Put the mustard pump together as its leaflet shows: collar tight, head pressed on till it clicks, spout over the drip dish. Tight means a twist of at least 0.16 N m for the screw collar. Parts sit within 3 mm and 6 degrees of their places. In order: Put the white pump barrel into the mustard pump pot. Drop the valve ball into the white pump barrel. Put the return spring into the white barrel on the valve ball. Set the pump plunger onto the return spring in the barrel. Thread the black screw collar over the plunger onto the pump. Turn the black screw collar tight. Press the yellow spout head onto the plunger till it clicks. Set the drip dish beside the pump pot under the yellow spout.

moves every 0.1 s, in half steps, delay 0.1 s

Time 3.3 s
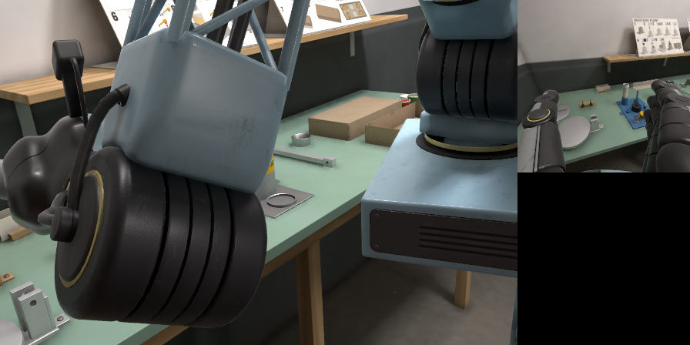C521 R452536359447507584584509553153t500408676i530590678m500590678r470590678e529439357

hold
B496500500
B486500500
B472500500
B458500500
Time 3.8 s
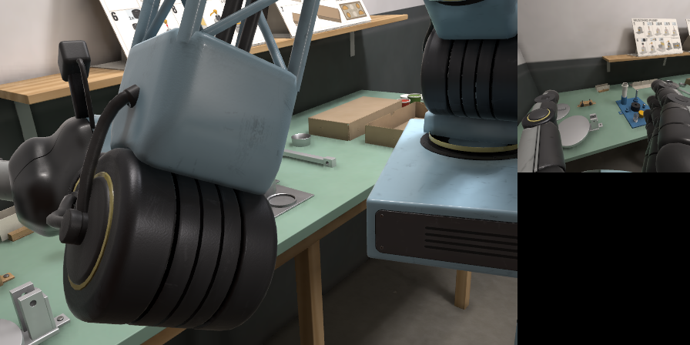C521 R454537358447507584585509553153t500408676i530590678m500590678r470590678e531439357

B446500500
B438500500
B434500501
B434500501
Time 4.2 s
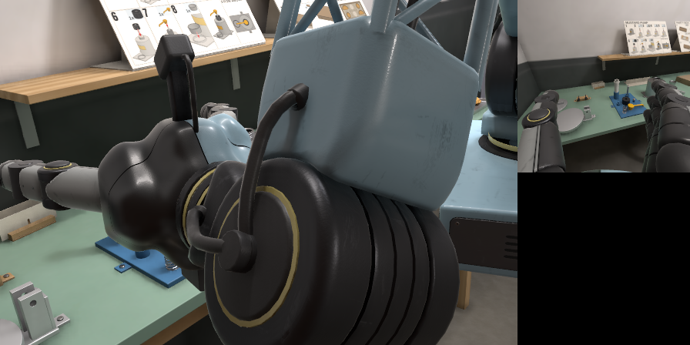C521 R478536347447507584584509553153t500408676i530590678m500590678r470590678e555439346

B438500501
B445500500
B455500500
R498500502 B468500500
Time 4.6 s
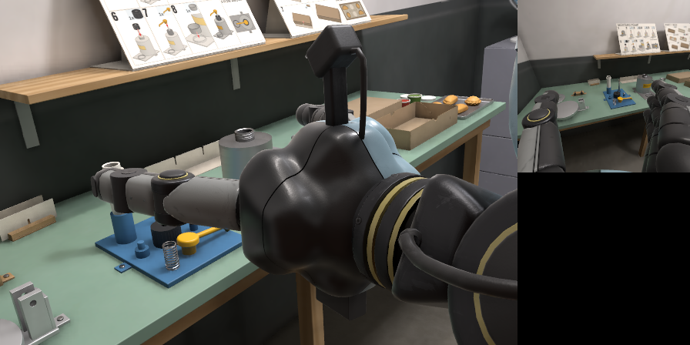C521 R499536338446507584584509553153t500408676i530590678m500590678r470590678e576439336

B483500500
hold
hold
hold
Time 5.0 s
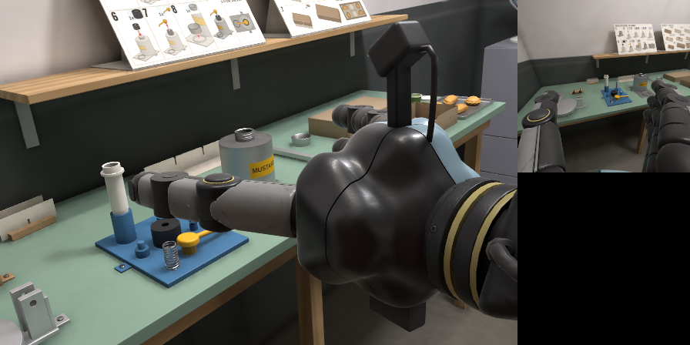C521 R502536336446507584584509553153t500408676i530590678m500590678r470590678e580439335

hold
Ri500501500r500501500
Ri500508497r500508497
Ri500517491r500517491
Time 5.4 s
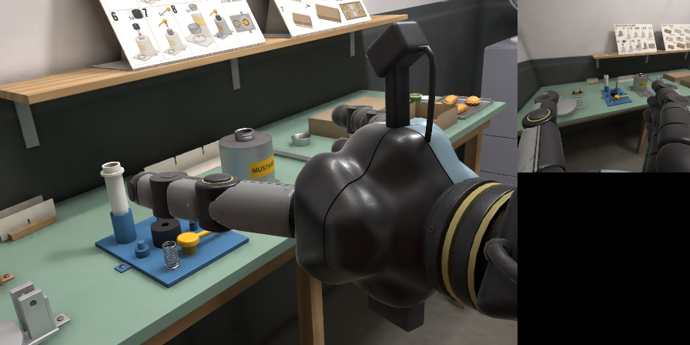C521 R502536336446507584584509553153t500408676i530592678m500590678r470592678e579439335

Ri500528483r500528483
hold
Ri500518487r500518487
hold
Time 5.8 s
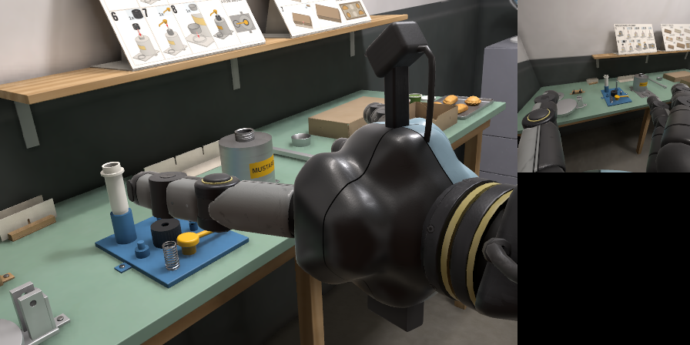C521 R502536336446507584584509553153t500407676i530620661m500590678r470620661e579439335

Ri500505496r500505496
hold
R497498508t500503500m500498500
R486494525498500498500t500506500m500494500
R472490548496498496500t500509500m500491500
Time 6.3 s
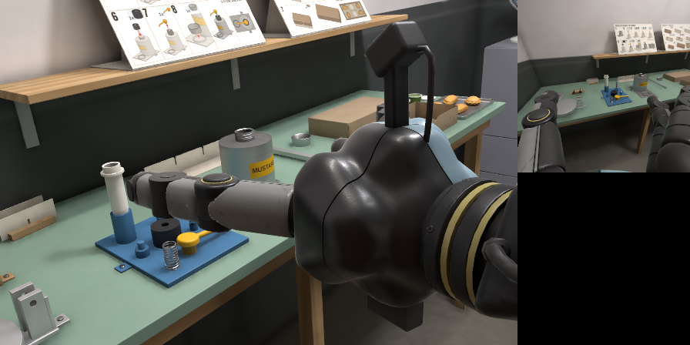C521 R502536337446507584584509553153t500409676i530624657m500589678r470624657e579438336

R458494575493498493500t500510500m500490500
R448502592491498491500t500510499m500490499
R442510597491498491500t500509499m500490499
R442512599491496491500t500507500m500490500
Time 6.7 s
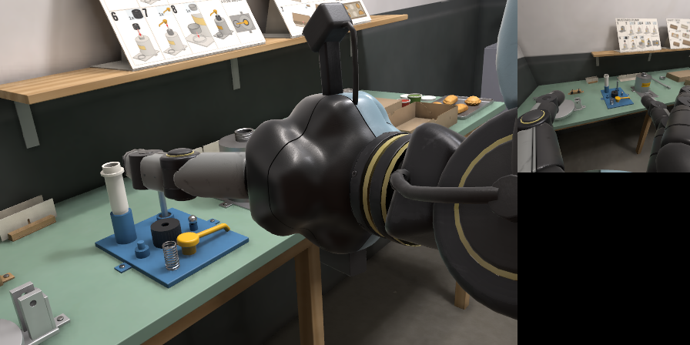C521 R494536349446512583584508553135t500420676i530624657m500577678r470624657e578435343

R443514600491496491500t500506500m500490500
R443514600491496491500t500506500m500489500
R442516599491498491500t500507500m500488500
R442518599491498491500t500508500m500488500
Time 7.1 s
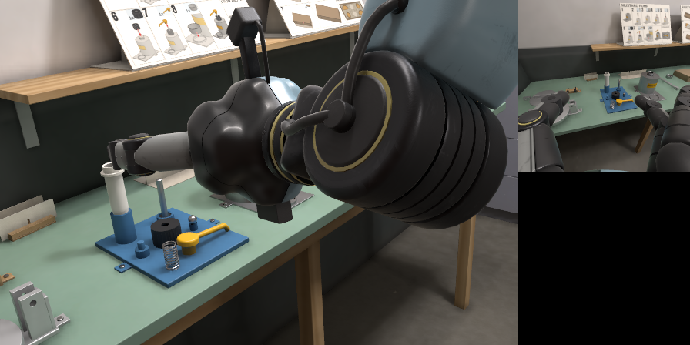C521 R481539372446521581584506555111t500428676i530624658m500563678r470624658e574431356

R442518599491496491500t500508500m500488500
R443516600491496491500t500509500m500489500
R443516600491496491500t500509500m500489500
R442518597489496491500t500509499m500489500
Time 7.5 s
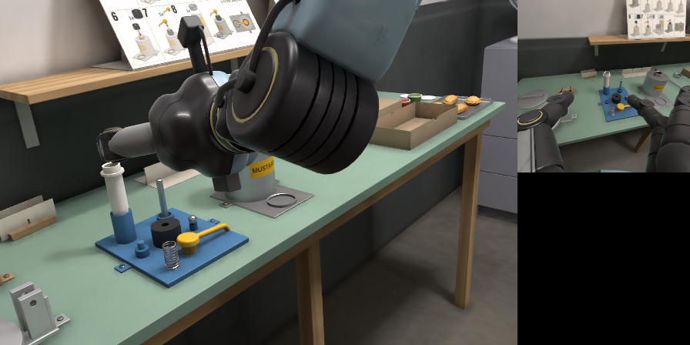C521 R469543391446529579583504555089t500437676i530624658m500549678r470624658e570430364

R442520597489496491500t500509499m500495500
R442520597491496491500t500509500m500495500
R442522599491496491500t500509500
R442522599491496491500t500511500
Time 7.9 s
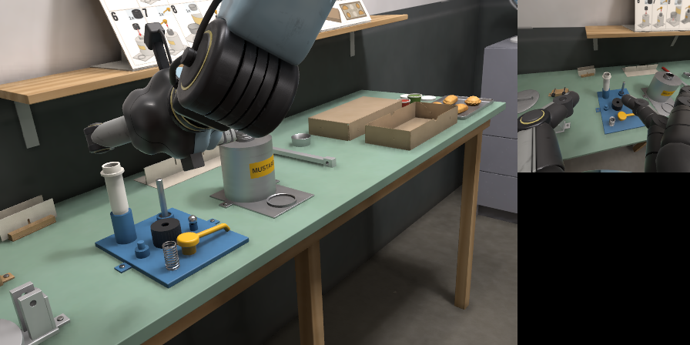C521 R457547411447537576582502556071t500447676i530624658m500541678r470624658e564432373

R442522599491496491500t500501500m500498500
R442522597491496491500t500507499i500499501m500487497r500499501
R442522597489496491500t500502500i500501499m500499500r500501499
R442524597491496491500t500505500m500502500
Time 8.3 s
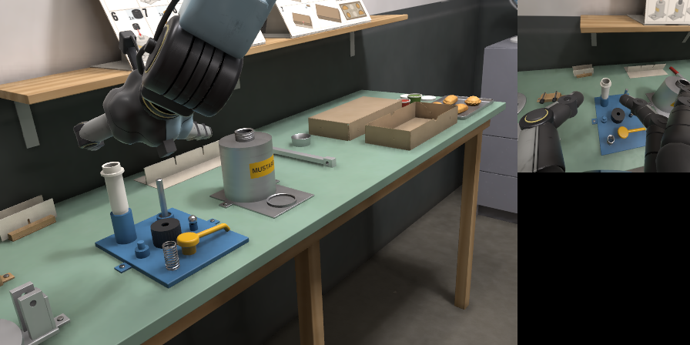C521 R445552430448545573582501558057t500453675i530624658m500534677r470624658e557435381

R444524596491496493500t500504500i500501499r500501499
R449526584492496495500
R461522563t500502500
R475516540498498498500i500502498r500502498
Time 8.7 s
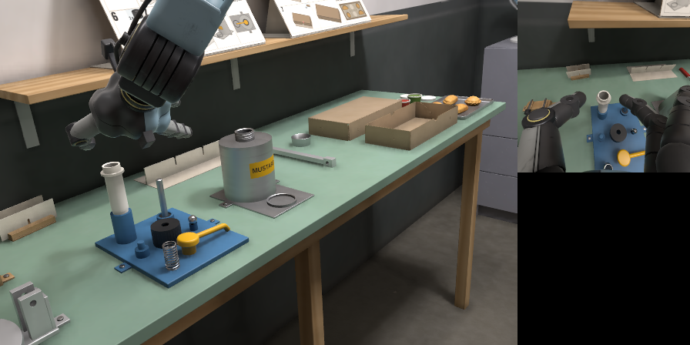C521 R435557447449551570581500559058t500457676i530623658m500538678r470623658e551439387

R486508519
hold
hold
hold
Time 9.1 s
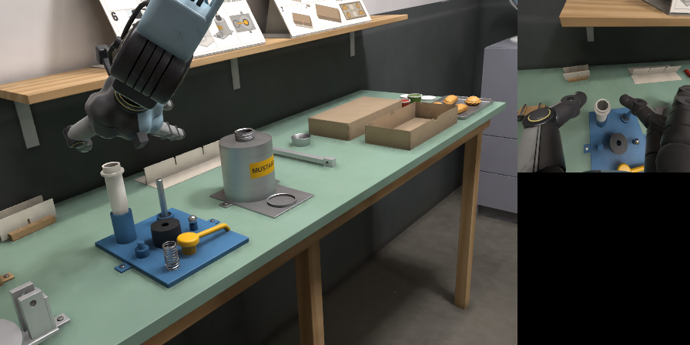C521 R432559452449552569580500559058t500458676i530623659m500539678r470623659e547441389

hold
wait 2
R498516506
R493532509
R491546513
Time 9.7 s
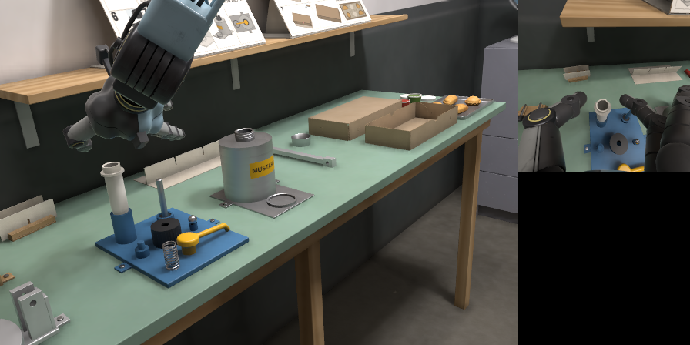C521 R432561453449552569580500559058t500458676i530623659m500539678r470623659e545443389

R489548511
R495548508
R498544502t500501500i500502498m500499500r500502498
R500536500t500505500m500496500
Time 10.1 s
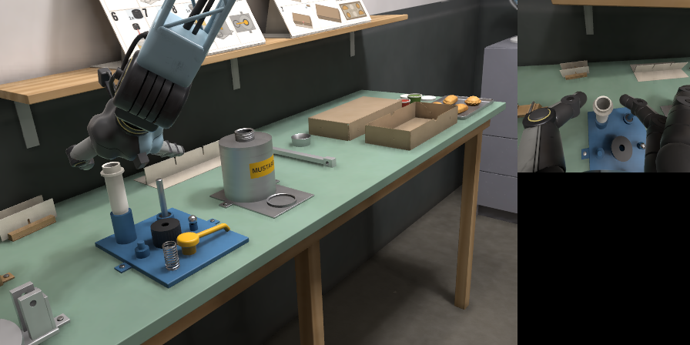C521 R430569455449552569580500559058t500458676i530623659m500539678r470623659e540447390

R500526500
R500516500m500496500
Rt500505500m500496500
Rm500496500
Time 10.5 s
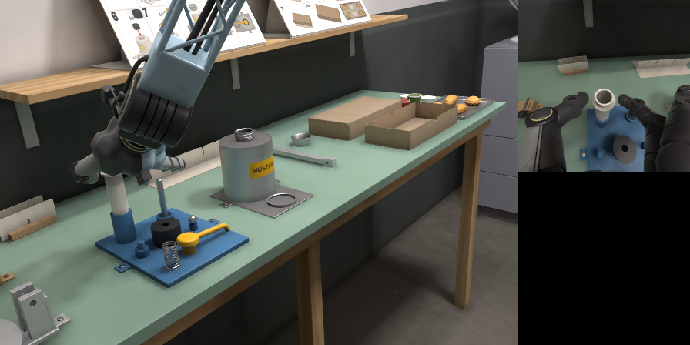C521 R430575455449552569580500559050t500462676i530622659m500535678r470622659e537451389

Rt500505500m500496500
Rt500505500m500496500
R502496500m500496500
R502478500t500504500
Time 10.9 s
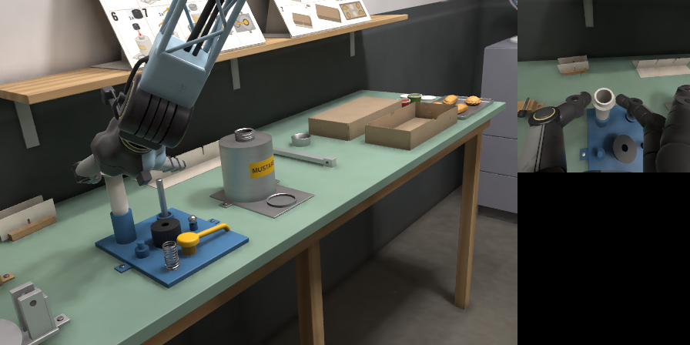C521 R430575455449552569580500560040t500467676i530622659m500531678r470622659e537451389

R500456500t500502499i500502498m500497499r500502498
R500434500t500506498i500499501m500490497r500499501
R502426502t500510497i500495504m500483495r500495504
R509418509i500492506m500483495r500492506
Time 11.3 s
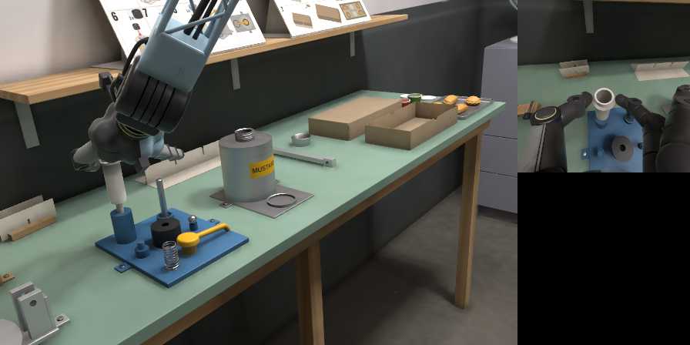C521 R430568455449552569580500560038t500468675i530621660m500530677r470621660e541447389

R520418520t500511497i500491507m500483495r500491507
R541426538i500492506r500492506
R560436553i500492505r500492505
R573448564i500495503r500495503
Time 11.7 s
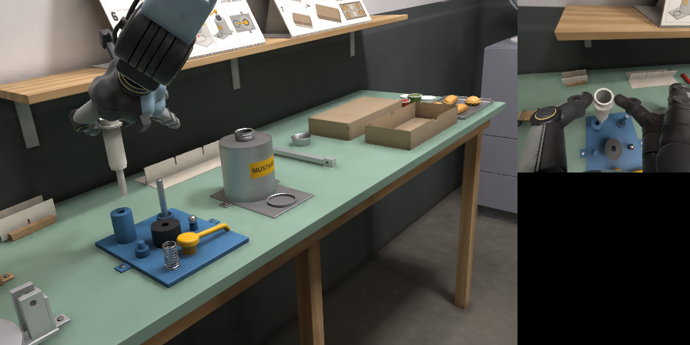C521 R434552458449552569580500560036t500469675i530612667m500528677r470612667e552437391

R577456567i500496502r500496502
R577466567i500494503r500494503
R579470569
R580474571i500494503r500494503
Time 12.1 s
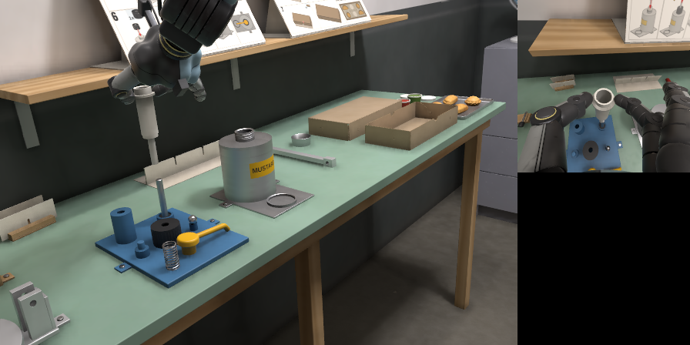C521 R451542473449552569580500560036t500469675i530604672m500528677r470604672e568427398

R580478571i500494503r500494503
R580482571
R580484571i500495502r500495502
R579486569
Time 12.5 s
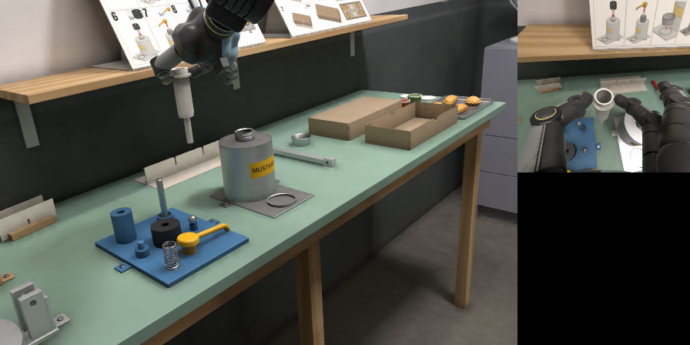C521 R467538487449552569580500560036t500469675i530597675m500528677r470597675e579422403

R573492564
R556498549
R539504533
R519504516
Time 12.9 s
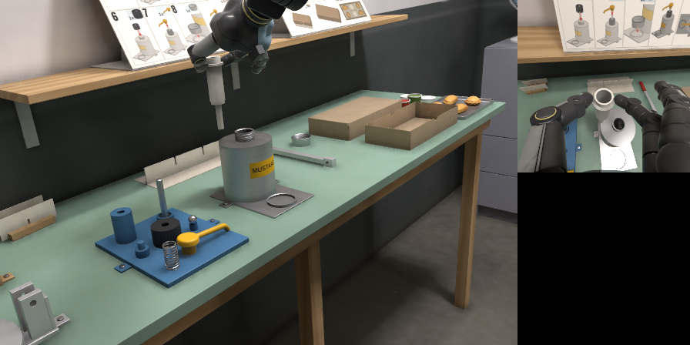C521 R479536498449552569580500560036t500469675i530595676m500528677r470595676e584420406

R507502507
hold
R500500500
hold
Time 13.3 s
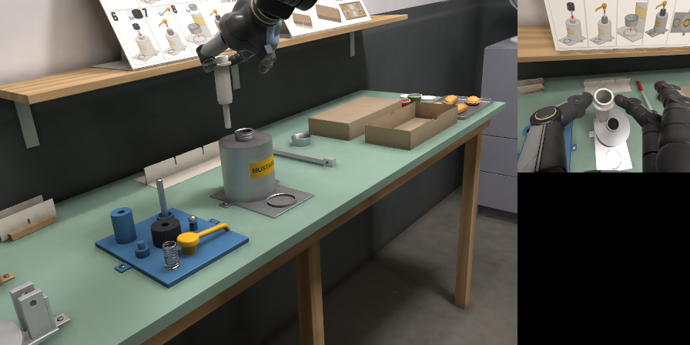C521 R481537500449552569580500560036t500469675i530595676m500528677r470595676e585420407

hold
hold
R519504512
R536512521
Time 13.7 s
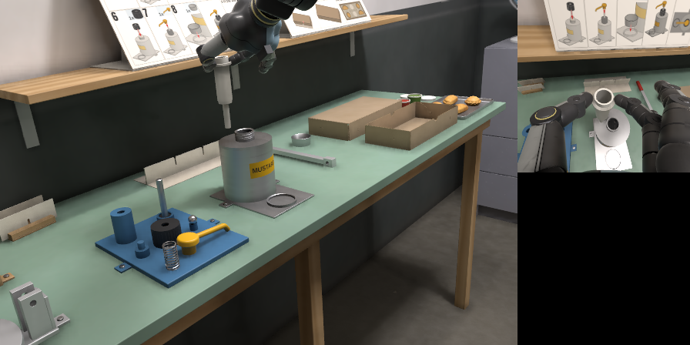C521 R482537500449552569580500560036t500469675i530595676m500528677r470595676e585420407

R544536526
R534560521
R519572512
R508566505
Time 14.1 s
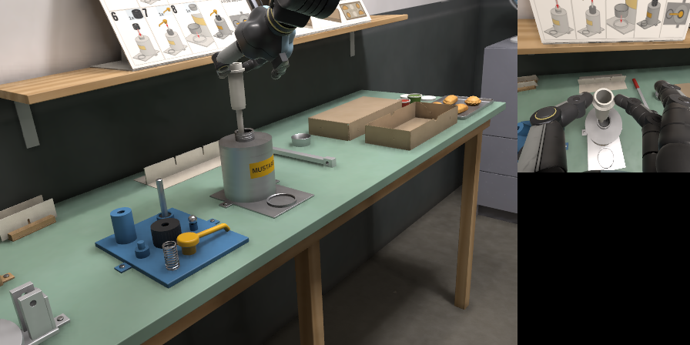C521 R489545505449552569580500560036t500469675i530595676m500528677r470595676e583421413

R502556498
R500552500
R500554500
R502558500
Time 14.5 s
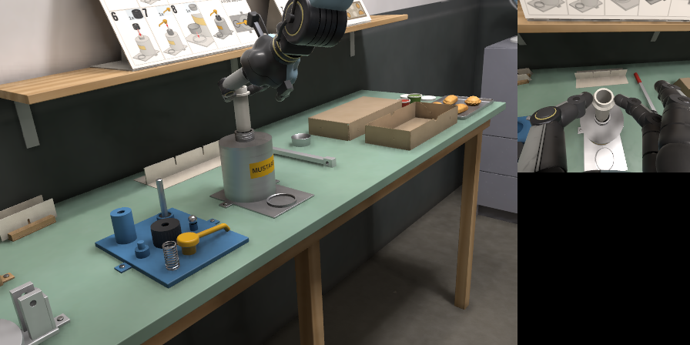C521 R489557505449552569580500560036t500469675i530595676m500528677r470595676e574426418

R502562500
R500562500
R500552500
R500540500
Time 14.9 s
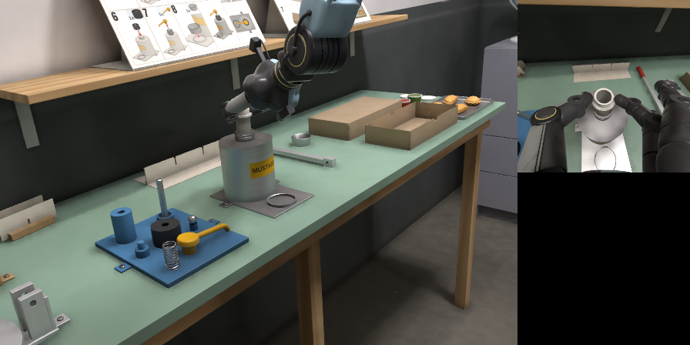C521 R489567505449552569580500560036t500469675i530595676m500528677r470595676e568430422

R500528498
R500520498
R500512500
hold
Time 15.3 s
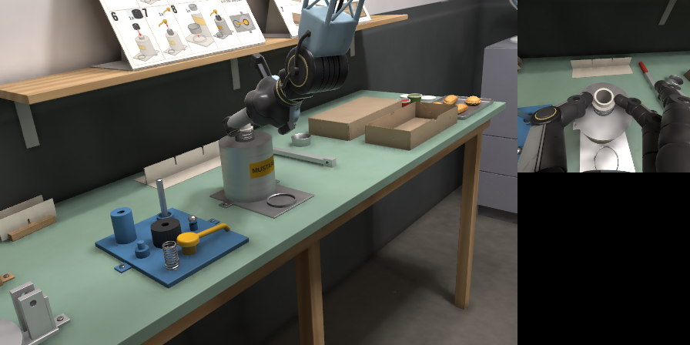C521 R490574505449552569580500559036t500469675i530595676m500528677r470595676e562434425

hold
Rt500506499m500492498
R500500500t500499500m500499500
Rm500501500
Rt500499500
Rt500499500m500501500
R500496500t500499500
R500476500t500495500i500502499m500505500r500502499
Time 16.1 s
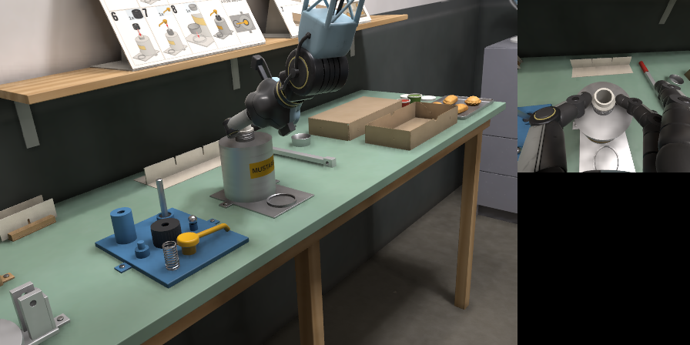C521 R490575505449552569580500560041t500467675i530595676m500531678r470595676e562434425

R499454494498498500500t500494500i500515492m500506500r500515492
R499440470496490496500t500495500i500517491r500517491
R495446441495480492500t500502500i500527482m500498500r500527482
R493472415493472487500t500507500m500493500
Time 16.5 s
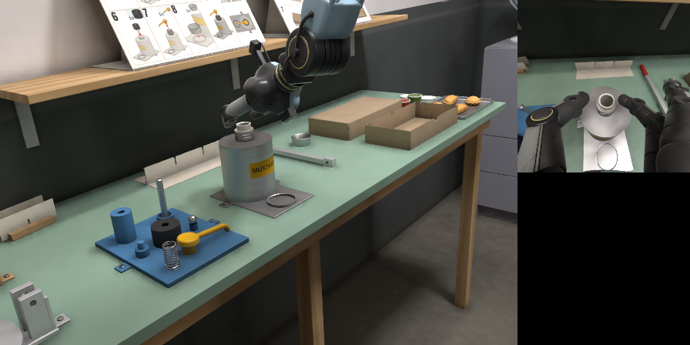C521 R489566501447554566578499563051t500462676i530609669m500536678r470609669e569429422

R490504401491470485500t500511500m500490500
R487528397491470485500t500501500i500503497m500498500r500503497e522490496
R486538399491470487500t500505499i500497502m500492498r500497503e517496517
R486542401491470487500t500501500i500501499m500499500r500500499e513502537
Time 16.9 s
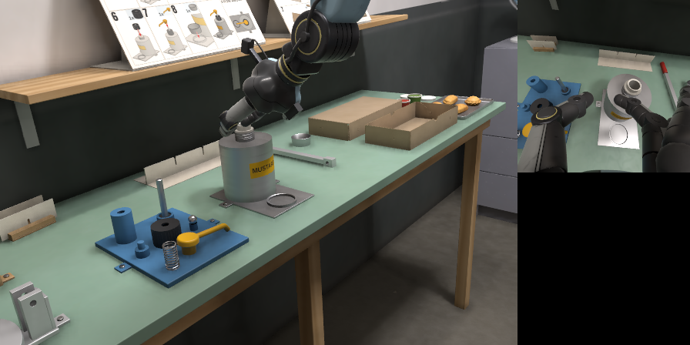C521 R486568479440563550561496579036t500469675i530623658m500528677r470624658e578424418

R486546403491470487500t500504501m500497501e508506547
R480552404491470487500t500501500i500502498m500500501r500501499e499514556
R478556408491470487500t500505499i500496504m500491498r500501499e493522564
R471558413489470487500t500502500i500501500m500498500r500504496e482530571
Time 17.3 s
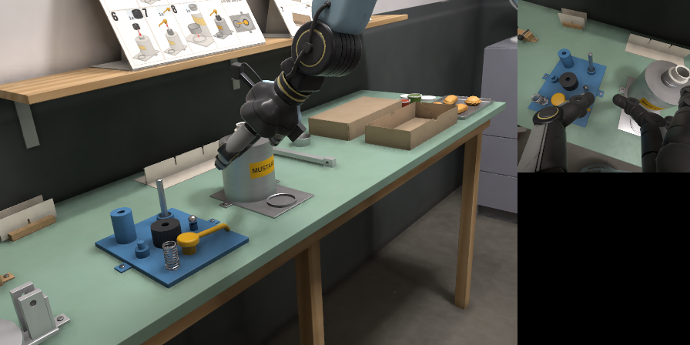C521 R484577462438570537547495588031t500472676i530624657m500526678r470621661e579425424

R464562423489470487500t500504499i500499501m500495499r500503497e473540582
R445562457489470487500t500500501i500501499m500503502r500505496e470552600
R432558498491468487500i500502498m500503501e473564612
R428540544491470487500m500503501e489562611
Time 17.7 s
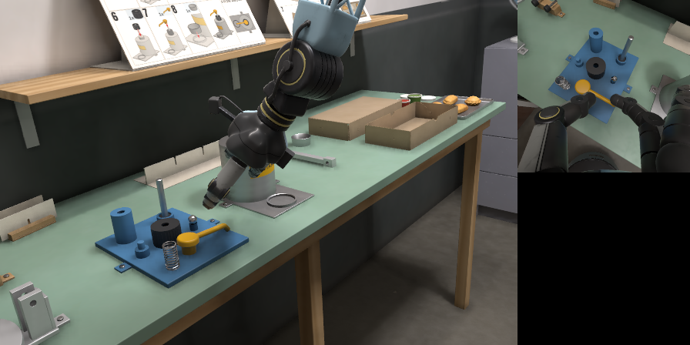C521 R473590449440578518525497597026t500474676i530622660m500523678r470623659e572436444

R436524569491474489500e498550592
R454512566493482493500
R472512548
R486510525
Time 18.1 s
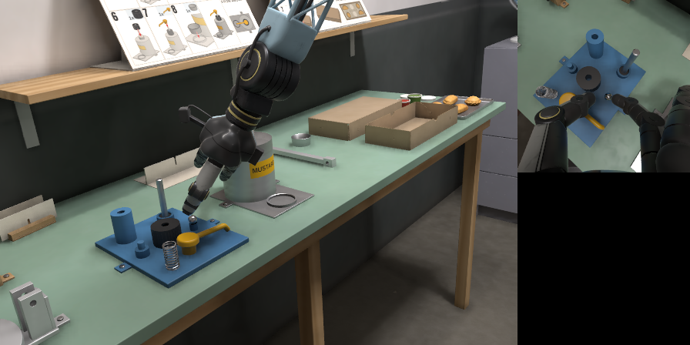C521 R464594459443582507512500599028t500473676i530623659m500524678r470625657e571442454

R495506512
hold
hold
hold
hold
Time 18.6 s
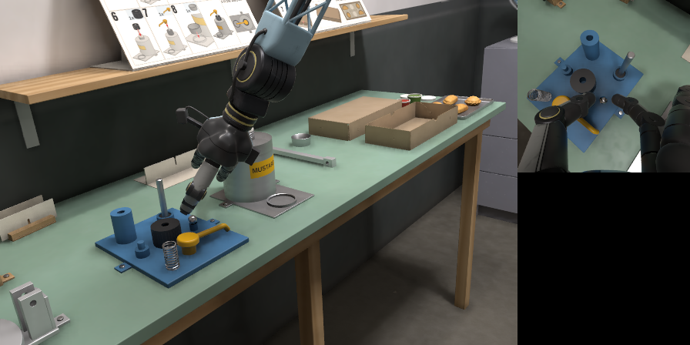C521 R463595462443582507512500599028t500473676i530623659m500524678r470625657e570444457

hold
R498514500
R498528502
R498538502
R498538502t500502500i500502498m500498500
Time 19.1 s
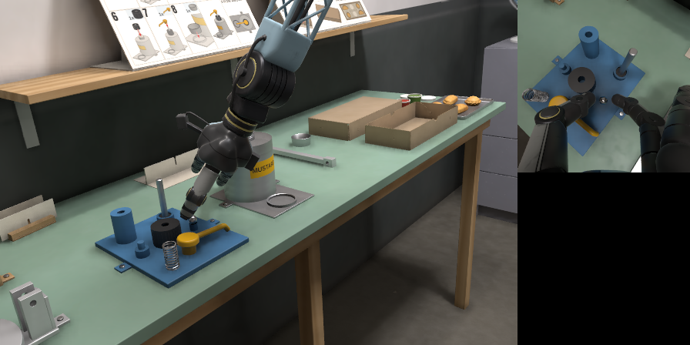C521 R462599462443582507512500599028t500473676i530623659m500524678r470625657e569446459

R500530500t500506500m500495500
R500524498m500495500
R500512500t500505500m500495500
Rt500505500m500495500
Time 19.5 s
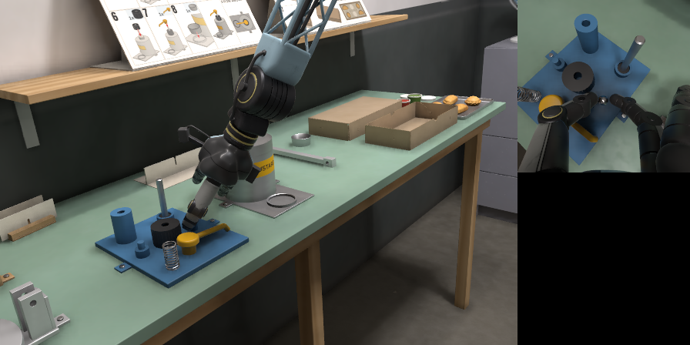C521 R462605462443582507512500599018t500479676i530622659m500520678r470625657e566452464

Rt500505500m500495500
R502500500t500501500m500499500
Rt500503499i500502498m500495498r500498501
R500498500t500506497i500498501m500490496r500495504
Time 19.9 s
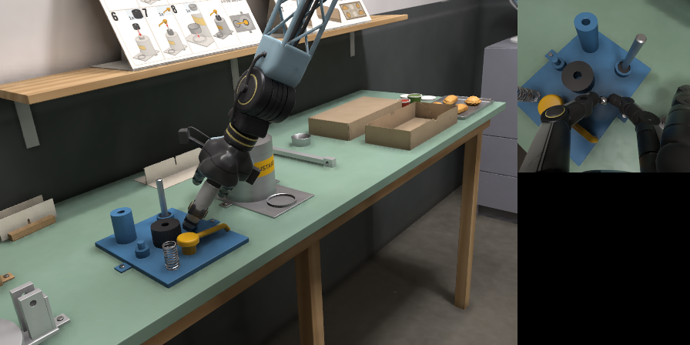C521 R462605462443582507512500599015t500480677i530622659m500518679r470625657e566452464

R500478500t500508497i500494505m500488495r500493506
R500454500500502500500t500508497i500492506r500492506
R500426502500508500500t500508497i500494505m500487495r500492506
R498410506500512500500i500496503r500492506
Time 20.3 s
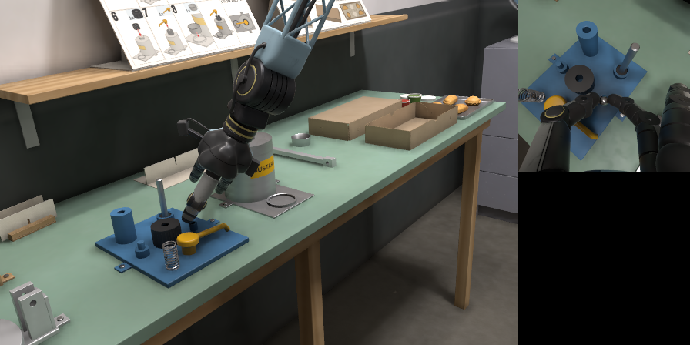C521 R462599462443582507513500599013t500481676i530612667m500517678r470616664e568449461

R493408511500514500500i500498501r500492505
R493414515500514498500i500498501r500492505
R495420518500514498500r500492505
R494422522502514498500i500496502r500492505
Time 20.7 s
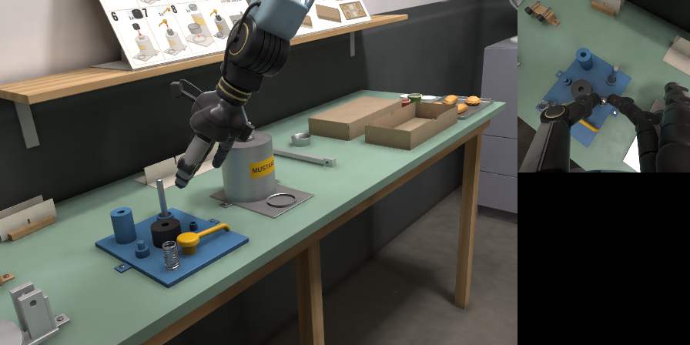C521 R461579465444582513523501597013t500481676i530608670m500517678r470606670e572433439

R496424530502514500500i500495503r500492505
R495422538500514500500i500495503r500493504
R498418552500516498500i500495503r500495502e506476424
R503418564502518498500e502482432
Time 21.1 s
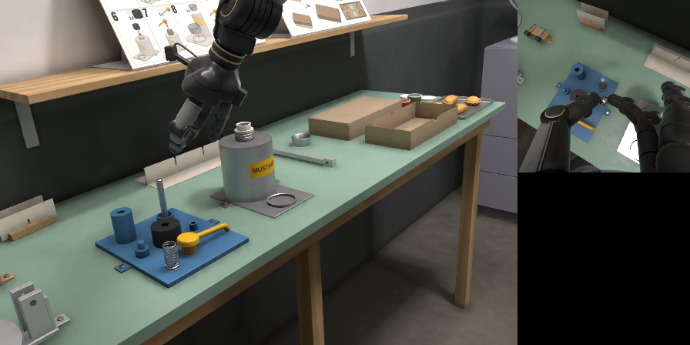C521 R460563472445582518533501594013t500481676i530603673m500517678r470597675e574427423

R511428579502520498500e495490441
R523444588502520500500r500498501e494496457
R536460595502518500500e498498482
R552482595502518500500
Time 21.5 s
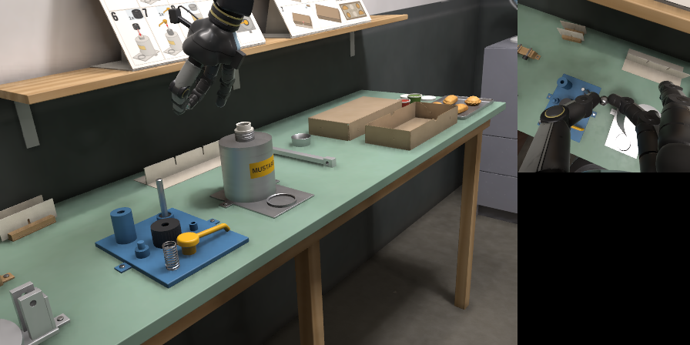C521 R463552487448582525544501590013t500481676i530601674m500517678r470595676e573426415

R565502592500520500500
R576520579500520500500
R577534559500518498500
R571542540502514498500
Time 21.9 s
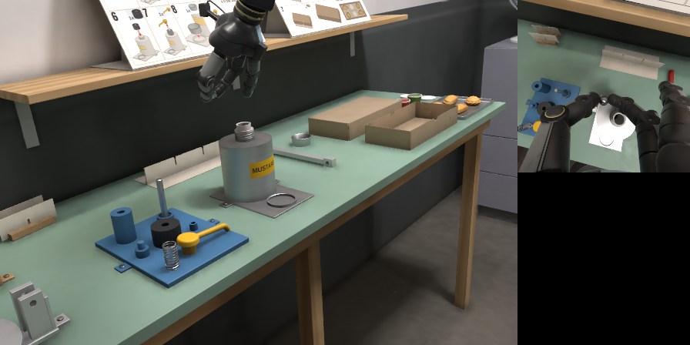C521 R476553504452582531555501584013t500481676i530601674m500517678r470594677e575426419

R550544522502510500500
R529536508
R512520501
R504506498
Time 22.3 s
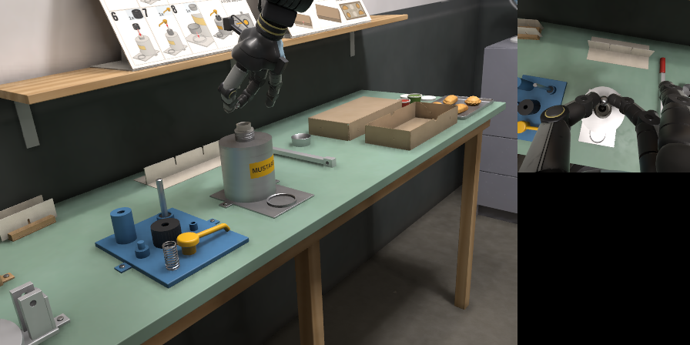C521 R486561509454582534560500580013t500481676i530601674m500517678r470594677e578426425

hold
R500500500
hold
hold
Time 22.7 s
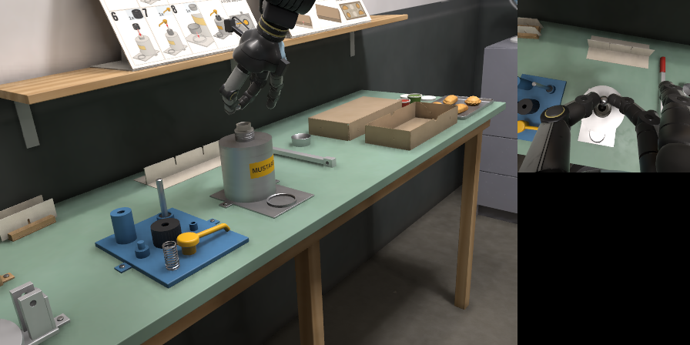C521 R486561509454582534560500580013t500481676i530601674m500517678r470594677e578426425

hold
R509510493
R515520485
R515526487
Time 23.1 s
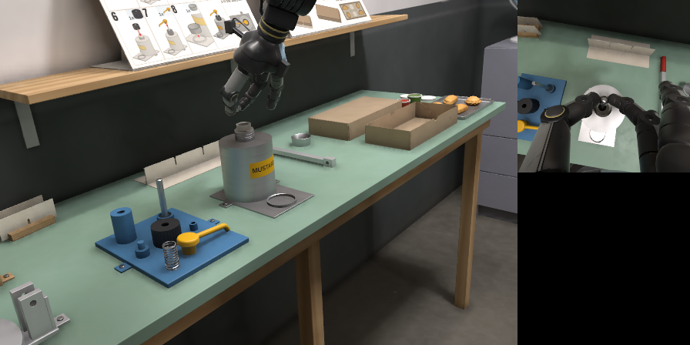C521 R487562508454582534560500580013t500481676i530601674m500517678r470594677e578426426

R509524493
R502518498
hold
hold
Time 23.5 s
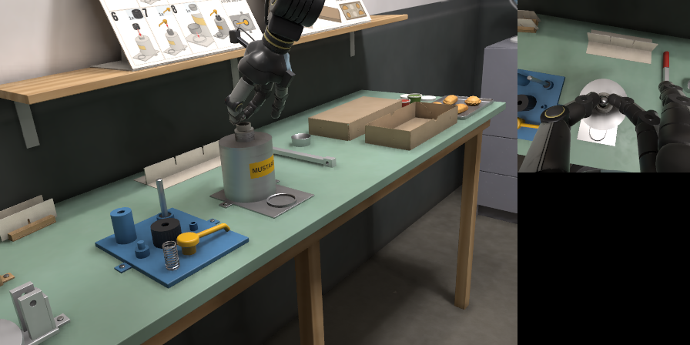C521 R488567506454582535560500580013t500481676i530601674m500517678r470594677e580426430

R502498500
hold
hold
Rt500506498m500491497
R500498500t500502499m500497499
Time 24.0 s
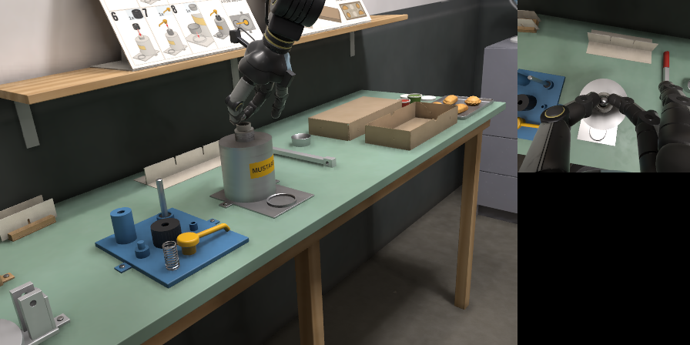C521 R488566506454582535560500580013t500481676i530601674m500517678r470594677e580426430

Rt500499500m500501500
hold
Rt500499500
R498498498
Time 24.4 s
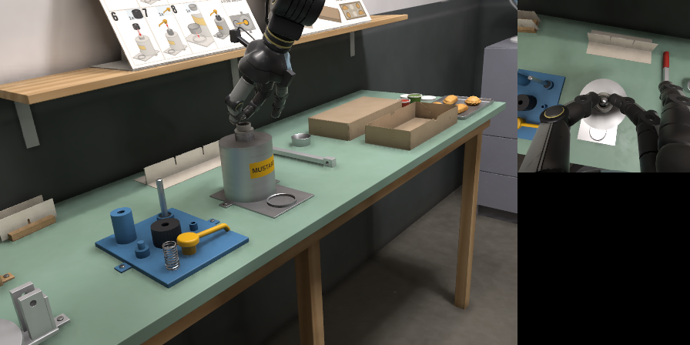C521 R488566506454582535560500580016t500480676i530601674m500519678r470594677e580426430

R497486494500502500500t500498500m500501500
R495472488502506500500t500494500i500504497m500505500r500506497
R492470479504508502500t500490500i500513491m500509500r500517491
R490482471504508502500i500518488m500509500r500523486
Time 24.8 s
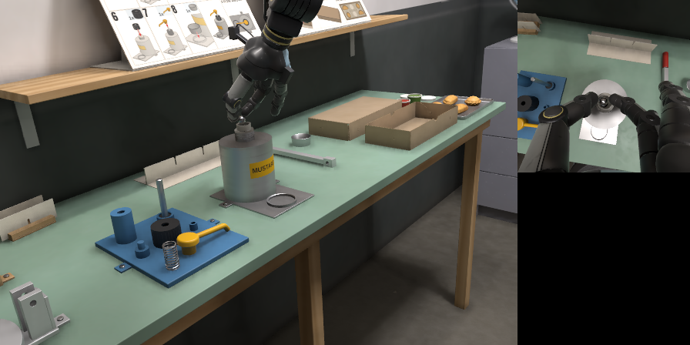C521 R488564505454582535561500579019t500478676i530601674m500520678r470595676e579425425

R489494469504510502500i500516489m500506500r500521486
R485498465506510502500i500512491r500514489
R483500462506510502500i500507494r500508493
R487502465504508500500r500505496
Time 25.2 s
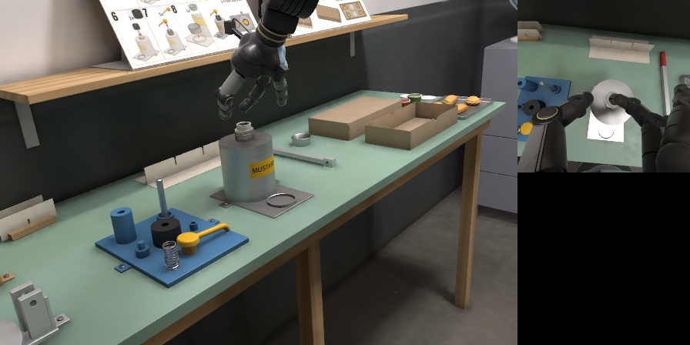C521 R485561498455579541567499575036t500469676i530621660m500529678r470621660e575424413

R485504463504508500500
R483508458506510502500i500502499
R483512458506512502500
R485512461506512502500
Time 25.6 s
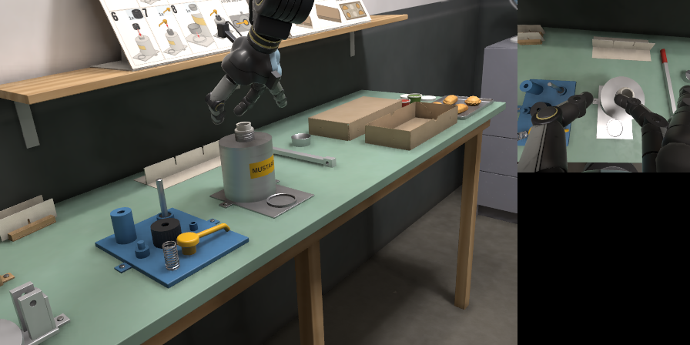C521 R483562492456578545570498571037t500469676i530624657m500529678r470625657e571426404

R483512458506510502500
R484514456506510502500
R482516456506512502500
R480516454506512502500
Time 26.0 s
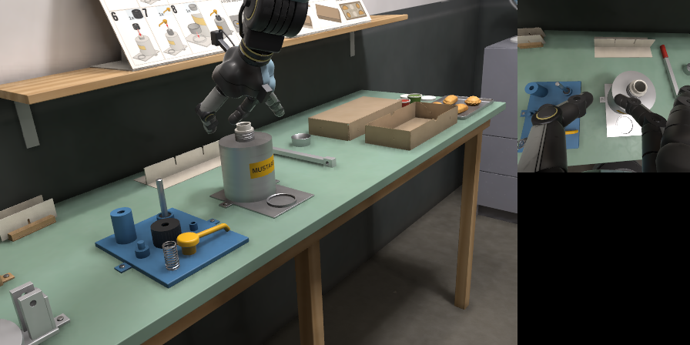C521 R479564482459575552576497565037t500469676i530624658m500529678r470624657e562431386

R482518452506512502500
R484518456508512503500
R482520454508512503500
R480520452508512503500
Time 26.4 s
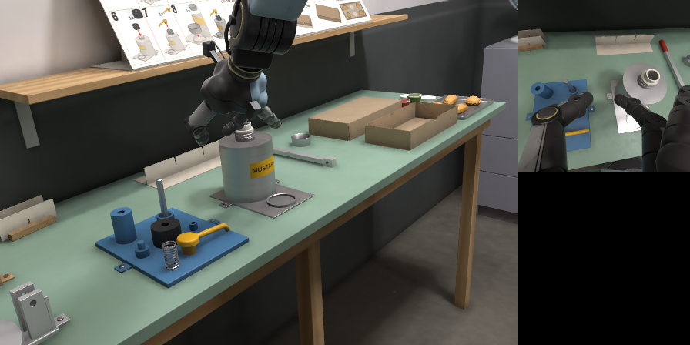C521 R476567474462573557581497559037t500469676i530624658m500529678r470624657e556438370

R482520454506514502500e463592366
R482520456506514502500e469600371
R482520456506514504500e473610371
R480522450508512503500e480616374
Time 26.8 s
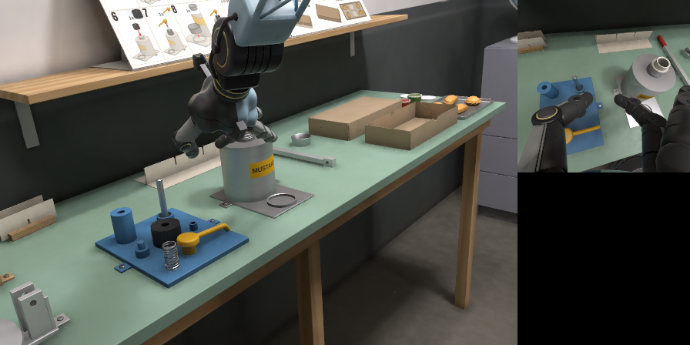C521 R472571466465570563586496551037t500469676i530624658m500529678r470624657e549454346

R482522454508512503500e487614389
R484522456508512503500e494616399
R482524452508514503500e500620406
R480526448508514505500e505622412
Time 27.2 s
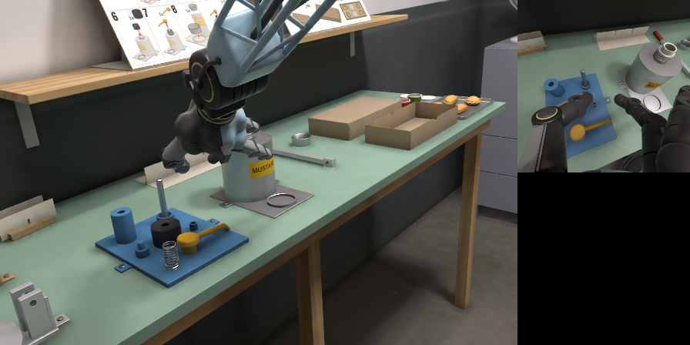C521 R469575456469566569590497544037t500469676i530624658m500529678r470624657e546476323

R478526448508514505500e508618424
R478528448508514505500e514612433
R478528448508516503500e515620439
R478528448508516503500e514626447
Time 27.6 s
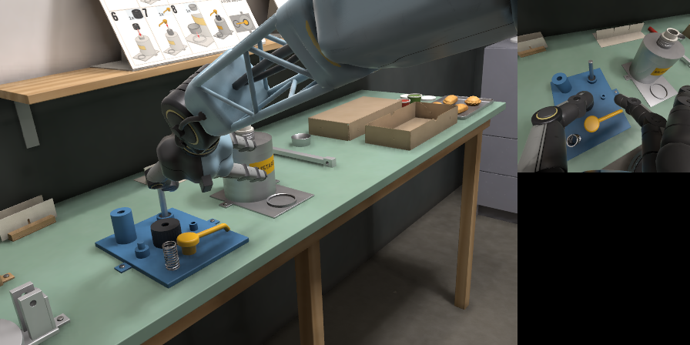C521 R464580445474562574594498535037t500469676i530624658m500529678r470624657e547499308

R478530446508516503500e518628453
R477534444508516505500e521628460
R475538442508516505500
R478534450506512504500
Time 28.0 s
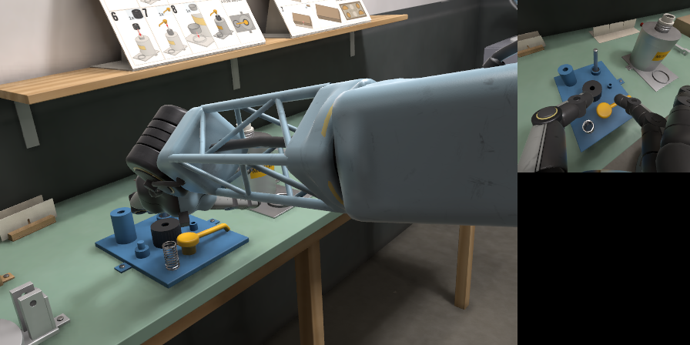C521 R460587433482556581598499522037t500469676i530624658m500529678r470624657e552531297

R485530463
R492518481500502500500
R495510492
R500502498
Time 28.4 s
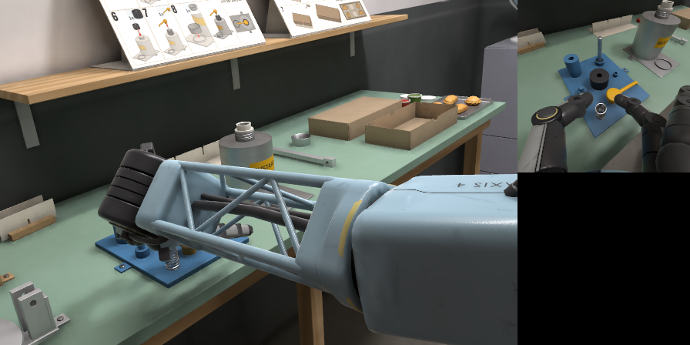C521 R457592426485555582598500518037t500469676i530624658m500529678r470624657e553539295

R502500500
hold
hold
hold
hold
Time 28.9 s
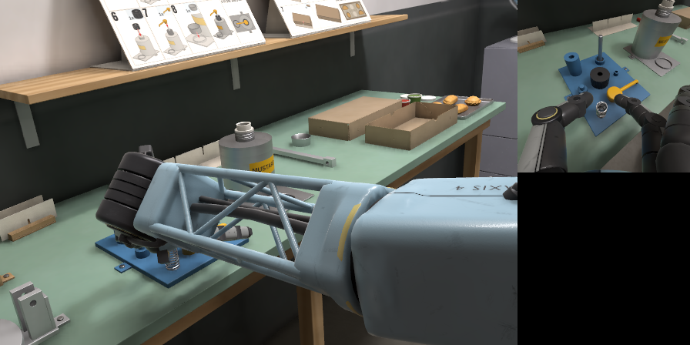C521 R457593426485555582598500518037t500469676i530624658m500529678r470624657e553539295

hold
R498512498
R496526496
R496536496
R498534498t500502500m500498500
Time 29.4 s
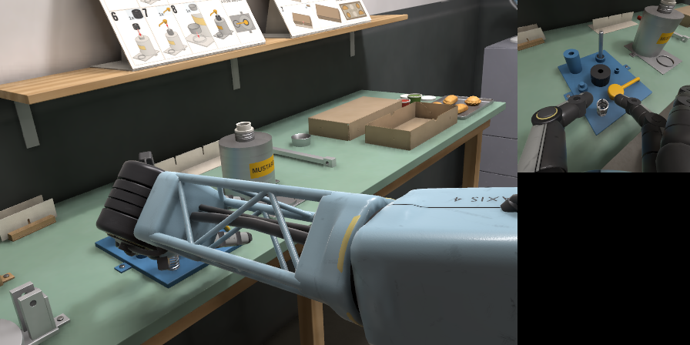C521 R456597425485555582598500518037t500469676i530624658m500529678r470624657e553542296

R500528500t500506500m500494500
R500524500
Rt500506500m500494500
Rt500506500m500494500
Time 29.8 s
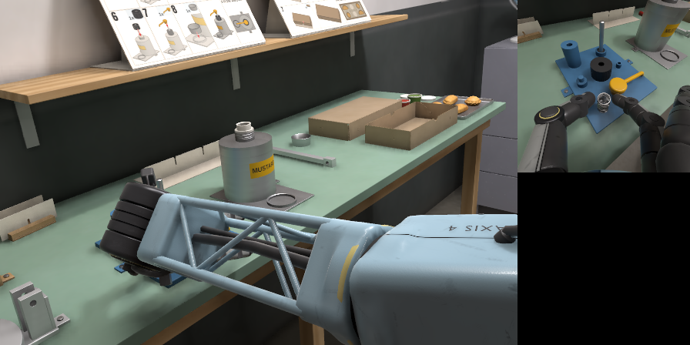C521 R456602425485555582598500518027t500474676i530624658m500524678r470624657e553544296

Rt500506500m500494500
Rt500506500m500494500
Rt500502499m500495498
R500498502t500505498i500498502m500490496r500497503
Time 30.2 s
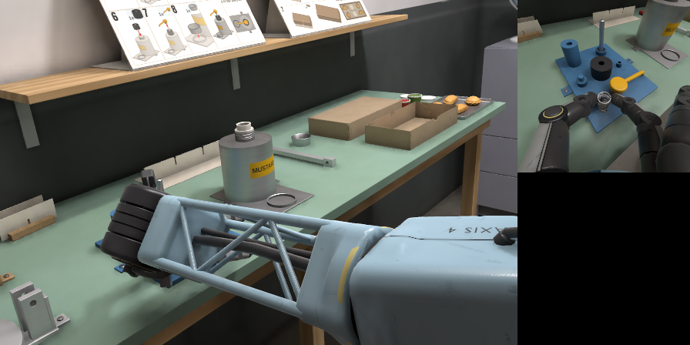C521 R456602425485555582598500518020t500478677i530624658m500521679r470624657e553545296

R502480502t500507496i500493506m500487494r500492506
R502458504i500490508r500491507
R505432512500498500500t500509497i500490508m500487496r500490508
R510418525500496500500i500492506r500495504
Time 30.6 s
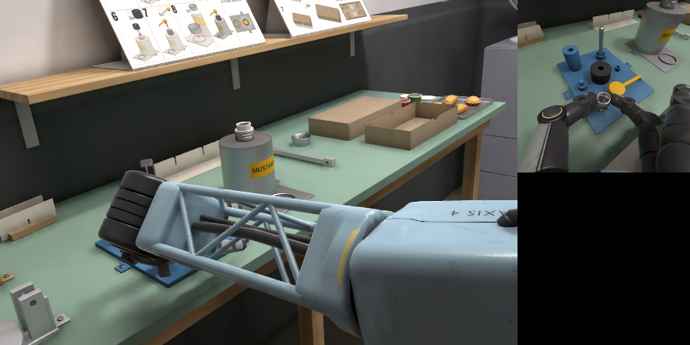C521 R456596426485555582598500518019t500478676i530616664m500519678r470613667e553542296

R518412546500494500500i500493505r500498502
R527416562500494500500
R532426577500496500500
R533432583500496500500m500487495r500499500
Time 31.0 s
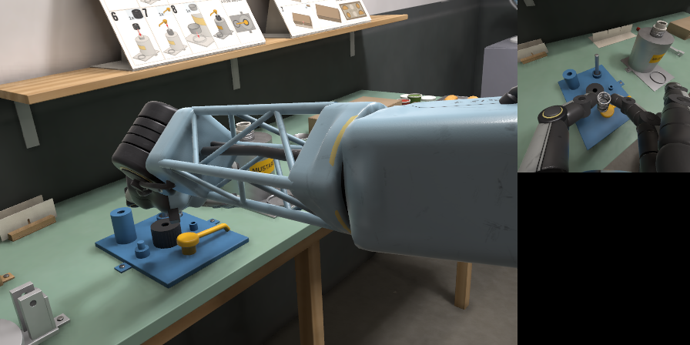C521 R461578437482555581597500522019t500478676i530608670m500520679r470608670e551523298

R535440589500494500500
R537446591502494500500
R538452596502494500500
R538458596
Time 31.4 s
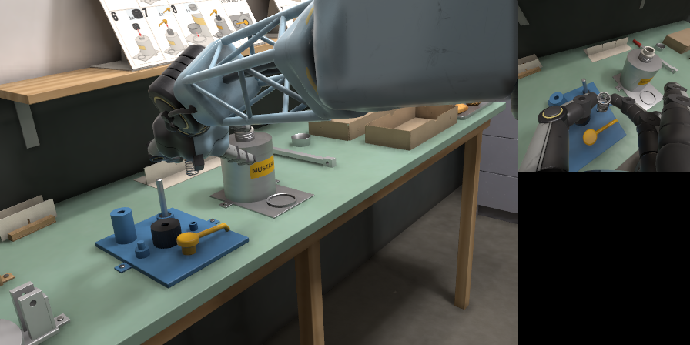C521 R467568453479555581597499526019t500478676i530608670m500520678r470602674e547508305

R540462598500496502500
R540466598500494502500
R540466600500494500500
R540472600500494500500e490384614
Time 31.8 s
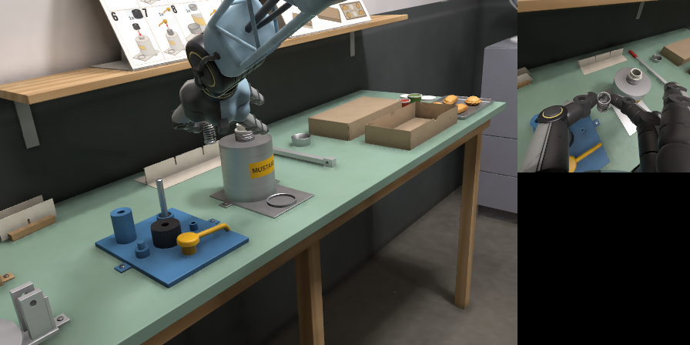C521 R475560473476555580596500529019t500478676i530608670m500520678r470602674e542486320

R535480591500494500500e498392614
R535484585e506396619
R532490579500496502500e512400625
R531496581500494502500
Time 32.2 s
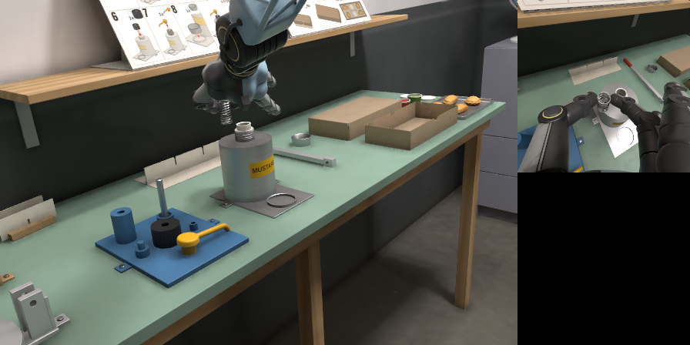C521 R481556490474555579595499532019t500478676i530608670m500520678r470602674e541465341

R538500594
R534508577
R517518542498498500500
R505518514
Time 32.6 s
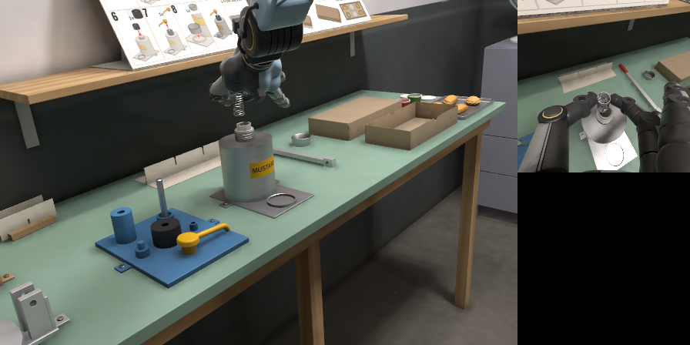C521 R487557505472554579594500534019t500478676i530608670m500520678r470602674e544449366

hold
hold
R500500498
hold
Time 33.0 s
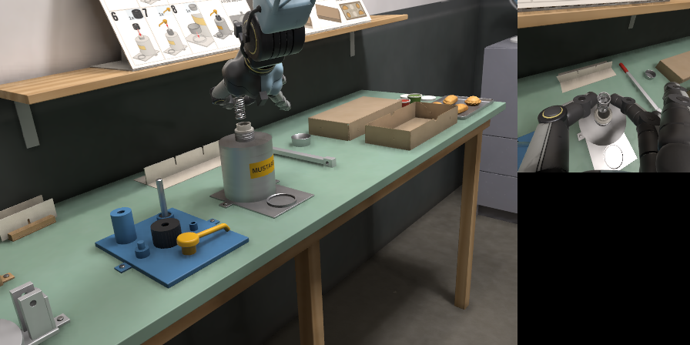C521 R487559506471555579594499535019t500478676i530608670m500520678r470602674e544447372

hold
hold
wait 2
R500500498
R502502494
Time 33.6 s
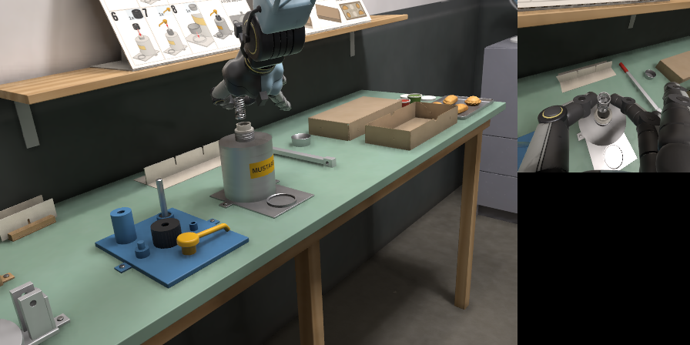C521 R488559507471555578594500534019t500478676i530608670m500520678r470602674e544447372

R505504492
R505506492
R502508494
R502510496
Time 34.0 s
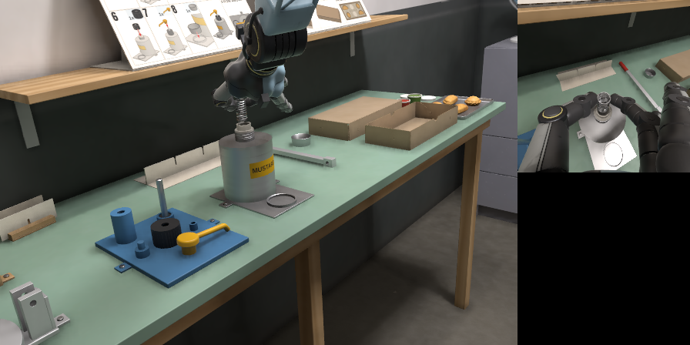C521 R488560505472555578594500534019t500478676i530608670m500520678r470602674e544447372

R502510498
R500512500
R500512500
R500512500
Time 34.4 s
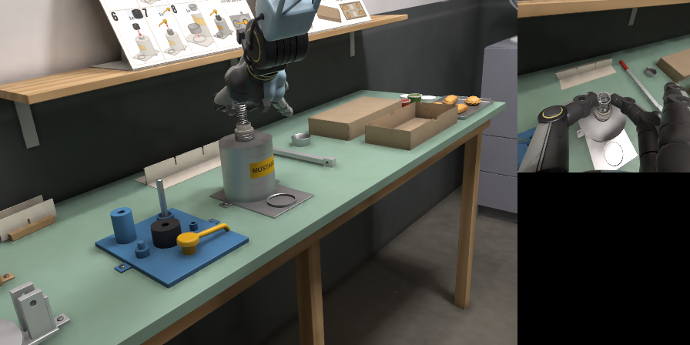C521 R488563505472555578594499534019t500478676i530608670m500520678r470602674e543447373

R502512500
R500512500
R500512500
R500510500
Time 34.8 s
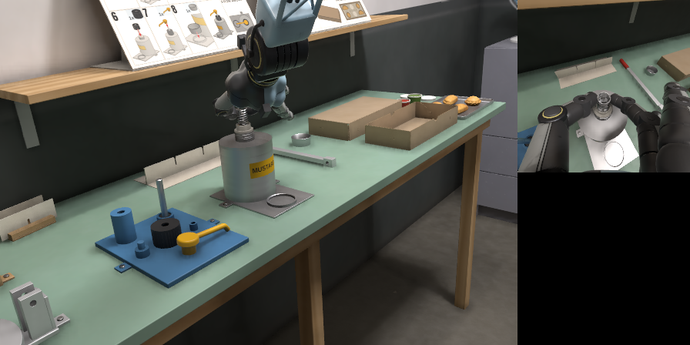C521 R488565505471555578594500534019t500478676i530608670m500520678r470602674e542448374

R502510500
R500512500
R500510500
hold
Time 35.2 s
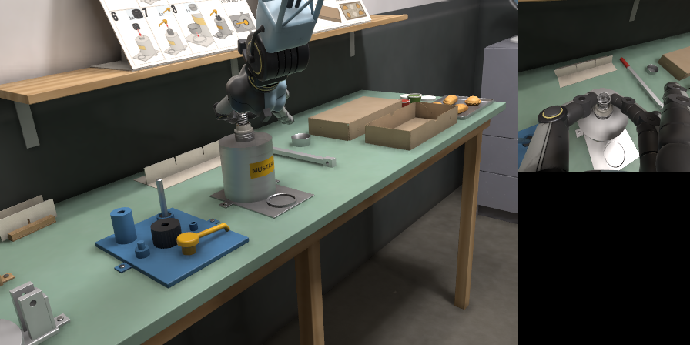C521 R488567505472555578594500534019t500478676i530608670m500520678r470602674e541449375

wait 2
Rt500505499m500492498r500503498
R500498500t500501500m500499500r500501500
Rt500499500m500501500
hold
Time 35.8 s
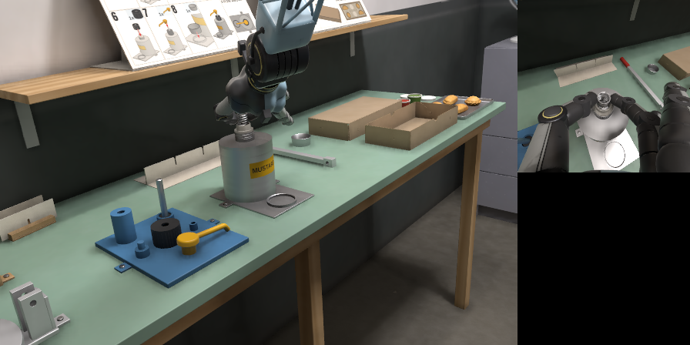C521 R489567505472555578594500534020t500477676i530608670m500521679r470601674e542448376

Rt500499499m500500499
R500496500t500499500m500501500r500499501
R493482493500498500500t500495500i500503498m500505500r500504498
R477466482502496500500t500493500i500509493m500507500r500512492
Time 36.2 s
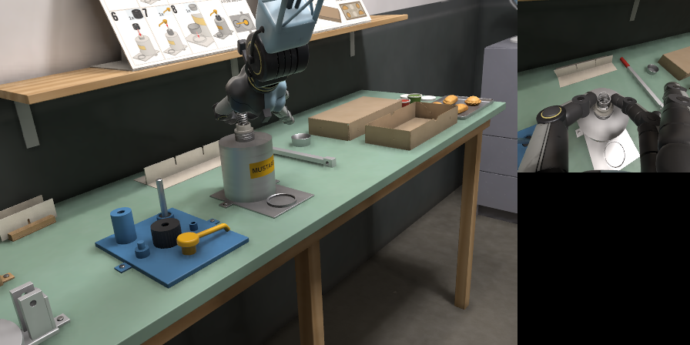C521 R488567505471555578594500534023t500476676i530608670m500522679r470603674e542448375

R451466462502494500500t500494500i500508494m500505500r500517488
R426478444502492502500t500501500i500508494m500498500r500512491
R411494434502492502500i500510492r500506495
R411504432502492500500i500508493r500505496
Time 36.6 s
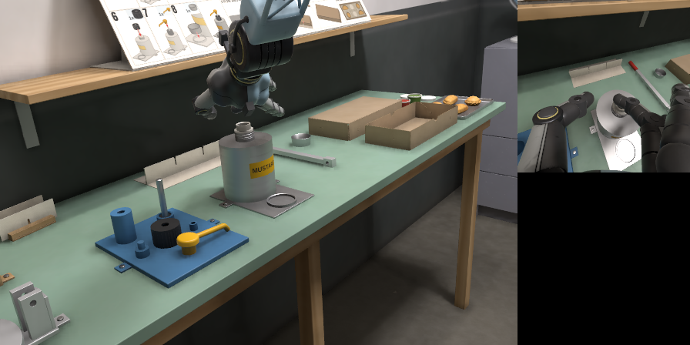C521 R475561495467554577592500539030t500472676i530619662m500525679r470615665e541453361

R410514430502492500500r500506495
R411524430502490500500
R415536435502490502500i500504496r500505496
R421550439502490502500r500505496
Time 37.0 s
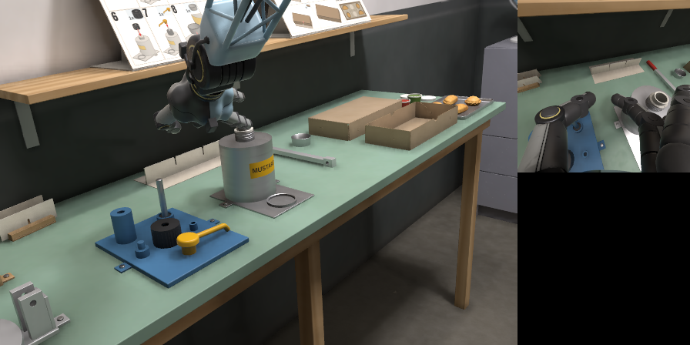C521 R459564482463553576590500544027t500474676i530621660m500524679r470619662e537465348

R432566448502492502500r500505496
R447576459502492500500r500503497
R468568475
R485548489500494502500
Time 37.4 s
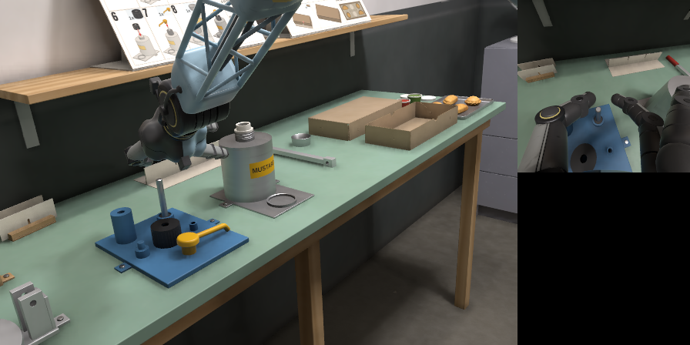C521 R446579472458552575587499549026t500474676i530621660m500523679r470624658e530482341

R496526498
R500510502
hold
hold
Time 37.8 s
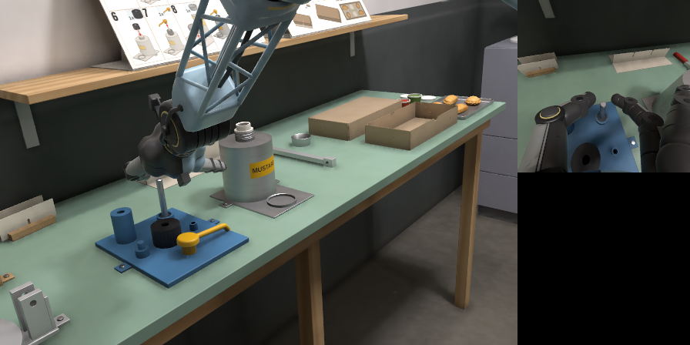C521 R445583472457552574586500550026t500474676i530621660m500523679r470624657e529479345

hold
hold
hold
hold
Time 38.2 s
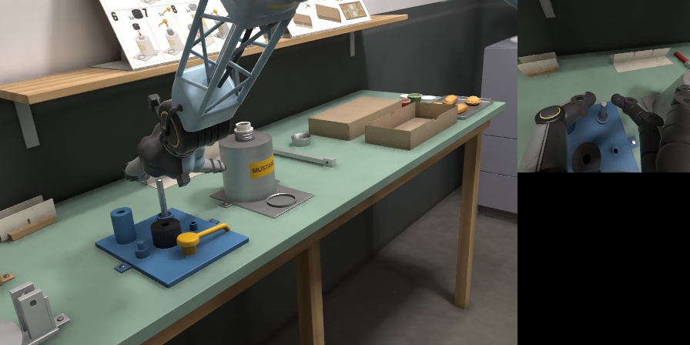C521 R445583472457552574586500551026t500474676i530621660m500523679r470624657e529478346

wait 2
R502516502
R502530502
R502542502
R500542500t500502500i500503497m500497500e484526505
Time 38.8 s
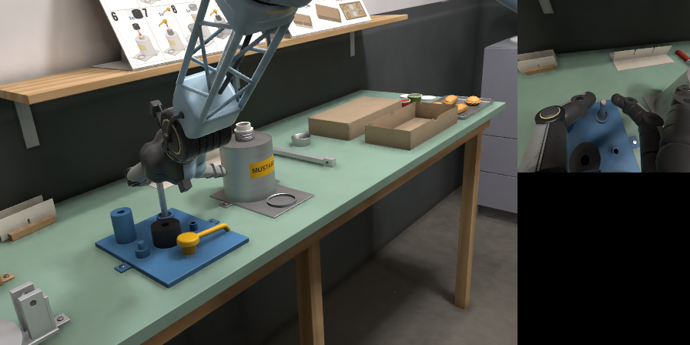C521 R446588472457552574586500550026t500474676i530621660m500523679r470624657e527480348

R502538500t500506500m500494500e486526503
R500530498m500494500e490516505
R500516500t500506500m500493500e493504507
Rt500506500m500493500e498500504
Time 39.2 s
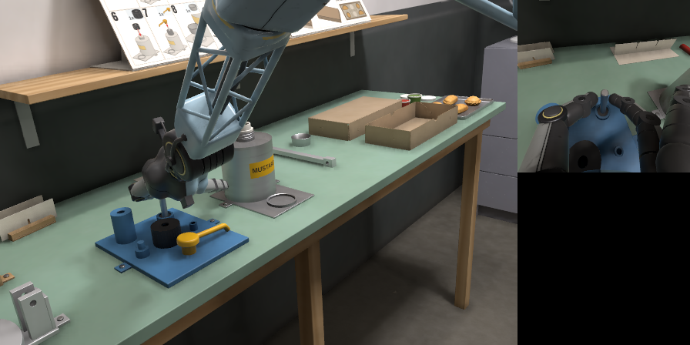C521 R446594472457552574586500550017t500479676i530620661m500518679r470624657e525483348

Rt500505500m500493500
Rt500502500m500497499
Rt500504498i500503497m500492496r500498501
R500496500t500508496i500499500m500486493r500493506
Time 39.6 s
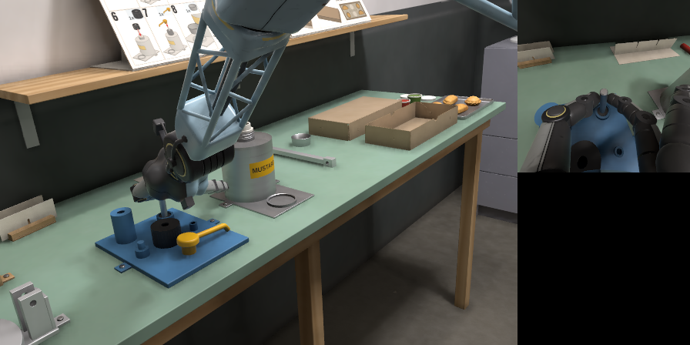C521 R446594472457552574586500551010t500482677i530620661m500515679r470624657e525484349

R500480500t500512495i500496503m500481491r500493506
R502458502i500494505m500482492r500492506
R506436504i500495503r500492506
R511422509i500497502r500492506
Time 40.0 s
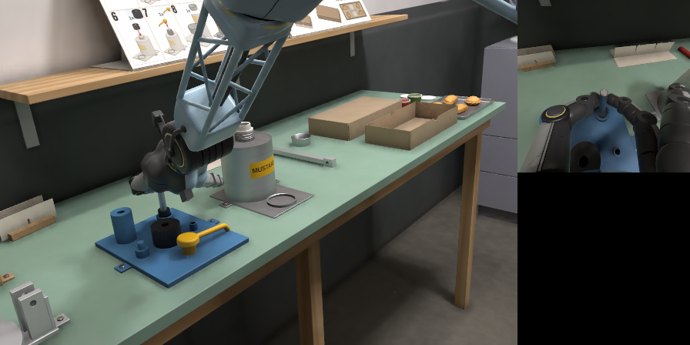C521 R446587472457552574586500551007t500483676i530612668m500513678r470615665e528479348

R522412520i500497502r500492505
R534408531i500493504r500492505
R547412542i500494503r500492505
R552418547i500496503r500492505
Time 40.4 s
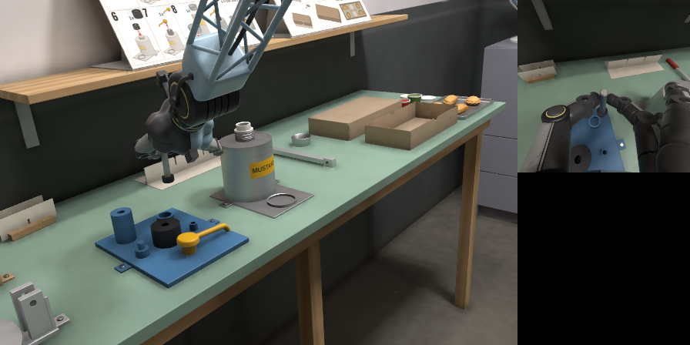C521 R451571476457552573586500551007t500483676i530606671m500513678r470606670e533469349

R560426553i500495503r500492504
R563432557
R567442560i500501499r500496502
R571448562i500501499r500497501
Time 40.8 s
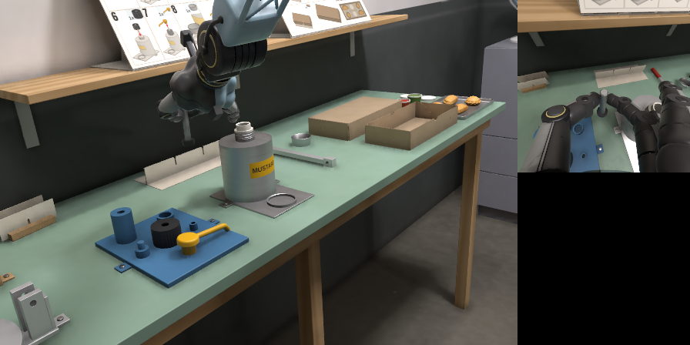C521 R465556489457552574586500551007t500483676i530601674m500513678r470597675e546447365

R575456564i500499500r500497501
R577464567
R575478566i500497501
R567492560i500497501
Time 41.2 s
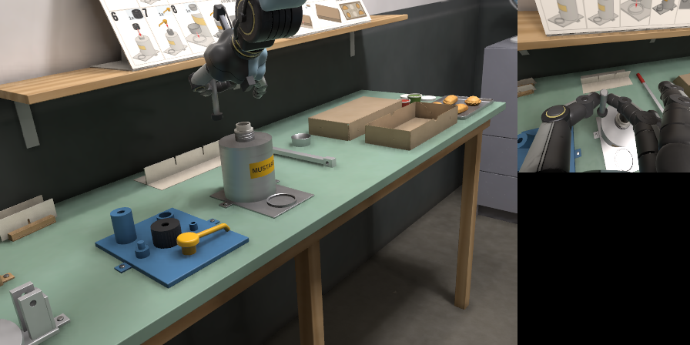C521 R480548502457552574586500551007t500483676i530599674m500513678r470594676e558434381

R550510544i500496501
R530520527i500496502e514486553
R513518511e503494534
Re503498514
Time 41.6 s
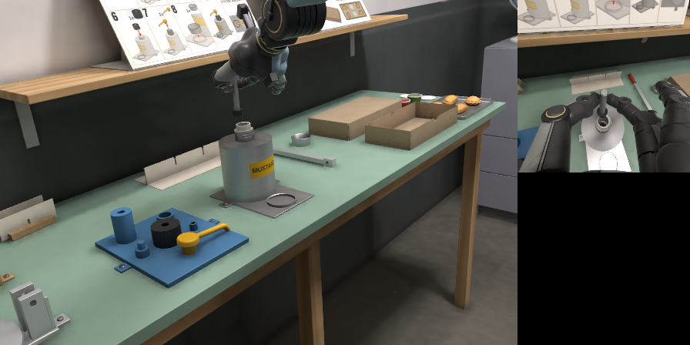C521 R487551508457552574586500550007t500483676i530596676m500513678r470594676e561431391

hold
hold
hold
hold
hold
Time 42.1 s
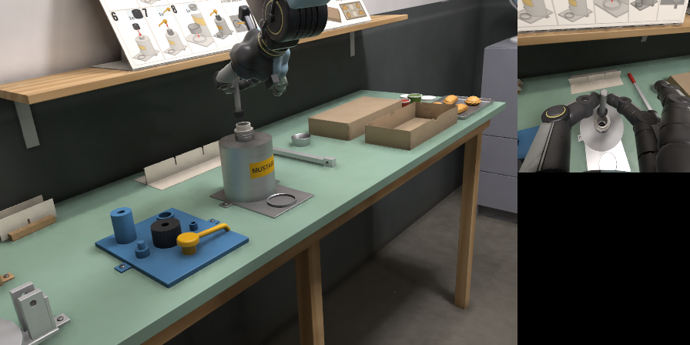C521 R487551508457552574586500550007t500483676i530595677m500513678r470594676e562431393

R507506489
R514512481
R514514481
R507514491
R502516498
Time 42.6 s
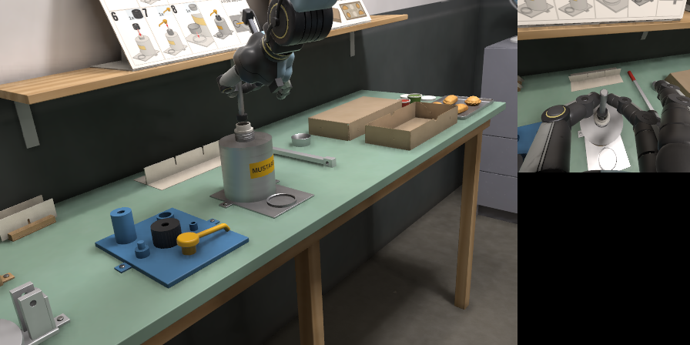C521 R489553505457552574586500550007t500483676i530595677m500513678r470594676e562431392

R500518500
R500524500
R500532500
R502538500
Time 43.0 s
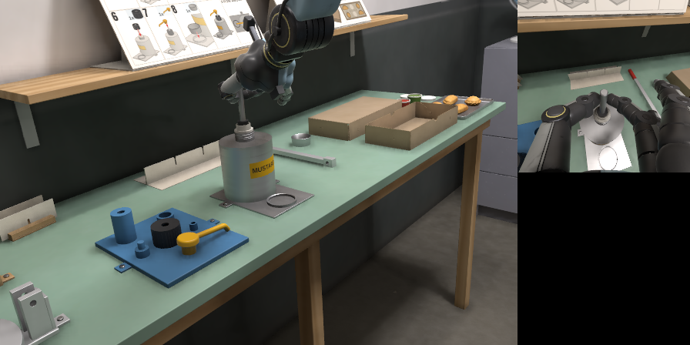C521 R489557505457552574586500550007t500483676i530595677m500513678r470594676e560432393

R500538500
R500532500
R500522500
R502512500
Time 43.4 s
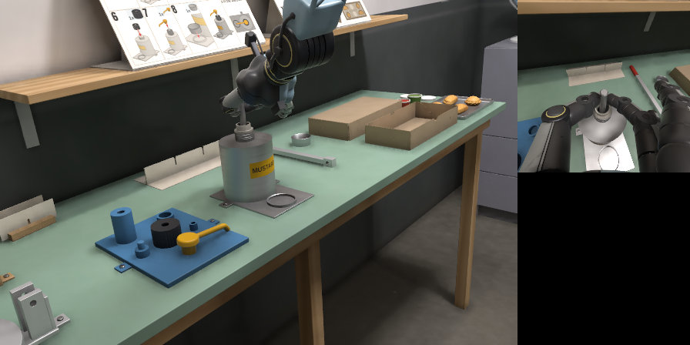C521 R489565505457552574586500550007t500483676i530595677m500513678r470594676e554436396

hold
R500500500
hold
hold
R500498500t500506498m500491497
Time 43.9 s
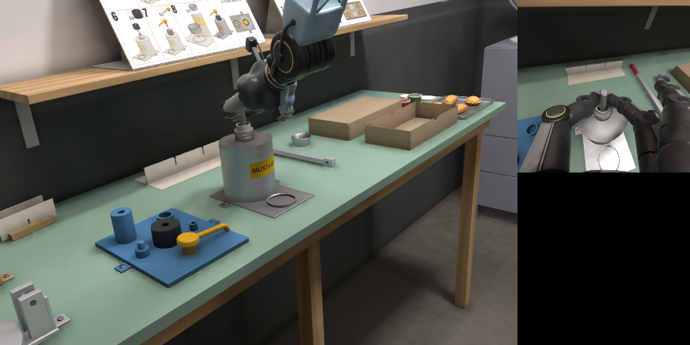C521 R489566505457552574586500550007t500483676i530595677m500513678r470594676e554436396

Rt500501500m500499500
R500498500t500499500m500501500
R500498500t500499500
Rt500499500m500500499
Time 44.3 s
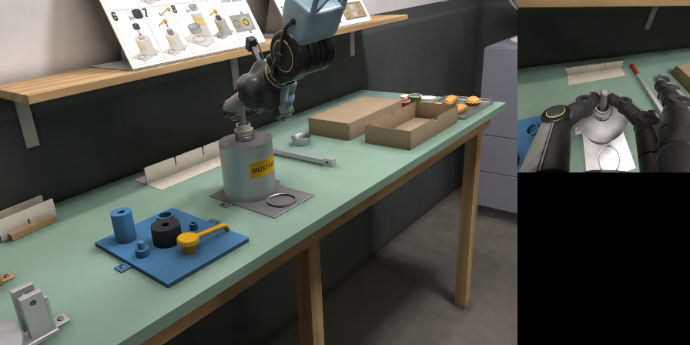C521 R489565505457552574586500550011t500481676i530595677m500515679r470594676e554436396

R500494500t500499499m500500499
R500476500t500495499i500502499m500505499r500502499
R500454500t500497500i500510495m500503500r500510495
R498432496495494494500t500495500i500513493m500505500r500513493e565456493
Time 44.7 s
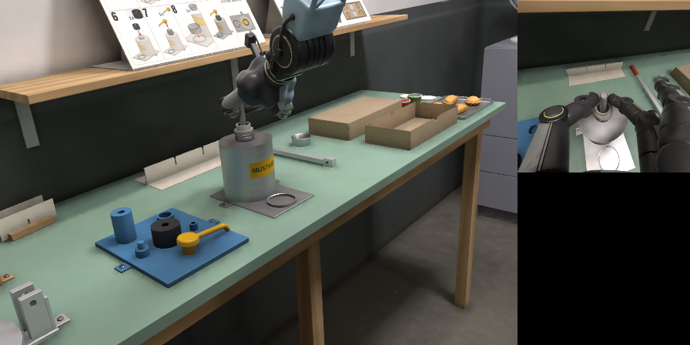C521 R489562505457552574586500550015t500479675i530595676m500517678r470595676e555435396

R491424487491486485500t500494500i500517490m500506500r500519489e581450495
R478434472486480479500t500491500i500516489m500509500r500518488e570460484
R462460451484478475500t500489500i500515489m500511500r500515490e535482463
R451490436482476474500t500488500i500511491m500512500r500510493
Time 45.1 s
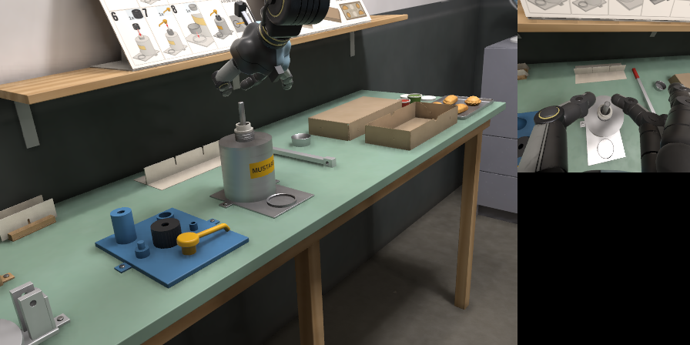C521 R486549501456561565581495559030t500472675i530614665m500525678r470616664e569427394

R447514433482476474500t500488500i500507494m500512500r500505496
R451530438482476472500t500487500i500504497m500512500r500502498
R451536438482476472500t500489500m500510500r500502498
R455540440482476474500t500493500i500501499r500504496
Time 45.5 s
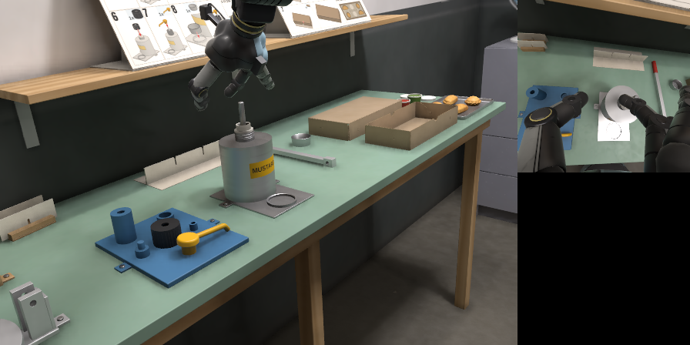C521 R475554486460578548566489574061t500457676i530624657m500541678r470621660e562431382

R458544444482474474500
R457550444482474474500
R456552446482476474500
R456552446480476474500
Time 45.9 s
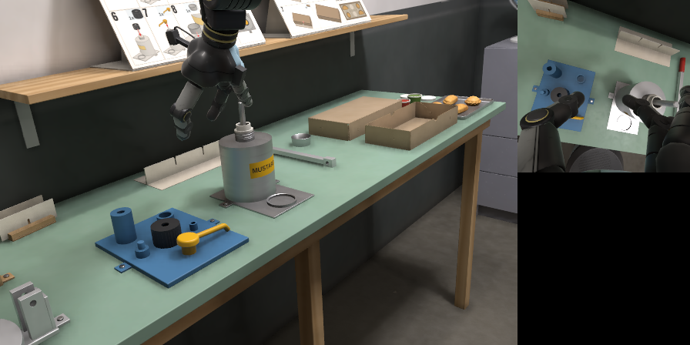C521 R466563474468589532550487585067t500454676i530624657m500544678r470622660e553437381

R460554448480476474500
R460556450482476474500
R460560450482476474500
R460562450482476474500
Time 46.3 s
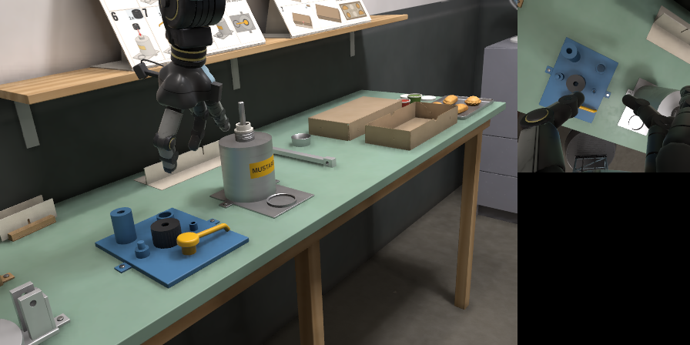C521 R459573464479596518535490593067t500454676i530624657m500544678r470622660e545444383

R462564455480474474500
R465564459482476476500
R469564463484478479500
R476556472489486485500
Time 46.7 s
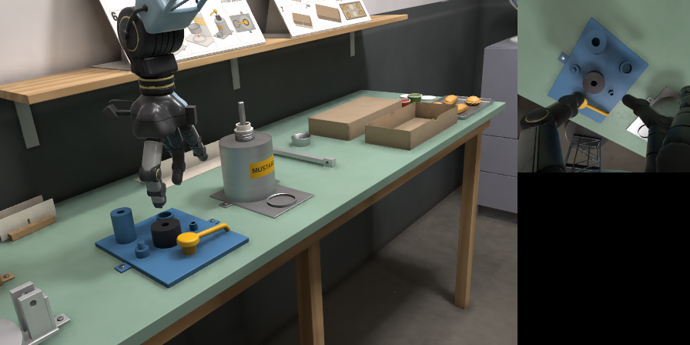C521 R452586455495600505518496598067t500454676i530624657m500544678r470622660e533456388

R485544483493492491500
R495524494
R498510498
hold
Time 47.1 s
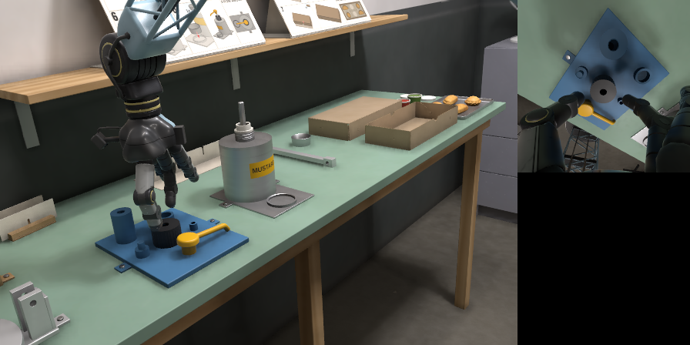C521 R450594451501600500512500599067t500454676i530624657m500544678r470622660e526465390

hold
hold
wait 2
R500514500
R500528500
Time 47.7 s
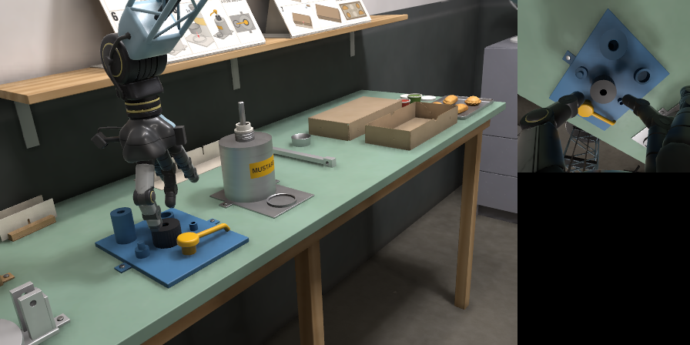C521 R449594451500600500513500599067t500454676i530624657m500544678r470622660e526464390

R500538500
R500536500t500502500m500498500r500503497
R502530498t500505500m500495500
R500522498
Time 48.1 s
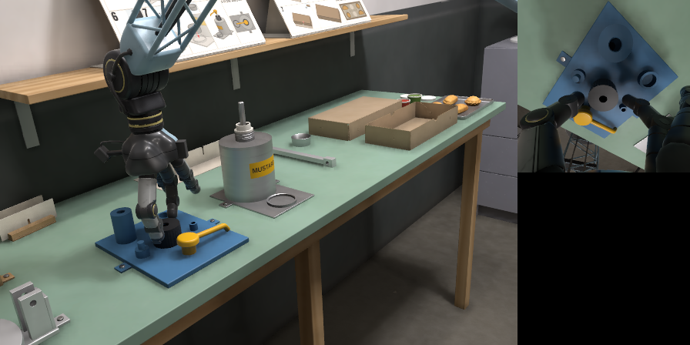C521 R449602451501600500513500599064t500455676i530624657m500542678r470621660e523468391

R500512500t500505500m500495500
Rt500505500m500495500
Rt500505500m500495500
Rt500505500m500495500
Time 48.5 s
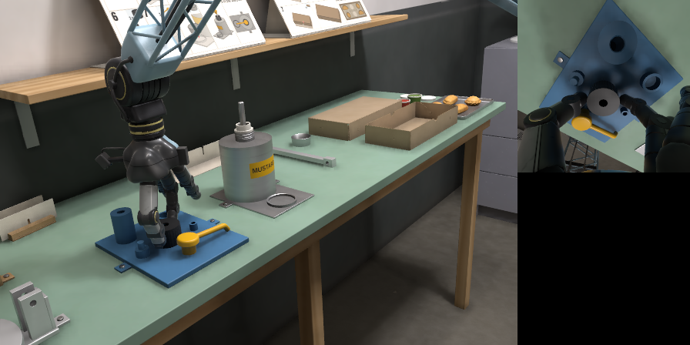C521 R449604451500600500513500599052t500461676i530624657m500536678r470621660e523469391

Rt500500501m500499500
R500498500t500505499i500498502m500491498r500502498
R500480500t500510498i500495504m500483496r500499501
R500458502t500515496i500493506m500477493r500495504
R501432508i500492506m500479494r500493506
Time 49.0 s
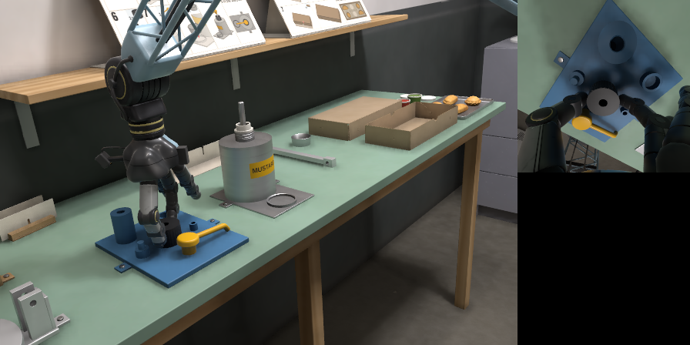C521 R449601451500600500513500599049t500461676i530621659m500534678r470619662e524467391

R500418518t500516496i500492506m500478494r500492506
R503410536i500492506r500493505
R506408553i500492505r500495503
R515412565i500492505
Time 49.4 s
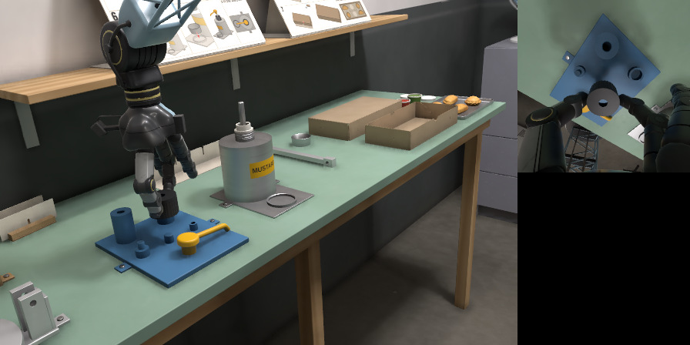C521 R450585456500600500513500599049t500462676i530612666m500534678r470608670e529460393

R522418570i500492505r500501499e518478524
R532424575i500492505e513484515
R536426573i500492504e514482519
R544430574i500491504
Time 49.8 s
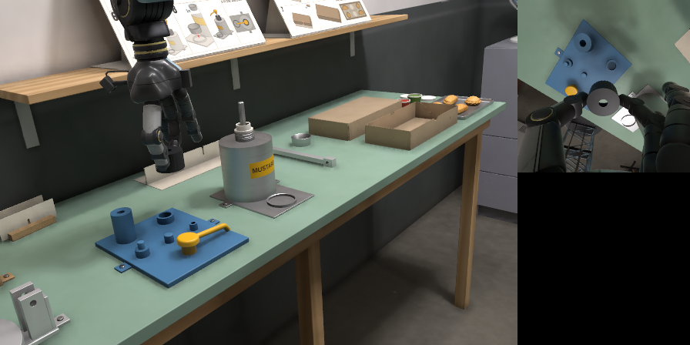C521 R454570468500600500512500599049t500462676i530604672m500534678r470603673e532457396

R552434575
R558438573
R562442569
R569448568
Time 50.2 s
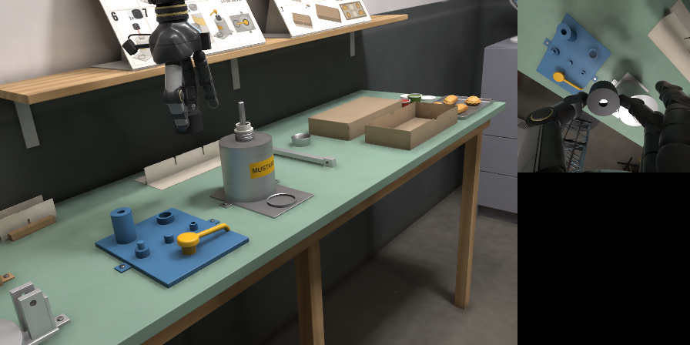C521 R465556485500600500512500599049t500462676i530595675m500534678r470603673e539449404

R575454568
R581460563
R585468559
R590482550
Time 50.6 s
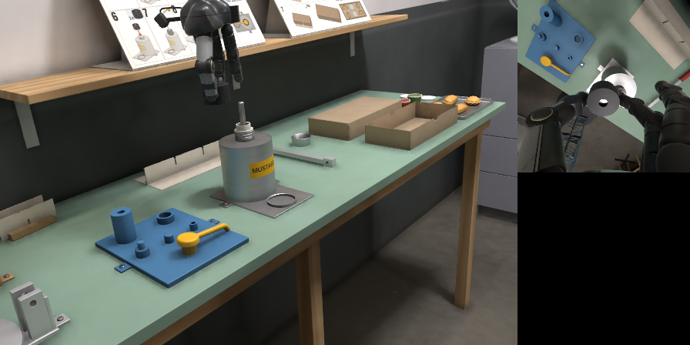C521 R480547498500600500512500599049t500462676i530595675m500534678r470603673e546443410

R587498541
R566514526
R539524513
R516520503
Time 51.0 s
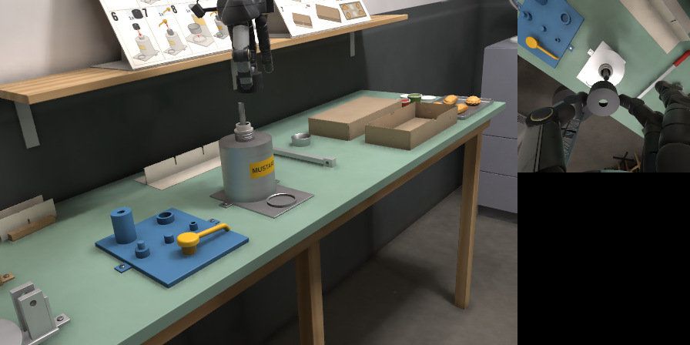C521 R495547506500600500512500599048t500462676i530595675m500534678r470603673e551439413

R506510501
hold
hold
hold
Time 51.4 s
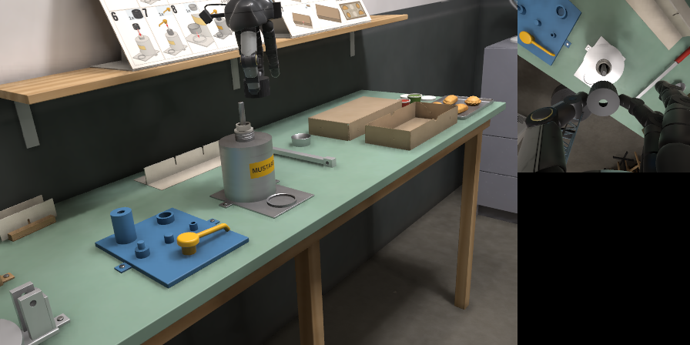C521 R497549506500600500512500599048t500462676i530595675m500534678r470603673e551439413

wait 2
R478500502
R455504504
R447518506e463534507
R459532505
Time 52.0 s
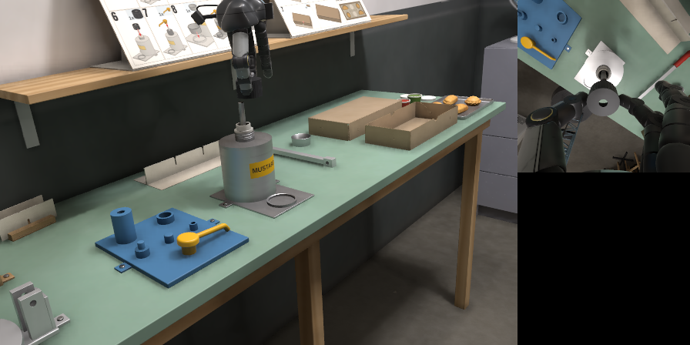C521 R491549506500600500512500599048t500462676i530595675m500534678r470603673e549441413

R478540502
R492540501
R500536500
R502528500
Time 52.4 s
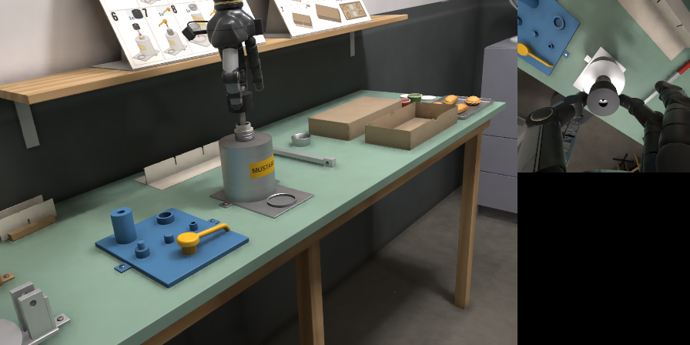C521 R487557507501600500512500599048t500462676i530595675m500534678r470603673e543447415

R500524500
R502526500
R500530500
R500534500
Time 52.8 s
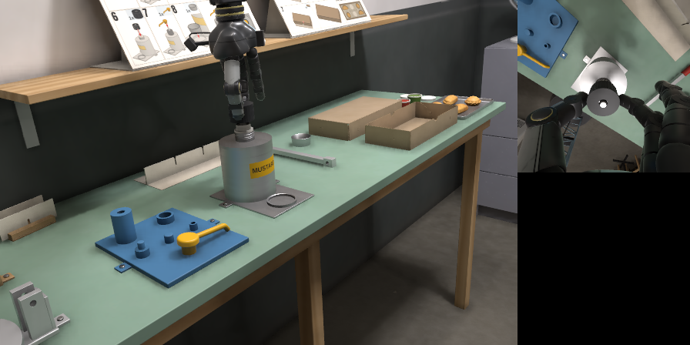C521 R487563507501600500512500599048t500462676i530595675m500534678r470603673e542448416

R500528500
R500522500
R500516500
R500516500
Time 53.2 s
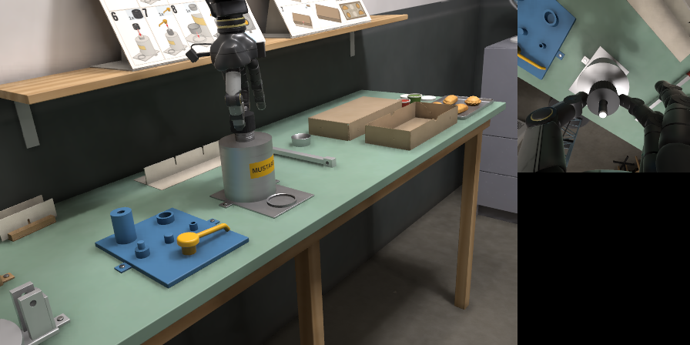C521 R487569507500600500513500599048t500462676i530595675m500534678r470603673e540451417

hold
hold
hold
hold
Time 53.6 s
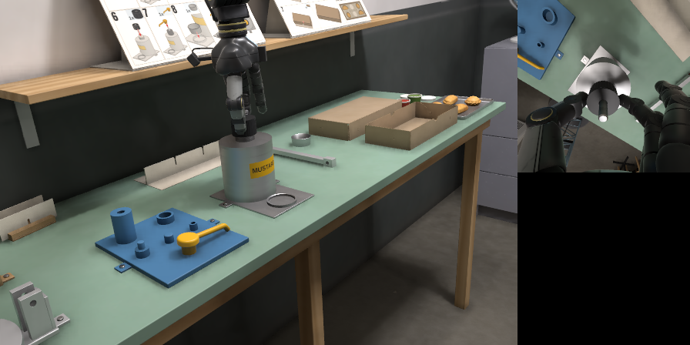C521 R488570507500600500512500599048t500462675i530595675m500534678r470603673e539451417

R498502502
R498506502
R500500500
R498500500
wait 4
R498500502500538500500
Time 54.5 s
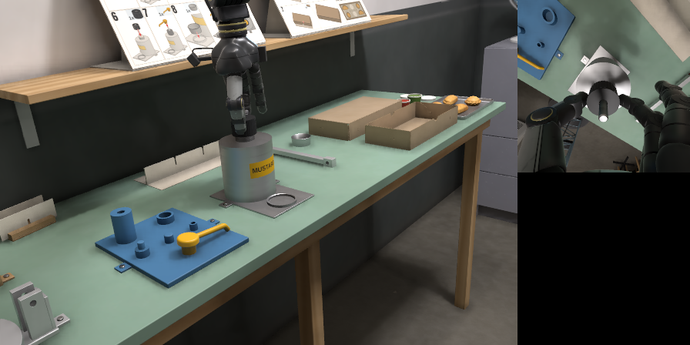C521 R488570507500600500513500599048t500462675i530595675m500534678r470603673e539451417

R498500502500576500500
R496502500502598500500t500514497i500499501m500480495
R496502500502600500500m500481495
R496500500502600500500t500513497
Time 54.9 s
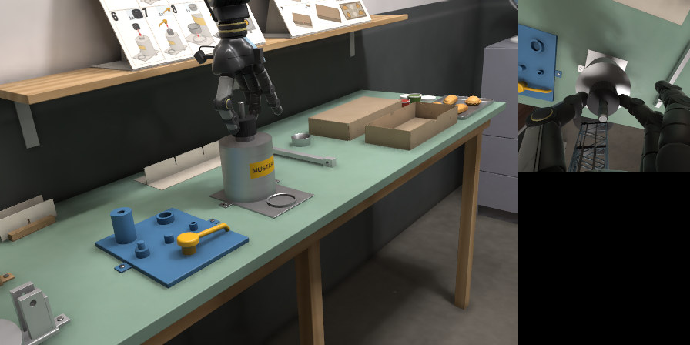C521 R488570507500600500565500576049t500463675i530595676m500534678r470603673e534455412

R498502502500600500500
R498502502502598500500m500481495
R498502502502598500500
R498500502502598500500
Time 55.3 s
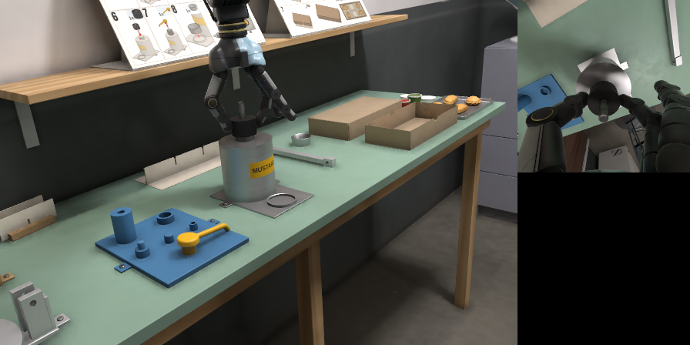C521 R488570507500600500597499526049t500463675i530594676m500535678r470603673e530460408

R498502502500600500500
R498502502500598500500
R498500502502596500500
R498500502502594500500
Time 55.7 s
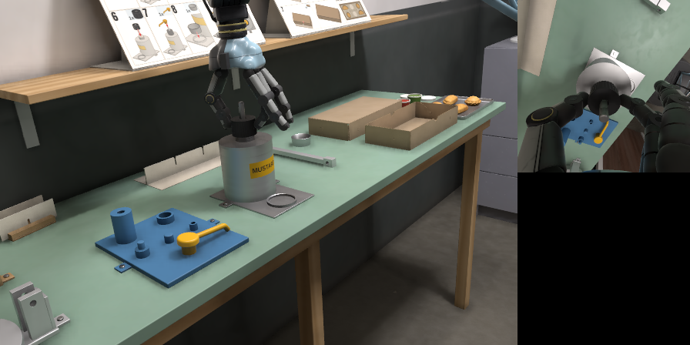C521 R487570507500600500588500452049t500464675i530594676m500535678r470603674e524468403

R498502502502594500500t500510498e474542480
R498502502500594500500
R498502502500596500500
R498502502502596500500
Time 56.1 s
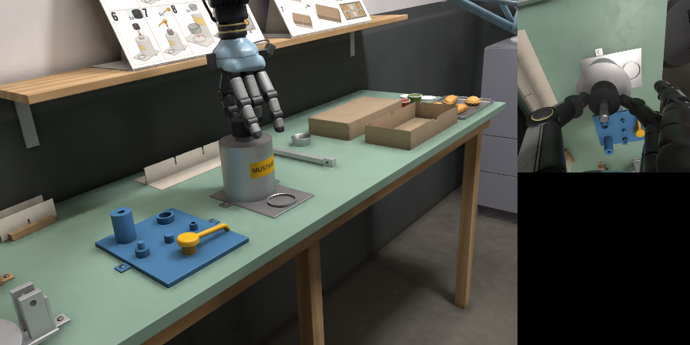C521 R487570507500600500540500408049t500464675i530594676m500536678r470603674e519476400

R498500500502596500500
R498502500502594500500
R498502502500594500500
R498502502502592500500
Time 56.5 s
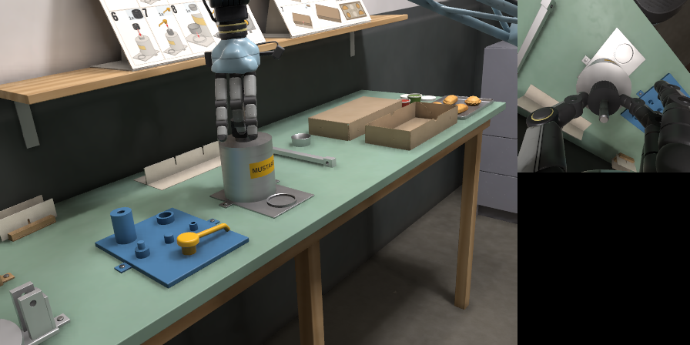C521 R488570507500600500476500403049t500463675i530594676m500535678r470603674e515483397

R498502502502592500500
R498502502502592500500
R498502502500592500500
R498502502500592500500
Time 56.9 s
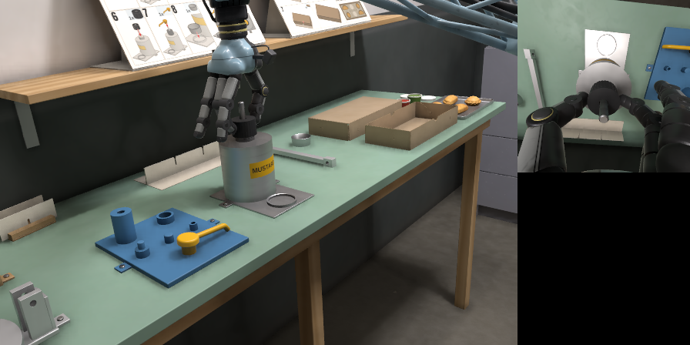C521 R487570507500600500428500431049t500463676i530594676m500535678r470603674e513488396

R498500502502592500500e484538495
R498502502502590500500
R498502502502590500500
R500502502500592500500
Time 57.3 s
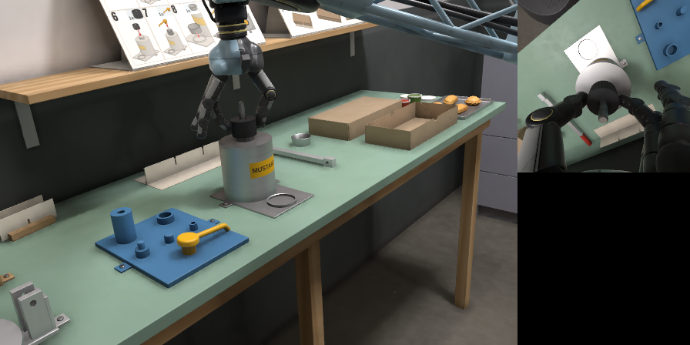C521 R487570507500600500401500486049t500462676i530594676m500534678r470603674e510494394

R500502502500592500500
R500502502500592500500
R500502502500592500500
R500502502500592500500
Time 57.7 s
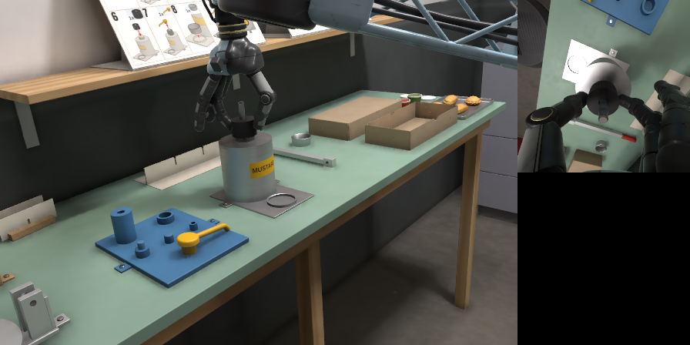C521 R487570507500600500412500548049t500462676i530594676m500534678r470603674e508500394

R500502500500590500500e490534499
R498502500500588500500t500511498m500485497
R498502500500566500500t500505499m500494499r500502499
R500500500500536500500t500499500m500501500r500501500
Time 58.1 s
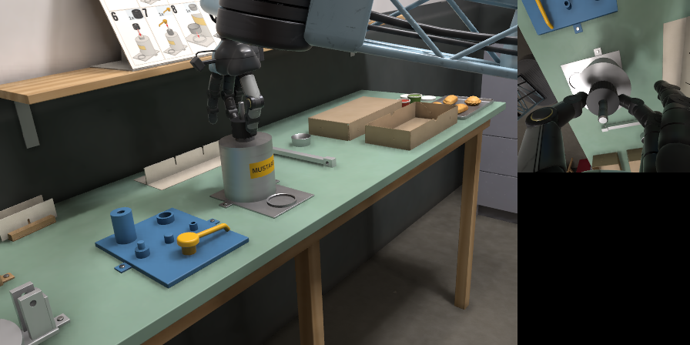C521 R487571507500600500459500591049t500461676i530594676m500534678r470602674e507506394

R498502500500512500500
Rt500499500
R500500500500472500500t500499500m500501500r500499500
R500500500500438500500t500498500i500506497m500503500r500504498
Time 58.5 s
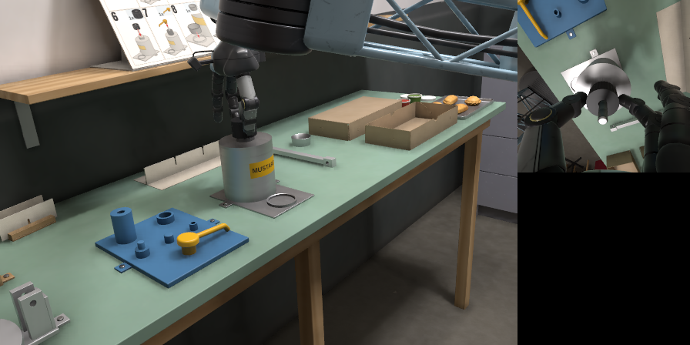C521 R487571507500600500459500591053t500459676i530594676m500536678r470603673e507506394

R500500500500416500500t500496500m500506500r500503499
R500500500500410500500t500496500i500505498m500505500r500504498
R500498500498410500500t500498500i500510495m500503500r500507495
R500498500498410500500i500515491r500508494e508476503
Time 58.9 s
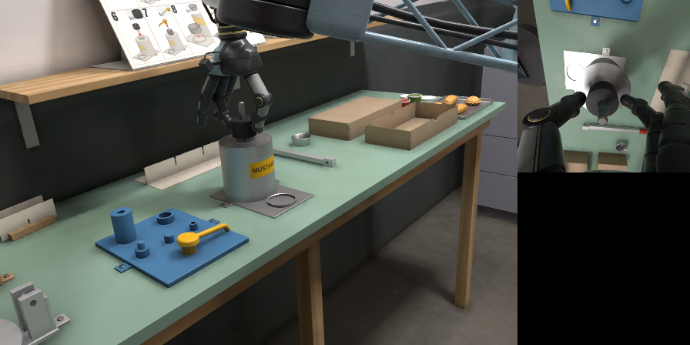C521 R487571507500600500418500558061t500456676i530600674m500540678r470607671e508502394

R502498502500410500500i500516490r500514490
R500500500500410500500i500515489
R500498500500412500500i500511491r500509493
R502500500500412500500i500507494r500505496e508478503
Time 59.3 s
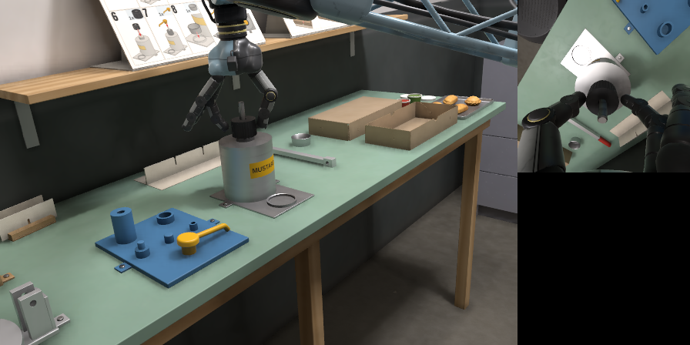C521 R487571507500600500400500498061t500456676i530618662m500541678r470617664e509497394

R500500500500410500500i500504496r500505496
R500500500500410500500
R500500500498412500500i500502499r500505496
R502500502500412500500r500504496
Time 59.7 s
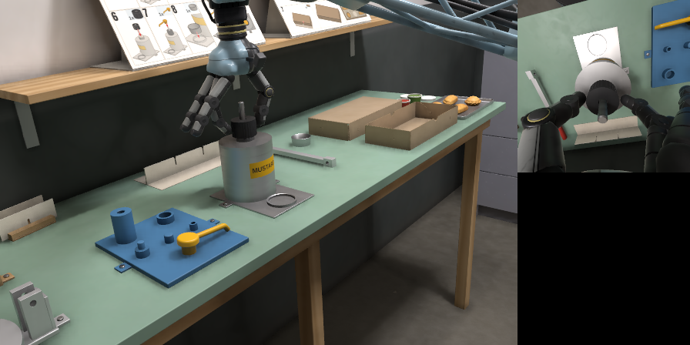C521 R487571507500600500420500440061t500456676i530623657m500541678r470621660e511491395

R500500500500410500500
R500498500500410500500e512472505
R500498500498410500500
R500500500500408500500
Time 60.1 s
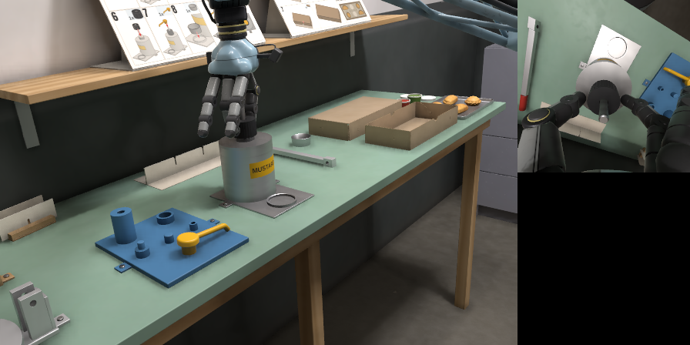C521 R487571507500600500479500402061t500456676i530625657m500541678r470624657e515483397

R500500500500408500500
R500498498500408500500
R500498500498408500500
R500498500498406500500e519468514
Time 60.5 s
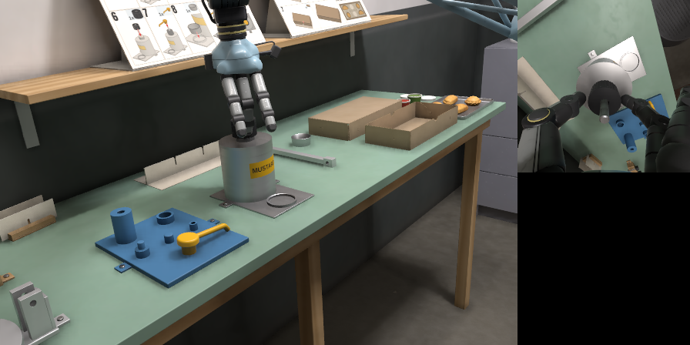C521 R487571507500600500542500409061t500456676i530625657m500541678r470625657e519476399

R500500500500408500500
R500500500500408502500
R500498500500408502500
R502498500498406500500t500502500m500498500
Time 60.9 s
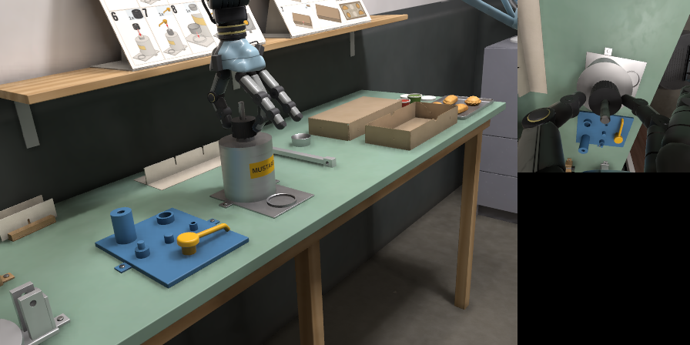C521 R487571507500600500585500447061t500456676i530625657m500541678r470625657e522471402

R500500500500406500500t500505500m500495500
R500500500500408500500
R500498500500434500500t500505500m500500501
R500498500500472500500t500505500m500501500
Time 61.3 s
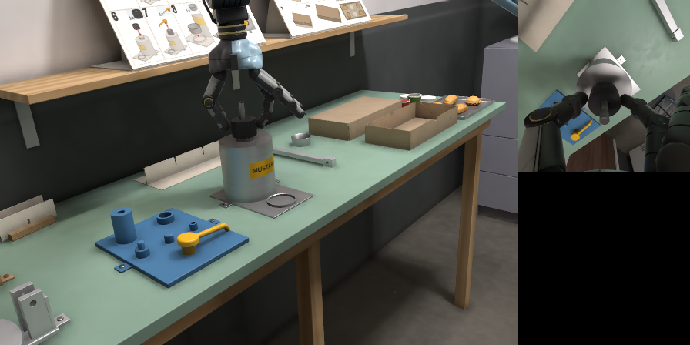C521 R487571507500600500599500513055t500460676i530625657m500538678r470625657e528462407

R498502500500524500500t500505500e489514491
R500502498500568500500t500505500
R500502500500592500500t500503499i500499501m500493499r500499501
R502500500500598500500t500507498i500496504m500486497r500494505
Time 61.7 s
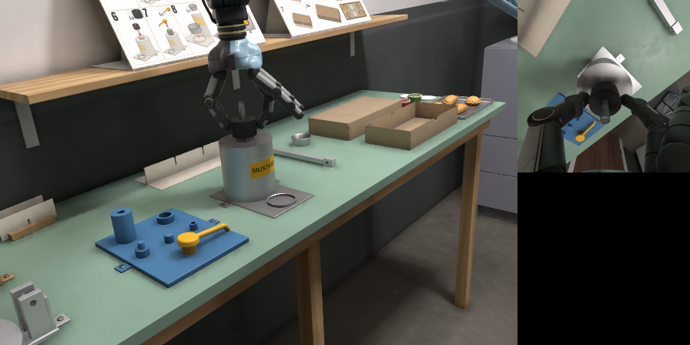C521 R487571507500600500599500486052t500464676i530625657m500539678r470625657e526465405

R502500500502596500500t500511497i500493506m500480496r500493506
R500500500502594500500i500492507m500482496r500492506
R500500500500594500500t500512497i500492506m500482496r500492506
R500500502500592500500i500492506r500492506
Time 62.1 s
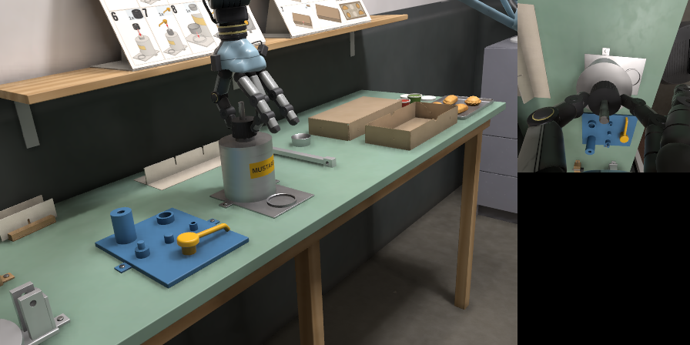C521 R487571507500600500562500422049t500464676i530617664m500536678r470616664e520474400

R500500500500592500500i500492506r500492505
R500500500500592500500i500492505r500492505
R498500500500592500500i500493504r500492505
R498500500502592498500i500497502r500492505e479542486
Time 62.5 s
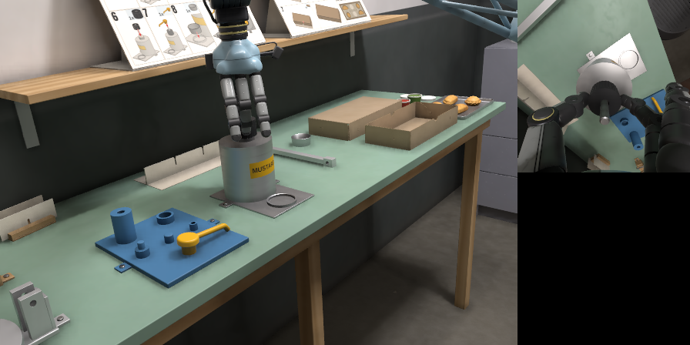C521 R487571507500600500510500401049t500465676i530608670m500536678r470607669e517479399

R498500500502592498500i500495503r500492505
R498500500500592500500i500494503r500492504
R498500500500592500500i500497502r500494503
R498500500502592500500i500498501
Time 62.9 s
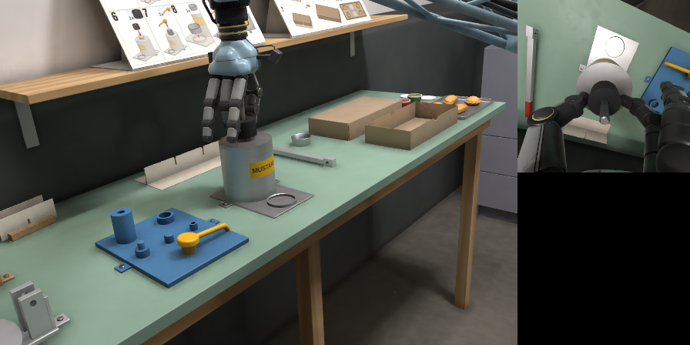C521 R488571507500600500448500414049t500464676i530601674m500536678r470598675e513486396

R498500500502592500500i500498501r500497501
R498500500502592500500i500499500
R498500502500590500500i500499500
R496500502500590500500i500498501e488534497
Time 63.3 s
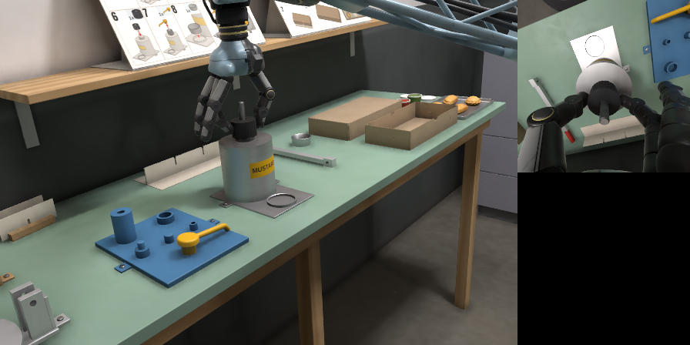C521 R488571507500600500405500470049t500463676i530600674m500535678r470594676e510494395

R498500502500588500500
R498500502502588498500i500497501
R498500502502588500500
R498500502500590500500
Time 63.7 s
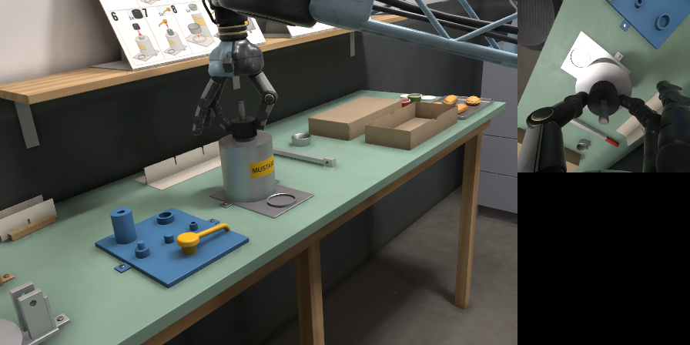C521 R487571507500600500403500524049t500463676i530597675m500535678r470594676e509499394

R498500502500590500500i500498501m500485496
R498500502500588500500
R498500500502588500500
R498500502500580500500e494524499
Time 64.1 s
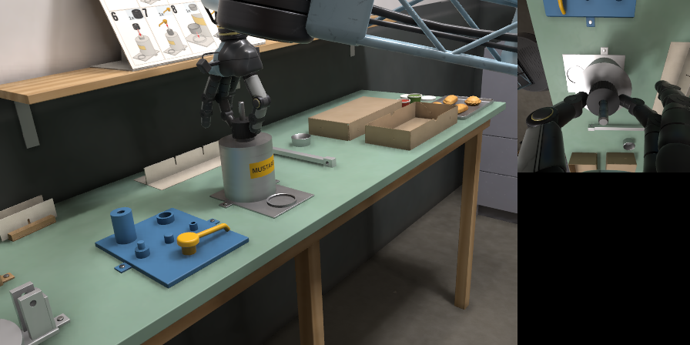C521 R487571507500600500435500576049t500462676i530595676m500534678r470594676e507503394

R498500502500552500500
hold
hold
R500500500500500500500
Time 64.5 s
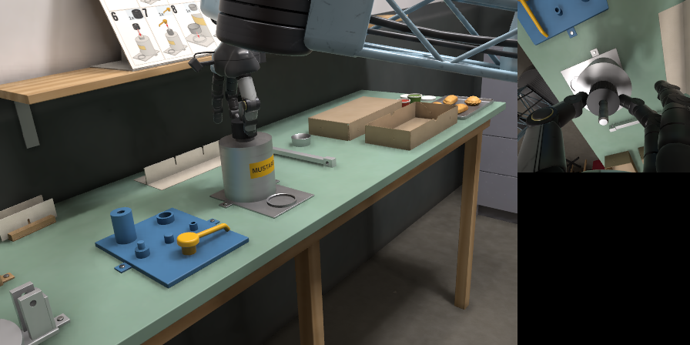C521 R487571507500600500462500593049t500462676i530595676m500534678r470594676e506507394

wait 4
R500500500500500500500
hold
hold
hold
R498500502500502500500t500509498m500490498
R498500502500504500500t500502500m500498500
R498500502500504500500t500499500m500501500
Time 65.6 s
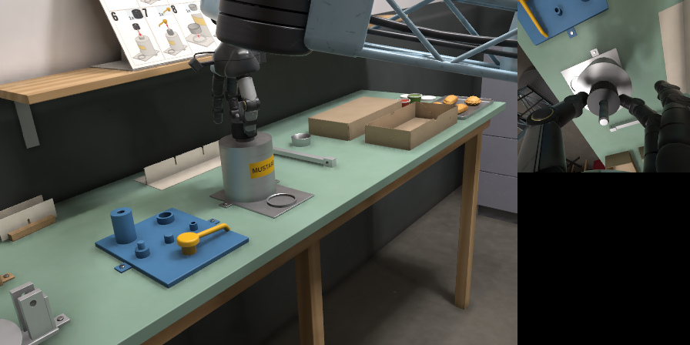C521 R488571507500600500463500593049t500462676i530595676m500535678r470594676e506507394

R498500502500496500500
R498500500500466500500t500500499m500501500
R500500500500432500500t500500499m500501500
R502500500498414500500t500497500m500504500
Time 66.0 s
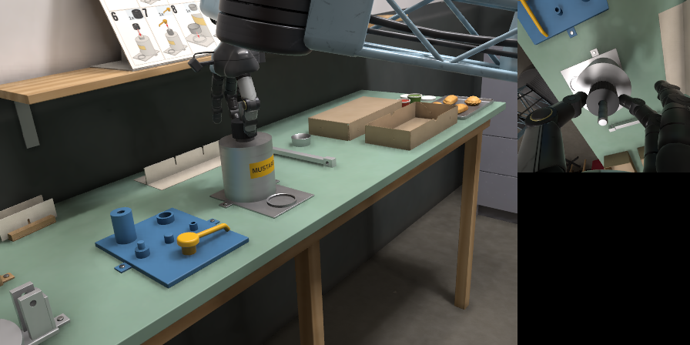C521 R487571507500600500451500587053t500460676i530595676m500536678r470594676e507505394

R502498502498410500500t500496500m500504500e506478502
R500500502500410500500
R500500500500410500500t500498500i500513493r500514493
R500498500500412500500i500519489m500501500r500520489
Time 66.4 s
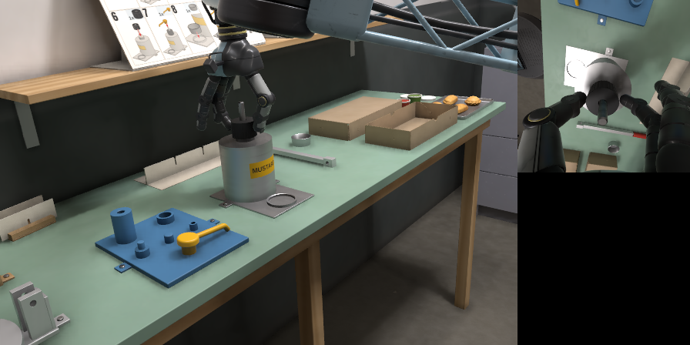C521 R487571507500600500413500548059t500457676i530595676m500539678r470594676e508501394

R500498500498412500500i500523486r500520488
R500500500500410500500i500516489m500501500r500516489e508476503
R500500500500410500500i500511491r500512491
R500500500500410500500i500505495r500508493
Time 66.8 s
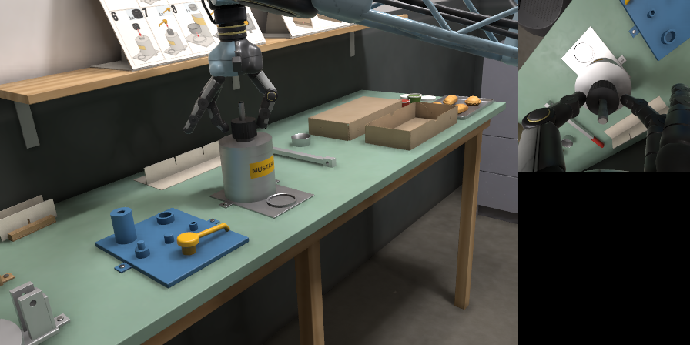C521 R487571507500600500402500480061t500457676i530619662m500540678r470618663e510495395

R502498500498412500500r500505496
R502500500498412500500i500503497e512474505
R500498502500410500500i500503497
R500500500500410500500i500503497
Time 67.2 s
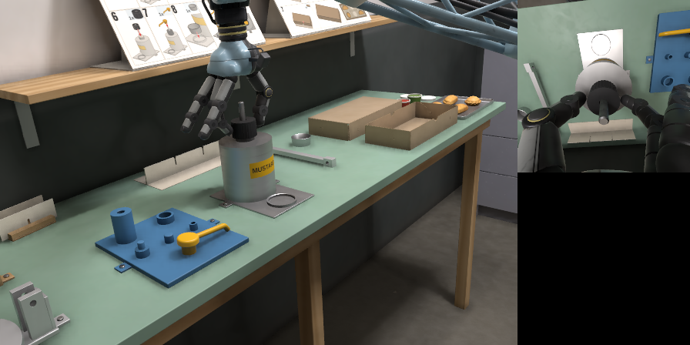C521 R487571507500600500427500432061t500457676i530618663m500541678r470625657e512490396

R500498500500410500500i500504497
R500500500498410500500
R500498500500408500500e513470509
R500498500500408502500i500505496
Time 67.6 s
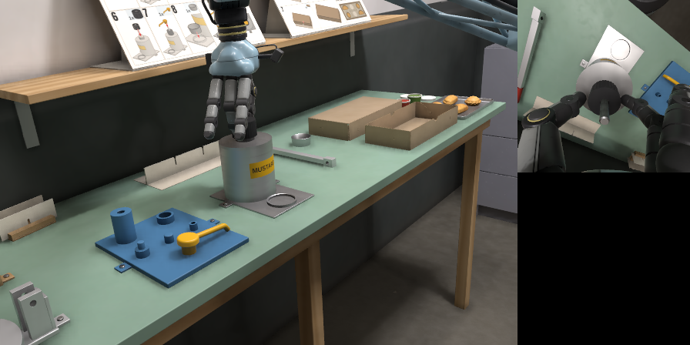C521 R487571507501600500490500401061t500457676i530619662m500541678r470625657e516482398

R500500498500408502500i500505496
R500500500498408500500
R500500500500406500500
R500498500500406500500i500502498
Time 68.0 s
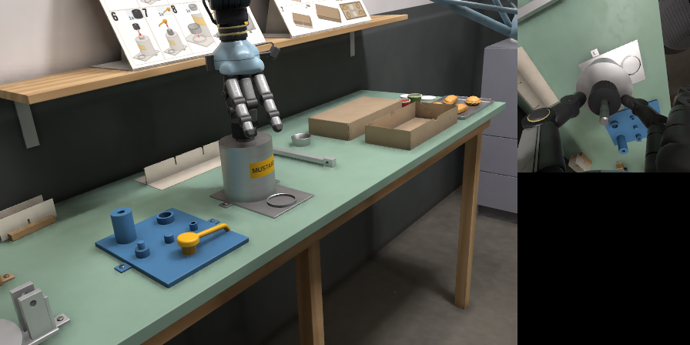C521 R487571507500600500545500411061t500457676i530623658m500541678r470625657e518477399

R500498500500408500500
R500498500500408500500e519470516
R500500500498408500500t500503500i500502498m500497500
R502500500498406500500t500505500m500495500
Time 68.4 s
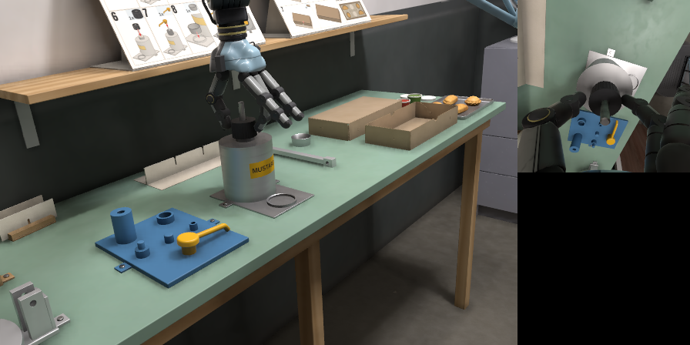C521 R487571507500600500594500465061t500457676i530623659m500541678r470625657e524468403

R500500500500410500500
R500498500500440502500t500505500m500496500
R500498498500482502500t500505500m500501500
R500500502500536500500t500505500
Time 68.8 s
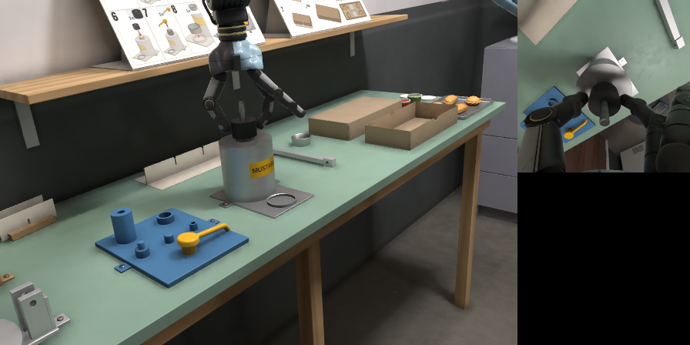C521 R487571507500600500599500515053t500462676i530622660m500538678r470625657e527463406

R500502500500574498500t500501500m500497500
R500502500502594498500t500505499i500501499m500490498r500498502
R502500500502598500500t500509497i500496503m500482496r500494506
R500500500500596500500t500511497i500493506m500481495r500491508
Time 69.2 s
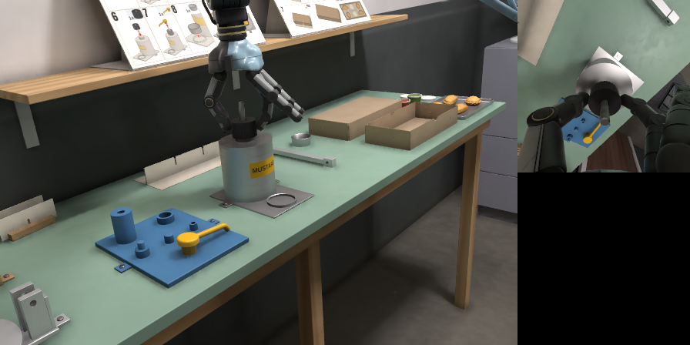C521 R487571507501600500597500474051t500463676i530622660m500538678r470624657e524467404

R500500500500594500500t500512497i500492506m500481496r500492507
R498500500500592500500i500494504r500492506
R498500500502592500500i500495503r500492506e475542482
R498500500502592500500i500494504r500494504
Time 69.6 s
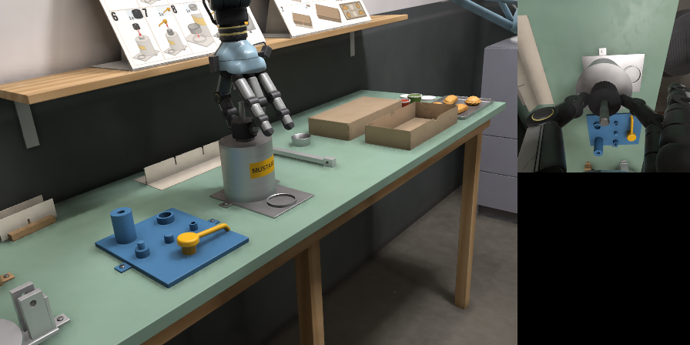C521 R487571507500600500553500415049t500464675i530611668m500536678r470612667e518477399

R498500500502592500500i500493505
R498500500500592500500
R498500500500592500500i500497501r500497502
R498500500500592500500i500503498r500495503
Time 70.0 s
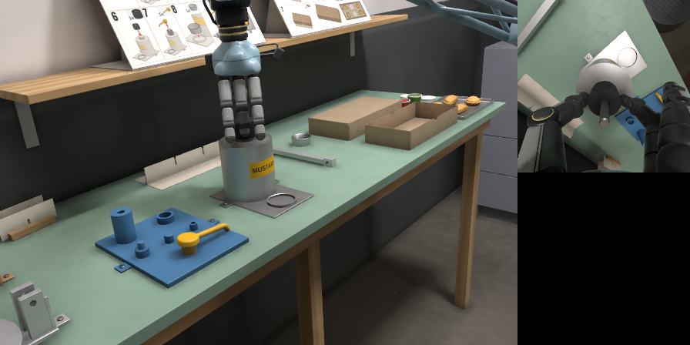C521 R488572507500600500491500400049t500464675i530605672m500536678r470608670e515484397

R498500500502592500500
R498500500502592500500
R496500500502592500500
R496500502500590500500r500498501
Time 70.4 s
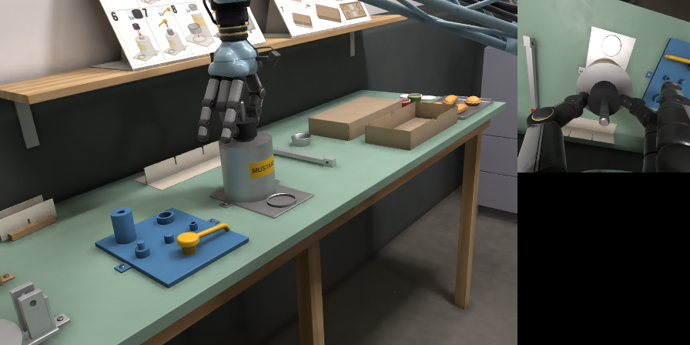C521 R488572507500600500433500426049t500463676i530606672m500535678r470603673e512490395

R498500502500588500500
R498500502500588498500e486538497
R498500502502588498500
R498500502502588498500i500502499m500484496r500498501
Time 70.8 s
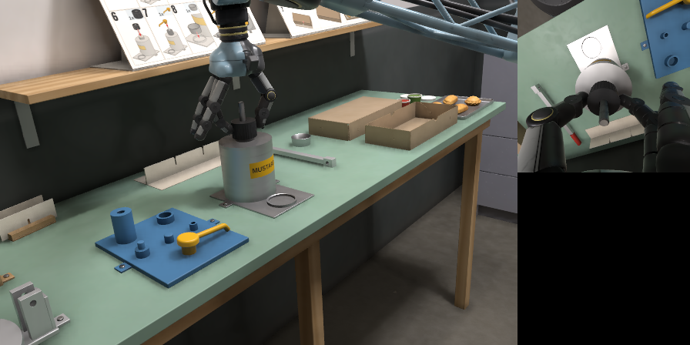C521 R488572507500600500404500472049t500463676i530606672m500535678r470602674e510495395

R498500502502590500500
R498500502500590500500
R498500502500588500500
R500500502500588500500
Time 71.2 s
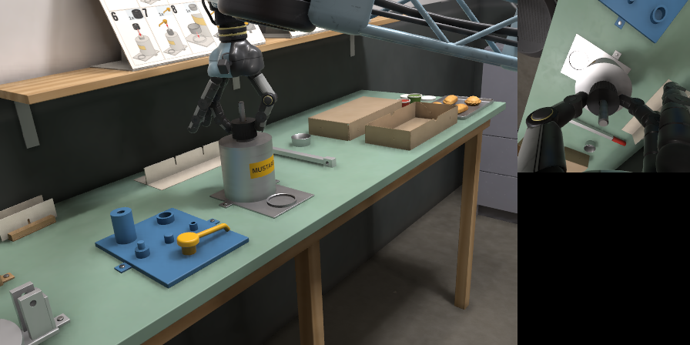C521 R487572507500600500406500534049t500462676i530608671m500534678r470600674e508501394

R500500502500588500500
R500500502500588500500
R500500502500578500500
R498500502500548500500e496518500
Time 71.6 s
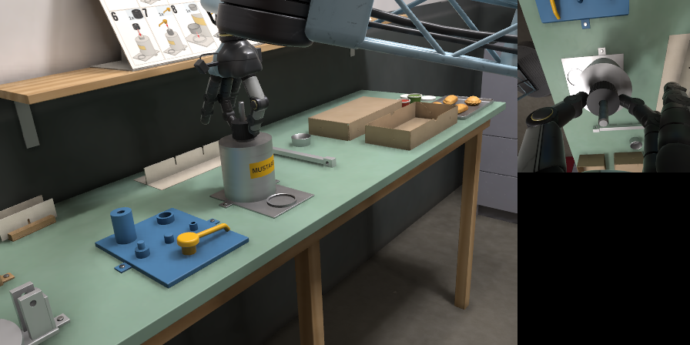C521 R487572507500600500443500582049t500462676i530608670m500534678r470600674e507505394

R498500502500518500500
hold
hold
R500500500500500500500
hold
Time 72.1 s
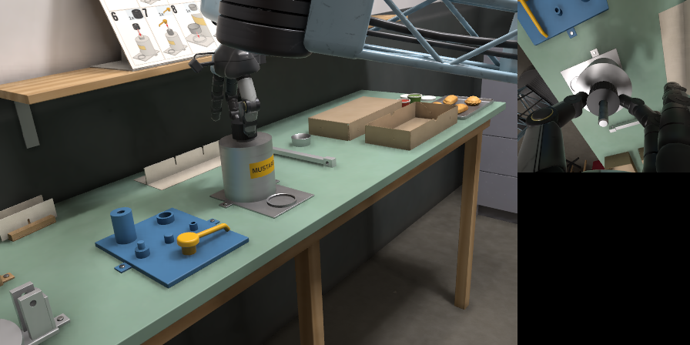C521 R487572507500600500462500593049t500462676i530608670m500534678r470600674e506507394

hold
hold
R500500500500500500500
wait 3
R500500502500502500500t500511498m500487497r500499500
R498500502500504500500t500505499m500494499
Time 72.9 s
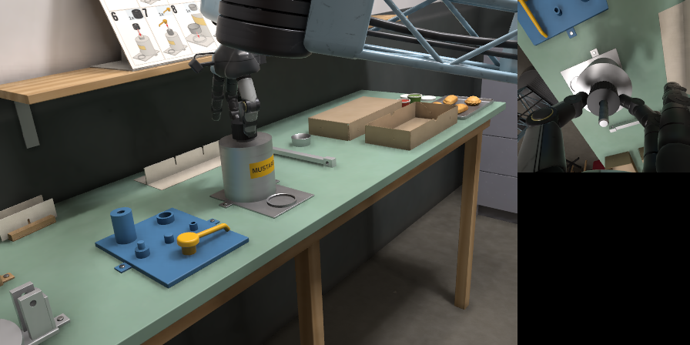C521 R487572507500600500463500593049t500462676i530608670m500534678r470600674e506507394

R498500502500504500500t500499500m500501500r500501500
R500500502500496500500r500501500
R500500500500466500500m500501500
R500500500498434500500t500500499m500501500
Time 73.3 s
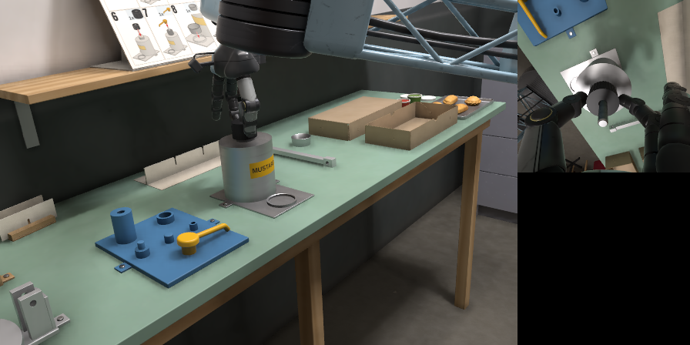C521 R487572507500600500456500590053t500460676i530608670m500536678r470601674e506507394

R500500500498414500500t500498500m500502500
R500498502500410500500t500496500m500505500e506480501
R500500500500410500500t500496500m500504500
R500500500500410500500t500497500
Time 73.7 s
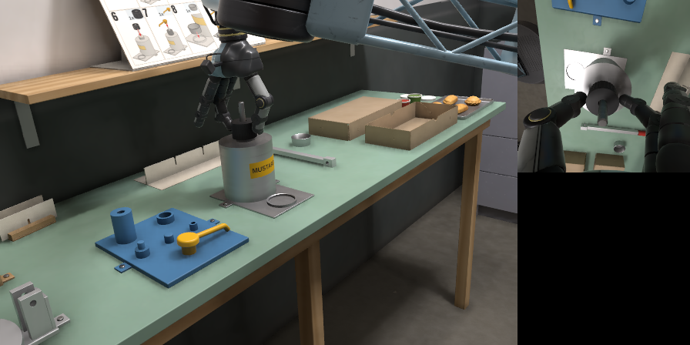C521 R487572507500600500417500555058t500458676i530608670m500539678r470600675e507503394

R502498502500412500500t500499500i500507495r500510494
R502498500500412500500i500512491m500501500r500513492
R500500500500410500500i500512491r500513491e506478502
R500500500500410500500i500510492r500511492
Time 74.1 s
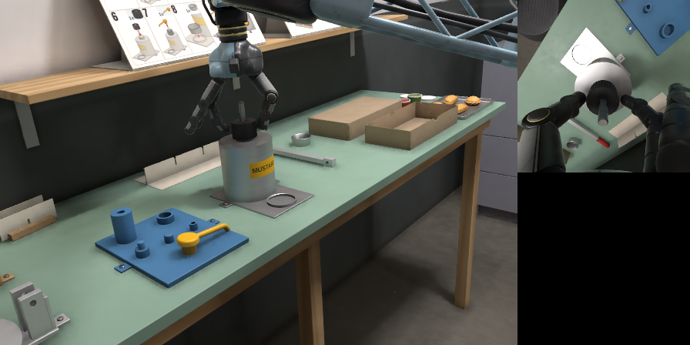C521 R487572507500600500400500496061t500456676i530616665m500540678r470610669e509498394

R500500500498412500500r500510492
R500498500498412500500i500504496r500510492
R500500500500410500500r500507494
R500500500500410500500i500502498
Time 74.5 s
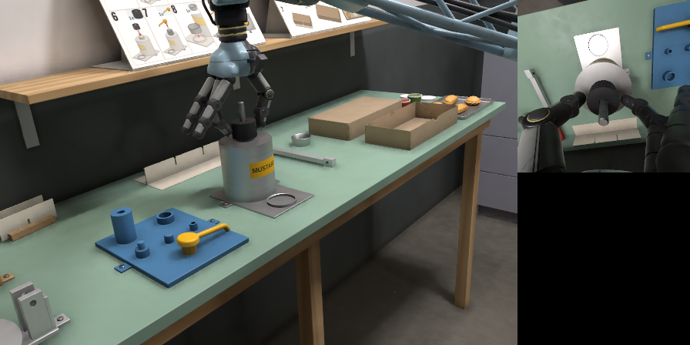C521 R487572507500600499422500438061t500456676i530623659m500541678r470622660e511492395

R500500498500412500500e512474503
R502498502500412500500
R500500500500408500500
R500498500500408500500
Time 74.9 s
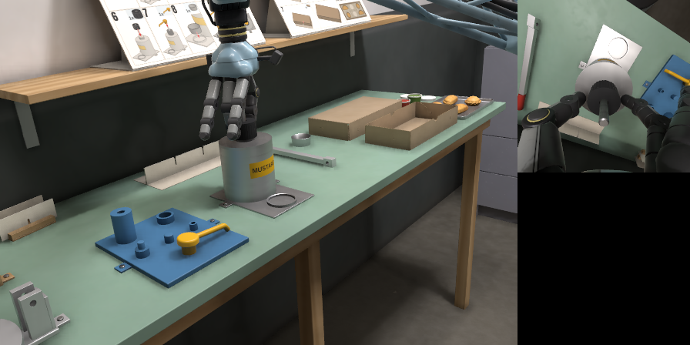C521 R487572507500600500473500404061t500456676i530625657m500541678r470624657e513486396

R500498500498408500500
R500500500498408500500e515470511
R500500500500406500500
R500500500500408502500
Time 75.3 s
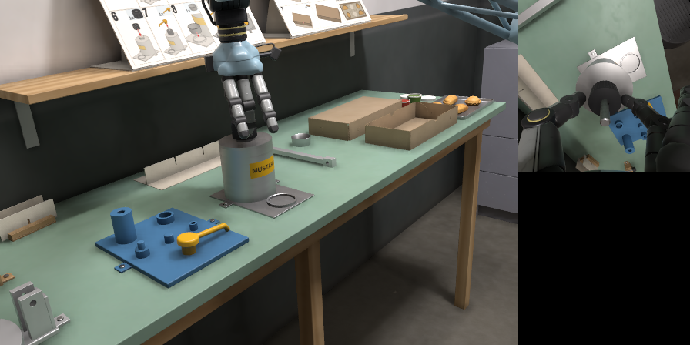C521 R487572507501600500538499407061t500456676i530625657m500541678r470624657e517479399

R500498500500408502500
R502498502500408500500
R500500498500408500500
R498498498498406500500
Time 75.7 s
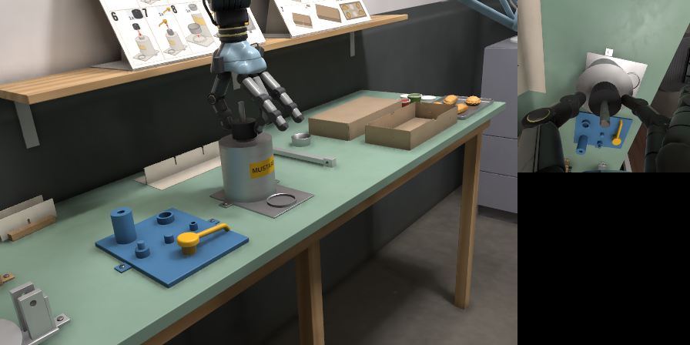C521 R487572507500600500586500450061t500456676i530625657m500541678r470624657e521472401

R500498500498406500500e521470518
R502500502500404500500
R500500498500404500500
R500498500500404500500
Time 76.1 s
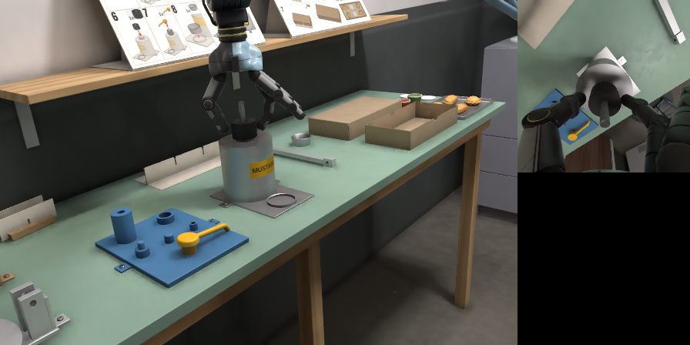C521 R487572507500600500599500514061t500456676i530625657m500541678r470624657e526465405

R500498502498404500500
R500500500498404500500
R500500500500404502500t500502500m500498500
R500498500500404502500t500505500m500495500
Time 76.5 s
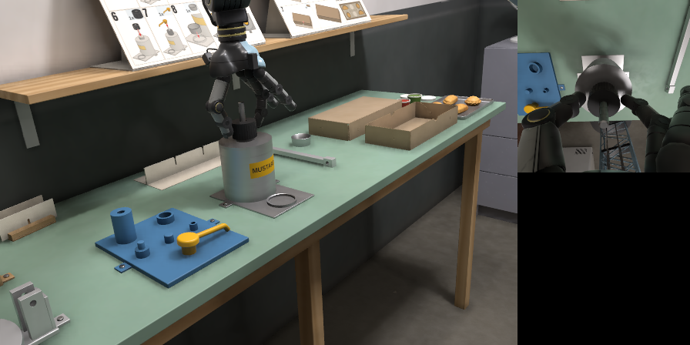C521 R487572507501600500568500573061t500456676i530625657m500541678r470624657e531459411

R502498500500406500500
R500498500498434500500t500505500m500495500
Rt500505500m500495500
R500500500500526500500t500499500m500495500e489512489
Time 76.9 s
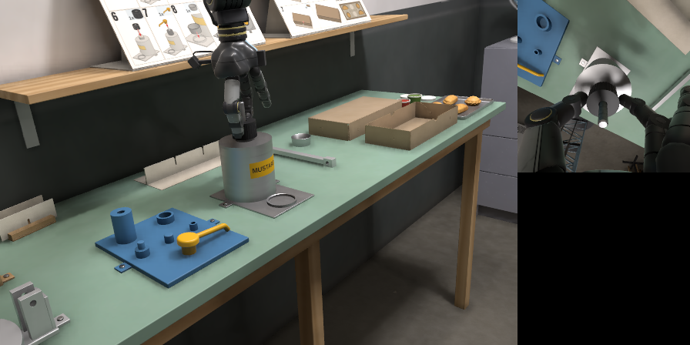C521 R487572507500600500519500598052t500461676i530625657m500536678r470624657e537453416

R500500500502572500500t500503499i500499501m500494499r500499501
R500502498502596500500t500508498i500493506m500488497r500495504
R500500498500600500500t500513497m500483495r500493506
R502500498500598500500i500492506m500482495r500493506
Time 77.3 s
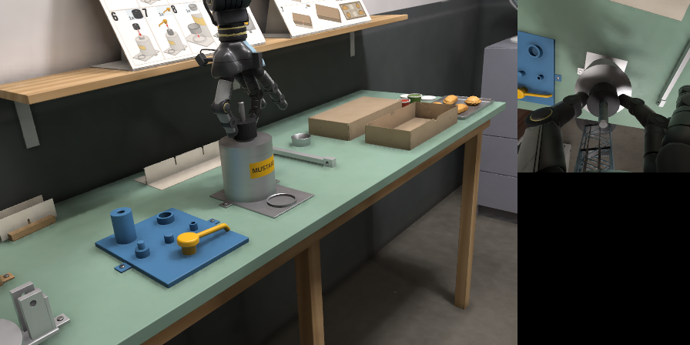C521 R487572507500600500569500572049t500462675i530620661m500535678r470621661e532458411

R500500498500598500500t500512498i500492506m500481495r500492506
R500500498500596500500i500492506r500492506
R500500498500596500500i500492505r500492506
R498500498500596498500i500492505r500492505
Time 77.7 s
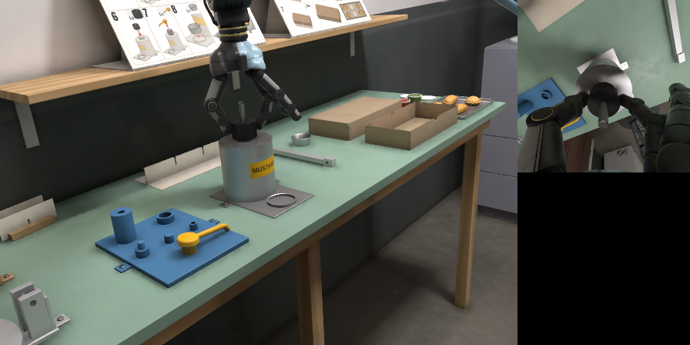C521 R487572507500600500598500520049t500463675i530612667m500535678r470613667e528463407

R498500498502596498500i500492505r500492505e468542473
R498500498502594500500i500492505r500495503
R498500498502594500500t500510498i500492505r500494503
R498500498500594500500
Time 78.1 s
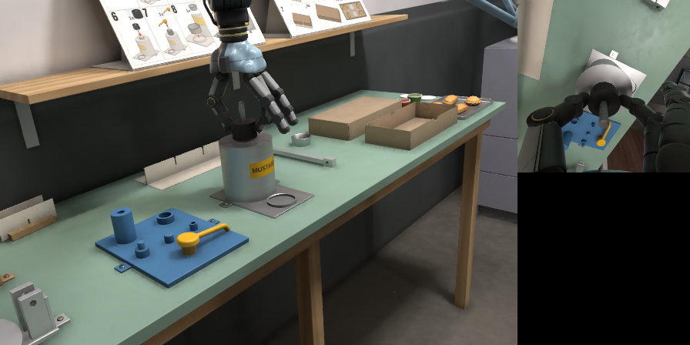C521 R488572507500600500585500448049t500464676i530601674m500535678r470604672e521472402

R496500498500592500500
R496500498500592500500i500499500r500496502
R494502498500592500500
R494502499500592500500r500496502
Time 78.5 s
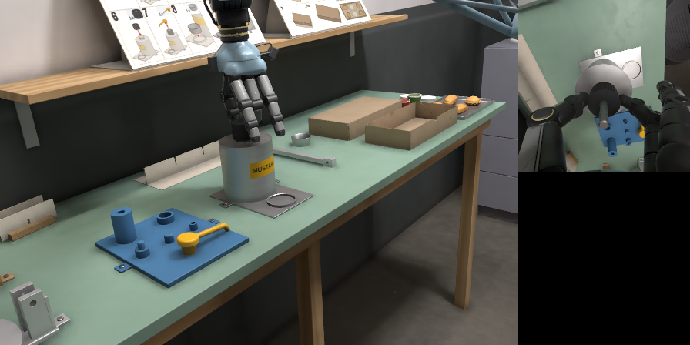C521 R488572507500600500536500407049t500464676i530598675m500535678r470599675e517479399

R494500499502592500500i500498501
R494500499502592500500
R494500501500592500500e481542490
R494502501500592500500
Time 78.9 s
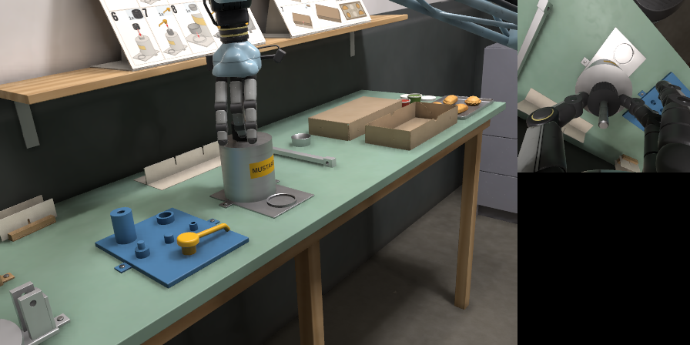C521 R488572507500600500472500404049t500463676i530596676m500535678r470596676e514486396

R494502503502590500500
R494500503502588500500
R494500503502588500500
R496502504500586500500
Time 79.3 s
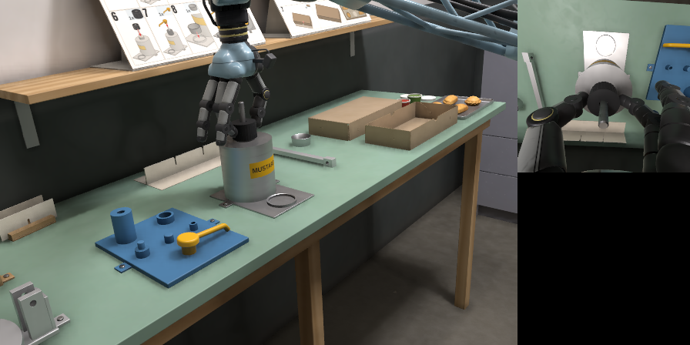C521 R488572506500600500426500433049t500463676i530596676m500534678r470596676e511491395

R496500506500574500500
R498500506500562500500
R498500506502556500500
R498500506502550500500
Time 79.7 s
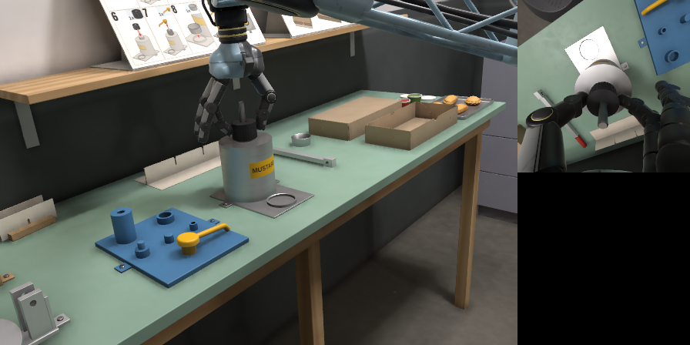C521 R487572506501600500402500482049t500462676i530596676m500534678r470596676e509497394

R499500506502530500500
R499500506500512500500
hold
hold
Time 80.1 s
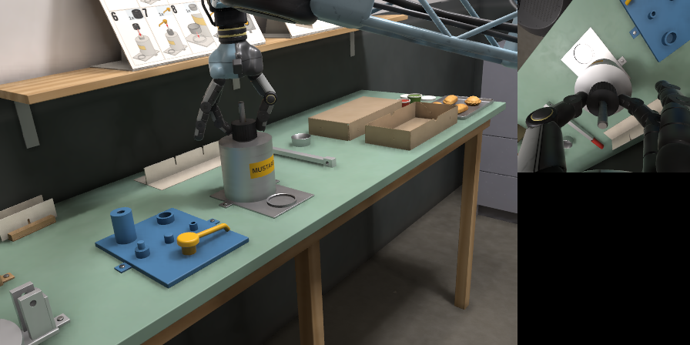C521 R487572506500600500400500496049t500462676i530596676m500533678r470596676e509498394

R499500506502516500500
R499502506502534500500
R499502506502546500500
R501500506500544500500
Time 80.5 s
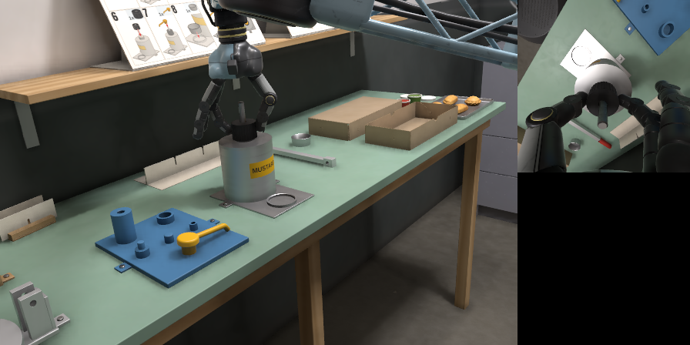C521 R487572506500600500401500510049t500462676i530596676m500533678r470596676e509499394

R502500504500528500500
R502500504500512500500
hold
hold
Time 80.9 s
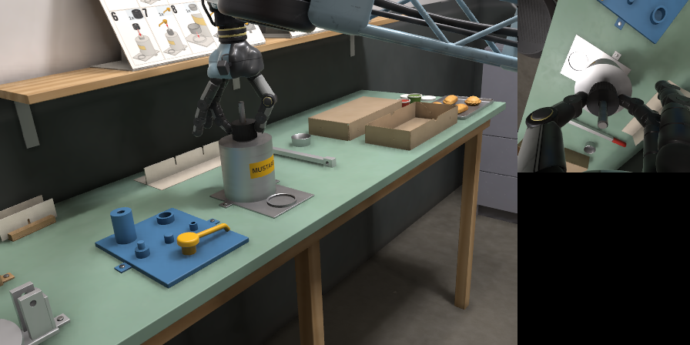C521 R487572506500600500404500527049t500461676i530596676m500533678r470595676e508500394

Rt500510498m500487497r500499500
R502498504t500503499m500496499
Rt500499500m500501500r500501500
Rr500501500
Rt500499500
R500496502t500499500m500501500
R500476500t500497500m500503500e502494500
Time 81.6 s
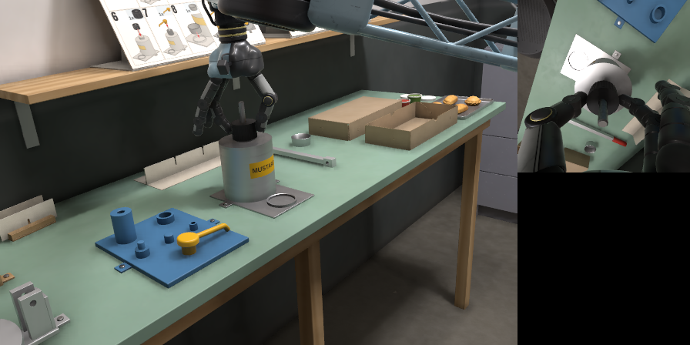C521 R487572507500600500404500527053t500460676i530596676m500535678r470597676e508500394

R500452500t500493500i500510495m500508500r500509495e506482501
R500428500i500517490r500516491e510470503
R500418498500502502500t500497500i500517490m500505500r500517490
R494442477496512506500i500515490r500515490
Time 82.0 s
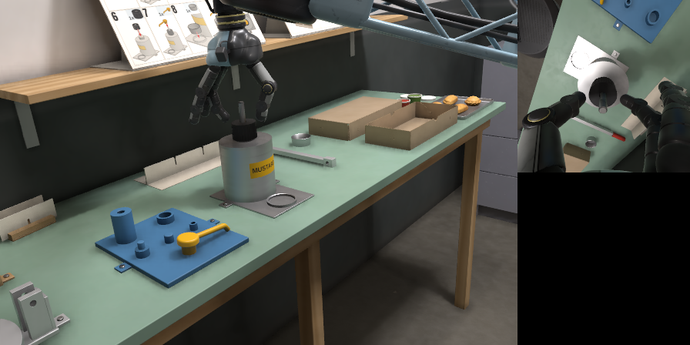C521 R487561507500600500404500527065t500454676i530607670m500542678r470607670e510495394

R486476455491522513500t500502500i500515488m500498500r500514488
R477510438487528517500t500505500m500495500
R477524434484530519500t500505500r500507494
R477532434484532519500t500505500i500504496m500496500
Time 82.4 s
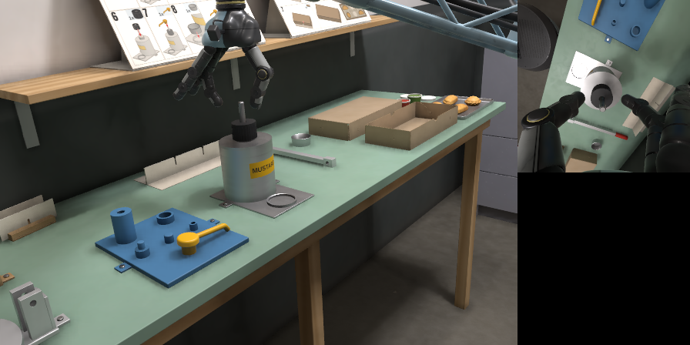C521 R484558497491599494409494542061t500456676i530621660m500540678r470622658e512490388

R477534434486532519500t500502500m500497500r500501500
R477538434486532519500t500506499i500502499m500491499r500496503e506500450
R479538434486532519500t500501500i500504496m500499500r500499500
R479538436484532521500t500502500r500502498
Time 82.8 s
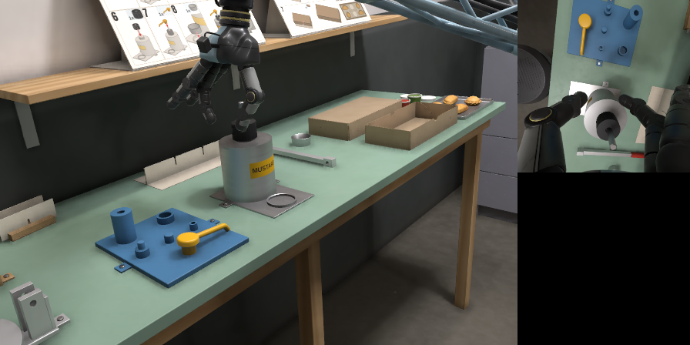C521 R479564486477597489420488559053t500459676i530621661m500536678r470623658e513489380

R477538434484530521500r500505496
R479540434486530519500
R479540434486532519500r500504496e513500445
R479540436486532519500r500501498e515500445
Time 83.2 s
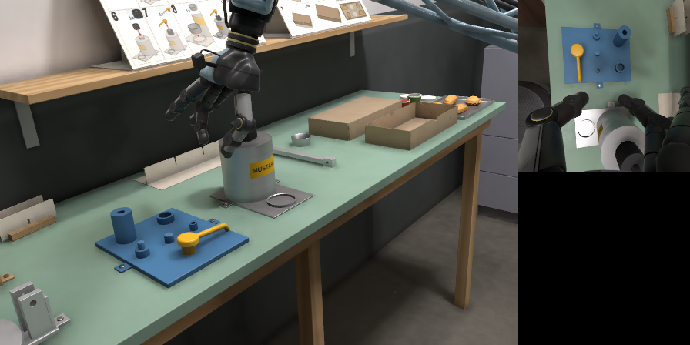C521 R474573471460591486440485578052t500461676i530624657m500536678r470624658e516488367

R479542436486532521500r500501499e517502445
R479542434486532521500e519500445
R479542434486532519500e519502443
R477544436486532519500e519504443
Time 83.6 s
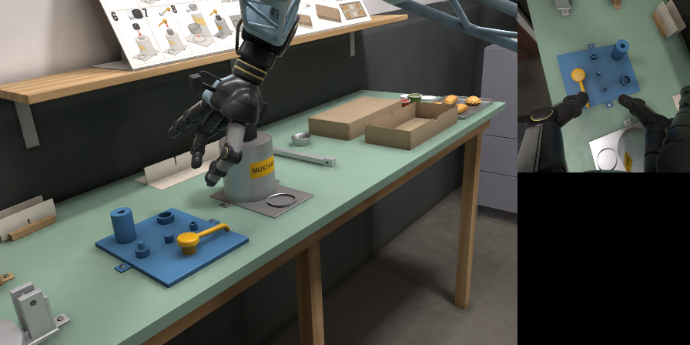C521 R470581458445583488461487591052t500461676i530625657m500536678r470625656e520488356

R479546436486532519500e521508444
R481544438486530519500e521508446
R483542442489528517500e520510450
R484538454493518513500e513514459
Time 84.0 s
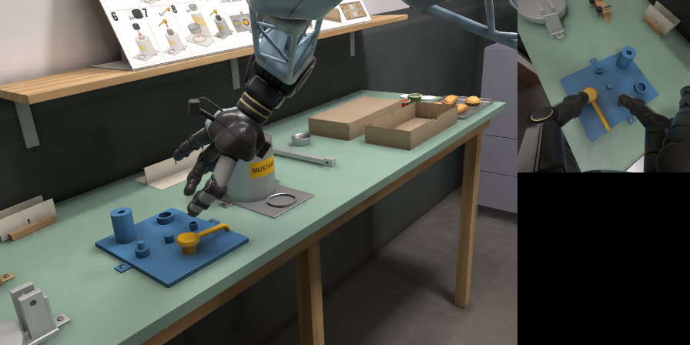C521 R465589445433574494483493598052t500461676i530625657m500536678r470625657e524490345

R489532467497510508500e506518470
R493518483e501516484
R499508494
hold
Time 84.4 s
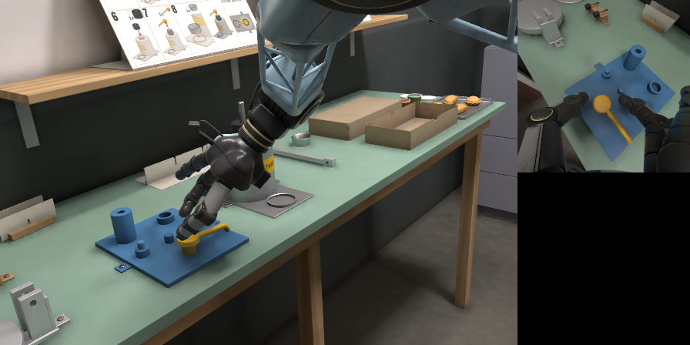C521 R463595440429570497490495599052t500461676i530625657m500536678r470625657e525493341

hold
R500500500498500500500
hold
hold
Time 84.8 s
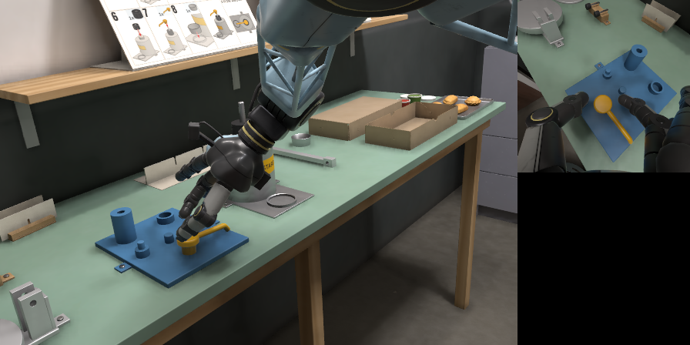C521 R463595439429570496490495599052t500461676i530625657m500536678r470625657e524492341

R502512500
R502526502
R502536502e488528503
R500536502t500502500m500498500e488530501
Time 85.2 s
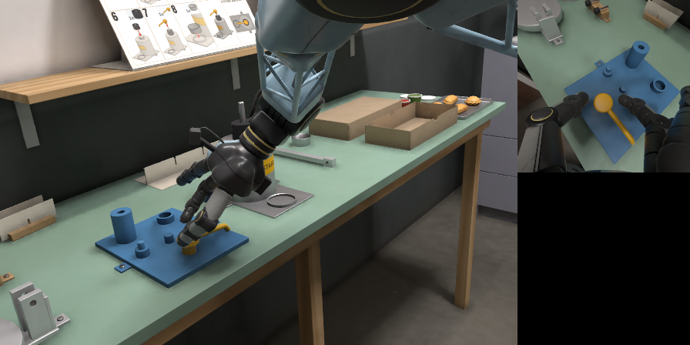C521 R463598440429571496490495599052t500461676i530625657m500536678r470625657e524494342

R500530500t500505500m500495500e490528499
R500522502t500505500
R502514500t500505500m500495500
Rt500505500m500495500
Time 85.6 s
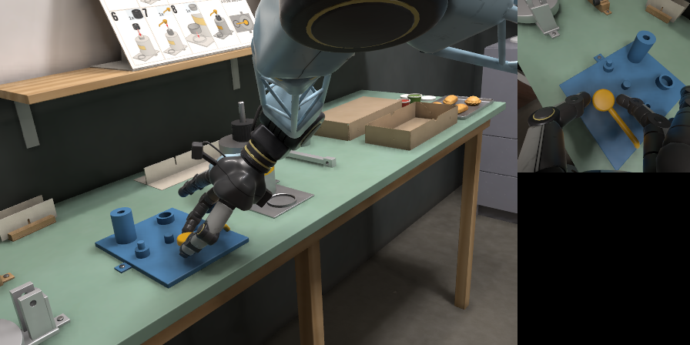C521 R463604440429571496490495599043t500466676i530625657m500532678r470625657e521499343

Rt500505500m500495500
Rt500505500m500495500
Rt500503499i500500501m500495499r500499501
R500496500t500511496i500496504m500483494r500495504
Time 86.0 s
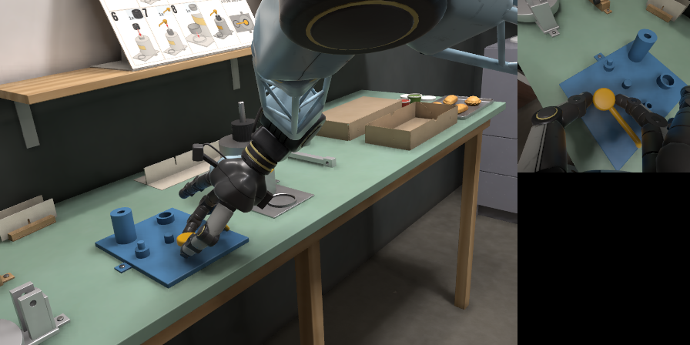C521 R463604440429571496490495599036t500469676i530625657m500529678r470625657e521499343

R500478500t500518494i500493506m500472489r500493506
R500458502500504500500t500521493i500493506m500468487r500493506e517466491
R503440510500516498500t500521493i500492506r500492506e530454478
R506434519502528498500i500492506r500492506e541448469
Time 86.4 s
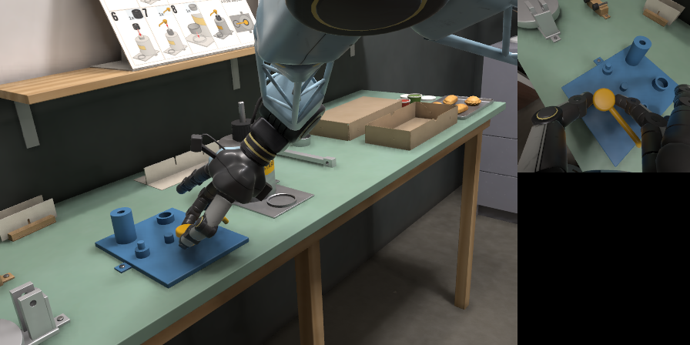C521 R463599440429571498492495600033t500471675i530618662m500527677r470618662e523496342

R511430531502536498500i500492506r500492506e545442470
R515430541500538498500i500492505r500492505e542444475
R515442541500534498500i500492505r500492505e534458483
R511454537502528498500i500492505r500492505
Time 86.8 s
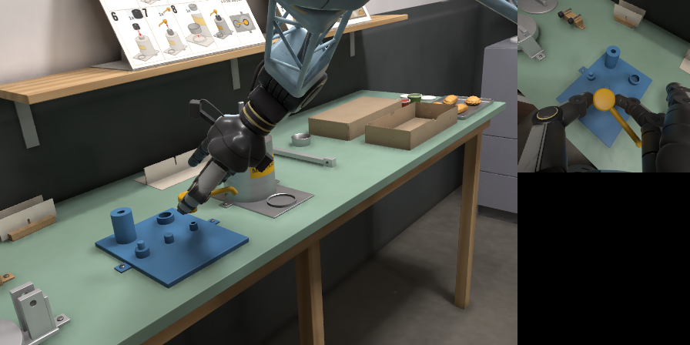C521 R466585447431571514516496599033t500471675i530608669m500527677r470608670e531485337

R509462531502524498500i500492505r500492504e530448503
R509464531502524498500e540414527
R509464533500524498500e548392550
R509466531500522498500r500495502e551390562
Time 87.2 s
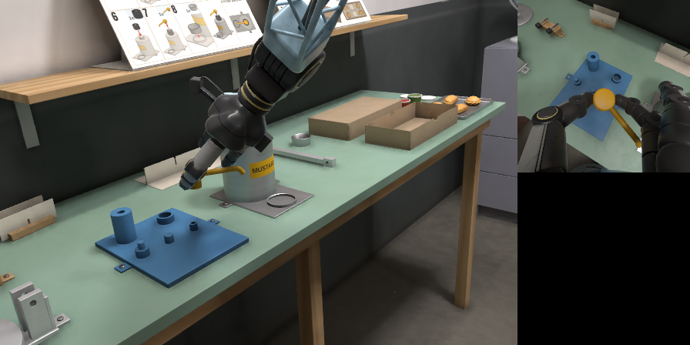C521 R468578454435572526532495595033t500471675i530600674m500527677r470599674e537473338

R509466531500522498500e553394567
R511466533502522498500e556398573
R511464535502524498500e559404581
R511464537500526496500e563410588
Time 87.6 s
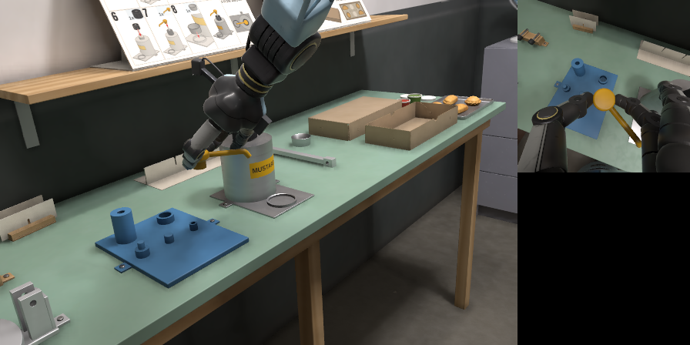C521 R470571461441572536546494588033t500471675i530599675m500527677r470595676e547452352

R513460541500528496500e563418592
R514456547500530498500e564424600
R516454553500534498500e562434603
R517450562500538498500e556446597
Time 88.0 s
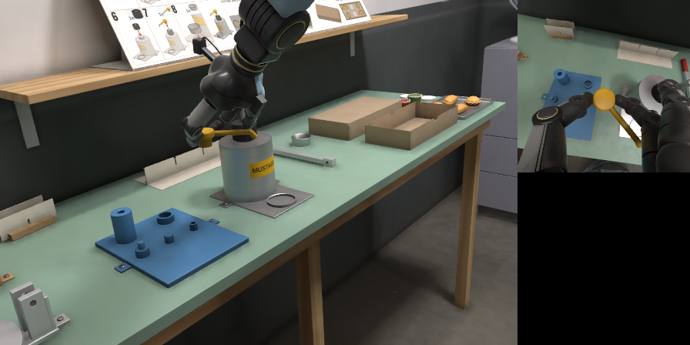C521 R473563469450573546563494577033t500471675i530599675m500527677r470595676e559436369

R519448566500540498500e542464578
R521450566500540496500e524480552
R520452568500540496500e502496526
R520456572500542496500e483508507
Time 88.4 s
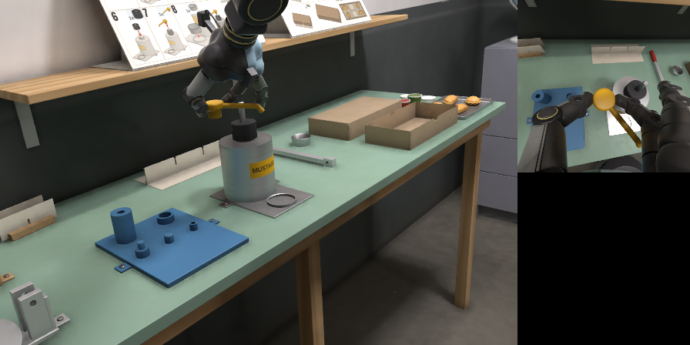C521 R478553483466574558581492557033t500471675i530599675m500527677r470595676e568428385

R522460576500542498500e468518495
R522466578502542496500e455528490
R521472580502542496500e443538489
R522488578502540496500e434544498
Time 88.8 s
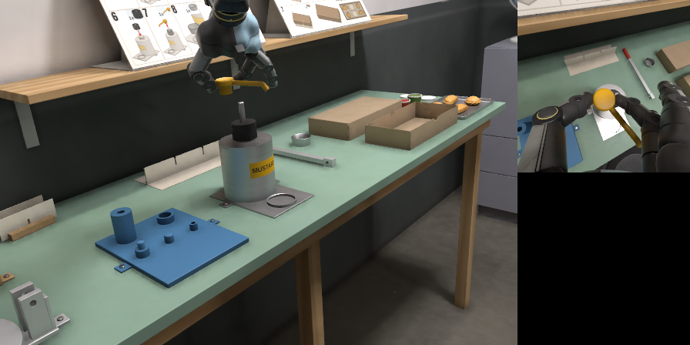C521 R482545498486575565594491532033t500471675i530599675m500527677r470595676e563430386

R520506572502536498500e428550502
R514524551502524498500e436548497
R508532529502512498500e452538494
R503524508e476520496
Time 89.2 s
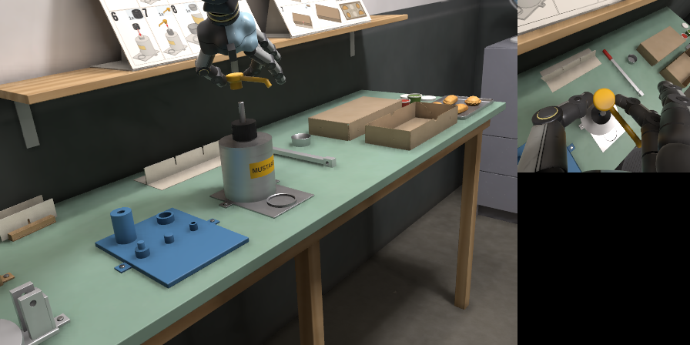C521 R486548511501575567599489511033t500471675i530599675m500527677r470595676e548441386

Re490506497
R502502500
hold
hold
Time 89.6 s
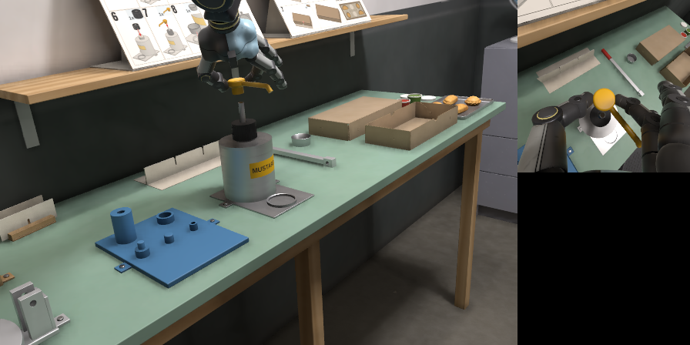C521 R486550511501574567599489510033t500471675i530599675m500527677r470595676e547442386

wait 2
R500500498
R501500494
R501502490
R503502488e499504486
R503502490500502500500e496508482
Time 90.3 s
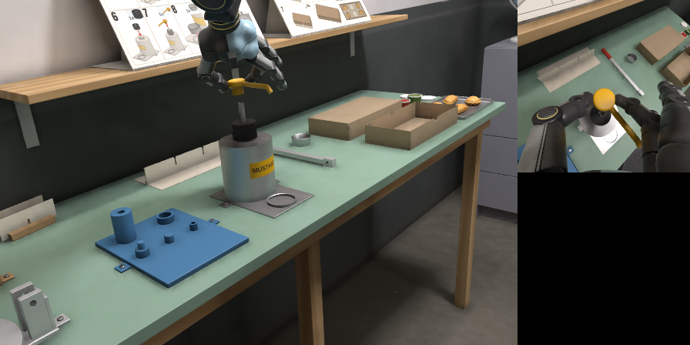C521 R486550510501574567599489510033t500471675i530599675m500527677r470595676e547442385

R503502490e494510479
R501502488e496506482
R503502488e499502486
R503502488e501500490
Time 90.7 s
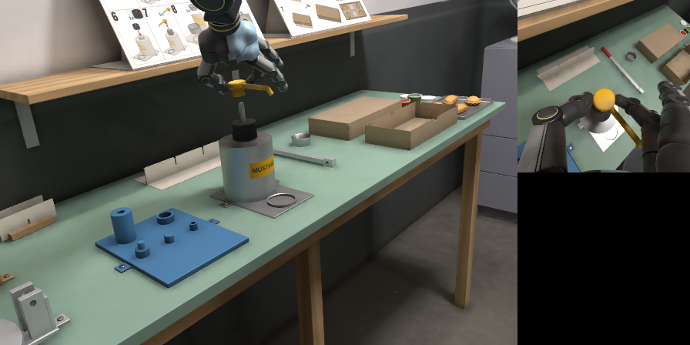C521 R487550508502574567599489510033t500471675i530599675m500527677r470595676e547443381

R503502490e501500490
R501502490e501502492
R501504492e501502494
R502508494e498504496
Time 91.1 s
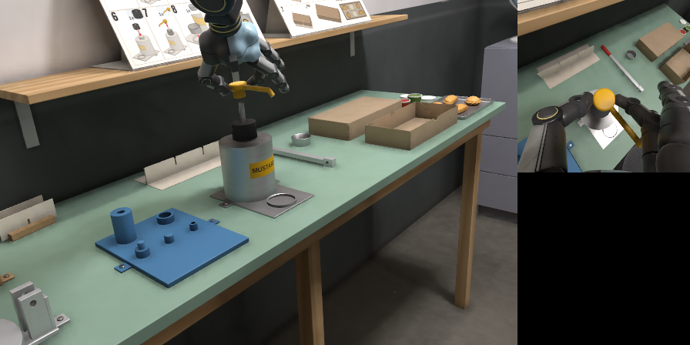C521 R487551506502574567599489510033t500471675i530599675m500527677r470595676e547443379

R502510496e494504498
R500512498e494506498
R500512500e494506499
R500512500e494506501
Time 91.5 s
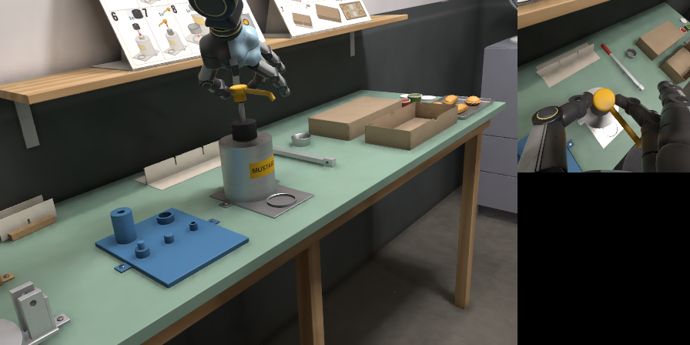C521 R487553505502574567599489510033t500471675i530599675m500527677r470595676e546444378

R500510500e494504501
R500512500e492506497
R500514500e490510495
R500516500e487514491
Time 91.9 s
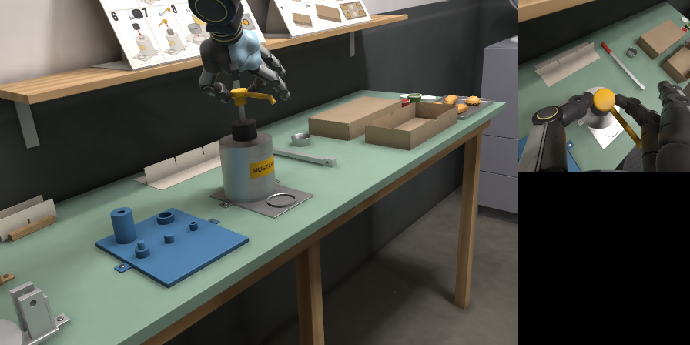C521 R488555505502574567599489510033t500471675i530599675m500527677r470595676e544446378

R500514500e487516491
R500516500e487514493
R500520500498500500500e488512497
R500520500e490510501
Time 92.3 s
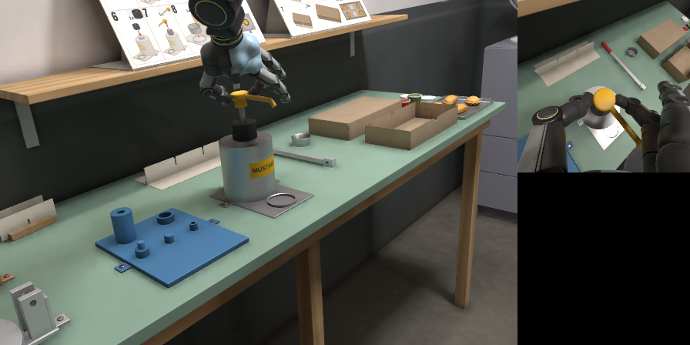C521 R488556505502574567599489509033t500472675i530599675m500527677r470595676e543447376

Re494508501
hold
hold
hold
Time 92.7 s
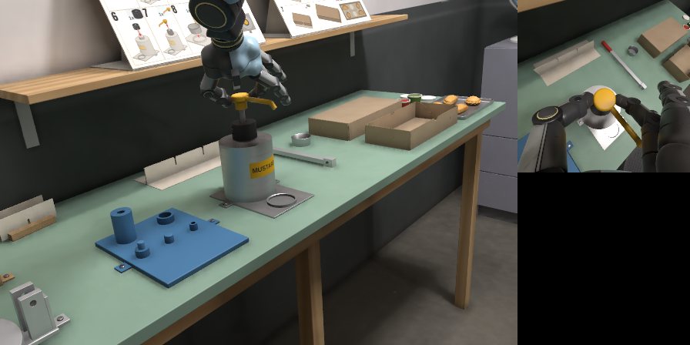C521 R488557505502574567599489509033t500472675i530599675m500528677r470595676e542448376

R500506500
R500500500t500515495m500475491
R500498500t500505499m500491498
R498498500t500499500m500500501
Rm500501500
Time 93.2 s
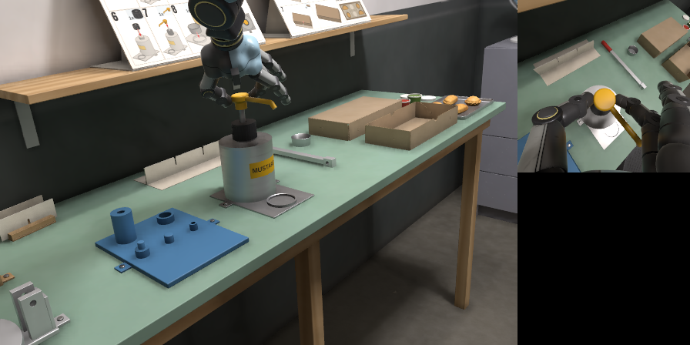C521 R487557504502575567599489510035t500471675i530599675m500529678r470595676e543448376

Rt500499500
Rm500500499
R502496500
R502476500500502500500t500495500i500502499m500503500r500502499
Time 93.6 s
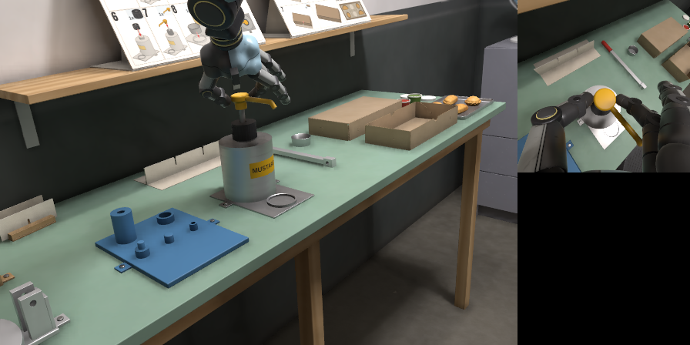C521 R487557504502575567599489510038t500470676i530599675m500531678r470595676e543448376

R506452502t500489500i500513492m500508500r500515492
R519428512502506500500t500487500i500519488m500511500r500517491e534468505
R536424525502510502500t500487500i500518487m500512500r500516490e535466511
R554454549502512502500i500512491r500515489
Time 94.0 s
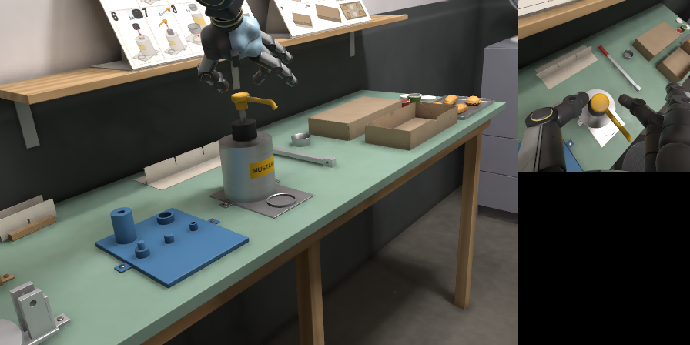C521 R490546506504574567599489507056t500460676i530613666m500539678r470609669e547444376

R567498568500512500500i500508493r500513490
R565536582502514500500r500509493
R557552583502514500500i500502498r500505496
R550562578502512500500r500503498
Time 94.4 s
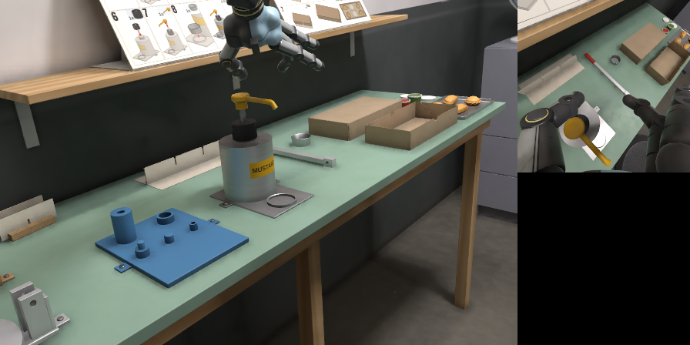C521 R503548522510574567599490496068t500453676i530620661m500544678r470623658e545444385

R546566578502512500500i500503497
R543570580502512500500i500505496e454544568
R537570581502512500500
R533572581502512502500
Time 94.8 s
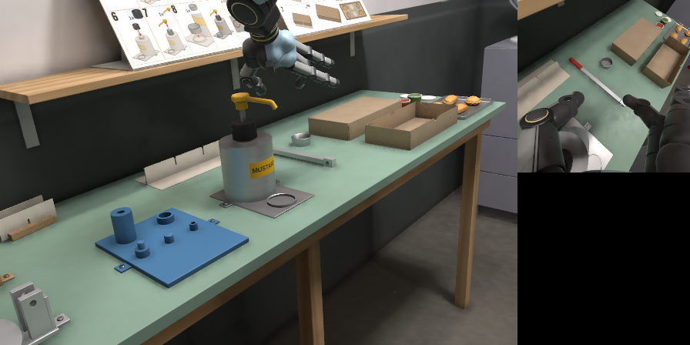C521 R511560536515573567599490489068t500453676i530621660m500545678r470625657e537451394

R531572581500512502500
R529572583500512502500
R529570585502512502500
R525570584502512502500
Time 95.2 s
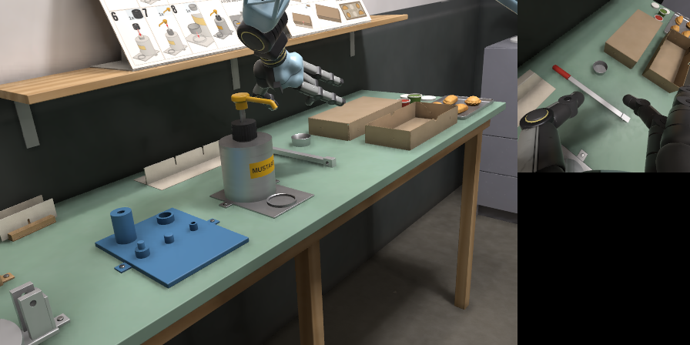C521 R518576555521573565597491478068t500453676i530623658m500545678r470625657e527466414

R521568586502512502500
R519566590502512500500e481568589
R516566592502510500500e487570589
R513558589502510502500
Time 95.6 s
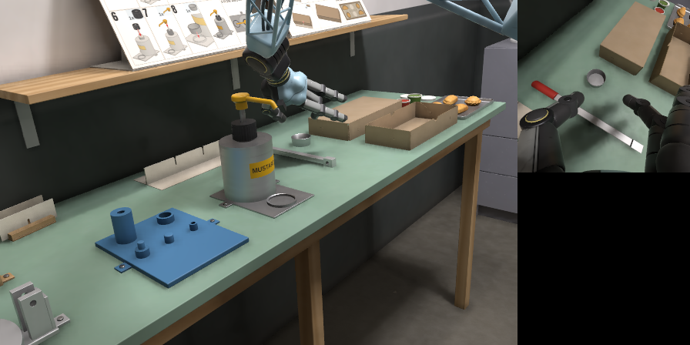C521 R522588570526572564595491471068t500453676i530623658m500545678r470625657e523477427

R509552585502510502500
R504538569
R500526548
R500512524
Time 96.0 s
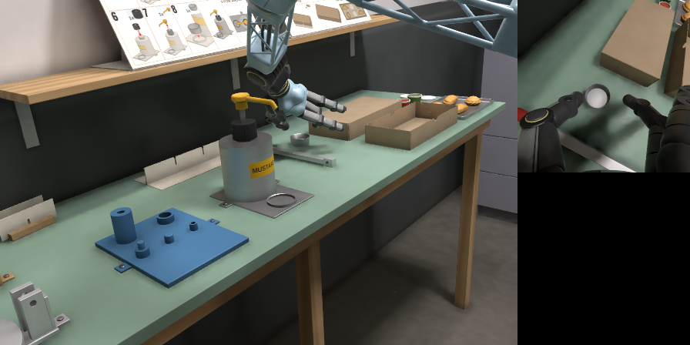C521 R523598586530572562593492465068t500453676i530623658m500545678r470625657e522490443

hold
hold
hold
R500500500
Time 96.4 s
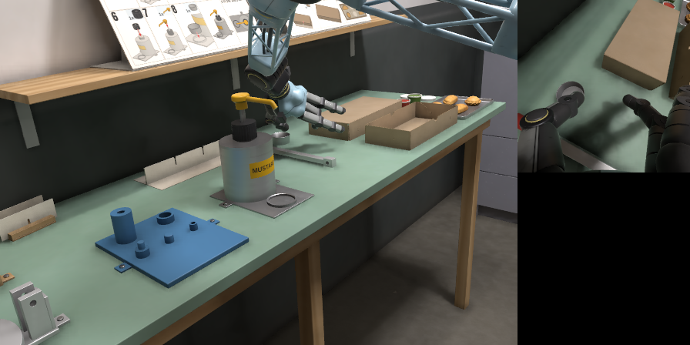C521 R523599588529572563594492466068t500453676i530623658m500545678r470625657e522492446

hold
R500500500
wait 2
R488500505500492500500
R471500508500484500500
R455500514500474500500
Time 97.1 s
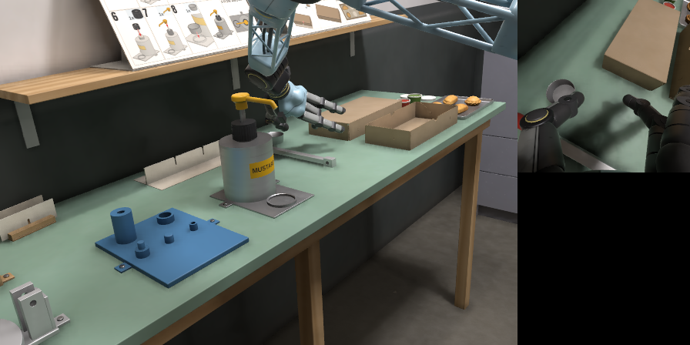C521 R523599588528572563594492467068t500453676i530623658m500545678r470625657e522492446

R446502518500466500500
R442502519502464502500
R444500517502464502500
R455500514500472502500
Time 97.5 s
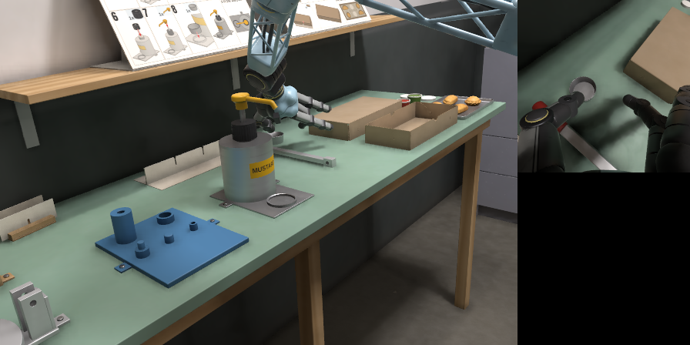C521 R512599592515572568599492487068t500453676i530623658m500545678r470625657e525489449

R467500511500480500500
R481500506500488502500
hold
hold
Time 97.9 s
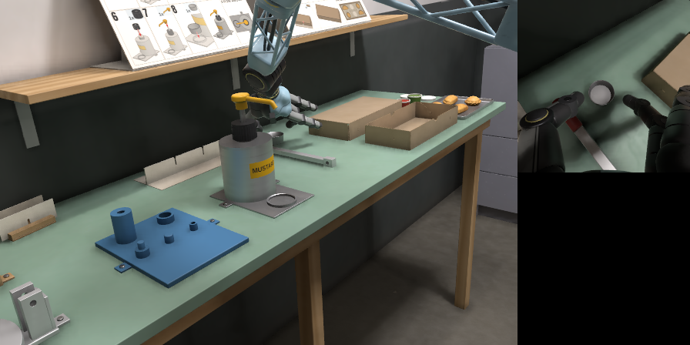C521 R505600594504572570600492503068t500453676i530623658m500545678r470625657e529487453

R500500500500500500500
R500500500
hold
hold
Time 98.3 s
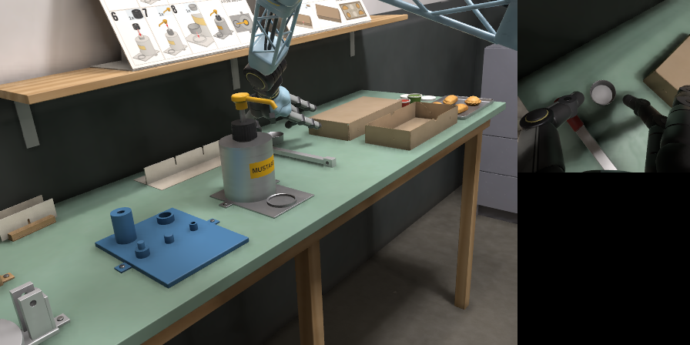C521 R505600594504572570600492503068t500453676i530623658m500545678r470625657e529487453

hold
R499512510
R500524520
R502532526
R502530524t500502500i500501498m500498500
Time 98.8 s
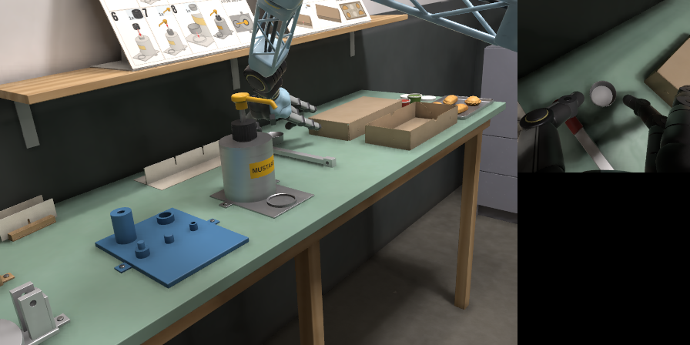C521 R505602596504572570600492503068t500453676i530623658m500545678r470625657e529489455

R501526516t500505500m500495500
R499522512
Rt500505500m500495500
Rt500505500m500495500
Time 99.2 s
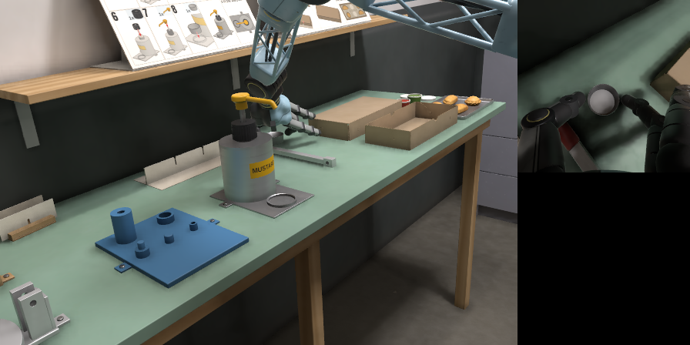C521 R505607600504572570600492503062t500456676i530620661m500541678r470625657e529494459

Rt500505500m500495500
R500500500t500505500m500495500
Rt500501500m500498500
R500498498t500503500i500504497m500494499r500498501
R503480492500498500500t500506499i500499500m500489498r500494505
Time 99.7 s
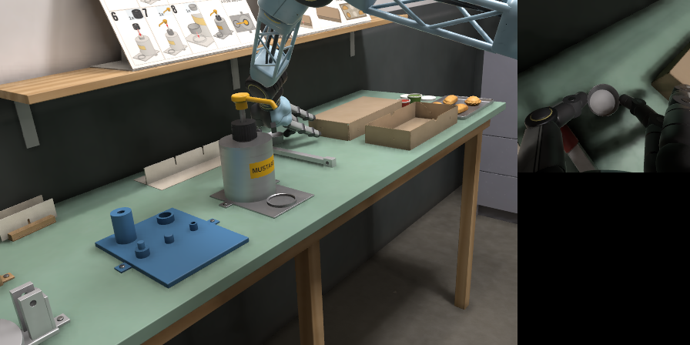C521 R505608600504572570600492503054t500461676i530619662m500537678r470625657e529495459

R507460483t500507498i500495504m500487497r500493506
R518448457500494500500t500509498i500492506m500487497r500492506
R526450428500490500500i500492506r500492506
R532458404500488500500i500492506r500492506
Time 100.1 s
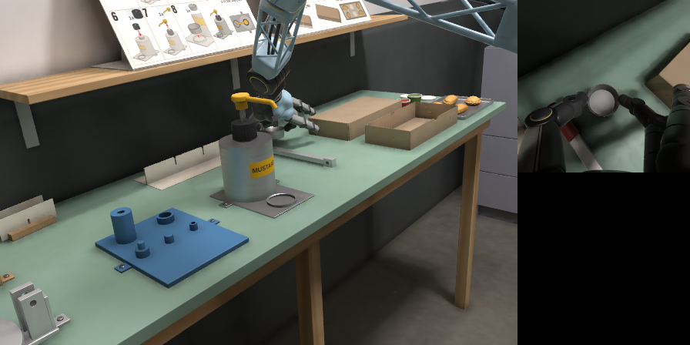C521 R507601594501572570600492506052t500461676i530615665m500536678r470616664e530483453

R535466397500488500500i500492505r500492505
R533474394498488500500i500493505r500492505
R533476394498488498500i500496502r500492505
R531478392498488498500i500497502r500492505
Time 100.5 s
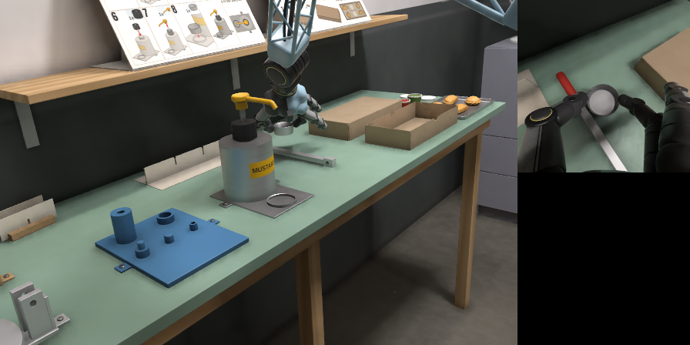C521 R513594576495571570599493514052t500461676i530607671m500536678r470607670e533470442

R527482390500488498500i500501499r500492504
R525484390500490500500e513452421
R523484390498490500500e513456419
R521486387498488500500r500496501e515458421
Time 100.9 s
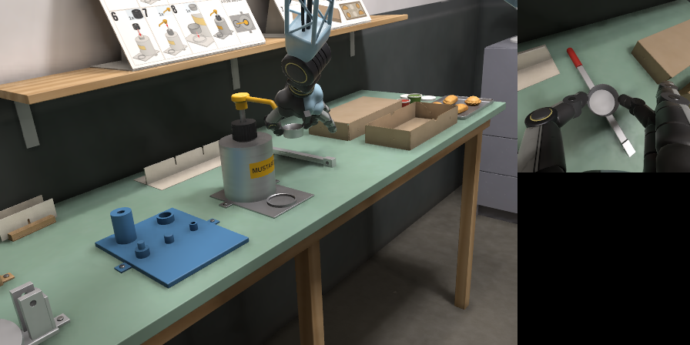C521 R519590554490571570597492522052t500461676i530602674m500536678r470598675e536458427

R519488389498488498500
R517490389500488498500
R513490389500488500500
R511492389500488500500
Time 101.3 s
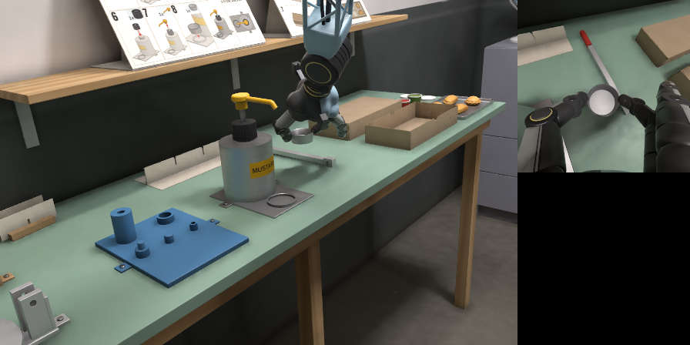C521 R523588532484571568595492531052t500461676i530602674m500536678r470594676e539450411

R509494388498488500500
R504498386498488498500e519482411
R501498388500488500500
R495504387500488500500
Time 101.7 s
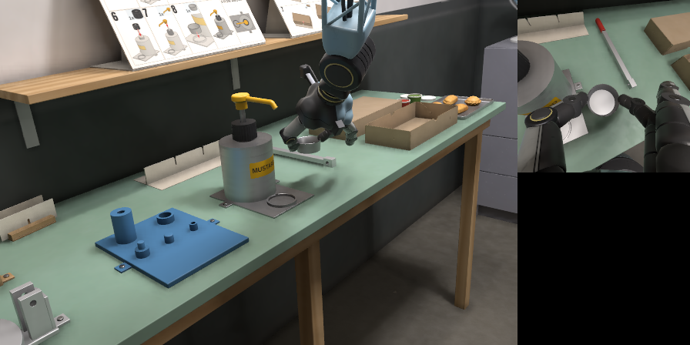C521 R525586506477572566591492540052t500461676i530602674m500536678r470594676e545444389

R491508389500488500500
R481520392500488500500e506512408
R472530397500488500500e493526413
R465552419500490498500
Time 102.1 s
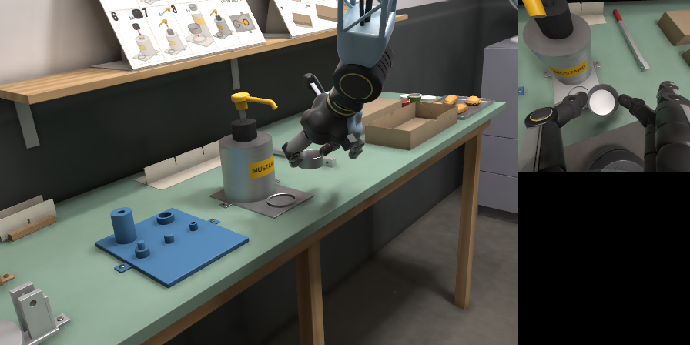C521 R523588486472571564588493546052t500461676i530602674m500536678r470594676e547444376

R462564445500490500500
R472566472
R485550489
R494526498
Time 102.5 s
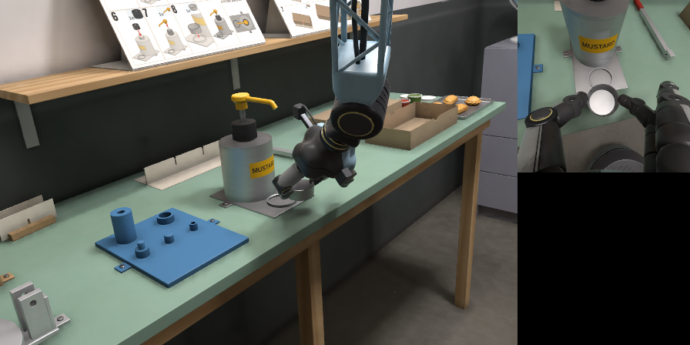C521 R516601474468571563585492552052t500461676i530602674m500536678r470594676e537457366

R498510500
hold
R502500500
hold
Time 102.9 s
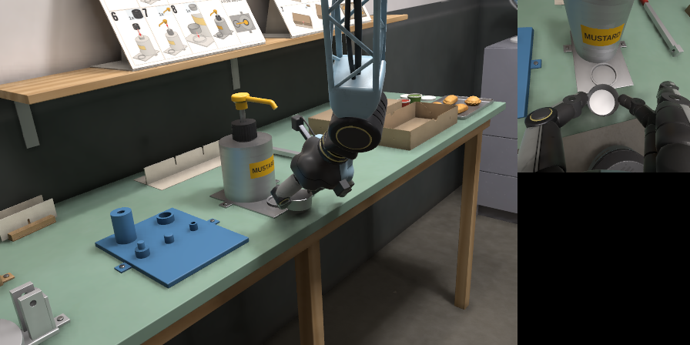C521 R515603473468571563585492552052t500461676i530602674m500536678r470594676e536458367

hold
hold
R491500517
R481502535e488504529
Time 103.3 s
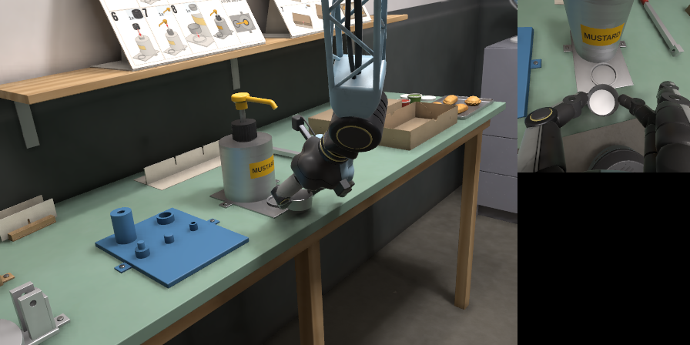C521 R515603474468571563585492552052t500461676i530602674m500536678r470594676e536457368

R474502550e484506543
R471502556e484506549
R471502554e484506549
R476504546e485508541
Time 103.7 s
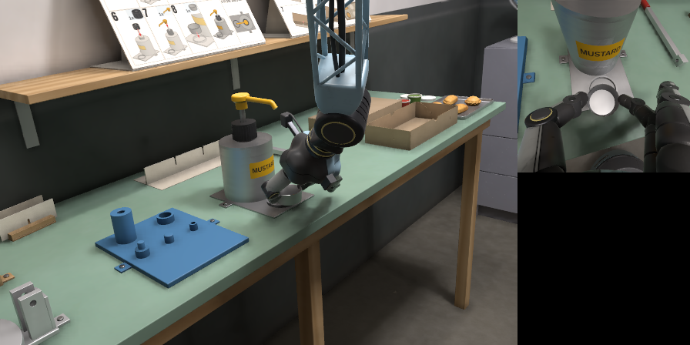C521 R510603483468571563585492552052t500461676i530602674m500536678r470594676e533459374

R484508529e486510527
R493512513e487512515
R498516506e487514507
R500516502e490514503
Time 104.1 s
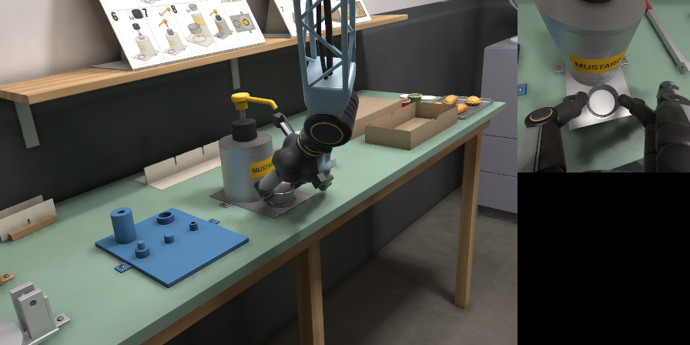C521 R507606489468571562585492552052t500461676i530602674m500536678r470594676e529461381

R500510500e494510501
Re498504500
hold
hold
Rt500504499i500503498m500494499
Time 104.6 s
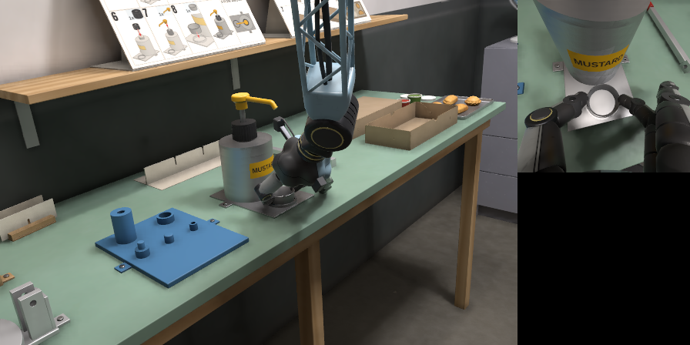C521 R507607489468571562585492552051t500461676i530602674m500536678r470594676e529463381

R500498500t500499500i500501500m500499500
Rm500501500
Rt500499500
Rt500499500m500501500
R502498498m500501500r500502499
R509488487t500495500i500504497m500506500r500507497
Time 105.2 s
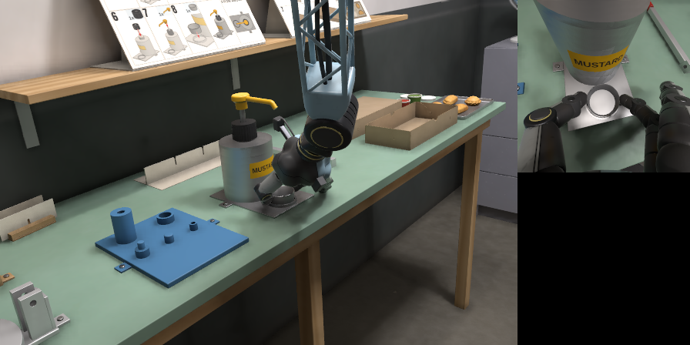C521 R507607489468571562585492552055t500459676i530603673m500538678r470594676e529462381

R516476475t500492500i500513491m500508500r500515492
R523464462t500493500i500517488r500521488
R528458454t500496500i500514490r500519488e544460454
R535454445i500510492r500515489e553456442
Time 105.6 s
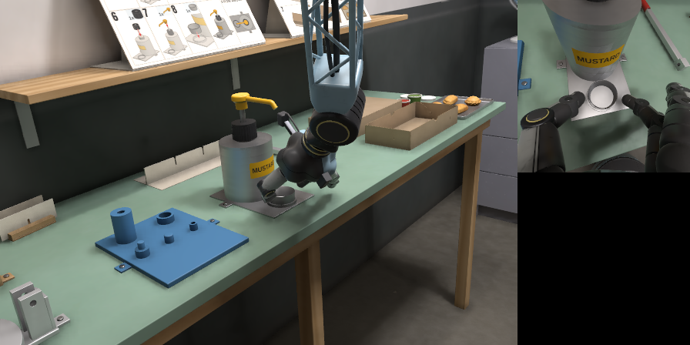C521 R510602483468571562585492552069t500453676i530616664m500545678r470612667e536456374

R537454439i500506495r500509493e559456437
R530462448i500504496r500506495e553464446
R521474464e539476461
R509486483i500502498e520488478
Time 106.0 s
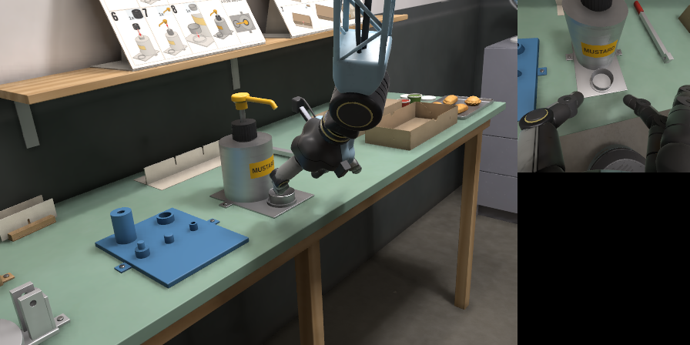C521 R517594473468571562585493552070t500452676i530623659m500545678r470623658e544449366

Re507496489
Ri500503497
R500500500i500505496
hold
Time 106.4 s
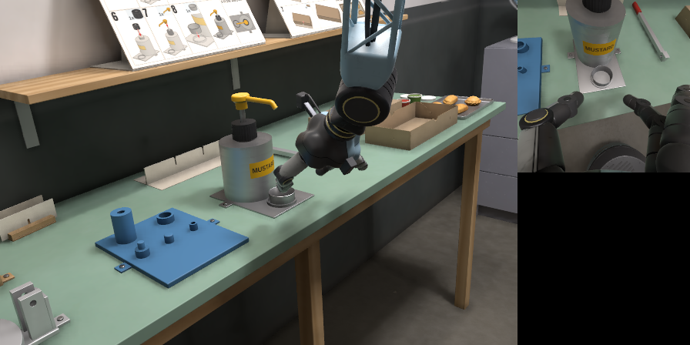C521 R518592471468571562585492552070t500452676i530621660m500545678r470624657e547448363

Ri500504496
Ri500501499
hold
hold
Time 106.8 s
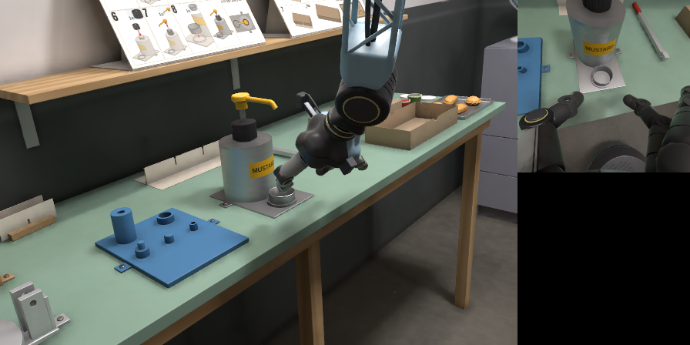C521 R518592471468571562585492552070t500452676i530625657m500545678r470624657e547448363

hold
hold
hold
hold
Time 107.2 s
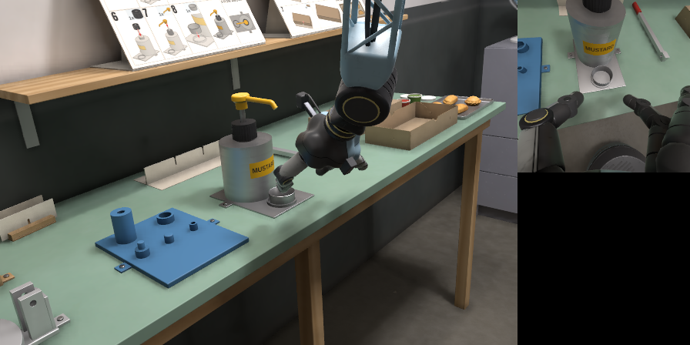C521 R518592471468571562585492552070t500452676i530625657m500545678r470624657e547448363

hold
hold
hold
hold
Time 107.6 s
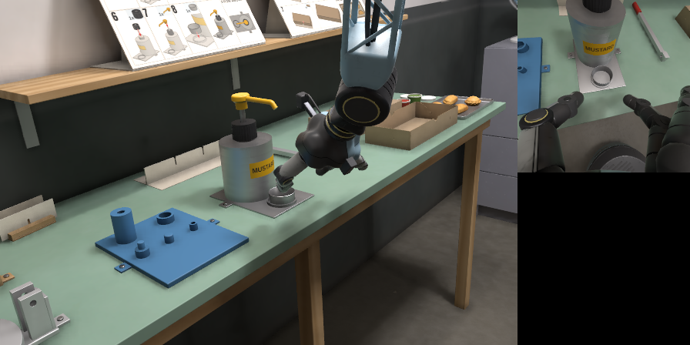C521 R518592471468571562585492552070t500452676i530625657m500545678r470624657e547448363

done
